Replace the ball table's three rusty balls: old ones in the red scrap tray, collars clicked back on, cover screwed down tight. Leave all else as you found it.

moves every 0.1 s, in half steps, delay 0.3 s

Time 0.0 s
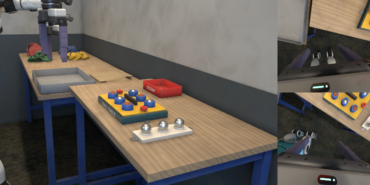C516 R418543521500600500573500432128e403486448 L396562607500600500573500432128e328494640

hold
B500500498
B500500492
B500500484
B500500475
L501500498 B500500468
B500500461
R499500497 B500500454
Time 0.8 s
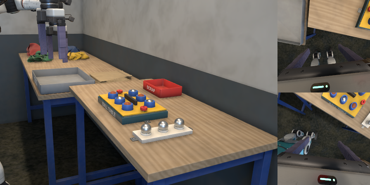C516 R417543517500600500570500429128e401486446 L398562604500600500571500429128e331494639

B500500447
B500500441
L501500498 B500500436
B500500432
B500500428
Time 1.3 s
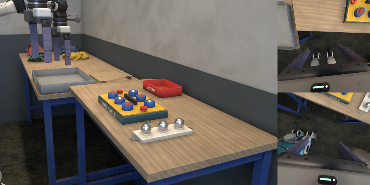C516 R412543498500600500557500418128e384486432 L408562587500600500557500418128e347494634

B500500424
B500500422
B500500421
B500500420
B500500420
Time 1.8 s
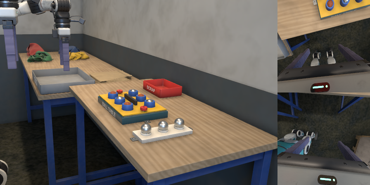C516 R397543471500600500532500405128e353486416 L418562558500600500532500405128e372494620

R498500499 B500500420
B500500422
B500500425
B500500428
B500500432
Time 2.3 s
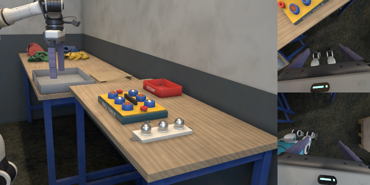C516 R372543448500600500501500400128e313486408 L419562523500600500502500400128e394494597

B500500437
B500500442
R502500501 B500500448
B500500454
B500500461
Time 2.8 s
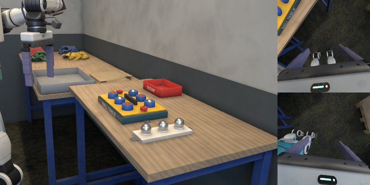C516 R345543434500600500475500403128e277486412 L411562495500600500475500403128e407494572

B500500469
L501500503 B500500477
B500500484
R502500501 B500500492
B503500498
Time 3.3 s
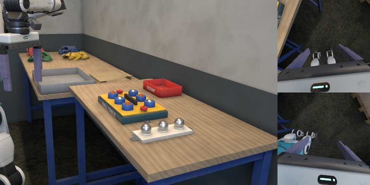C516 R329543430500600500460500408128e256486419 L403562480500600500460500408128e411494555

B510500500
R503500499 B520500500
B531500500
B540500500
B548500499
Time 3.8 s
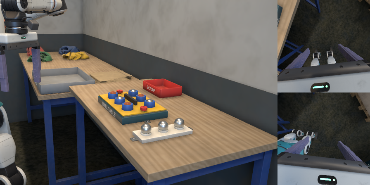C516 R329543429500600500458500409128e255486420 L404562477500600500458500409128e413494552

B554500499
B559500500
B562500500
B565500499
B566500499
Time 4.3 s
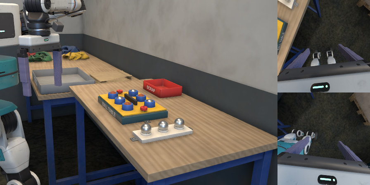C516 R352543418500600500458500409128e276486411 L427562466500600500458500409128e434494542

B565500499
B562500500
B557500500
B552500500
B545500499
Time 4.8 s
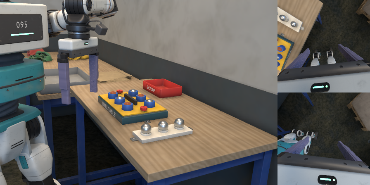C516 R386543403500600500458500409128e308486395 L460562450500600500458500409128e467494527

B537500499
B528500500
B519500500
B509500500
B502500503
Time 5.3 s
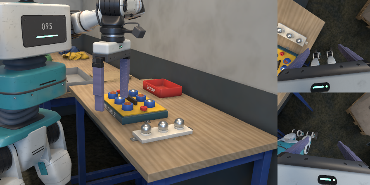C516 R409543392500600500458500409128e333486384 L484562439500600500458500409128e492494515

B501500512
B503500523
L504502500 B505500533
B506500542
R502500501 L501500503 B508500551
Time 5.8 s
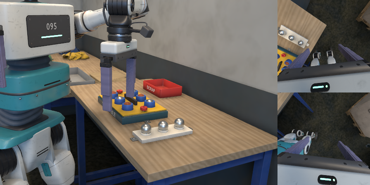C516 R414543391500600500460500408128e340486381 L488562440500600500460500408128e497494514

B509500559
B510501565
L502500501 B510501570
B510501574
B511501576
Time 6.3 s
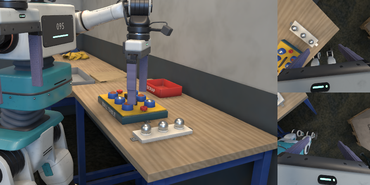C516 R439543395500600500478500402128e365486372 L502562458500600500478500402128e496494531

R502500501 B511501577
B511500577
B511500574
B510501570
B509501566
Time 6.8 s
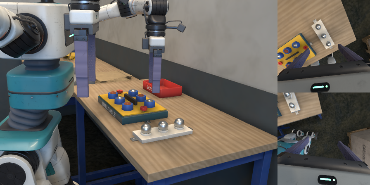C516 R473543411500600500507500400128e409486367 L515562489500600500508500400128e489494557

B508501560
R498500499 B507500552
B506500543
R499500497 B505500534
B504500524
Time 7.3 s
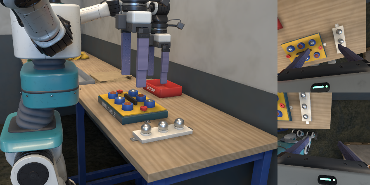C516 R498543432500600500533500405128e448486374 L518562519500600500533500406128e475494578

L499500497 B502500513
R499500497
hold
hold
L502500501
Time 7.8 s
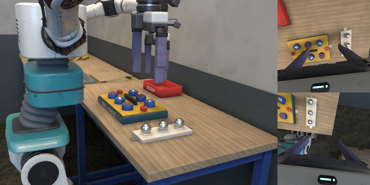C516 R506543442500600500542500409128e465486380 L518562530500600500542500409128e468494586

hold
hold
hold
hold
R500500500500504500500
R502502501502508501500
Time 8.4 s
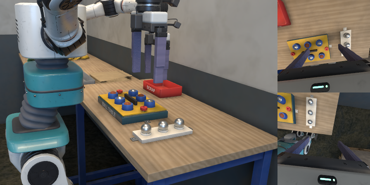C516 R506543441500600500542500409128e464486379 L518562529500600500542500409128e468494586

R502504501502512501500e502508497
R503504499503516499500
R504504500504520500500e502512497
R505504503503524502500e507514495
R505508503503526502500e506514497
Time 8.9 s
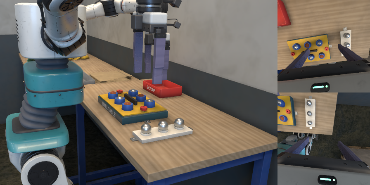C516 R506543441500600501535501406128e464487379 L518562529500600500542500409128e468494586

R505508503503530502500e505514496
R505508503505536503500e504518493
R507510504507538504500e504522493
R509510505507542504500e506524494
R509512505506546506500e508520498
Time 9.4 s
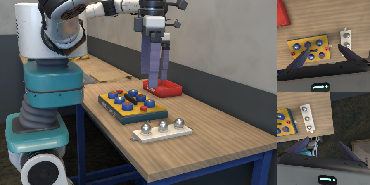C516 R507545442499600505509505401128e465490378 L518562529500600500542500409128e468494586

R508512507505548507500e509522496
R509514509505548507500e514526496
R510514510505552507500e512528495
R510516510506554510500e513526498
R509516512505556512500e514526499
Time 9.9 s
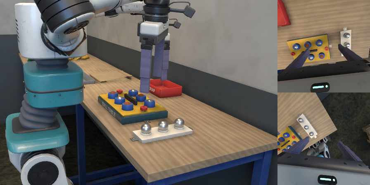C516 R510548444497599512466511407128e467496377 L518562529500600500542500409128e468494586

R510516515505558512500e517524503
R511516517504560514500e520528502
R511518517503560515500e521528503
R511518517501560514500e520522504
R512518520500562516500e522520505
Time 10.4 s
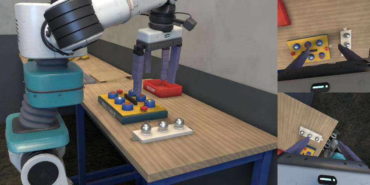C516 R513553447495598519422508438128e471504376 L518562529500600500542500409128e468494586

R511518522499564518500e524520506
R511516522499562518500e526520507
R510516524497562517500e526520510
R510516524495564518500
R510516524495562518500
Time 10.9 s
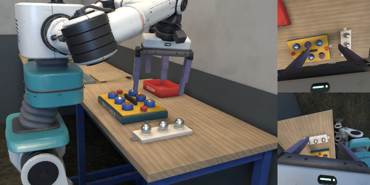C516 R516558453492597523400493494128e478510378 L518562529500600500542500409128e468494586

R512516523495562518500
R512516523493562517500
R510514524491560516500e526504515 Le500502500
R508514523490560515500e525500516
R511512522490564513500e526500515
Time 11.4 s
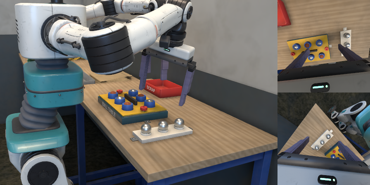C516 R519562459490596524417478552128e486515381 L518562529500600500542500409128e468494586

R510514519489560512500e525498516 Le500502500
R510512519489556512500e526498519
R511510517488556509500e526498519
R510512515488556509500e523492517 Le500498500
R508510514489554508500e520492518
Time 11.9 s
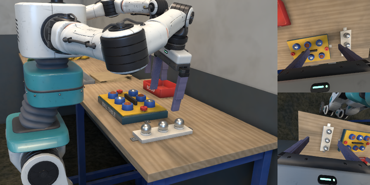C516 R521566465490597520462477590128e493516386 L518562529500600500542500409128e468495586

R511508513488552505500e518492517
R510508510489550503500e517486519
R511506509489546503500e518490517
R512506507490544501500e515488515
R510506506490544501500e515488515
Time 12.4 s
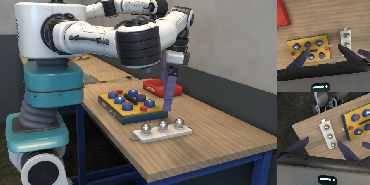C516 R524569469491599514514487598128e500514391 L518562529500600500542500409128e468495586

R510504506491542500500e513488514
R510504503492538498500e512488516
R510502503492534498500e511490513
R508502502494530499500e509490512
R509502500494528499500e507488508
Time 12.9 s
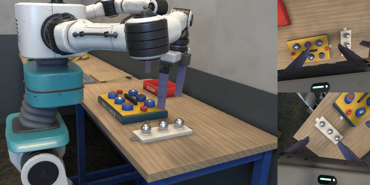C516 R527571471495600507553496585128e504511395 L518562529500600500542500409128e468494586

R509502500495526497500e505488507
R507502499495522497500
R504500500497518498500
R504500500497514498500
R504500500498510499500
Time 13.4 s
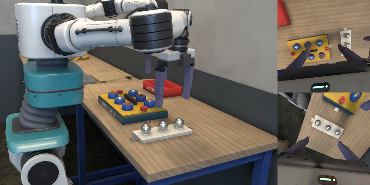C516 R530571471498600502575500566128e506508398 L518562529500600500542500409128e468495586

R503502499498506499500
hold
R500500500
R500500500500500500500
hold
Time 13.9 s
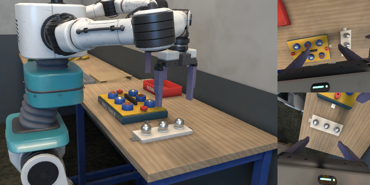C516 R531571471500600500581500558128e508507400 L518562529500600500542500409128e468495586

hold
R489500519500500500460 L487502516500506500460
R478500543500500500460e520482530 L474504534500512500460
R468498569500500500460 L461506554500518500460
R460498585500500500460 L450508566500524500500
R456500592500500500460 L444508572499528502460e454502575
R455500594502500501460 L440508574501528503460e446498573
R455500594502500501477 L440508574502528501460
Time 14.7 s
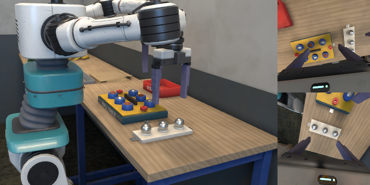C516 R527571480500600500581500558105e512504406 L513563536501600500534500406127e464495594

R456500592 L440510574502528501477
R457508590 L441510577501526503500
R461520583 L442510575501526503500
R472540562 L443510574502528501500
R480556539 L445516570502526501500
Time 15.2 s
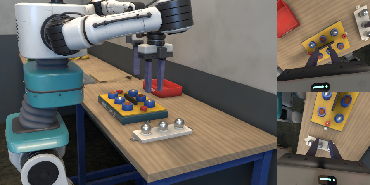C516 R514571506500600499581500558043e522500432 L496565557501600500507500400043e448496615

R490554517 L455532557499522502500
R499544506 L464548544499516502500e452526524
R502524501 L478558527502510501500e474522513
R501508498 L490560513e493520505
L498552503
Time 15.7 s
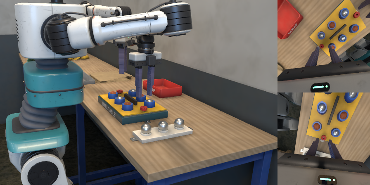C516 R507582521500600499581500558043e525504449 L481571576501600499482500402043e428503630

L500538500500500500500
L500520500
hold
hold
hold
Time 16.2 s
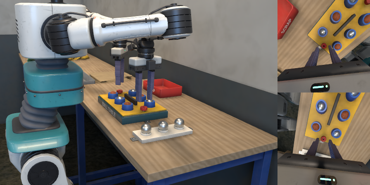C516 R507586521500600500581500558043e525506449 L478585580500600500478500402043e424508632

hold
R500512500 L500514500
R500526500 L500528500
R500534500 L500534500
R500534500e501508507 L498534499
R500532500e501508507 L498530499
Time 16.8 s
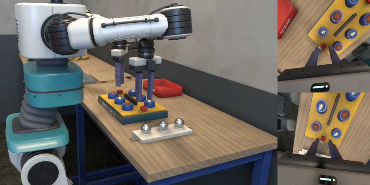C516 R507587521500600500581500558043e525506449 L478587580500600500478500402043e424509632

R500526500 L498526499
R498516499 L500516500
hold
hold
hold
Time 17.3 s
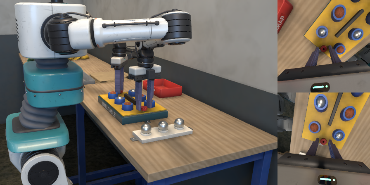C516 R507595521500600500581500558043e526510450 L478595580500600500478500402043e425513632

hold
R500500500500500500460 L500500500500500500460
R500500500500500500460 L500500500500500500460
R500500500500500500460 L500500500500500500460
hold
R502500501501500498471 L500500500500500500471
hold
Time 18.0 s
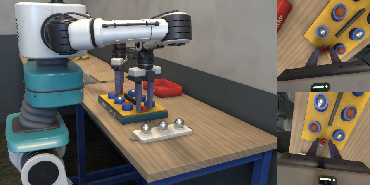C516 R507596521500600500581500558039e526510450 L478596580500600500478500402035e425514632

R502500501501476498500 L500500500500478500500
R502500501501432498500 L500500500500436500500
R502500501500402500500 L500500500500408500500
R502500501500394500500 L502500501500400500500
R502500501501394498500 L502500501500398500500e500500500
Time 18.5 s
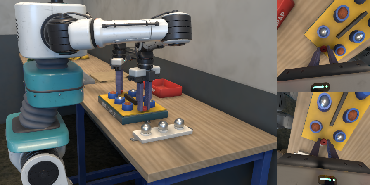C516 R507596521500600500572500570028e526510450 L478596580500600500491500400029e425514632

R503500502500394500500e500494500 L501500503500398500500
R503500502500392500500 L501500503500398500500
R503500504501392498500 L501500503500398500500
R503500504501392498500 L501500503500398500500
R503500504501392498500 L499500502500398500500e495500502
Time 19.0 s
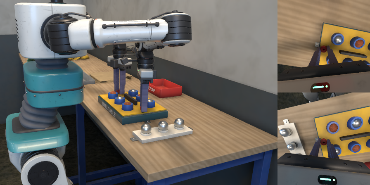C516 R507596520499600500479500598028e526510450 L478596580500600500577500436029e426514632

R503500504501394498500e500498500 L498500503500400500500
R503500504503394499500 L498500503500400500500
R503500504503392499500 L498500503500398500500
R503500504500392500500 L498500503500398500500
R501500503500392500500e500496500 L496500503500398500500
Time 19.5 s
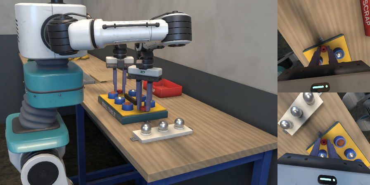C516 R507596520500600500405500532028e526510450 L478596580500600500596500527029e426515632

R500500504502392501500 L496500503500398500500
R500500504502392501500 L496500503500400500500e499498502
R500500504502394501500 L496500503502400501500
R500500504502394501500 L495500502502398501500
R500500504500392500500e501496498 L496498500500398500500
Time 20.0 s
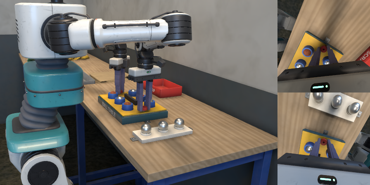C516 R507596520500600500424500435028e526510450 L479596580500600500531500595029e425517632

R501500503500392500500 L496498500499400502500
R501500503500392500500 L496498500499400502500
R499500502500392500500 L496498500499398502500e500498500
R499500502500392500500 L497498498499398502500
R499498502500394500500e500494500 L497498498500400500500
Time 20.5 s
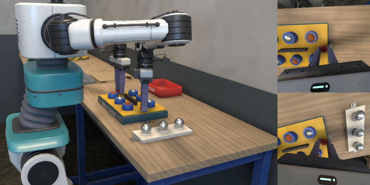C516 R507596521500600500517500401028e526510450 L479596580500600500439500579029e425518632

R499498502500394500500 L497498498500400500500
R499498502500392500500 L497498498500398500500
R499498502502392501500 L498498499498398499500e497498501
R502498501502418501500 L498498499498422499500
R502500501500460500500 L499498497500464500500
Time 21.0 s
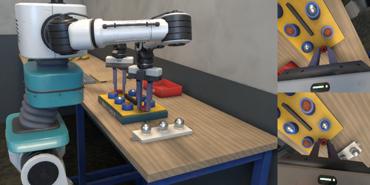C516 R507596521500600500593500464028e526510450 L478596580500600501400500494029e425518632

hold
hold
R500500500500500500500
hold
hold
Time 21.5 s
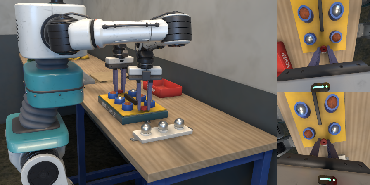C516 R507596521500600500599500512028e526511450 L478596580500600501413500450029e425518632

hold
R500500500500500500500
hold
hold
hold
R500500500500500500510 L499498497500500500510
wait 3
L500500500
hold
L500500500500502500500
R500500500502530501500 L500500500500528500500
R500500500502572501500 L500500500500570500500
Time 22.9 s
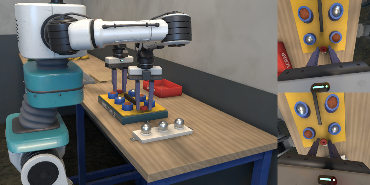C516 R507596521500600500599500513038e526511450 L478596580500600501413500450039e425518632

R500500500500596500500 L500500500500594500500
R500500500500602500500 L500500500500600500500
R500500500500602500500e499496502 L500500500500602500500e497492501
R503500499500602500500 L500500500500602500500
R502498501500602500500 L500500500500602500500
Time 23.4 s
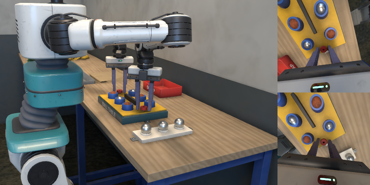C516 R507596521500600500594500467038e526511450 L478596580500600500400500493039e425519632

R500500500500602500500 L500500500500602500500
R498500499500602500500 L500500500500602500500e503490499
R500500500500602500500 L500500500500602500500
R500500500502602501500e499498502 L500498500500602500500
R500500500502602501500 L500500500500602500500
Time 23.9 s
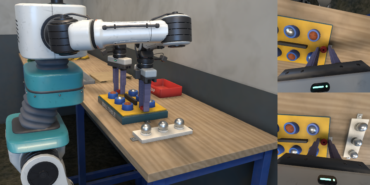C516 R507596521500600500525500403038e526511450 L478596580500600500439500579039e425518632

R500500500500602500500 L500500500500602500500
R500500500499602502500 L500500500500602500500
R500500500500600500500e500496500 L500500500500602500500
R500500500500600500500 L500500500500602500500
R500500500500602500500 L500500500502602501500e506490497
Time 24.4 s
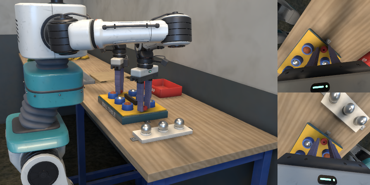C516 R507596521500600500433500425038e526511450 L478596580500600500532500595039e425516632

R500500500500602500500 L500500500502602501500
R500500500500602500500 L500500500500602500500
R500500500500602500500 L500500500499602502500
R500500500500602500500e500498500 L500500500500602500500
R500500500500602500500 L500500500500602500500
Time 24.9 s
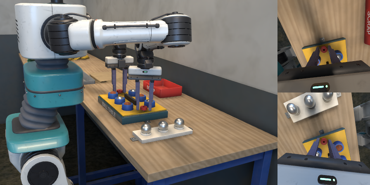C516 R507596521500600500401500513038e526511450 L478596580500600501597500526039e425515632

R500500500500602500500 L500500500500602500500
R500500500500602500500e500496500 L500500500500600500500e501494498
R500500500500602500500 L500500500500600500500
R500500500500602500500 L500500500500602500500
R500500500500602500500 L502500501502602501500
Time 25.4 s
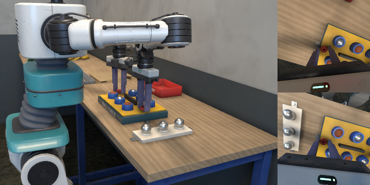C516 R507596521500600500456500590038e526512450 L478596580500600500575500434039e425515632

R500500500500600500500 L502500501502602501500e505490498
R500500500500574500500 L500500500500576500500
R500500500500534500500 L500500500500532500500
L498500499500506500500
L500500500
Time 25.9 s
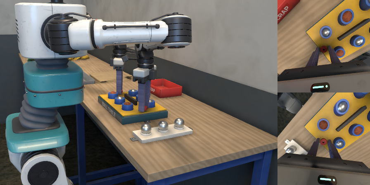C516 R507596521500600500550500586038e526511450 L478596580500600500487500401039e426514632

R500500500500498500462 L500500500500500500461
hold
hold
hold
L500500500
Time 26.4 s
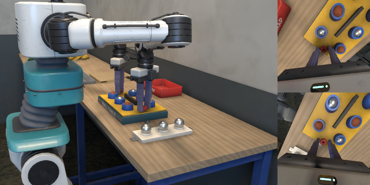C516 R507596521500600500562500578038e526511450 L478596580500600500473500404039e426513632

hold
hold
R502500501501474498500 L500500500500472500500
R502500501501432498500 L500500500500430500500
R502500501501404498500 L500500500500406500500
R502500501501398498500 L500500500500400500500
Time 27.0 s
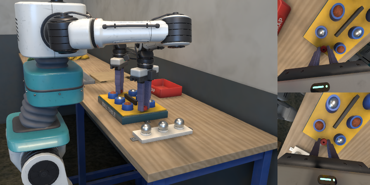C516 R507596521500600500562500578028e526511450 L478596580500600500473500404029e426513632

R502500501501398498500e499500497 L500500500500398500500e500498500
R502500501501398498500 L499500502500398500500
R503500504501398498500e500494500 L499500502500398500500
R503500504500398500500 L499500502500398500500
R503500504500398500500 L499500502500396500500
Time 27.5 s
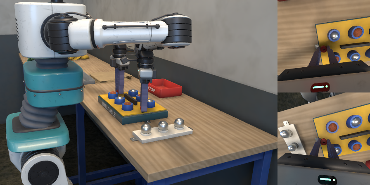C516 R507596520500600500484500599028e526512450 L478596580500600500554500416029e426514632

R503500504502398501500 L499500502500396500500
R501500503503398499500 L499500502500398500500
R501498503503398499500e499492502 L499500502500398500500e496496500
R501498503500398500500 L499500502500398500500
R501498503500398500500 L499500502500398500500
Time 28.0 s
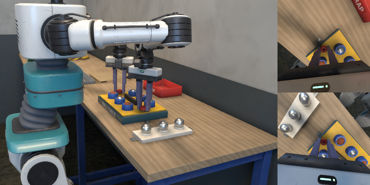C516 R507596520500600500409500541028e526512450 L478596580500600500600500498029e425515632

R501498503500398500500 L496500503500398500500
R501498503500398500500 L496500503500398500500
R501498503502398501500e499494502 L497500501500398500500
R501498503502398501500 L497500501502398501500
R501498503500398500500 L497500501500398500500
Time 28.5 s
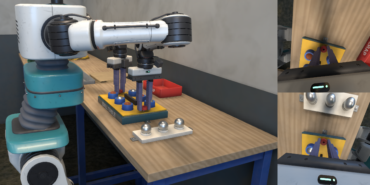C516 R507596520500600500415500447028e526511450 L478596580500600500557500582029e425516632

R501498503501398498500 L497500501500398500500e500498500
R501498503501398498500 L497500501500398500500
R499498502500398500500 L496500500500398500500
R499498502500398500500 L496500500499398502500
R499498502500398500500 L497500498499398502500
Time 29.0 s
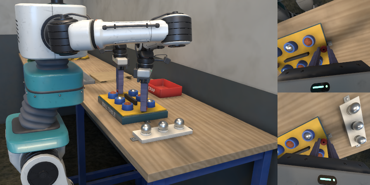C516 R507596521500600500497500400028e526511450 L479596580500600500464500593029e425517632

R499498502500398500500 L498500499500398500500e499498502
R499498502500398500500 L498500499500398500500
R499498502500398500500e500494500 L498500499500398500500
R499498502500398500500 L498498499500398500500
R502498501500426500500 L498500499500426500500
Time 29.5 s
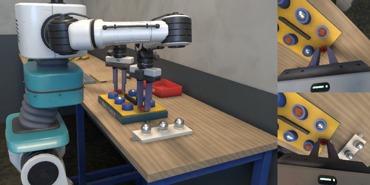C516 R507595521500600500581500442028e526511450 L478596580500600500402500521029e425518632

R502498501502468501500 L498500499500468500500
hold
hold
R502498501500500500510 L498500499500500500510
hold
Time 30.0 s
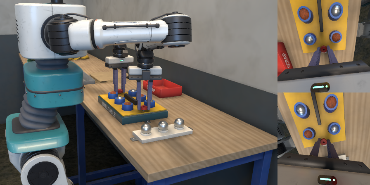C516 R507595521500600500599500511028e526511450 L478596580500600501413500451029e425519632

hold
L502498501500502500500
L502500501
R498502499
R498502499500510500500 L500500500500510500500
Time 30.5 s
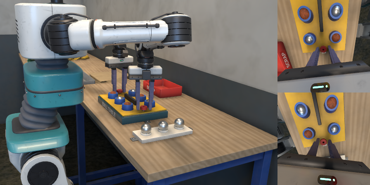C516 R507595521500600500599500512038e526511450 L478596580500600501413500450039e425519632

R498500499500548500500 L500500500500548500500e499490502
R500500500500586500500 L500500500500584500500
R500500500500600500500e500496500 L500500500500600500500
R500500500500602500500 L500498500500602500500
R500500500500602500500 L500500500500602500500
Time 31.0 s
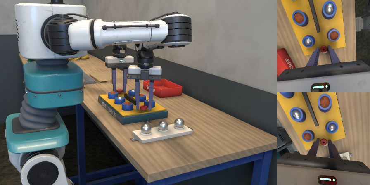C516 R507595521500600500599500486038e526511450 L478596580500600500403500474039e425518632

R500500500500602500500 L500500500500602500500
R500500500500602500500e500496500 L500500500500602500500
R500500500502602501500 L500500500500602500500
R500500500502602501500 L500500500500602500500e503490499
R500500500500602500500 L500500500500602500500
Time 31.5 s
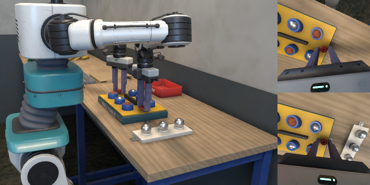C516 R507595521500600500543500410038e526511450 L478595580500600500425500566039e425518632

R500500500500602500500 L500500500500602500500
R500500500500602500500 L500500500500602500500
R500500500500602500500e500496500 L500500500500602500500
R500500500500600500500 L500500500500602500500
R500500500500600500500 L500500500500602500500e500492500
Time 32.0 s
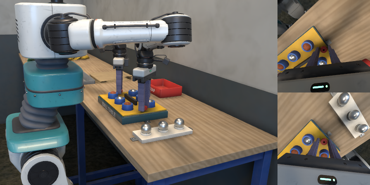C516 R507595521500600500449500414038e526511450 L478596580500600500513500599039e425516632

R500500500502602501500 L500500500500600500500
R500500500502602501500 L500500500502600501500
R500500500500602500500 L500500500502602501500
R500500500500602500500e499494502 L500500500499602502500
R500500500500602500500 L500500500499602502500e499492502
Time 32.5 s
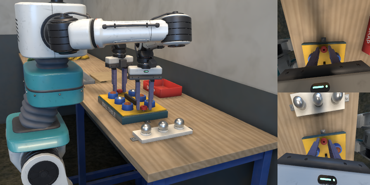C516 R507595521500600500400500494038e526511450 L478596580500600500589500545039e425515632

R500500500500602500500 L500498500500602500500
R500500500500602500500 L500500500500602500500
R500500500500602500500 L500502500500602500500
R502500501500602500500 L502500501500602500500
R500500500500602500500e499504502 L500500500500602500500e503492499
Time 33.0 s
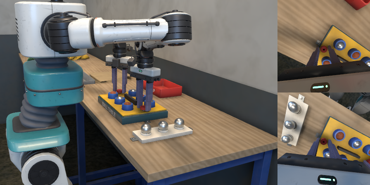C516 R507595521500600500440500580038e526510450 L478595580500600500587500451039e425514632

R500500500500602500500 L500500500500602500500
R500500500500602500500 L500498500500602500500
R500500500500592500500e500496500 L498500499500592500500
R500500500500554500500 L498500499500554500500
L500500500
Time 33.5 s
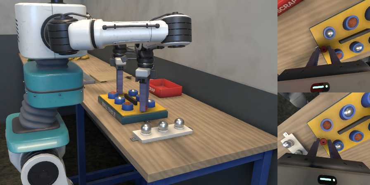C516 R507595521500600500533500594038e526511450 L478595580500600500507500400039e425514632

hold
L500500500502500501500
L500500500
L500500500500500500500
R500500500500500500462 L500500500498500499461
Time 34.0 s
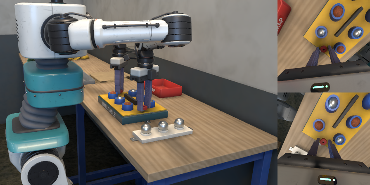C516 R507595521500600500562500578038e526511450 L478595580500600500473500404039e425514632

hold
hold
hold
hold
hold
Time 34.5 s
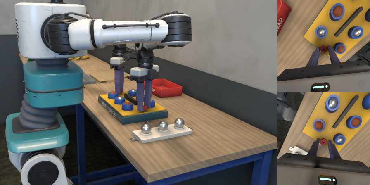C516 R507595521500600500562500578030e526511450 L478595580500600500473500404029e425514632

R502500501502490501500 L500500500500490500500
R502500501502452501500 L500500500500452500500
R502500501501416498500 L500500500500414500500e500498500
R502500501501402498500 L500500500500400500500
R502500501501398498500 L500500500500400500500
R502500501501398498500 L500500500500398500500
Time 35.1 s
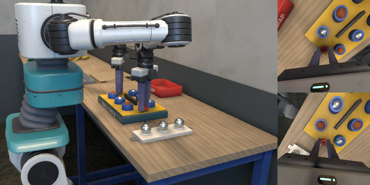C516 R507595521499600500549500587028e526511450 L478595580500600500489500401029e425514632

R503500502500398500500 L499500502500398500500e501498498
R503500504500398500500 L499500502500398500500
R503500504501398498500e500494500 L499500502500398500500
R503500504503398499500 L499500502500398500500
R501500503503398499500 L499500502500398500500
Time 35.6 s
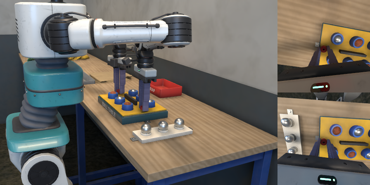C516 R507595520500600500456500590028e526511450 L478595580500600500576500435029e425514632

R501500503501398498500 L499500502500398500500
R501500503500398500500 L499500502500398500500e498496499
R501500503500398500500 L498500503500398500500
R501498503502398501500e499496502 L496500503500398500500
R501498503502398501500 L496500503500396500500
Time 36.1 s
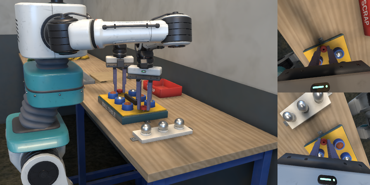C516 R507595520500600500401500513028e526511450 L478595580500600500596500527029e425516632

R501498503501398498500 L496500503500398500500
R501498503501398498500 L497500501500398500500
R501498503500398500500 L497500501500398500500e499502502
R501498503500398500500 L497500501500398500500
R501498503500398500500e500492500 L496500500500398500500
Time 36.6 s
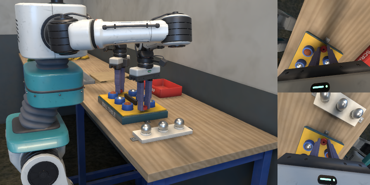C516 R507595520500600500434500425028e526511450 L479595580500600500531500595029e425516632

R501498503500398500500 L496500500500398500500
R499498502501398498500 L496500500500398500500e500498500
R499498502500398500500 L496500500499398502500
R499498502500398500500 L497500498500398500500
R499498502500398500500 L498500499500398500500
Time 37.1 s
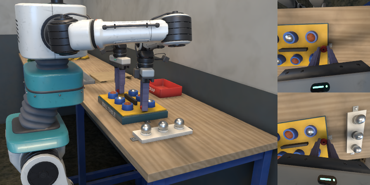C516 R507595521500600500526500403028e526511450 L478595580500600500438500579029e425517632

R499498502500396500500 L498500499498398499500e497502501
R501498503502398501500 L498500499498398499500
R501498503502408501500e499494502 L498500499498408499500
R502498501501446498500 L498500499500446500500
R502498501501482498500 L498500499500482500500
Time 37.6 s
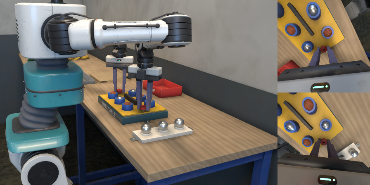C516 R507595521500600500595500468028e526511450 L478595580500600501400500492029e425518632

hold
hold
R500500500500500500500
hold
hold
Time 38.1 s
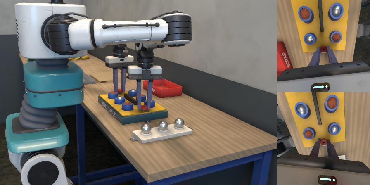C516 R507595521500600500599500512028e526510450 L478595580500600500413500450029e425518632

hold
R500500500500500500510 L498500499500502500510
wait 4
L502500501
R500500500500506500500 L502500501500504500500
R500500500500542500500 L500500500500538500500
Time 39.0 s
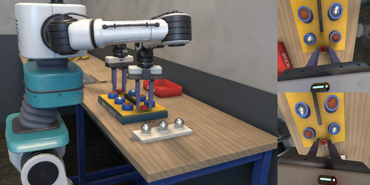C516 R507595521500600500599500512038e526510450 L478595580500600500413500451039e425518632

R500500500500580500500 L500500500500580500500
R500500500500598500500 L500500500500598500500
R500500500500602500500 L500500500500602500500
R500500500502602501500e499496497 L500500500500602500500e501492498
R500500500502602501500 L500500500500602500500
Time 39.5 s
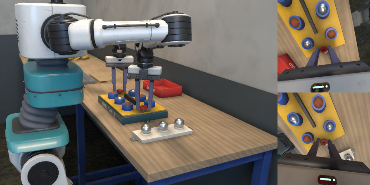C516 R507595521500600500596500471038e526511450 L478595580500600500401500489039e425518632

R501498498500602500500 L500498500500602500500
R500500500500602500500 L500498500500602500500
R500500500500602500500 L500500500500602500500e503492499
R500500500500602500500 L500500500500602500500
R500500500500602500500e500494500 L502500501500602500500
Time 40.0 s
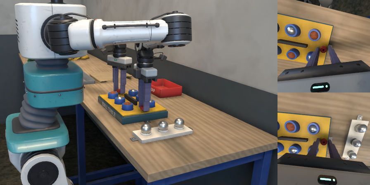C516 R507595521500600500529500404038e526511450 L478595580500600500436500577039e425518632

R500500500502602501500 L502500501500602500500
R500500500502602501500 L500500500500602500500
R500500500499602502500 L501500498500602500500
R500500500499602502500 L500500500500602500500e501494498
R500500500500602500500e500496500 L500500500500602500500
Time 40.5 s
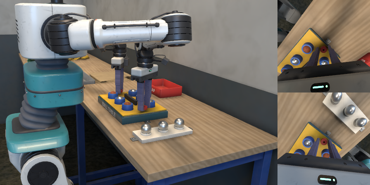C516 R507595521500600501436501423038e526510450 L478595580500600500528500596039e425516632

R500500500500600500500 L500500500500602500500
R500500500500600500500 L500500500500600500500
R500500500500602500500 L500500500500600500500
R500500500500602500500e499492502 L500500500502602501500
R500500500500602500500 L500500500502602501500e506492497
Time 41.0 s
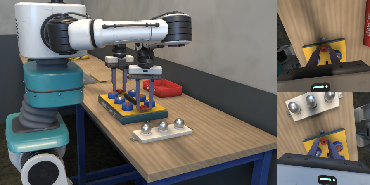C516 R507595521500600500400500509038e526511450 L478595580500600500595500530039e425515632

R500500500500602500500 L500500500499602502500
R500500500500602500500 L500500500499602502500
R500500500500602500500 L500500500500602500500
R500500500500602500500 L500500500500602500500
R500500500500602500500 L500500500500602500500e500494500
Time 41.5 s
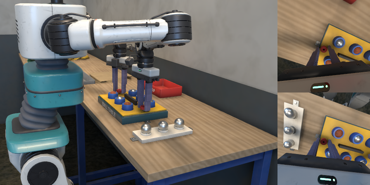C516 R507595521500600500453500588038e526510450 L478595580500600500578500437039e425515632

R500500500500602500500 L500500500500602500500
R500500500500596500500 L500500500500598500500
R500500500500562500500e500494500 L500500500500562500500
R500500500500524500500 L500500500500522500500
hold
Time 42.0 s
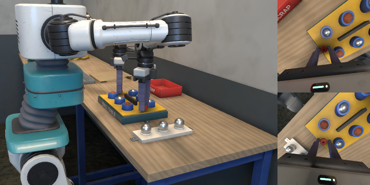C516 R507595521500600500547499588038e526511450 L478595580500600500492500400039e425514632

hold
R500500500500498500462 L500500500500498500461
hold
hold
hold
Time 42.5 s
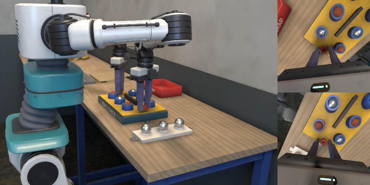C516 R507595521500600500563499578038e526510450 L478595580500600500473500404039e425514632

hold
hold
R502500501500496500500 L500500500500496500500
R502500501500460500500 L500500500500462500500
R502500501500420500500 L500500500500420500500e500496500
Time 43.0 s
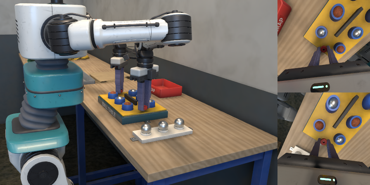C516 R507595521500600500562500578028e526510450 L478595580500600500474500404029e425514632

R502500501500402500500 L500500500500402500500
R502500501500398500500 L500500500500400500500
R501500503500398500500 L500500500500398500500
R501500503501398498500e500494500 L499500502500398500500
R501500503501396498500 L499500502500398500500
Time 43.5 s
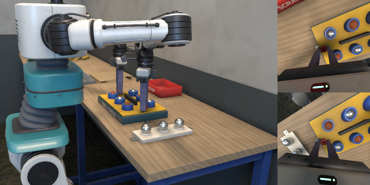C516 R507595521500600500507500600028e526510450 L478595580500600500532500405029e425514632

R501500503500396500500 L499500502500398500500e501500498
R501500503500398500500 L499500502500398500500
R501500503500398500500 L499500502500398500500
R501500503500398500500 L499500502500398500500
R502500501500398500500e501498498 L499500502500398500500e498496499
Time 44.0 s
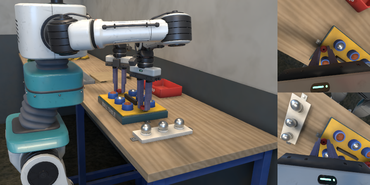C516 R507595521500600500421500562027e526510450 L478595580500600500597500474029e425515632

R502500501502396501500 L499500502500398500500
R501500503501398498500 L497500501500398500500
R501500503500398500500 L497500501500398500500
R501498503502398501500e499496497 L497500501500398500500
R502498501503398499500 L497500501500398500500e502500501
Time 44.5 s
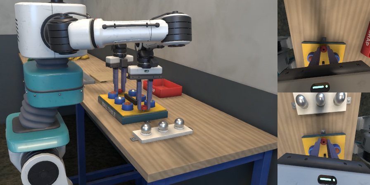C516 R507595521500600500405500468027e526511450 L478595580500600500575500566029e425515632

R502498501500398500500 L497500501500398500500
R501498503500398500500 L497500501500398500500
R501498503501398498500 L497500501500398500500
R501498503501398498500 L497500501500398500500e500500500
R501498503500398500500 L497500501500398500500
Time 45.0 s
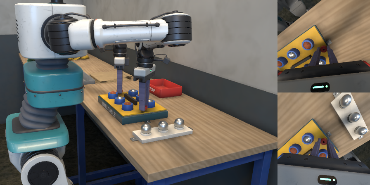C516 R507595521500600500473500404027e526510450 L478595580500600500487500599029e425517632

R501498503500398500500 L497500501500398500500
R501498503501398498500e500494500 L498500499500398500500e502500501
R501498503501398498500 L498500499500398500500
R501498503500396500500 L498500499500398500500
R501498503502396501500 L498500499500398500500
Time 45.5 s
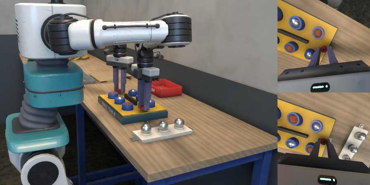C516 R507595520500600500565500424027e526511450 L478595580500600500410500544029e425518632

R501498503502404501500 L498500499500402500500e496502503
R501498503500438500500 L498500499500436500500
hold
R501498503502496501500
L498500499500500500500
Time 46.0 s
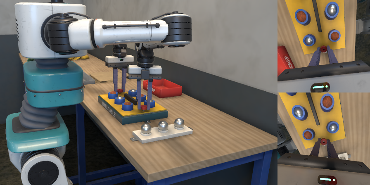C516 R507595520500600500600500507027e526511450 L478595580500600500411500454029e425519632

hold
R501498503501502498511 L498500499500502500510
hold
R501498503502500501500
hold
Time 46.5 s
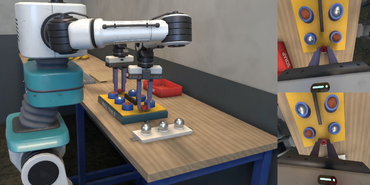C516 R507595520500600500599500512027e526511450 L478595580500600500413500450029e425519632

hold
hold
R500500500500506500500 L502498501500504500500
R500500500500540500500 L502498501500538500500
R500502500500580500500 L500500500500580500500
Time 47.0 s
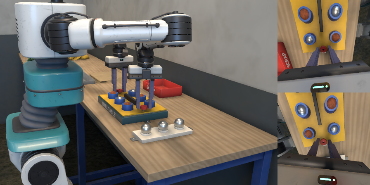C516 R507595521500600500599500512038e526511450 L478595580500600500413500451039e425519632

R498502499500598500500e499494502 L500500500500598500500e500492500
R500500500500602500500 L500500500500602500500
R500498500500602500500 L500500500500602500500
R500500500500602500500 L500500500500602500500
R500500500499602502500 L500500500500602500500
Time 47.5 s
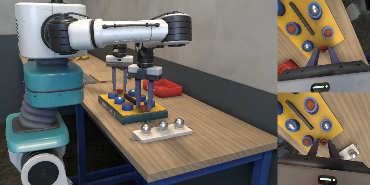C516 R507595521500600500588500453038e526510450 L478595580500600500400500508039e425518632

R500500500499602502500 L500500500500602500500e502490501
R498500499500602500500e500496500 L500500500500602500500
R498500499501602498500 L500500500500602500500
R500500500500602500500 L500500500500602500500
R500502500502602501500 L500500500500602500500
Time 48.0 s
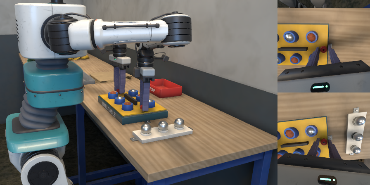C516 R507595521500600500510500400038e526511450 L478595580500600501452500588039e425517632

R502500501502602501500e499494497 L500500500500602500500
R500500500500602500500 L500500500499602502500
R500500500500602500500 L500500500499602502500
R500500500500600500500 L500500500500602500500e500494500
R500500500500602500500 L500500500500602500500
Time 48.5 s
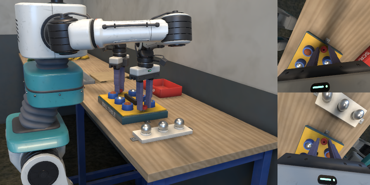C516 R507595521500600500423500437038e526510450 L478595580500600500546500589039e425516632

R500500500500602500500 L500500500500602500500
R500500500500602500500 L500500500500600500500
R500500500500602500500e499496502 L500500500500600500500e501492503
R500500500500602500500 L500500500500602500500
R500500500500602500500 L500500500500602500500
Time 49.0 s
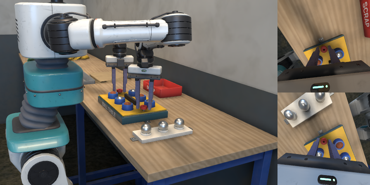C516 R507595521500600500404500529038e526510450 L478595580500600500599500511039e425516632

R500500500500602500500 L500500500500602500500
R500500500500596500500e500494496 L500500500500598500500
R500500500500562500500 L500500500500562500500e500494500
R500500500500522500500 L500500500500522500500
hold
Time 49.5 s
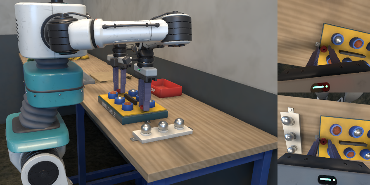C516 R507595521500600500471500596038e526511450 L478595580500600500565500424039e425515632

R500500500
R500500500500500500462 L500500500502500501461
hold
hold
hold
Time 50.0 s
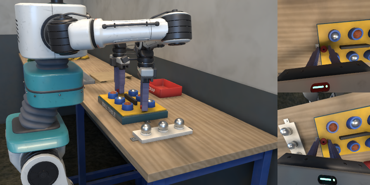C516 R507595521500600500489500599038e526510450 L478595580500600500549500413039e425514632

hold
hold
R499498502500494500500 L500500500500494500500
R499498502500460500500 L499500502498460499500
R499498502502420501500 L499500502498420499500
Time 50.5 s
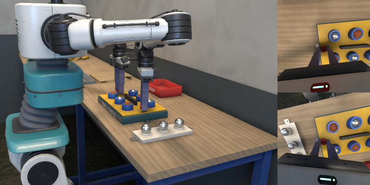C516 R507595521500600500489500599027e526510450 L478595580500600501549501413029e426514632

R499498502500402500500 L499500502500402500500
R499498502500398500500 L499500502500398500500e500500500
R499498502502398501500 L499500502500398500500
R500498500500398500500 L499500502500398500500
R500498500500398500500 L499500502500396500500
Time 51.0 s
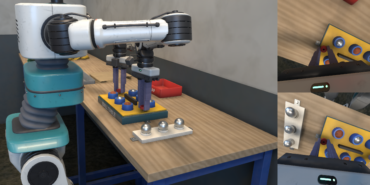C516 R507595521500600500434500575027e526510450 L478595580500600500590500456029e425515632

R500498500502398501500e499502497 L499500502500396500500e497498501
R502498501500398500500 L499500502500398500500
R502498501500398500500 L496500503500398500500
R502498501500398500500e500496500 L496500503500398500500
R502498501500400500500 L496500503500398500500
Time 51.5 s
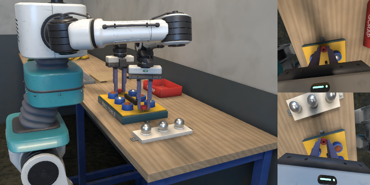C516 R507595521500600500401500487027e526510450 L478595580500600500586500550029e425515632

R502498501500400500500 L497500501502398501500
R502498501500398500500 L497500501502398501500e502500501
R502498501500398500500 L497500501500398500500
R502498501500398500500e499494502 L497500501500398500500
R502498501500398500500 L496500500500398500500
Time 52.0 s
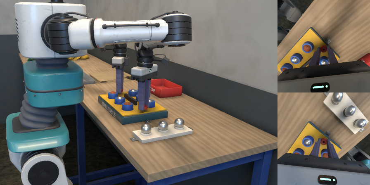C516 R507595521500600500455500411027e526510450 L479595580500600500506500600029e425517632

R502498501500398500500 L496500500500398500500e500498500
R502500501501398498500 L498500499499398502500
R501500503501398498500 L498500499499398502500
R501500503500398500500 L498500499500398500500
R501500503500398500500 L498498499500398500500e499498502
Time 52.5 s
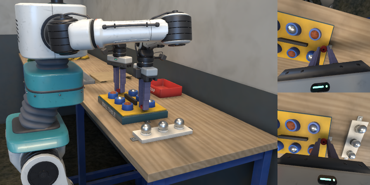C516 R507594521500600500550500413027e526510450 L478595580501600500420501561029e424517632

R501500503503398499500e499498502 L498500499499398502500
R501498503503404499500 L498500499499404502500
R501494503500438500500 L500494500500438500500
R501490503500478500500 L500490500500478500500
L500492500
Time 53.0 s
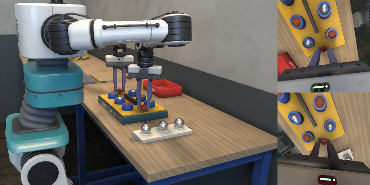C516 R507594520500600500600500493027e526511450 L478594580500600500405500468029e425517632

hold
R500500500500500500500 L500498500500500500500
hold
R500498500 L502498501
R500478500 L502480501
R503458502500506500500 L505458503500506500500
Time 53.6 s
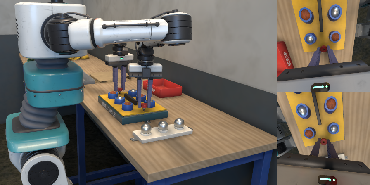C516 R507593521500600500599500511027e526510450 L478593580500600500413500451029e425517632

R527456513500530500500 L526454510500528500500
R553466527500556500500 L554464523500554500500
R568482538500572500500 L572482531500572500500
R575494542500578500500e498496533 L579494535500580500500
R575500542500580500500e497496539 L579500535500582500500
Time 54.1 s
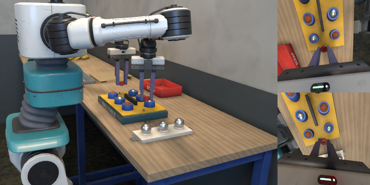C516 R511585523500600500600500495027e525507449 L482585582500600500406500465029e425514632

R575502542501580498500 L580502533501580498500
R572514540501574498500 L577514531502576497500
R563530535501568498500 L569530529501570498500
R544548524501546498500 L546550521501548498500
R523564513501522498500 L524564511501524498500
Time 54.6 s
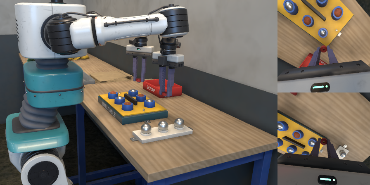C516 R532584534499600500569500428027e525506459 L504584591499600500408499538029e437514626

R507568504501508498500 L509570505499510497500
R502564501 L502566501
R500552500 L500552500
R500536500 L500536500
R500518500 L500518500
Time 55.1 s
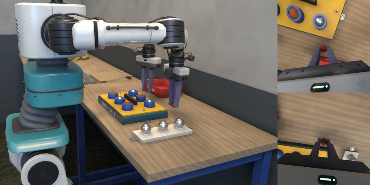C516 R540599539500600500544500410027e524514467 L513599595500600500424500565029e443521622

L500506500
hold
hold
hold
R500500500
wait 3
R502500501500500500525 L500502500500500500510
L500504500500500500508
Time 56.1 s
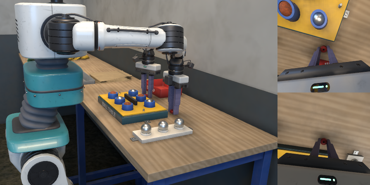C516 R540605539500600500545500411027e524519468 L513605595500600500424500565029e444525621

hold
hold
hold
hold
R498494499 L498492499
R498476499 L500474500
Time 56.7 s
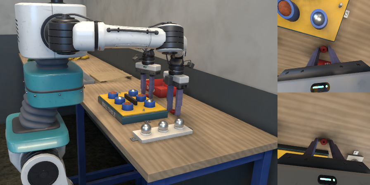C516 R540605539500600500545500411052e524519468 L513606595500600500424500565037e444525621

R499452497 L500454500
R497430494 L498436499500504500500
R494422483 L496424491500512500500
R487426461 L489424478502528501500
R478442437 L484438464502546501500
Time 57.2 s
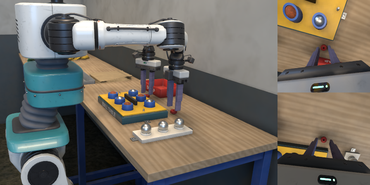C516 R540598539500600500545500411052e524516467 L513599595500600500424500565037e443523622

R470464417 L480462450500560500500
R466484408 L476484444499570502500
R465494403499502502500 L475496443499572502500
R464498400e486492401 L475500443500572500500
R464498400e479494402 L474502444500574500500
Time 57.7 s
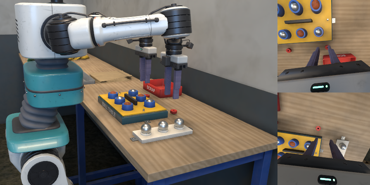C516 R534582523501600501545500411052e525506451 L508583586500600500456500590037e443515623

R463498402e473500405 L474502444499574502500
R465498405e467506406 L475500443499572502500
R470498415e465506419 L475500443500572500500
R477498435 L475500443500572500500
R485500457 L474500444499572502500
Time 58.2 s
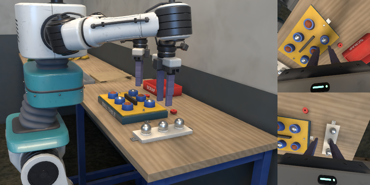C516 R524581496501600501544501410052e521504423 L501583570500600500526500597037e445515621

R493502480 L476500448499568502500
L480504454499560502500
L484510466499544502500e515496485
L489512478500526500500e509500491
L496506491498512499500e504506497
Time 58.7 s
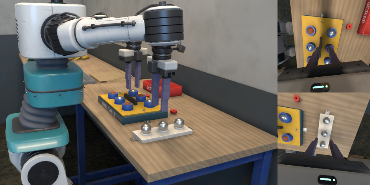C516 R520580483500600501544500410052e513506408 L494583554500600501581500559037e451515616

Le496502503
hold
L500500500
hold
hold
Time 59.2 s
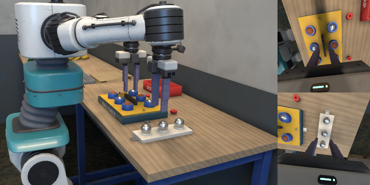C516 R520581483500600500544500410052e514506408 L492585550500600500590500543037e453515614

L500516500500500500487
L503530499
L503536499
L503536499
L500534500
L500530500
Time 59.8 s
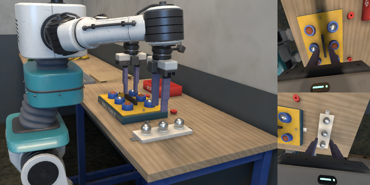C516 R520581483500600500544500410052e514506408 L493588550500600500590500544037e453517614

L500518500
hold
hold
hold
hold
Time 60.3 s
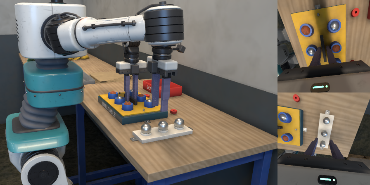C516 R520581483500600500544500410052e514506408 L493596550500600500590500544024e453521614

L500500500500500500476
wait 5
L500492500
L500480500
L502464501
L501452498
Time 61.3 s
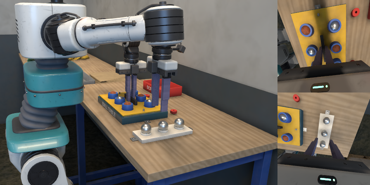C516 R520581483500600500544500410052e514506408 L493596550500600500590500544012e453521614

L497442505500504500500
L494436515500510500500
L485448540500524500500
L473472570500544500500
L466488591502556501500
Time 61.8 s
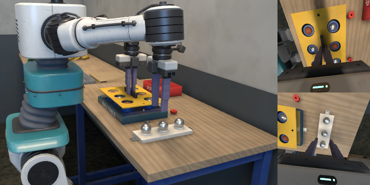C516 R520581483500600500544500410052e514506408 L493586551500600500591500542012e453517615

L464496594502558501500
L462498593500558500500
L462498593500558500500e409496541
L463496596502560501500
R500498500 L464496594502560501500
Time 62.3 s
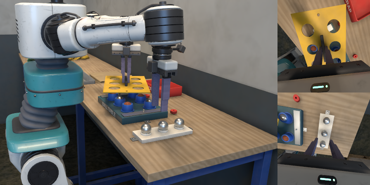C516 R520581483500600500544500410052e514506408 L485579570500600500600500501012e436514627

L464496594503558499500
L463496596503558499500
L464500594502560501500
L465504593502558501500
L470518579502550501500e443500500
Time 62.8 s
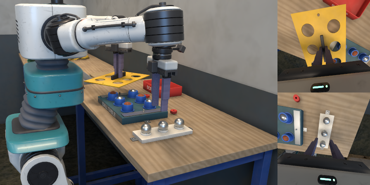C516 R520580483500600500544500410052e513506408 L475579597500600499584499446012e410515636

L476538560502538501500
L484556537502524501500
L493562517500510500500
L500560504
L500558500
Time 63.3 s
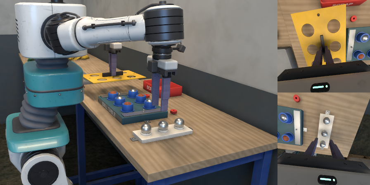C516 R520580483500600500544500410052e514506408 L466585619500600500548500412012e393516636

L501550498
L501534498
L500518500
L498506499
hold
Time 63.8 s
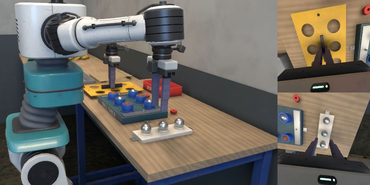C516 R520580483500600500544500410052e514506408 L465602622500600500544500410012e393521636

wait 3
L500500500500502500540
L500500500500502500540
L500500500500500500540
L500500500500500500540
L500500500500500500522
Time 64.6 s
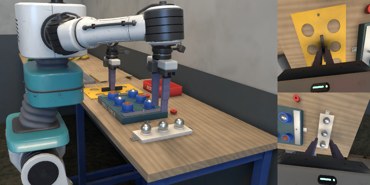C516 R520580483500600500544500410052e514506408 L465605622500600500544500410012e393521636

hold
hold
hold
L500490500
L500468500
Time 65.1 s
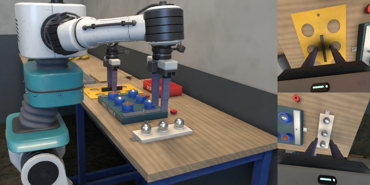C516 R520580483500600500544500410052e514506408 L465605622500600500544500410061e393521636

L500444496
L502426488
L508424470
L514436446e528482504
L521458425e544484504
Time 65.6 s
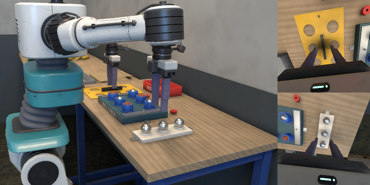C516 R520580483500600500544500410052e514506408 L465598621500600500543500410061e392520636

L525480409e562492500
L526496400e573498497
L527500398e578502491
L526500400e583502486
L526500400e589500480
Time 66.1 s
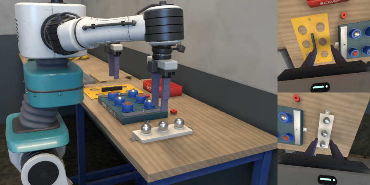C516 R520580483500600500544500410052e514506408 L470583605500600500544500410061e402516637

L526500400e591498472
L526500400e591498464
L526500400
L527502401
L526502400
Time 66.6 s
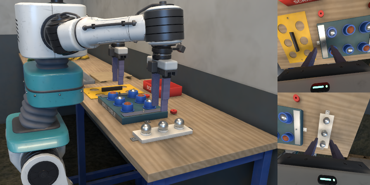C516 R520580483500600500544500410052e514506408 L477583577500600501544501410061e426516631

L526500400
L528498399
L528500399
L524508408
L519522424
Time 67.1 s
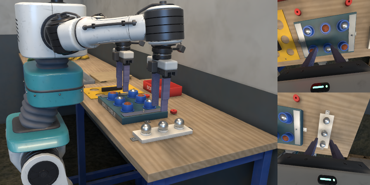C516 R520580483500600500544500410052e514506408 L484583549499600501544501410061e451516616

L514538450
L505550478
L502548497
L500540500
L500526500
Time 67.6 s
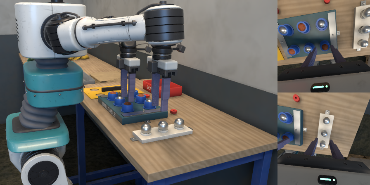C516 R520580483500600500544500410052e514506408 L490588526499600501544501410061e466519597

L500512500
hold
hold
hold
hold
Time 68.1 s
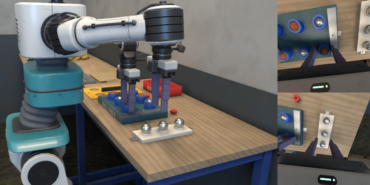C516 R520580483500600500544500410052e514506408 L490597525500600500544500410061e466524596

L500500500500500500460
L500500500500500500460
L500500500500500500460
L500500500500500500460
L500500500500500500490
L500500500500500500490
L500492500500500500490
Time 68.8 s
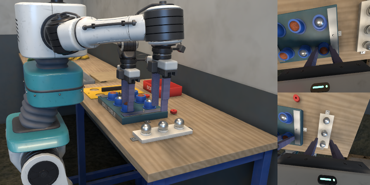C516 R520580483500600500544500410052e514506408 L490597526500600500544500410047e466524596

L500478500
L500460500
L500452500
R495502509 L494448510
R485502524 L486446529
R470502543 L476458551
R457502561 L464480574
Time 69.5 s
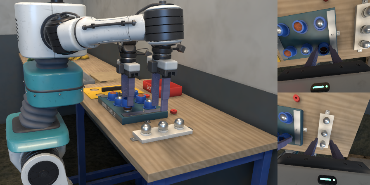C516 R520580483500600500544500410052e514506408 L490590525500600500544500410047e466520597

R449504572 L457496586e439492578
R446504577 L456500592
R445502579 L456500592
R445504579e517490597 L455502589
R446504577e509492599 L456500588
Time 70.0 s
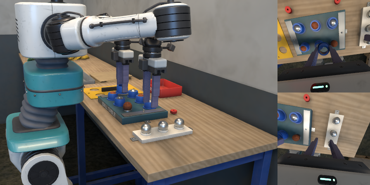C516 R511581496500600500544500410052e520504422 L483581541500600499543499410047e455515612

R447504576e504496596 L460500585
R453514568e500500582 L465500572
R466532550e498514565 L474500552
R480544528 L485500531
R491548511 L496500511
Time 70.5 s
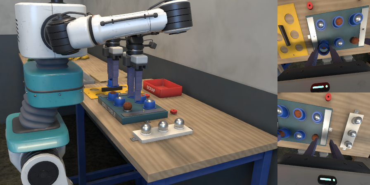C516 R495582518500600499544499410052e525501450 L470581566500600499543499410047e430516630

R501544503
R502536501
R500524500
hold
hold
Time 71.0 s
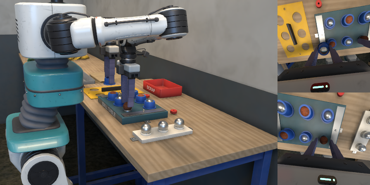C516 R490593525500600500544500410052e525507461 L467581574500600500543500410047e421516633

R501500498
hold
hold
hold
R500500500500500500460
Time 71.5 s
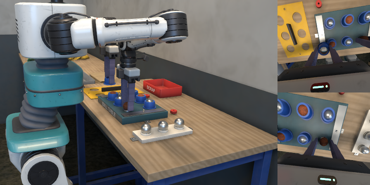C516 R490596525500600500544500410052e525509462 L467581574500600500544500410047e421516633

R500500500500500500460
R500500500500500500460
hold
R500500500500500500460
R500500500500500500490
R500490500500500500490
R500474500500500500490
R500458500
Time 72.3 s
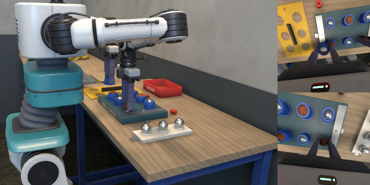C516 R490596525500600500544500410037e525509461 L467581574500600500544500410047e421516633

R500444500
R500444500
R500456500
R500472500
hold
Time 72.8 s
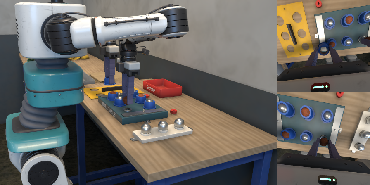C516 R490588525500600500544500410037e524505460 L467581574500600500543500410047e421516633

hold
hold
B500500505
B500500519
R499498502 L499500502 B500500537
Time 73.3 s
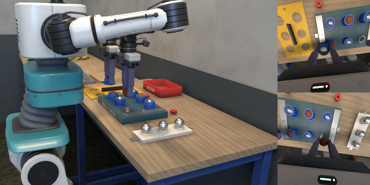C516 R490582525500600500544500410037e524502459 L467581574500600500544500410047e421516633

R498498503 B500500550
B500500556
B500500553
B500500542
B500500524
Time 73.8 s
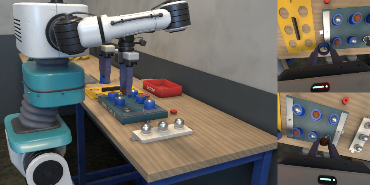C516 R487582533500600500553500415037e527502471 L459581579500600500552500415047e407516634

hold
hold
R501498498
hold
hold
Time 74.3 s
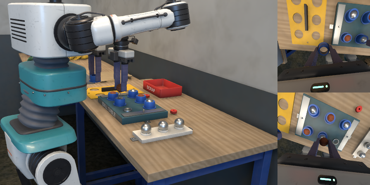C516 R482582543500600500563500423037e530502486 L448581585500600500563500422047e389516632

hold
R514498519503502499500
R530498542506504497500
R546500562509506496500
R559500579513508493500
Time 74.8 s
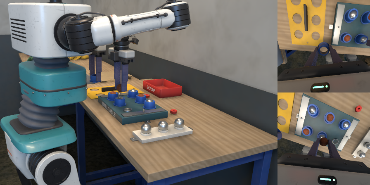C516 R482582543500600500563500422037e530502486 L448581584500600500563500422047e390516632

R564498586515508494500
R565498589515508494500
R566498591516508493500
R566498591516510493500
R566498591517510494500e484506532
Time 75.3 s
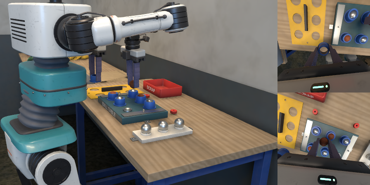C516 R497582563504599510558506418037e529504489 L448581584500600500563500422047e390516632

R566496591517508494500
R567496590516508495500
R565498589516508495500
R563502588516508495500
R559510583515508494500
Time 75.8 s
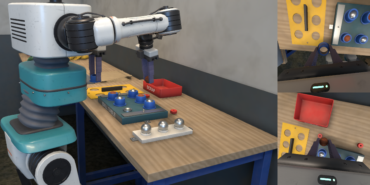C516 R516581588511597523551514415037e525507498 L448581584500600500563500422047e390516632

R545534564512506495500
R528556541509504496500
R514566519
R504564505
R499552502
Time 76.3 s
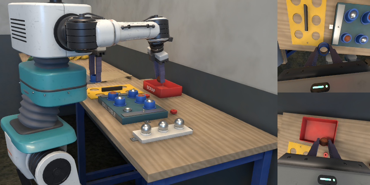C516 R531587608516593533546523414037e517515511 L448581585500600500563500422047e390516632

R500538500
R498520499
hold
hold
hold
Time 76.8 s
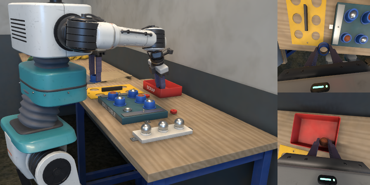C516 R532602609517593534545523414037e514524513 L448581585500600500563500422047e390516632

R500498500500500500513
hold
hold
hold
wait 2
R501498498
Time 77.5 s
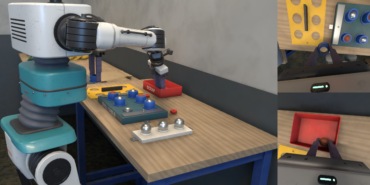C516 R532602610517592534545524414050e513524513 L448581584500600500563500422047e390516632

R500480500
R501456498
R501434489
R503426474499500502500
R504446443495500504500
R505474413491500504500
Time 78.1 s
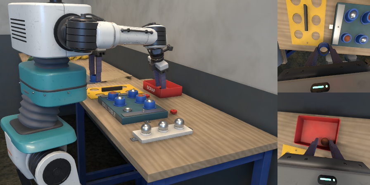C516 R532595609517592534546524414050e514521513 L448581584500600500563500422047e390516632

R509492397491500504500
R507500392490500506500
R507502392490500506500
R507504392488500505500
R508504390488500505500
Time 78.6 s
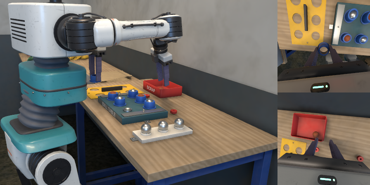C516 R533585589514594530545520413050e526512497 L448581584500600500563500422047e390516632

R508504390487500507500e520486415
R507504392489500508500
R507502392490500506500
R506502389488500505500
R505502391488500505500
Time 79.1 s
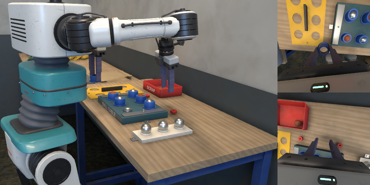C516 R535585559510597521544514411050e535509473 L448581584500600500563500422047e390516632

R507502392488500505500
R508502390488500505500
R507502392490500506500
R508502395490500506500
R509502393488500505500e474500424
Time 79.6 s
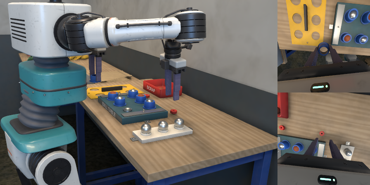C516 R537585529506599512544508410050e535508449 L448581584500600500563500422047e390516632

R508504395488500505500
R506518410491500504500
R505534429491500504500
R503548461
R500554488
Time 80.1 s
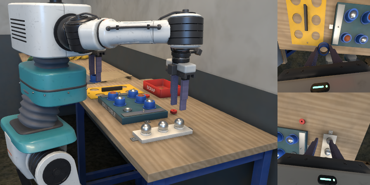C516 R539586499501600503543502410050e528510425 L448581584500600500563500422047e390516632

R499548497
R502536501
R501518503
R500504500
R500500500
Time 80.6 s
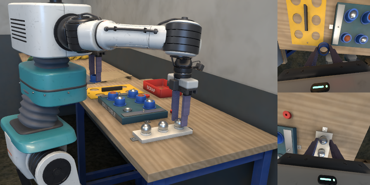C516 R540599492500600500544500410050e526514420 L448581584500600500563500422047e390516632

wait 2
R500500500500500500460
R500500500500500500460
R500500500500500500460
hold
R500500500500500500460
hold
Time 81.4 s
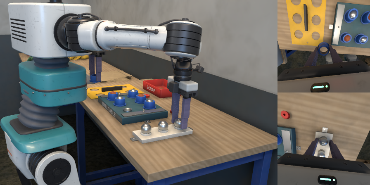C516 R540600492500600500543500410049e526515421 L448581584500600500563500422047e390516632

R500490500
R500470500
R496446503
R489426508
R472428517e502476505
R452446533e511474522
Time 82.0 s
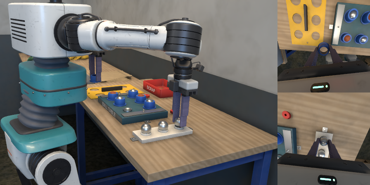C516 R540598492500600500543500410037e526514420 L448581584500600500563500422047e390516632

R434468546e519482536
R423486553e524482552
R417498555
R417498555
R417498555
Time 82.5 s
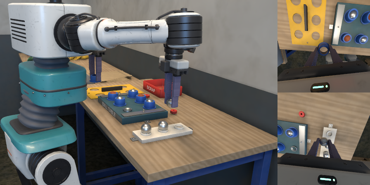C516 R530582499500600500543500410037e528509424 L448581584500600500563500422047e390516632

R418500553
R420500554e513482587
R420500554
R431512546
R449532534
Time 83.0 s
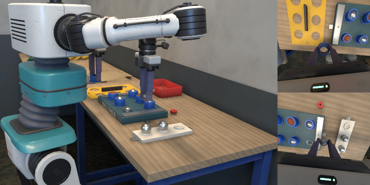C516 R507582514500600499543499410037e534505445 L448581584500600500563500422047e390516632

R470546520
R489550508
R497544501
R500532500
R500518500
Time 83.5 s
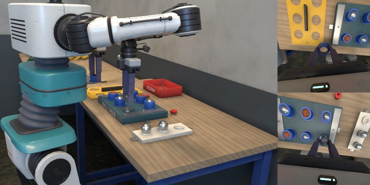C516 R490588525500600499543499410037e535505467 L448581585500600500563500422047e390516632

R501508498
hold
R500498500
hold
hold
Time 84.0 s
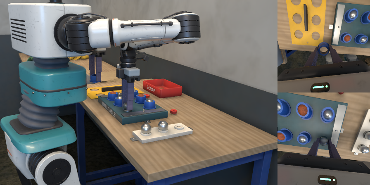C516 R490596525500600500543500410037e536510468 L448581584500600500563500422047e390516632

R500500500500500500515 L511500483500502500500
R500496500 L525500463500504500500
R500478500 L540500444500506500500
R502456497 L550500430500508500500
R510440483e500464468 L554500423500508500500
R518436464e500464443 L558500420499508497500
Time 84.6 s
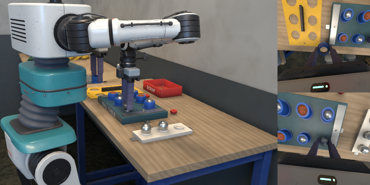C516 R490596525500600500543500410037e536510468 L452581579499600500561500421047e396516631

R529456439e498478409 L559500418499510497500
R538482418e492498386 L556500419498510499500
R543496410e484514377 L556498419498508499500
R544500408e471520370 L558498420499508497500
R544502408e457524371 L558500420499510497500
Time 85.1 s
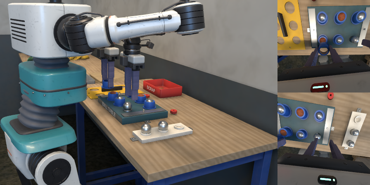C516 R495582515500600500543500410052e535503455 L467582557499600500554501416047e424516621

R544500408 L558502420500510500500
R544500412 L554506423500508500500
R540500419 L549514431499508497500
R530500437 L535530453
R522500457 L518546476498502499500
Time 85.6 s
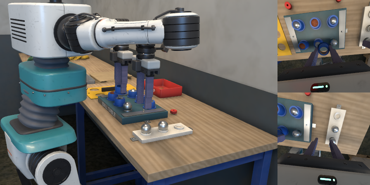C516 R507582489499600501544501410052e525509419 L484582535499600501547501412047e446516602

R512500479 L507552492
L501550498
L499542502
L500532500
L500526500
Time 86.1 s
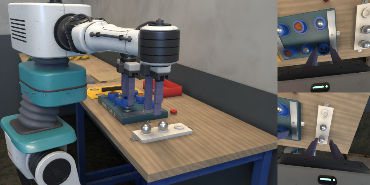C516 R513582477500600500544500410052e511515401 L490592526500600500544500410047e453521591

L500526500
L499526502
L499524502500500500500
L499512502
L499502502
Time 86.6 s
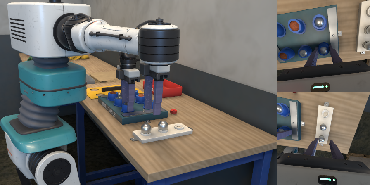C516 R513582477500600500543500410052e511515402 L490597526500600500544500410047e453524591

L499500502
hold
hold
hold
L500498500500500500514
hold
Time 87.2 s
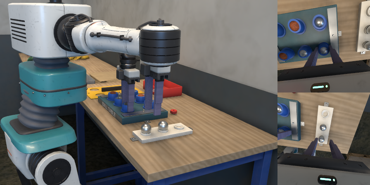C516 R513582477500600500543500410052e511515402 L490598526500600500544500410047e453524591

hold
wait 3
L500498500
L500480500
L501460503
L506444517
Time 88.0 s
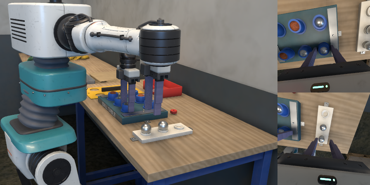C516 R513582477500600500543500410052e511515402 L490597526500600500544500410061e453524591

L516438536
L528456561
L538482580
L542496589
L540502589
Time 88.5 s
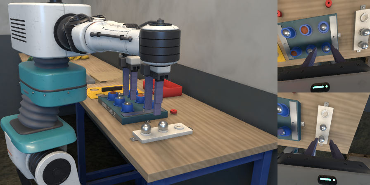C516 R513582477500600500543500410052e511515402 L493584531501600500544499410061e452518594

L534518574
L526534556
L514546528
L504550509
L500542500
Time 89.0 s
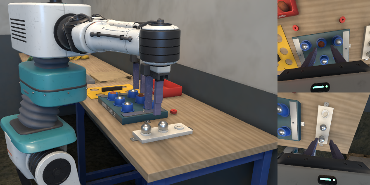C516 R513582477500600500543500410052e511515402 L503586554500600499544499410061e446517602

L500532500
L500518500
hold
hold
hold
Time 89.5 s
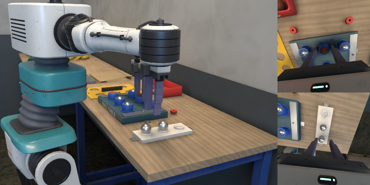C516 R513582477500600500543500410052e511515402 L504597556500600500544500410061e445523603

hold
L500500500500500500460
L500500500500500500460
L500500500500500500460
hold
L500500500500500500460
L500500500500500500490
R499500511 L500492500500500500490
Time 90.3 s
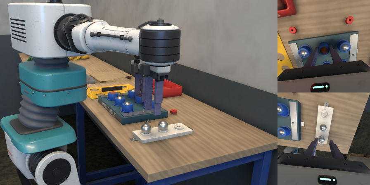C516 R513582477500600500543500410052e511515402 L504597556500600500544500410047e445523603

R496500532 L500480500500500500490
R494500556 L500460500
R490500579 L499452502
R489502594e568462604 L494448510
R489502599 L487446527
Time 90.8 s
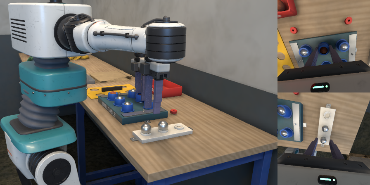C516 R513582482500600500543500410052e515514405 L504594556501600500544500410047e445522603

R488500601 L475458550
R488500601 L464480574
R489500602 L459494587
R489500602 L455500589
R488500601 L455502589
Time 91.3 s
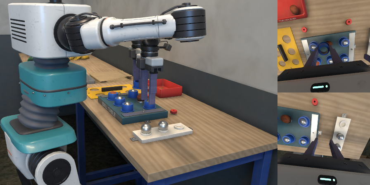C516 R510582508500600499543499410052e532505434 L500581564501600500544500410047e441516608

R488500601e499490598 L457500590
R488502601 L458500589
R488502601 L459500582
R490510588 L466500570
R493524571 L474500552
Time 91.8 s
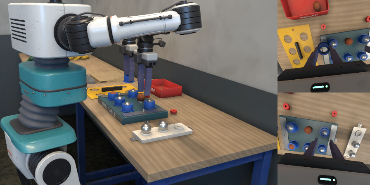C516 R507582536500600499543499410052e535503465 L488581590501600500544499410047e422516622

R497540546 L485500531
R500550521
R501548503 L499500502502500501500
R501540498
R500524500
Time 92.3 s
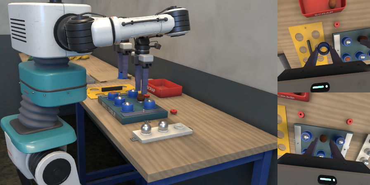C516 R504589556500600499543499410052e531507487 L481581604501600500544499410047e409516628

R500510500
hold
R501500498
hold
hold
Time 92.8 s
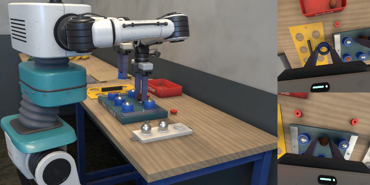C516 R504596556500600500543500410052e531511488 L481581604500600500543500410047e409516628

hold
R500500500500500500460
R500500500500500500460
R500500500500500500460
R500500500500500500460
R500500500500500500490
R500500500500500500490
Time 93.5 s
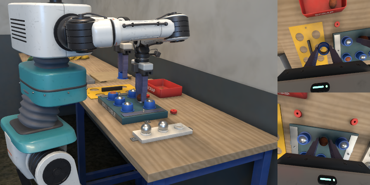C516 R504596556500600500543500410037e531511488 L481581604500600500543500410047e409516628

R500488500500500500490
R500470500
R509448509503498499500
R520432522506492497500
R539440540511486492500e497468498
R557464559517480489500e496482503
R567486574521476487500e497498505
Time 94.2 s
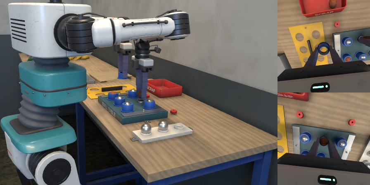C516 R505590556500600501544501410037e531509487 L481581604500600500543500410047e409516628

R570494580522476485500
R569496582521476482500
R563496588522474480500
R554498592521474479500
R549498593519476478500
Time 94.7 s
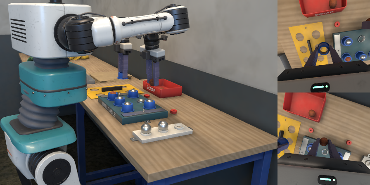C516 R521581573509598517561508421037e530505489 L481581604500600500544500410047e409516628

R544496598519478478500
R538494601519478478500
R531502597519480478500
R528516589516482479500
R522536567511486483500
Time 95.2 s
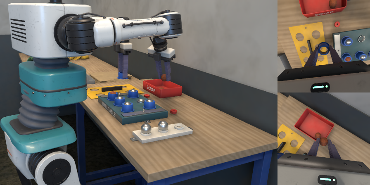C516 R536581599520591537579508439037e525510499 L481581604500600500543500410047e409516628

R513554539509492489500
R505564516
R500566504
R499556502
R497542501
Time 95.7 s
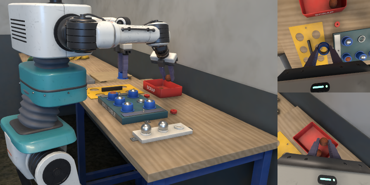C516 R543588619527582551588501452037e516520511 L481581604500600500543500410047e409516628

R498524499
hold
hold
R500498500
hold
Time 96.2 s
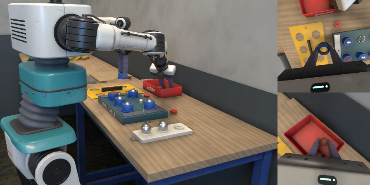C516 R543602619527581552588501452037e514528513 L481581604500600500543500410047e409516628

R500500500500500500513
hold
hold
hold
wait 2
R500490500
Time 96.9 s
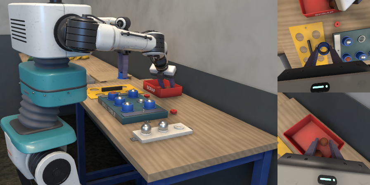C516 R543602619527581552588501452050e513528513 L481581604500600500544500410047e409516628

R500468500
R500444496
R499428490
R496432470498502503500
R491454438495506509500
R488478414493510512500
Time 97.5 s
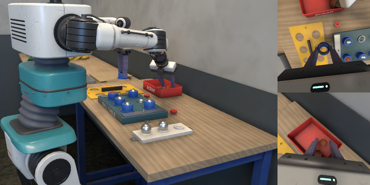C516 R543595619528581552588501452050e515524511 L481581604500600500543500410047e409516628

R487494399490512515500
R486502394490512515500
R486506394490512515500
R486506394488512514500
R486506394488512514500e522478428
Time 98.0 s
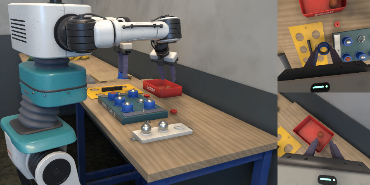C516 R540584601524585546584505446050e527513496 L481581604500600500543500410047e409516628

R486506394489514512500e518484426
R484504393489514512500e514490430
R483504395488512514500e509488430
R486504394488512514500e506494428
R486506394487514511500e503500424
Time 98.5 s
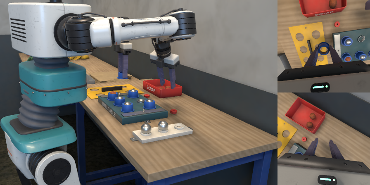C516 R536584572519591536576509436050e534508475 L481581604500600500543500410047e409516628

R486504394487514511500e498494426
R486504394487514511500
R484504393487514511500
R484504393487514511500
R486502394487514511500
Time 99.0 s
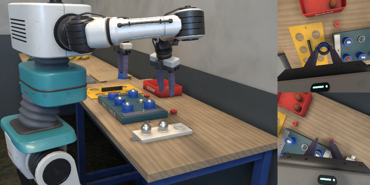C516 R532585543513596525567510426050e536506453 L481581604500600500543500410047e409516628

R486502394486514508500
R486504394486514508500
R486504394486514508500
R486502394486514508500
R486512405486514508500
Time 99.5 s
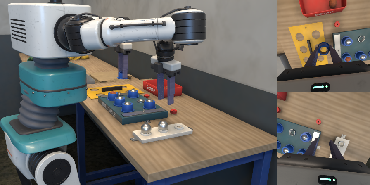C516 R528585514507599513555507417050e531508431 L481581604500600500543500410047e409516628

R488530423489510508500
R494544449493506505500
R498552478
R500550496
R500540500
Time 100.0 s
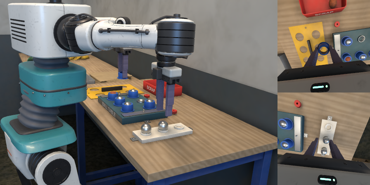C516 R524588487501600502545501410050e520513411 L481581604500600500544500410047e409516628

R500526500e504496509
R500512500
hold
hold
hold
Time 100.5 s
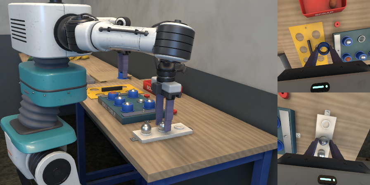C516 R524600484499600500543500410050e520515411 L481581604500600500544500410047e409516628

hold
R499498502500500500460
R499500502500500500460
R500500500500500500460
hold
R500500500500500500460
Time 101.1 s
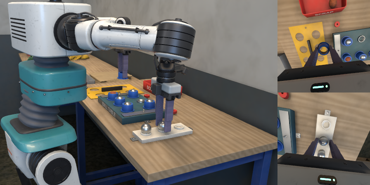C516 R524600485500600500543500410050e520514411 L481581604500600500543500410047e409516628

R501500498500500500490
R501488498500500500490
R501468498498500499490
R499446506
R496428516500500500500
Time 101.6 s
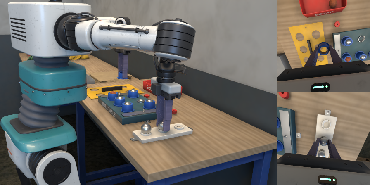C516 R524600484499600500543500410037e520514411 L481581604500600500544500410047e409515628

R490430535
R482448561
R478470581e548466583
R475488594e547468597
R475496598e540476605
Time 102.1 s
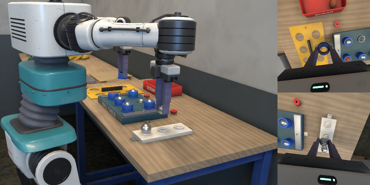C516 R522584490500600500543500410037e522511413 L481581604500600500544500410047e409515628

R474498597e531482604
R472498596e522486606
R474498597e513486605
R474500597e505490603
R474500597e497494601
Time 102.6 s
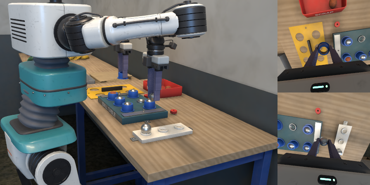C516 R515582516500600499543499410037e533504442 L481581604500600500543500410047e409516628

R474500597e491496595
R474500596
R477510583
R481530563
R489544540
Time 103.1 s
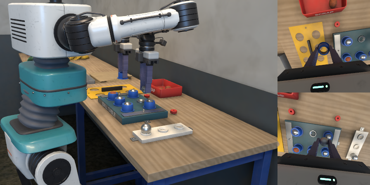C516 R508582543500600499543499410037e534501472 L481581604500600500544500410047e409516628

R498550515
R502546501
R501534498
R500520500
R500508500
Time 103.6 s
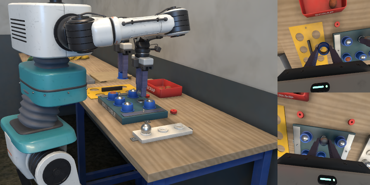C516 R505592556500600500543500410037e530507487 L481581604500600500543500410047e409516628

hold
hold
hold
hold
R500500500500500500515
hold
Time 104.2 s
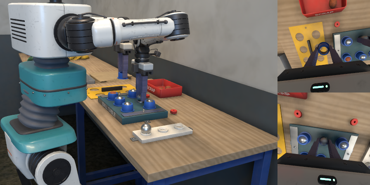C516 R504596556500600500543500410037e530510488 L481581604500600500544500410047e409516628

hold
hold
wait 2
R501488498
R501468498
R505448491 L506500490
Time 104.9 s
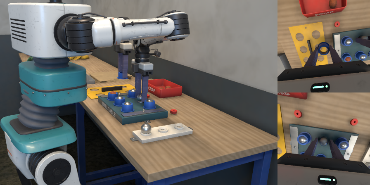C516 R505596556500600500543500410052e530510488 L481581604500600500543500410047e409516628

R511434476 L514500471
R523444451 L525500447
R535470428e518480423 L536498426
R543490414e517488407 L543498414
R544498408e513498398 L544500408
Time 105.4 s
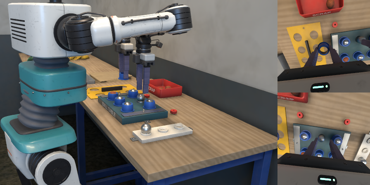C516 R506584552500600500543500410052e531505484 L483581600500600500544500410047e412516627

R542500407e506504398 L544500408
R544502408e499506399 L544500408
R542500411 L545502411
R540500415 L544504412
R534500425 L536518426
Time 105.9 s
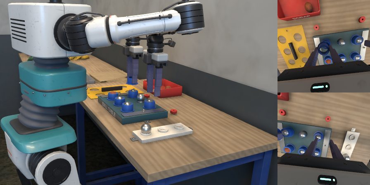C516 R518582527500600501543501410052e535502457 L495581575500600501544501410047e430516618

R526500446 L523538451
R515500469 L512550475
R506500490 L505552491
L502548501
L499538502
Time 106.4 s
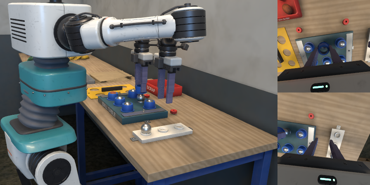C516 R527582508500600501543501410052e531506434 L504587556500600501544501410047e445518603

L499532502
L500528500
L500526500
hold
L498520499
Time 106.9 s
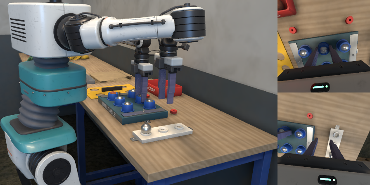C516 R527581507500600500543500410052e531506433 L504597556500600500544500410047e445524602

L498506499
L498500499
hold
hold
R500500500
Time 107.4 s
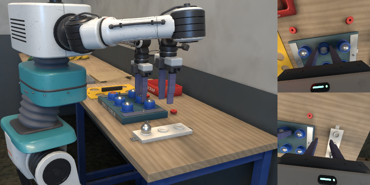C516 R528582507500600500543500410052e531506433 L504597556501600501544500410047e445524602

hold
L499498497499502502515
hold
hold
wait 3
L501490503
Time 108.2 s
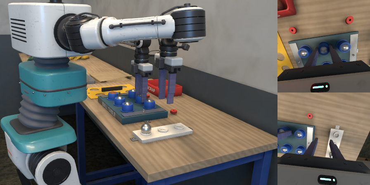C516 R528582507500600500543500410052e531506433 L504597556500600501543500410047e445524602

L501470503
L489450503
L471438507
L447448514
L421472518
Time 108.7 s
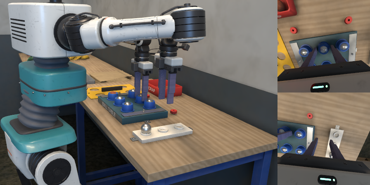C516 R528582507500600500543500410052e531506433 L504594556500600500543500410062e446522603

L406490521
L405498523
L413510521
L430528516
L455542512
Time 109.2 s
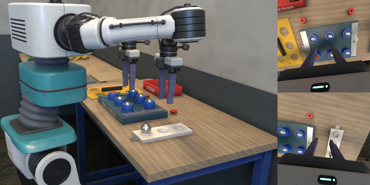C516 R528582507500600500543500410052e531506433 L487583560501600500543500410062e435517614

L481550505e487518507
L496548500
L500538500
L500526500
hold
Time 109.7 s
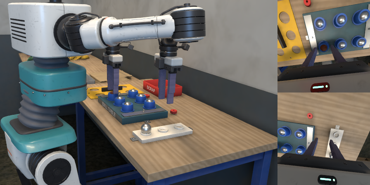C516 R528582507500600500543500410052e531506433 L471591564500600500543500410062e424521622

hold
hold
hold
hold
L500500500500498500460
L500500500500498500460
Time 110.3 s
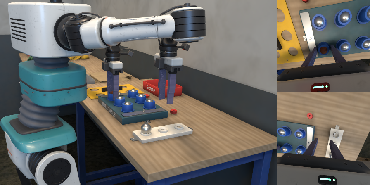C516 R528582507500600500543500410052e531506433 L471597564500600500543500410062e424523621

L500500500500500500460
hold
hold
L501500498500500500490
R492500507 L501492498500500500490
R478500522 L501480498500500500490
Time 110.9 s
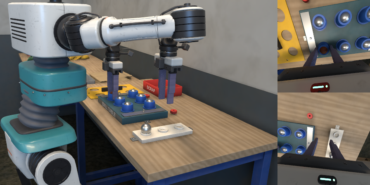C516 R528582507500600500543500410052e531506433 L471597564500600500544500410048e424523621

R460500539 L501460498
R441500557e516486570 L500448500
R433502568e514482586 L494448510
R431502571e509486594 L485448531
R430500573e504488596 L475460553
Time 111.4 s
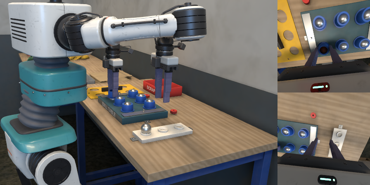C516 R523582512500600500543500410052e533505438 L472593563500600500544500410047e424521621

R428500572 L464480574
R428500572 L459494587
R428500572 L457500590
R428500572 L457502590
R429502570e468496594 L456500592
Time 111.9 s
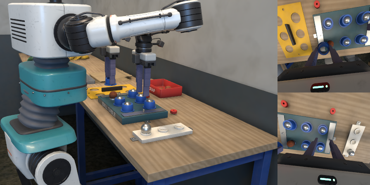C516 R503582532500600500543499410052e535501465 L466581574500600500544500410047e412515627

R431502571e461496591 L457500590
R431500571 L460500585
R435510564 L466500570
R449526552 L475500553
R468540533 L487500532
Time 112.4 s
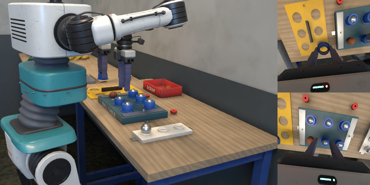C516 R484582552500600499543499410052e527500493 L454581600500600500543500410047e386516632

R488548514 L496500511
R498548503 L499500502
R500540500
R500526500
hold
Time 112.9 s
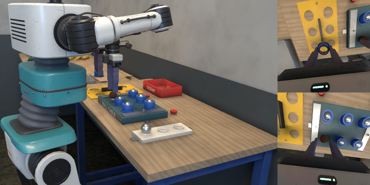C516 R472590564500600499543499410052e518506508 L448581612500600500544500410047e376516631

hold
hold
hold
hold
R500500500500500500460
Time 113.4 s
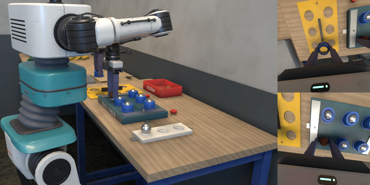C516 R472596564500600500543500410052e518509508 L448581612500600500544500410047e376516631

R500500500500500500460
R500500500500500500460
hold
R500500500500500500460
R500500500500500500490
R500490500500500500490
R500470500500500500490
R509448509503498499500
R521432523506496497500
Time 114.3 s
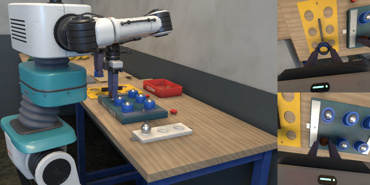C516 R472596564500600500543500410037e518509508 L448581612500600500544500410047e376516631

R538440544512494495500
R554466564517490491500
R565486577520486488500e502496497
R569494582522484489500
R569498582522486489500
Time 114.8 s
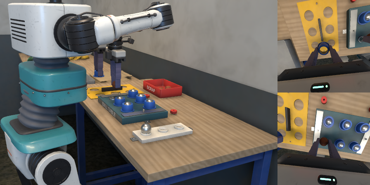C516 R476583569502600505546504411037e519503506 L448581612500600500544500410047e376516631

R569498582523486488500
R569496582524486486500
R569498582522486485500
R569498582522486485500
R569496582522488485500
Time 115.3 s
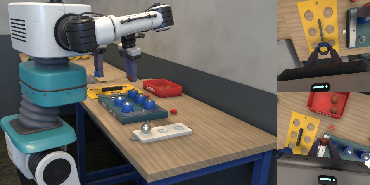C516 R495581591510596525559515420037e519504507 L448581612500600500544500410047e376516631

R567496581522488485500
R569494582521488482500
R564502579520488484500
R561514572519488483500
R547534556516492488500
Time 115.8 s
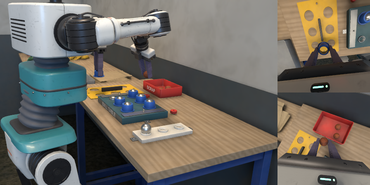C516 R514581614518587545571520432037e517510510 L448581612500600500544500410047e376516631

R525552532509496491500
R510564515505498496500
R502566505
R497556501
R498542499
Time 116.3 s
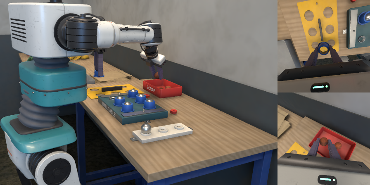C516 R529588630524577559579520441037e510521517 L448581612500600500544500410047e376516631

R497526501
hold
R500500500
hold
hold
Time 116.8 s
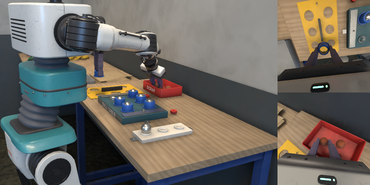C516 R529601631524577559579520442037e506529519 L448581612500600500544500410047e376516631

R500498500501500498513
hold
hold
hold
hold
hold
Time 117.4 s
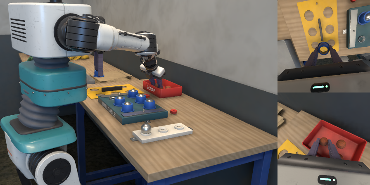C516 R529602631525577560579520442037e506529519 L448581612500600500544500410047e376516631

R500490500
R500468500
R500444496499500502500
R500426488
R494432465495502504500
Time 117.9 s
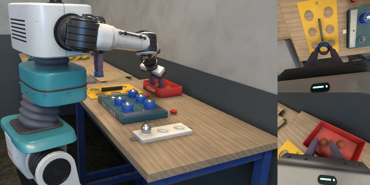C516 R529599631525576560579520442050e507529518 L448581612500600500544500410047e376516631

R490456431492504510500
R488480406490506510500e557450433
R487496395487506511500
R485504391486506513500
R485506391486506513500
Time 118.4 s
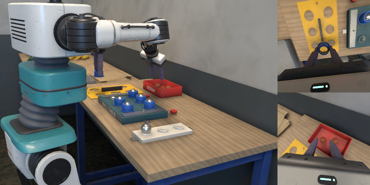C516 R528584620522580556577521439050e517516510 L448581612500600500544500410047e376516631

R485506391486506513500
R486506389486508513500
R486506389484508512500
R485506391484506512500
R485506391484506512500
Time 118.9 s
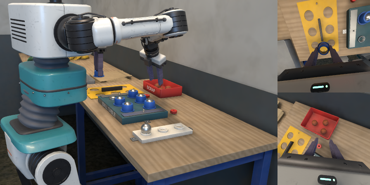C516 R523584590517587546571522433050e529508490 L448581612500600500544500410047e376516631

R484506388484508512500
R484504388484508512500
R486504389484508512500e505488425
R485504391485508510500
R485504391485508510500
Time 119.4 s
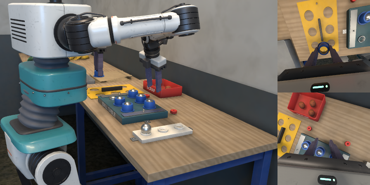C516 R519585560510594533563520425050e535505470 L448581612500600500544500410047e376516631

R486504389483508511500
R486504389483508511500
R485504391483508509500
R485502391483508509500
R484502388483508509500
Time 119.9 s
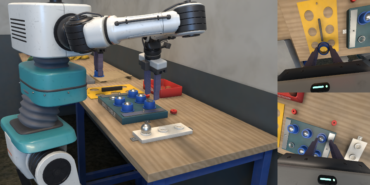C516 R515585529503598520556515418050e535503448 L448581612500600500544500410047e376516631

R484502388483508509500
R486502389483508509500
R486502389483508509500
R487512399484506507500
R487528415487506507500
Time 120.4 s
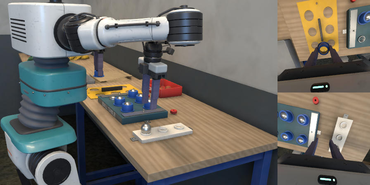C516 R511585499496600506548507413050e527507424 L448581612500600500544500410047e376516631

R492542441491504504500
R497552473495502502500
R499552493
R502544501 L500500500
R502528501
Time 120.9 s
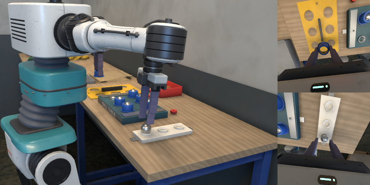C516 R508592477491599497543501410050e515515405 L448581612500600500544500410047e376516631

hold
R500502500
hold
hold
hold
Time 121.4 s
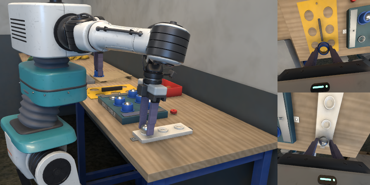C516 R508600477491599496543500410050e516516407 L448581612500600500544500410047e376516631

R500500500500500500460
R500500500500500500460
R500500500500500500460
hold
R500500500500500500460
R500500500500500500490
R500486500500500500490
R500464500500500500490
R496442507
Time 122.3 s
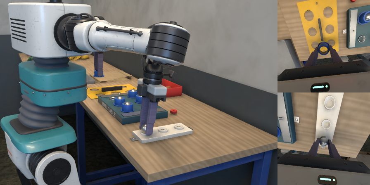C516 R508600477491599496543500410037e516516407 L448581612500600500544500410047e376516631

R492422518
R484428541e532462538
R472452567499500497500
R465476588
R460492597503500499500
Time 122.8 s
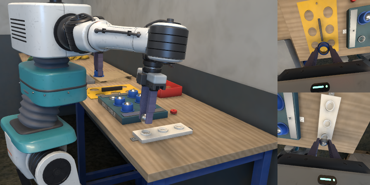C516 R507588479491600496543501410037e516514407 L448581612500600500544500410047e376516631

R458498600504500497500e546462628
R456500599504500497500e532466632
R457498602504500497500e519474631
R459500603504500497500e506482629 L500500500498500499500
R457500602e496488623
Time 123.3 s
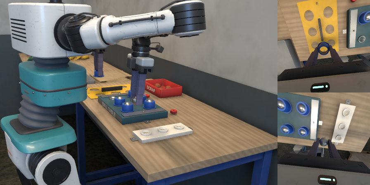C516 R498582502494600496543499410037e532501437 L448581612500600500544501410047e376516631

R457500602505500498500e484490615
R459500603
R460500601504500497500
R460498601504500497500
R460500601504500497500
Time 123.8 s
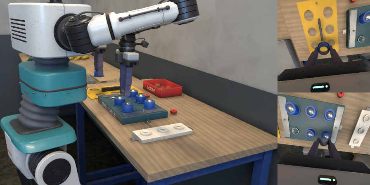C516 R486582530497600497543499410037e532495473 L448581612500600500544500410047e376516631

R462510593504500497500
R468526578504500497500
R480542553
R494552524e486524524
R502550505
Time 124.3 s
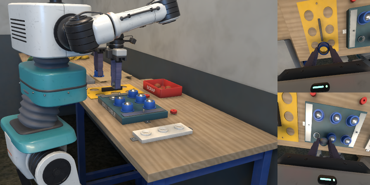C516 R475582557499600499543499410037e521497501 L448581612500600500544500410047e376516631

R502540501
R500524500
R502508501
hold
hold
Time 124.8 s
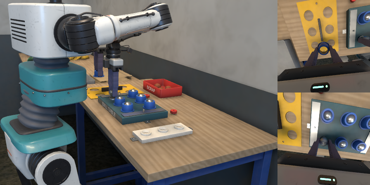C516 R472595564500600500543500410037e517504508 L448581612500600500544500410047e376517631

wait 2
R498500499500500500515
hold
R500500500
hold
R501490498
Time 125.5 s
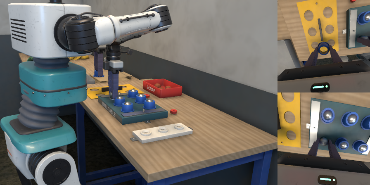C516 R472596564500600500543500410038e517505509 L448581612500600500544500410047e376517631

R501468498
R508448493 L506500490
R520436481 L514500471e525494505
R538446464 L525500447e545494505
R558470445 L536498426e567498503
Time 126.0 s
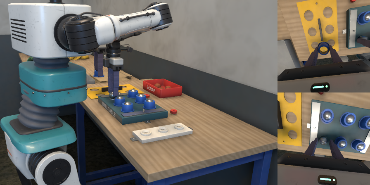C516 R472591563500600500543500410052e517503508 L448581612500600500544500410047e376517631

R570488436 L541500413e582500500
R575498432 L543500410e587496491
R573500431 L543500410
R573500431 L544498408
R575500432 L544500408
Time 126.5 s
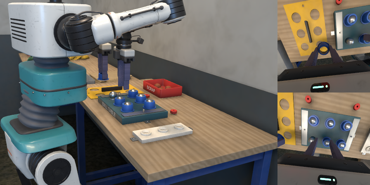C516 R486582550500600501543501410052e526496492 L457581594500600500544500410047e390516632

R575502432e515502408 L543504410
R573502431 L534518425
R572500432 L522538453
R572500432 L512550475
R572500432 L505552491
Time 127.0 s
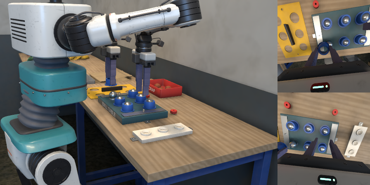C516 R507582531499600501543501410052e534498465 L469582568500600500544500410047e417516625

R575500432 L501546498
R575500432e483512424 L499540502
R571500434e480508437 L499532502
R569500438 L499528502
R558500445 L500526500
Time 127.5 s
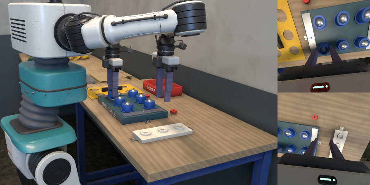C516 R527582512499600500543501410052e533502439 L471595563500600500544500410047e423522621

R545502461
R528502479 L498518499
R513500493 L498504499
R504500500 L498498499
hold
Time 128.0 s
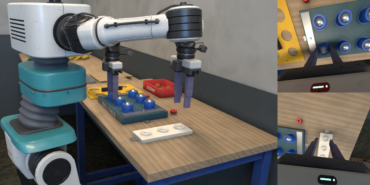C516 R543582497499600501543501410052e527506424 L471597564501600500544500410047e423524621

hold
L500496500499500502512
hold
hold
L500498500
L500498500
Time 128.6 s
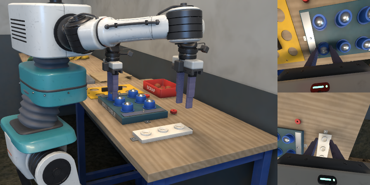C516 R544582497500600500543500410052e527506424 L471597564500600500544500410047e423524621

L500478500
L500454504
L495440525
L493440549
L492462576
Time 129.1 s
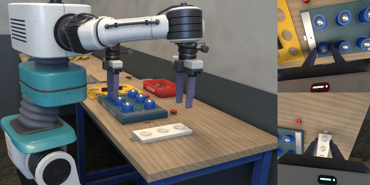C516 R543582497500600500543500410052e527506424 L471595564500600500544500410059e423523621

L490486597e432486528
L488498605e428490527
L489500606
L489500606
L488502603
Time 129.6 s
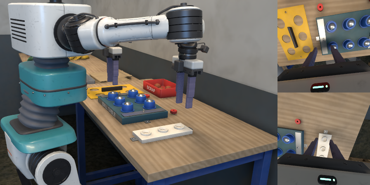C516 R543582497500600500543500410052e527506424 L470583580500600500544500410059e411516627

L489506602
L490514597
L491536578
L493556553
L499556527
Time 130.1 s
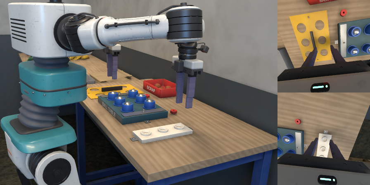C516 R543582497500600500543500410052e527506424 L466584609500600499544499410059e395517631

L500546509
L500526500
hold
hold
hold
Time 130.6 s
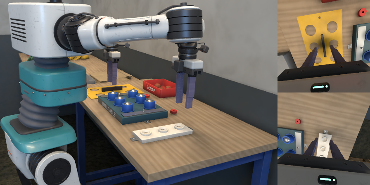C516 R543582497500600500543500410052e527506424 L465596622500600499544500410059e391521632

hold
L500514500
L500530500
L501536498
L501530498
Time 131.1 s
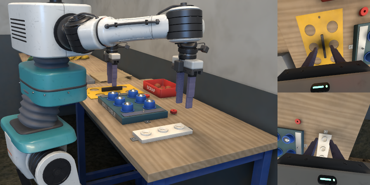C516 R543582497500600500543500410052e527506424 L465597622500600500544500410059e391522631

L498516499
L500504500
hold
hold
hold
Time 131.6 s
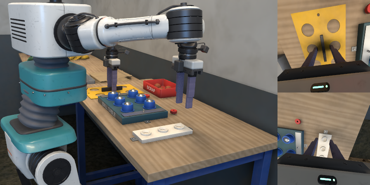C516 R543582497500600500543500410052e527506424 L465604622500600500544500410059e392525631

L500500500500500500460
L500500500500500500460
L500500500500500500460
hold
hold
L500500500500500500460
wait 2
L500492500
L500476500
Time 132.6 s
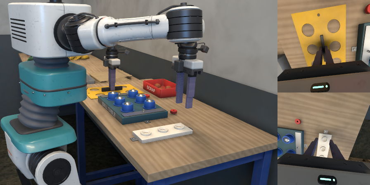C516 R543582497500600500543500410052e527506424 L465604622500600500544500410012e392525631

L502452501
L501434498e494468503
L503420495500496500500
L505414487500492500500
L514426467500480500500
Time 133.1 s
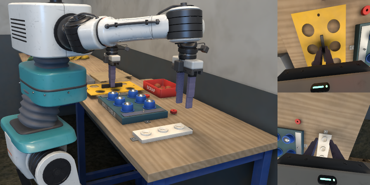C516 R543582497500600500543500410052e527506424 L465598622500600500544500410012e391523631

L524450440500462500500
L531472419500452500500
L533488411500446500500
L536496410500444500500
L537498408500444500500
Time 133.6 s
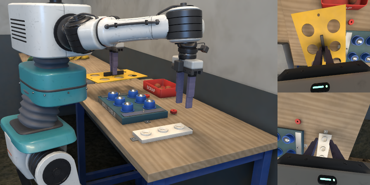C516 R543582497500600500543500410052e527506424 L469580612500600500563500422012e395515631

L535496407498444499500e571492475
L535496407498442499500e567494473
L534496409499442497500e569492467
L534498409500444500500
L535496407500444500500
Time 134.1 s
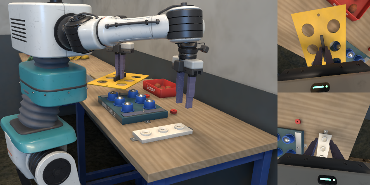C516 R544582497500600500543500410052e527506424 L479579586499600500594501467012e414514627

L537496408498444499500
L534502414499446497500
L530508421499450497500
L521518441498462499500
L511528472500482500500
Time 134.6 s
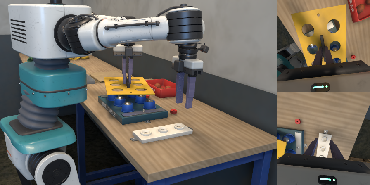C516 R543582497500600500543500410052e527506424 L489580561499600500598501522012e434513615

L502524492500496500500
L501508498
hold
hold
hold
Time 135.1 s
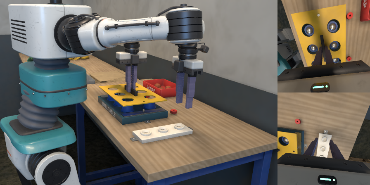C516 R543582497500600500543500410052e527506424 L493586550500600500590500544012e443516606

hold
L497500501
L497504501
L497508501
L499508502500498500500
L500508500
L500508500
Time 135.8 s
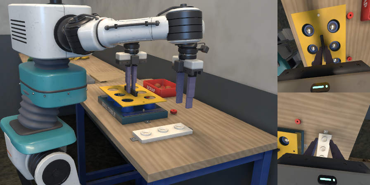C516 R543582497500600500543500410052e527506424 L493586550500600500590500543012e443516606

L500508500
L500508500
L500508500
L500508500
L498508499
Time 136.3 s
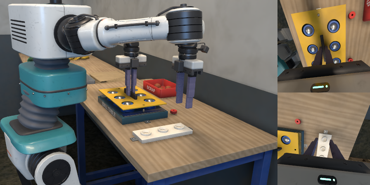C516 R543582497500600500543500410052e527506424 L492590550500600500590500544012e443518606

L498508499
L500508500
L500506500
L500508500
L500508500
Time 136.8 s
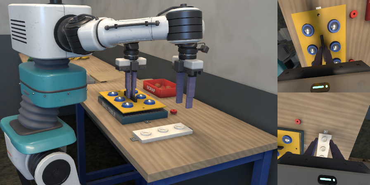C516 R543582497500600500543500410052e527506424 L492593550500600500590500544012e443520606

L500508500
L500508500
L497506501
hold
R500500500
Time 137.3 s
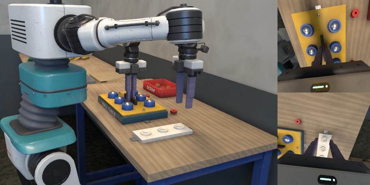C516 R543582497500600500543500410052e527506424 L493596550500600500590500544012e443521606

hold
L500498500500500500500
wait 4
L500496500
hold
hold
hold
R497500521500492500491 L500500500500500500511
R495502545500480500500 L500498500
R495504571500470500500 L499482502
R493504587500462500500 L499464502500498500500
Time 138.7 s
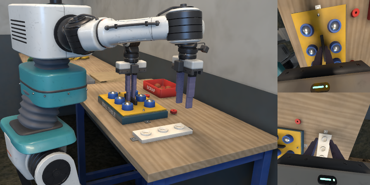C516 R543582497500600500543500410052e527506424 L493596550500600500590500544012e443521606

R492504596501458498500 L506448515500482500500
R493504599501456498500 L513444535500460500500
R493506599500456500500e511494595 L522464551500440500500
R492512596502460501500e504496591 L528488561499428502500
R493534570503470499500e502514570 L532498566500422500500
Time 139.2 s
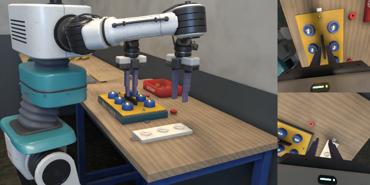C516 R542583517500600500568500427043e534504443 L493588552500600500587500549023e442517607

R497552542503482499500 L530500565500422500500
R501552519503492499500 L529500567500422500500
R502540505 L529502567502422501500
R500522500 L529502567503422499500
R498506499500500500500 L530500565501422498500
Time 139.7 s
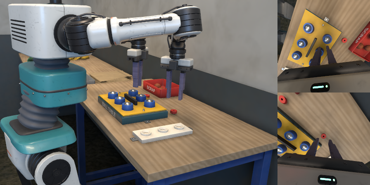C516 R540590538499600500588500453043e535506465 L501583568500600499537501593023e439515611

L529500567501420498500
R500500500 L529506564500424500500
L523528549502440501500
L517550532503460499500
L507554516501480498500
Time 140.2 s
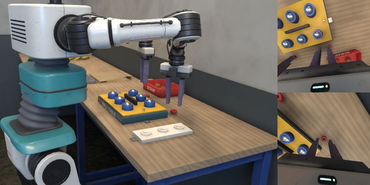C516 R540596539500600500589500454043e536509466 L509584587500600500462500592023e438515611

L502542505
L499524502
hold
L500500500
hold
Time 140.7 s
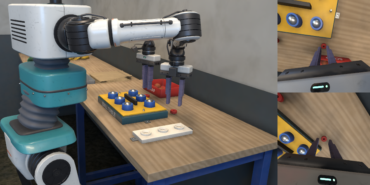C516 R540596539500600500589500454043e536509466 L512595595500600499433500574023e439521610

hold
R500512500 L500512500500500500520
R500526500 L500526500
R502532501 L500534500
R503532499 L500532500
R501530498 L500530500
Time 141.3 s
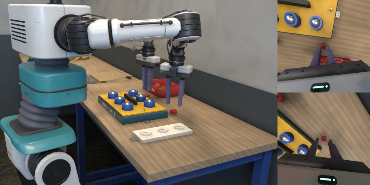C516 R540597539500600500589500453043e536510466 L513596595500600500433500575023e439522610

R500526500 L500526500
R502514501 L500514500
hold
hold
hold
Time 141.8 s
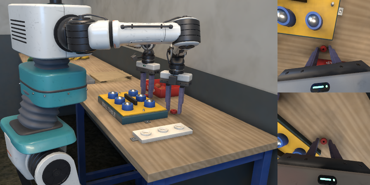C516 R540605539500600500588500453043e536514468 L512605595500600500433500575043e439526609

hold
R500500500500500500460 L500500500500500500460
R500500500500500500460 L500500500500500500460
R500500500500500500460 L500500500500500500460
hold
L500500500500500500460
R500500500500500500472
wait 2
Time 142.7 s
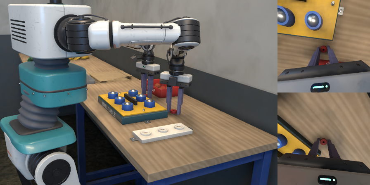C516 R541605539500600500589500453028e536514468 L512605595500600500433500575029e439526609

R500488500 L501490498
R500466500 L501470498
R498442499 L500448500
R495424497500498500500e498460487 L497430501500498500500
R477422487500488500500e496454482 L487426495500486500500
R453432474498472499500e497464469 L472430489499466502500
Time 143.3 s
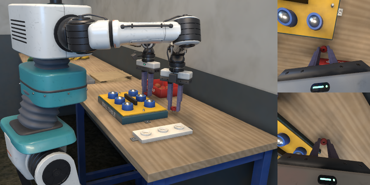C516 R541600539500600500589500454028e536513467 L513601595500600500433500575029e439525609

R432456462498460499500e498478462 L458446481499450502500
R418480454499452502500e498488462 L446472477499436502500
R409496450499448502500e498494462 L440494476499428502500
R406500450499446502500e498496471 L439500473499426502500
R419512457499454502500 L439500473499426502500
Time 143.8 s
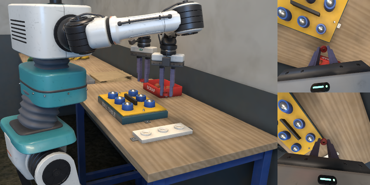C516 R529584532501600501597499476028e535503460 L505584592501600500414501552029e435516614

R441530467499466502500 L439500473499426502500
R465542481499480502500 L439500473499428502500e467488518
R486540492499492502500 L441502474499428502500e471492516
R497528498 L448512478499438502500e478502511
L465532485499456502500
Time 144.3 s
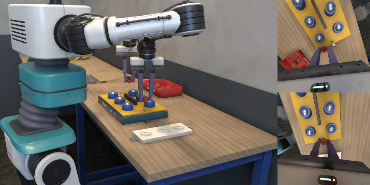C516 R508587521500600501599499517028e535503452 L488583584501600500401501484029e424515622

R502504501 L482542492499476502500
L493538496
L498526499500498500500
hold
hold
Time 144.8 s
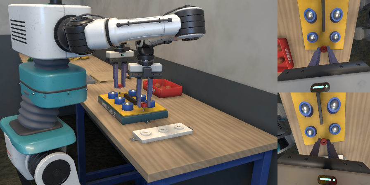C516 R507592521500600500598500519028e535506453 L478590580500600500417500445029e418516625

hold
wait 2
R500506500 L502506501
R500510500 L502512501
R500512500 L500514500
R500512500 L500512500
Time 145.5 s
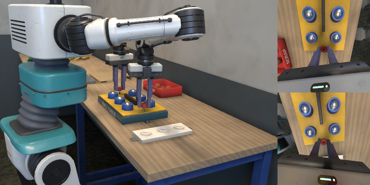C516 R507593521500600500598500519028e535506453 L478592580500600500417500444029e418518625

hold
hold
hold
hold
hold
R500504500500544500500 L500504500500544500500
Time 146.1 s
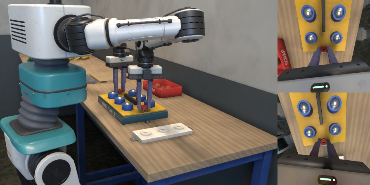C516 R507595521500600500598500519028e536507454 L478595580500600500417500444029e418519625

R500504500500588500500e500498500 L502504501500588500500
R500504500500602500500 L500504500500602500500
R500502500500602500500 L500502500500602500500
R500502500500602500500 L500502500500602500500
R500502500500604500500e500500504 L500502500500604500500
R500502500500604500500 L500502500500604500500
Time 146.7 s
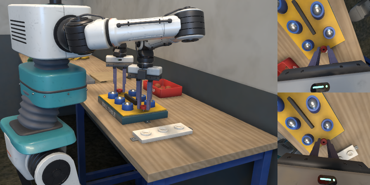C516 R507595521500600500591500458028e536507454 L478595580500600500400500503029e418519625

R500502500500602500500 L500502500500602500500
R500502500500602500500e500504500 L499502502500602500500
R500502500500602500500 L499502502500602500500
R500502500500602500500e500498500 L499502502500602500500e500492500
R500502500500602500500 L499502502500602500500
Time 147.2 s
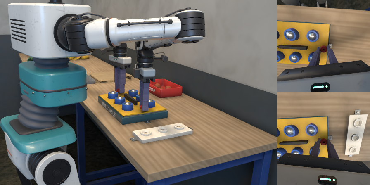C516 R507595521500600500516500401028e536508454 L478595580500600500447500585029e418518624

R500502500500602500500 L499502502500602500500
R500502500500602500500e500502500 L499502502500602500500
R500502500500602500500 L499502502500602500500
R500502500500602500500 L499502502500602500500
R500502500502602501500e499500497 L499502502500602500500
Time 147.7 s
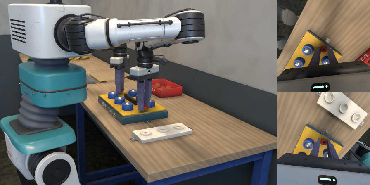C516 R507595521500600500427500432028e536508454 L478595580500600500542500591029e419517624

R500502500502602501500 L498502503500602500500
R500502500500602500500 L500502504500602500500e500492500
R500502500499604502500 L501502503500600500500
R500502500499604502500 L501502503500600500500
R500502500500602500500e500500500 L501502503500602500500
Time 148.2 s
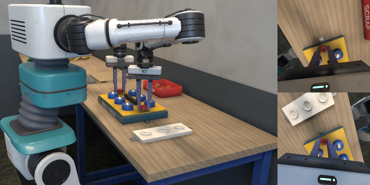C516 R507595521500600500403500523028e536509454 L478595580500600500599500516029e418517624

R500502500500602500500 L501502503500602500500
R500502500500602500500 L501502503500602500500
R500502500502602501500e499500497 L501502503500602500500
R500502500500602500500 L501502503500602500500
R500502500500602500500 L501502503500602500500
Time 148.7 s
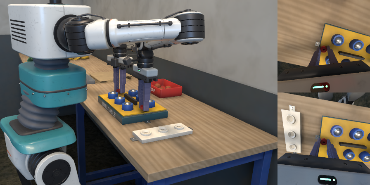C516 R507595521500600500466500594028e536509454 L478595580500600500568500427029e419517624

R500502500500594500500 L501502503500594500500
R500500500500558500500 L501502503500558500500e500496500
R500500500500520500500 L502500501500520500500
hold
hold
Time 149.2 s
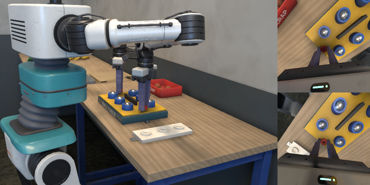C516 R507595521500600500553500585028e536510454 L478595580500600500484500401029e419517624

R500502500500500500510 L502502501500500500510
hold
hold
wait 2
L500500500
R500498500500476500500 L500498500500476500500
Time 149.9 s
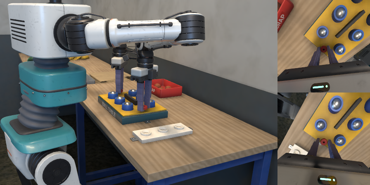C516 R507595520500600500557500582038e536510454 L478595580500600500480500402037e419516624

R500498500500434500500 L500498500500434500500
R500500500500408500500e499494502 L500500500500406500500
R500500500500400500500 L500502500500400500500e499500502
R500500500500398500500 L500500500500398500500
R500500500502398501500 L500500500500398500500
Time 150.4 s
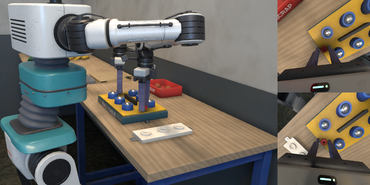C516 R507595520500600500527500596038e536510454 L478595580500600500513500401039e419516624

R502500501502398501500 L498502499500398500500
R501500503500398500500 L500500500500398500500e499498502
R500500500500398500500e499494502 L500500500500398500500
R500500500500398500500 L500500500500398500500
R500500500500398500500 L500500500500398500500
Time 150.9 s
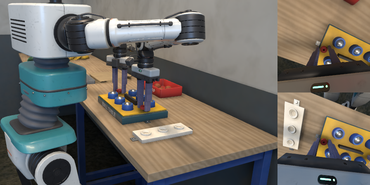C516 R507595521500600500435500576038e536509453 L478595580500600500590500456039e419517624

R500500500500398500500 L500500500500398500500
R500500500500398500500e500494500 L500500500500398500500e500498500
R498500499500398500500 L500500500501398498500
R498500499500398500500 L500500500501400498500
R500500500500398500500 L500500500500400500500
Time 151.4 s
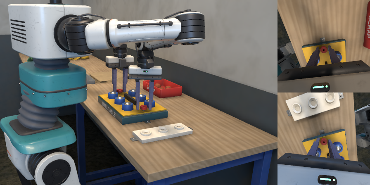C516 R507595521500600500401500488038e536509454 L478595580499600500586501550039e418518624

R502500501500398500500e500494500 L500500500500398500500
R500500500500398500500 L500500500500398500500
R500500500500398500500 L500500500500398500500e499496502
R500500500500398500500 L500500500500398500500
R501500498500400500500e499494502 L500500500500398500500
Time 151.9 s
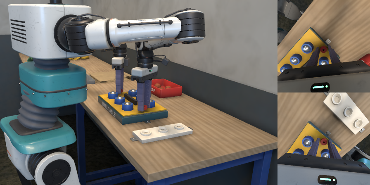C516 R507595521500600500455500411038e536508454 L478595580500600500507500600039e418518624

R500500500500400500500 L500500500500398500500
R500500500500398500500 L500500500500398500500
R500502500500398500500 L500500500500398500500
R500500500500398500500e500496500 L500500500500398500500
R500500500500398500500 L500500500500398500500
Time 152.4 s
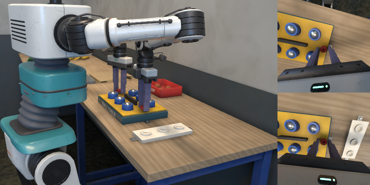C516 R507595521500600500549500413038e536508454 L478595580500600500421500561039e418518625

R500500500500398500500 L500500500500398500500
R500500500500398500500 L500500500500398500500
R502500501500422500500e499494502 L500500500500422500500e502498497
R500500500501464498500 L500500500500464500500
R500500500501490498500
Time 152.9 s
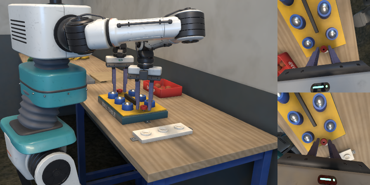C516 R507595520500600500600500493038e536508454 L478595580500600500405500467039e418520625

R500500500
hold
R500500500500502500462 L500500500500500500461
hold
hold
hold
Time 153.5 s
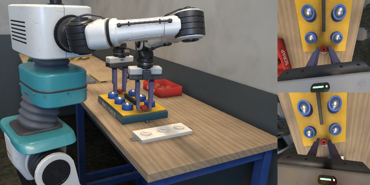C516 R507595521500600500598500519038e536507454 L478595580500600500417500444039e418519625

hold
hold
R500500500499522502500 L502500501500524500500
R500500500499564502500 L502500501500566500500
R500500500500594500500 L500500500500592500500
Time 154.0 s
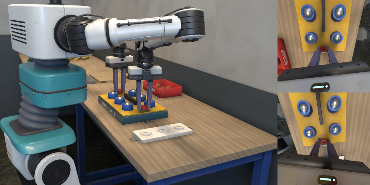C516 R507595521500600500598500518028e536507454 L478595580500600500417500444029e418519625

R500500500500602500500e500498500 L500500500500600500500
R500500500500602500500 L500500500500602500500
R500500500500602500500 L500500500500602500500
R500500500500602500500 L500500500500602500500e500492500
R500500500500602500500 L500500500500602500500
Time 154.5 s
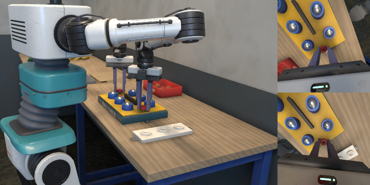C516 R507595521500600500591500458028e536508454 L478595580500600500400500503029e418519625

R500500500500602500500 L500500500500602500500
R500500500500602500500e499500502 L497500501500602500500
R500500500500602500500 L497500501500602500500
R500500500500602500500 L497500501500602500500
R500500500500602500500e500500500 L499500502500602500500
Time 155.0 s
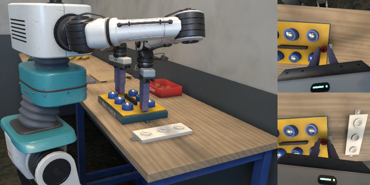C516 R507595521500600500515500401028e536508454 L479595580500600500447500585029e418518624

R500500500500602500500 L499500502500602500500
R500500500500602500500 L499500502500602500500e500494500
R500500500500602500500 L498502503500602500500
R500500500500602500500e499496502 L498502503500602500500
R500500500500602500500 L498502503500602500500
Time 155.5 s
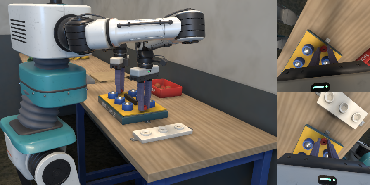C516 R507595521500600500426500432028e536509454 L479595580500600500541500591029e418518624

R500500500500602500500 L498502503500602500500
R500500500500602500500 L500502504500602500500e500492500
R500500500500602500500 L500502504500602500500
R500500500500602500500 L500502504500602500500
R500500500500602500500e499498502 L500502504501602498500
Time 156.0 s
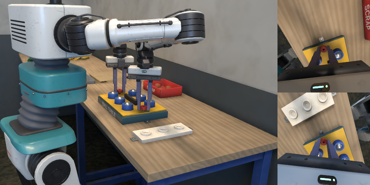C516 R507595521500600500403500524028e536509454 L478595580500600500599500516029e418518624

R500500500500602500500 L500502504501602498500
R500500500500602500500 L501502503500602500500
R500500500500602500500 L501502503500600500500
R500500500500602500500e500498500 L503502504501600498500
R500500500500602500500 L501502503501602498500
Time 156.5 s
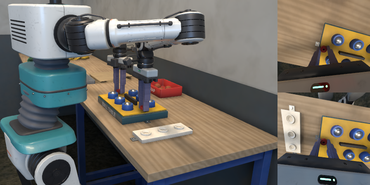C516 R507595521500600500466500594028e536509454 L478595580500600500568500427029e419517624

R500500500500578500500 L501502503500580500500
R500500500500536500500 L502502501500538500500
R500500500500510500500
hold
hold
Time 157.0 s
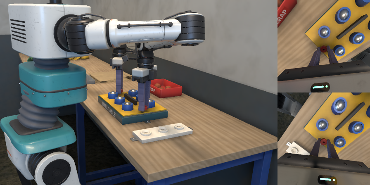C516 R507595521500600500553500585028e536510453 L478595580499600500484500401029e419516624

R500500500500498500510 L502502501500498500510
L502502501500498500509
R500500500500500500500
hold
hold
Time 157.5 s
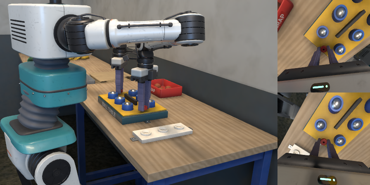C516 R507595521500600500556500583028e536510453 L478595580499600500480500402029e419516624

hold
R500500500500476500500 L500498500500476500500
R500500500500434500500 L500500500500436500500e499494502
R500500500500408500500 L500500500500408500500
R500502500500400500500 L500500500500398500500
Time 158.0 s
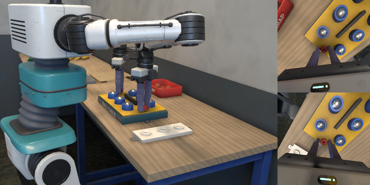C516 R507595520500600500554500584038e536510453 L478596580500600500483500401038e419517624

R500502500500398500500e499496502 L500500500500398500500
R500500500500398500500 L500500500500398500500e499500502
R500498500500398500500 L500500500500398500500
R500498500500398500500 L500500500500398500500
R500500500500398500500 L500500500500398500500
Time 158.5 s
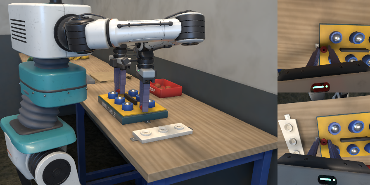C516 R507596520500600500469500595038e536510454 L478596580500600500566500425038e419517624

R502500501502398501500 L500500500500398500500
R500500500502398501500e498494499 L500500500500398500500e500498500
R500500500500398500500 L500500500500398500500
R500500500500398500500 L500498500500398500500
R500500500500398500500 L500500500500398500500
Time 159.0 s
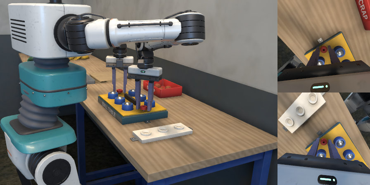C516 R507596521500600500404500527038e536510453 L478596580500600500599500513038e418517624

R500500500500398500500e500496500 L500500500500400500500
R500500500500398500500 L500500500500400500500
R500500500500400500500 L500500500500398500500e503494499
R500500500500400500500 L500500500502398501500
R500500500500398500500e500492500 L500500500502398501500
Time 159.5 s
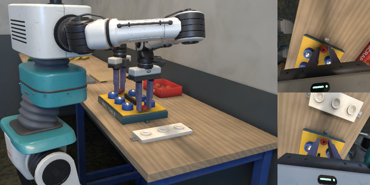C516 R507596521500600500425500434038e536509454 L478596580500600499544501590038e418518624

R500500500500398500500 L500500500500398500500
R500500500500398500500 L500500500500398500500
R500500500500398500500 L500500500500398500500
R500500500500398500500e500494500 L500500500500398500500
R500500500500398500500 L500500500500398500500
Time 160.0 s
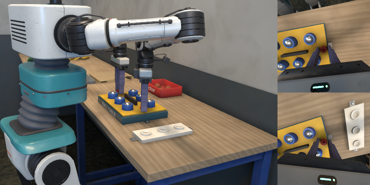C516 R507596521500600500512500401038e536508454 L478595580500600500450500587038e418518624

R499500502500398500500 L500500500500398500500
R500500500500398500500 L500500500500398500500
R500500500501398498500e500494500 L500500500500398500500
R500500500501398498500 L500500500502398501500
R500500500500422500500 L500500500502422501500
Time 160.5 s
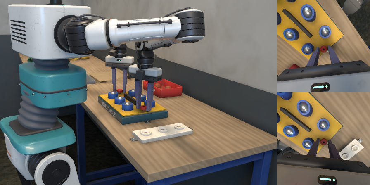C516 R507596521499600500589500455038e536508454 L478595580500600500400500506038e418519625

R501500498500464500500 L500500500500464500500
L500500500
R500500500
hold
R500500500500500500462 L500500500500500500462
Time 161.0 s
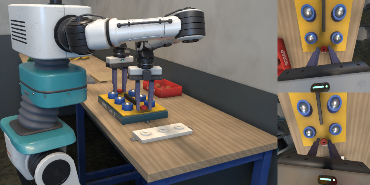C516 R507595520500600500598500519038e536508454 L478595580500600500417500444038e418520624

hold
hold
hold
hold
hold
R500500500500524500500 L502500501500524500500e503490499
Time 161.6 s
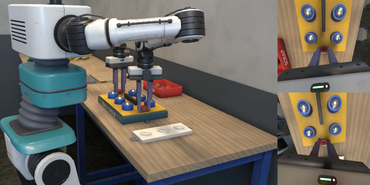C516 R507595520500600501598500519028e536508454 L478595580500600500417500444029e418520625

R500500500499566502500 L502500501500566500500
R500500500499592502500e500498504 L500500500500592500500
R500500500500600500500 L500500500500600500500
R500502500500602500500 L500500500500602500500
R500502500500602500500 L500500500500602500500
R500502500500602500500e499496502 L500500500500602500500
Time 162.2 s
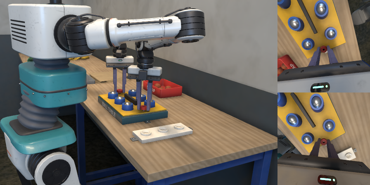C516 R507595520500600500594500467028e536508454 L478595580500600500400500493029e418519624

R500502500499602502500 L500500500500602500500
R500502500499602502500 L500500500500602500500
R500502500500602500500 L499500502500602500500
R500502500500602500500 L499500502500602500500
R500502500500602500500e500498500 L499500502500602500500e500492500
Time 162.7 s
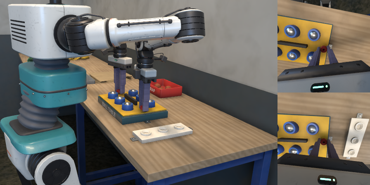C516 R507596521500600500525500403028e536508454 L478596580500600500439500579029e418519624

R500502500500602500500 L499500502500602500500
R500502500500602500500 L499500502500602500500
R500502500500602500500 L499502502500602500500
R500502500500602500500e500498500 L499502502500602500500
R500502500500602500500 L498502503500602500500
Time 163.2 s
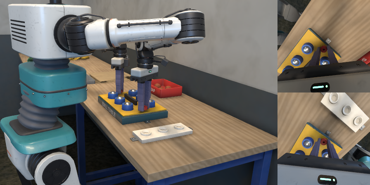C516 R507596521500600500434500425028e536508454 L478596580500600500532500595029e419518624

R500502500500602500500 L498502503500602500500
R500502500500602500500 L498502503500602500500e500492500
R500502500500602500500 L500502504500602500500
R500502500500602500500e500500500 L500502504500602500500
R500502500500602500500 L500502504500602500500
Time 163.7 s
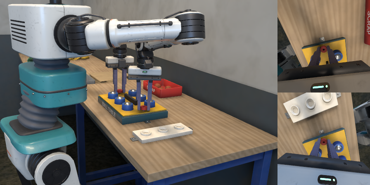C516 R507596521500600500401500514028e536509454 L478596580500600500597500526029e418518624

R500502500500602500500 L500502504500602500500
R500502500500602500500e501500498 L501502503501602498500
R500502500500602500500 L501502503501602498500
R500502500500602500500 L501502503500602500500
R500502500502602501500e499502497 L501502503500602500500
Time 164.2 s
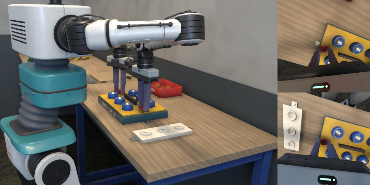C516 R507596521500600500456500590028e536510454 L478596580500600500575500434029e419517624

R500502500502602501500 L501502503500600500500
R500502500500580500500 L501502503500578500500
R500502500500538500500 L502502501500538500500
hold
hold
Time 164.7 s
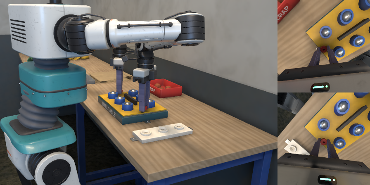C516 R507596520500600500549500587028e536510453 L478596580500600500490500401029e419517624

R500502500500498500510 L502502501500498500510
hold
R500502500500500500500
hold
L500500500
hold
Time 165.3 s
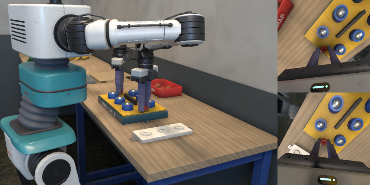C516 R507596520500600500556500583028e536511453 L478596580500600500481500402039e419517624

R499498502500492500500 L500498500500494500500
R499498502500456500500 L500500500500458500500e499496502
R500500500500418500500 L500500500500418500500
R500502500500402500500 L500500500500400500500
R500500500500398500500e499494502 L500500500500398500500
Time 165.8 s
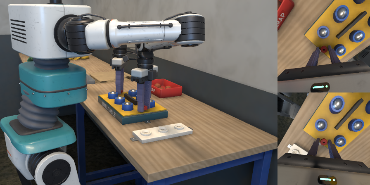C516 R507596521500600500550500586038e536511453 L478596580500600500487500401039e419517624

R500500500500398500500 L500500500500398500500e499498502
R500500500500398500500 L500500500500398500500
R502498501500398500500 L500500500500398500500
R502500501500398500500 L500500500500398500500
R500500500502398501500 L500500500500398500500
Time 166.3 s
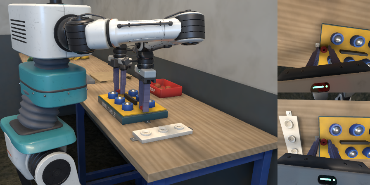C516 R507596521500600500460500591038e536509454 L478596580500600500573500432039e419517624

R500500500502398501500e498494499 L500500500500398500500e502500501
R500500500500398500500 L500500500500398500500
R500500500500398500500 L500500500500398500500
R498500499500398500500 L500500500500398500500
R501500498500398500500e500494500 L500500500501398498500e501498503
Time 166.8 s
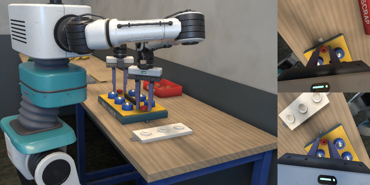C516 R507596521500600500401500517038e536509454 L478596580500600500597500523039e419517624

R500500500500398500500 L500500500500398500500
R500500500500398500500 L500500500500400500500
R500500500500398500500 L500500500500400500500
R500500500500400500500e500494500 L501500498500398500500
R500500500500398500500 L500500500500398500500
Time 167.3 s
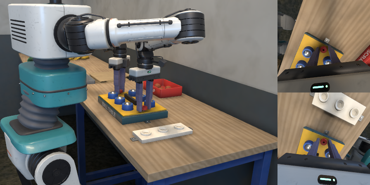C516 R507596521500600500431500427038e536509454 L478596580500600500535500594039e418518624

R500500500500398500500 L500500500500398500500e500500500
R500500500500398500500 L500500500500398500500
R500500500500398500500 L500502500500398500500
R500500500500398500500 L500502500500398500500
R500500500500398500500 L500500500500398500500e503496499
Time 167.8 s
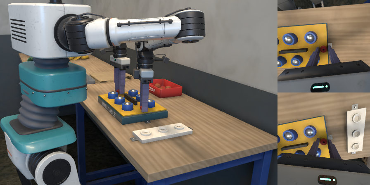C516 R507596520500600500522500402038e536508454 L478596580500600500442500581039e418519625

R500500500500398500500e499496502 L500498500500398500500
R500500500500398500500 L500498500500398500500
R501500503500398500500 L498500499499398502500
R500502500500406500500e500496500 L498502499499406502500
R500500500500442500500 L500500500500442500500
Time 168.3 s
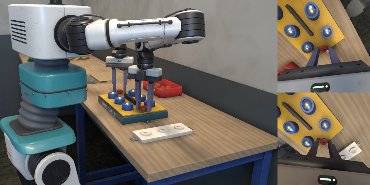C516 R507596520500600500593500464038e536508454 L479596580501600500400501496039e418519625

L500500500500480500500
hold
hold
R501500498500500500462 L500500500500502500461
hold
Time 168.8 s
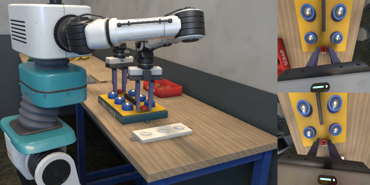C516 R507596521500600500598500519038e536507454 L478596580500600500417500444039e418520625

R500500500
hold
hold
hold
R500500500500508500500 L502500501500506500500
R500500500500544500500 L502500501500542500500
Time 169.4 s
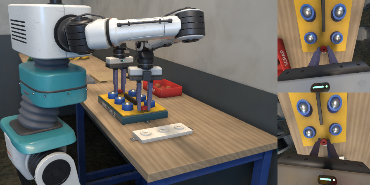C516 R507596521500600500598500519028e536507454 L478596580500600500417500445029e418520625

R500500500500582500500 L502500501500582500500
R500500500500598500500e499496502 L500500500500600500500
R500500500500602500500 L500500500500602500500
R500500500500602500500 L500500500500602500500
R500500500500602500500 L500500500500602500500
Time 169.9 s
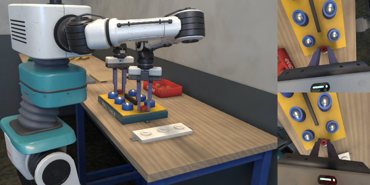C516 R507596521500600500599500486028e536508454 L478596580500600500403500474029e418520624

R500500500500602500500 L500500500500602500500
R500500500500602500500e500498500 L498500499500602500500e501490503
R500500500500602500500 L498500499500602500500
R500500500500602500500 L497500501500602500500
R500500500500602500500 L497500501500602500500
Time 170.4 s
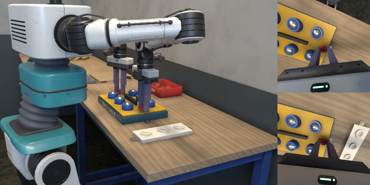C516 R507596521500600500543500410028e536509454 L478596580500600500425500566029e419519624

R500500500499602502500e500498500 L497500501500602500500
R500500500499602502500 L497500501500602500500
R500500500500602500500 L497500501500602500500
R500500500500602500500 L498500503500602500500
R500500500500602500500e500498500 L498500503500602500500e498492503
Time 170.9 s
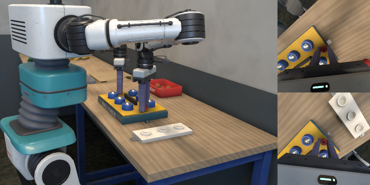C516 R507596521500600500449500414028e536509454 L479596580500600500513500599029e419518624

R500500500500602500500 L498500503500602500500
R500500500500602500500 L498500503500602500500
R500500500500602500500 L498500503500602500500
R500500500499602502500e500498500 L500500504500602500500
R500500500499602502500 L500500504500602500500
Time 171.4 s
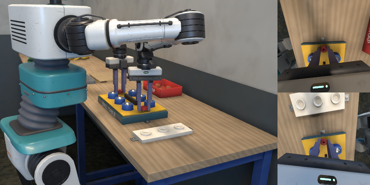C516 R507596521500600500400500494028e536509454 L478596580500600500590500544029e419517624

R500500500500602500500 L500500504502602501500
R500500500500602500500 L500500504502600501500
R500500500500602500500e500500500 L500500504500600500500e501492498
R500500500500602500500 L503500504500602500500
R500500500500602500500 L503500504501602498500
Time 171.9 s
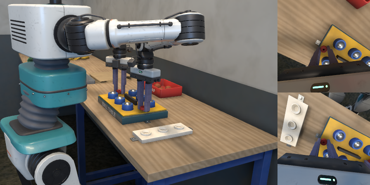C516 R507596521500600500440500580028e536510454 L478596580500600500586500450029e418517624

R500500500500602500500e499500502 L503500504501602498500
R500500500500596500500 L503500504501596498500
R500500500500558500500 L503500502501558498500
R500500500500520500500 L502500501501520498500
hold
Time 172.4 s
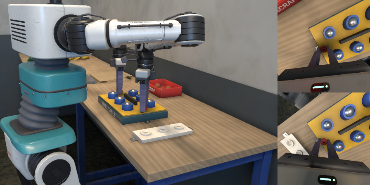C516 R507596521500600500533500594028e536510454 L478596580500600500507500400029e419516624

hold
R500500500500498500510 L502500501500498500510
L502500501500498500509
R500500500500500500500
hold
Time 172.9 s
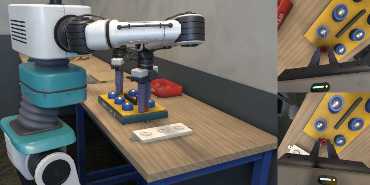C516 R507596521500600500557500582028e536511453 L478596580500600500480500402029e419516624

hold
hold
hold
L500500500
R500500500500492500500 L500500500500494500500
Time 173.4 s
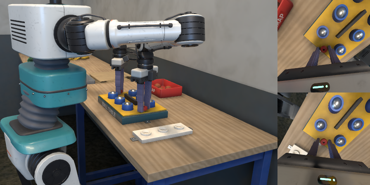C516 R507596521500600500556500583038e536511453 L478596580500600500481500402038e419516624

R500500500500456500500 L500500500500456500500
R500500500500418500500 L500500500500418500500
R500500500500402500500e500494500 L500500500500402500500e501496503
R500500500500398500500 L500500500500398500500
R500500500500398500500 L500500500500398500500
R500500500500398500500e500496500 L500500500500398500500
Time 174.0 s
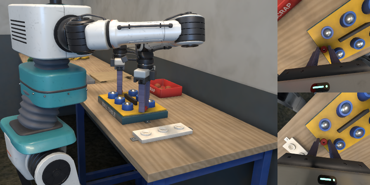C516 R507596521500600500526500596038e536511453 L478596580500600500513500401038e419517624

R500500500500398500500 L500500500500398500500
R500500500500398500500 L500500500500398500500
R500500500502398501500e499496497 L500500500500398500500
R502500501502398501500 L500500500500398500500
R500500500500398500500 L500500500500398500500e502494501
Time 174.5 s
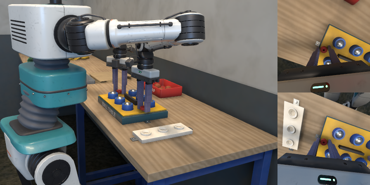C516 R507596520500600500435500576038e536510454 L478596580500600500590500456038e419517624

R500500500500400500500 L500500500500398500500
R500500500500398500500 L500500500500398500500
R500500500500398500500e500494500 L500502500500398500500
R500500500500398500500 L500500500500398500500
R500500500500398500500 L500500500500398500500
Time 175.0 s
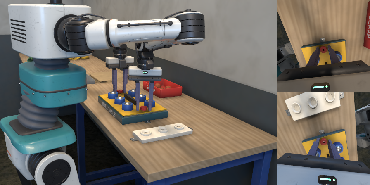C516 R507596521500600500401500488038e536509454 L478596580500600500586500550038e419517624

R500500500500398500500 L500500500500398500500
R500500500500398500500e501494498 L500500500500398500500
R500500500500398500500 L500500500500400500500
R500500500500406500500 L500500500500406500500
R500500500500442500500 L500500500500442500500
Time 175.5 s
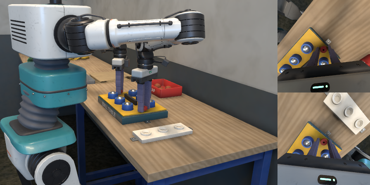C516 R507596521500600500455500411038e536509454 L478596580500600500506500600038e418519624

L500500500500480500500
R500500500500498500500
hold
R500500500500500500462 L500500500500502500462
hold
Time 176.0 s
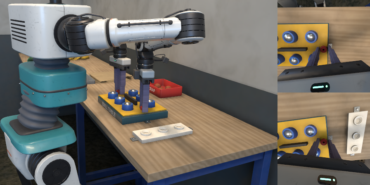C516 R507596521500600500519500402038e536509454 L478596580500600500444500583038e418520624

hold
hold
hold
hold
R500500500500508500500 L499500502502506501500
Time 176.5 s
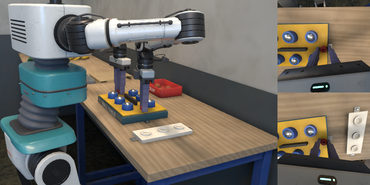C516 R507596521500600500519500402028e536509454 L478596580500600499445500583030e418520624

R500500500500544500500e500496500 L499500502502542501500e504490500
R500500500500582500500 L499500502500582500500
R500500500500598500500 L499500502500598500500
R500500500500602500500e500500500 L499500502500602500500
R500500500500602500500 L499500502500602500500
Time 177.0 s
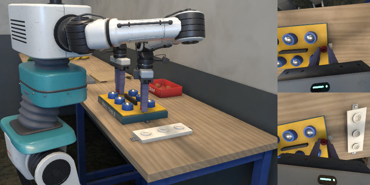C516 R507596521500600500504500400028e536508454 L478596580500600499457500590029e418519624

R500500500500600500500 L499500502501602498500
R500500500500602500500e499500502 L499500502501602498500
R500500500500602500500 L498500503500602500500
R500500500500602500500 L498500503500602500500e500492500
R500500500500602500500 L498500503500602500500
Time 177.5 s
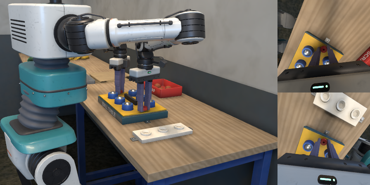C516 R507596521500600500421500439028e536509454 L478596580500600500549500587029e419518624

R500500500500600500500 L500500504500602500500
R500500500500600500500e500500500 L500500504501602498500
R500500500500602500500 L500500504501602498500
R500500500500602500500 L500500504501602498500
R500500500500602500500e500500500 L501500503501602498500
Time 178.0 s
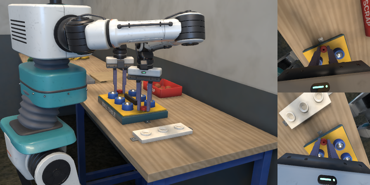C516 R507596520500600500405500532028e536510454 L478596580500600499600500508029e419517624

R500500500500600500500 L501500503501600498500
R500500500500588500500 L501500503501590498500
R500500500500574500500 L501500503501580498500
R500500500500564500500 L501500503500570500500
R500500500500556500500e499496502 L501500503500562500500
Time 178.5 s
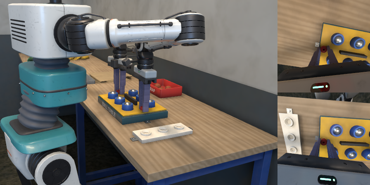C516 R507596521500600500473500596028e536510454 L478596580499600500563500423029e419517624

R500500500500548500500 L499500502500552500500e500494500
R500500500500540500500 L499500502500540500500
R500500500500532500500 L499500502500530500500
R500500500500524500500 L499500502500524500500
R500500500500514500500
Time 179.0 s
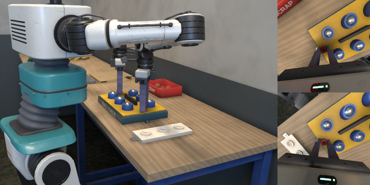C516 R507596521500600500528500596028e536510454 L478596580500600500505500400027e419517624

R500500500500508500500
hold
hold
L499500502500522500500
L499500502500538500500
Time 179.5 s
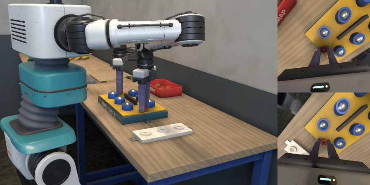C516 R507596521500600500544500590029e536510454 L478596580500600499489499401027e419516624

L499500502500528500500
hold
hold
R500500500500502500525 L499500502502504501527
hold
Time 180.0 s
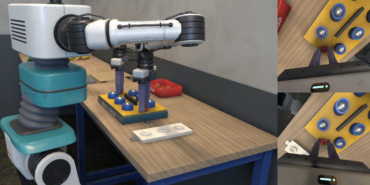C516 R507596521500600500544500590029e536510454 L478596580500600499473499404027e419516624

hold
hold
hold
hold
R500498500 L500496500
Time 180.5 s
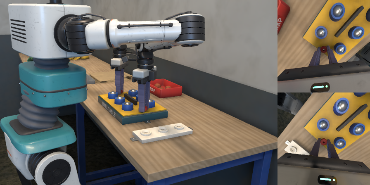C516 R507596521500600500544500590032e536510454 L478596580500600500472500404027e419516624

R500480500 L500480500
R500460500 L500460500
R500442500 L500442500
R497432496 L496434500
R490428481 L480428503500498500500
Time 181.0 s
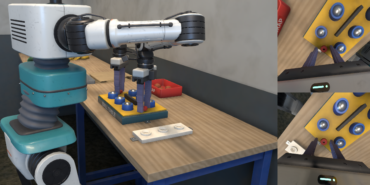C516 R507595521500600500545500589054e536510453 L478595580499600500471500404054e419515624

R481428464 L462428506500496500500e462458511
R474434449 L442434509500494500500
R466440438e483472445 L431440510500494500500
R464446437 L430444511499494502500
R468450441 L434450512499492502500
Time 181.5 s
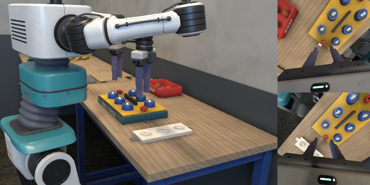C516 R505576516500600500545499589054e534502447 L474576581500600500473500404054e413506626

R476462452 L450462509
R483476468 L465476506499496502500
R492488486 L482488504
hold
hold
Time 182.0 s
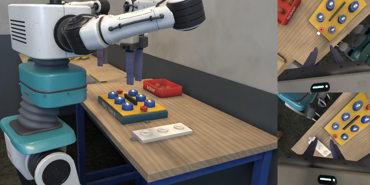C516 R496562501501600501545499589054e529497433 L456562584501600500478500402054e396500629

hold
hold
hold
hold
hold
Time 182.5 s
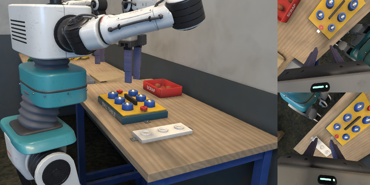C516 R495560499500600500545500589054e529497432 L454560584500600500479500402054e394500630

hold
hold
hold
hold
hold
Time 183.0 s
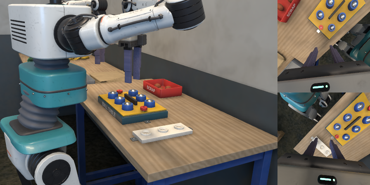C516 R495560499500600500545500589054e529497432 L454560584500600500479500402054e394500630

hold
hold
hold
hold
hold
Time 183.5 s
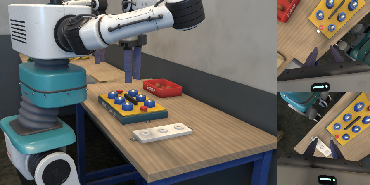C516 R495560499500600500545500589054e529497432 L454560584500600500479500402054e394500630

done
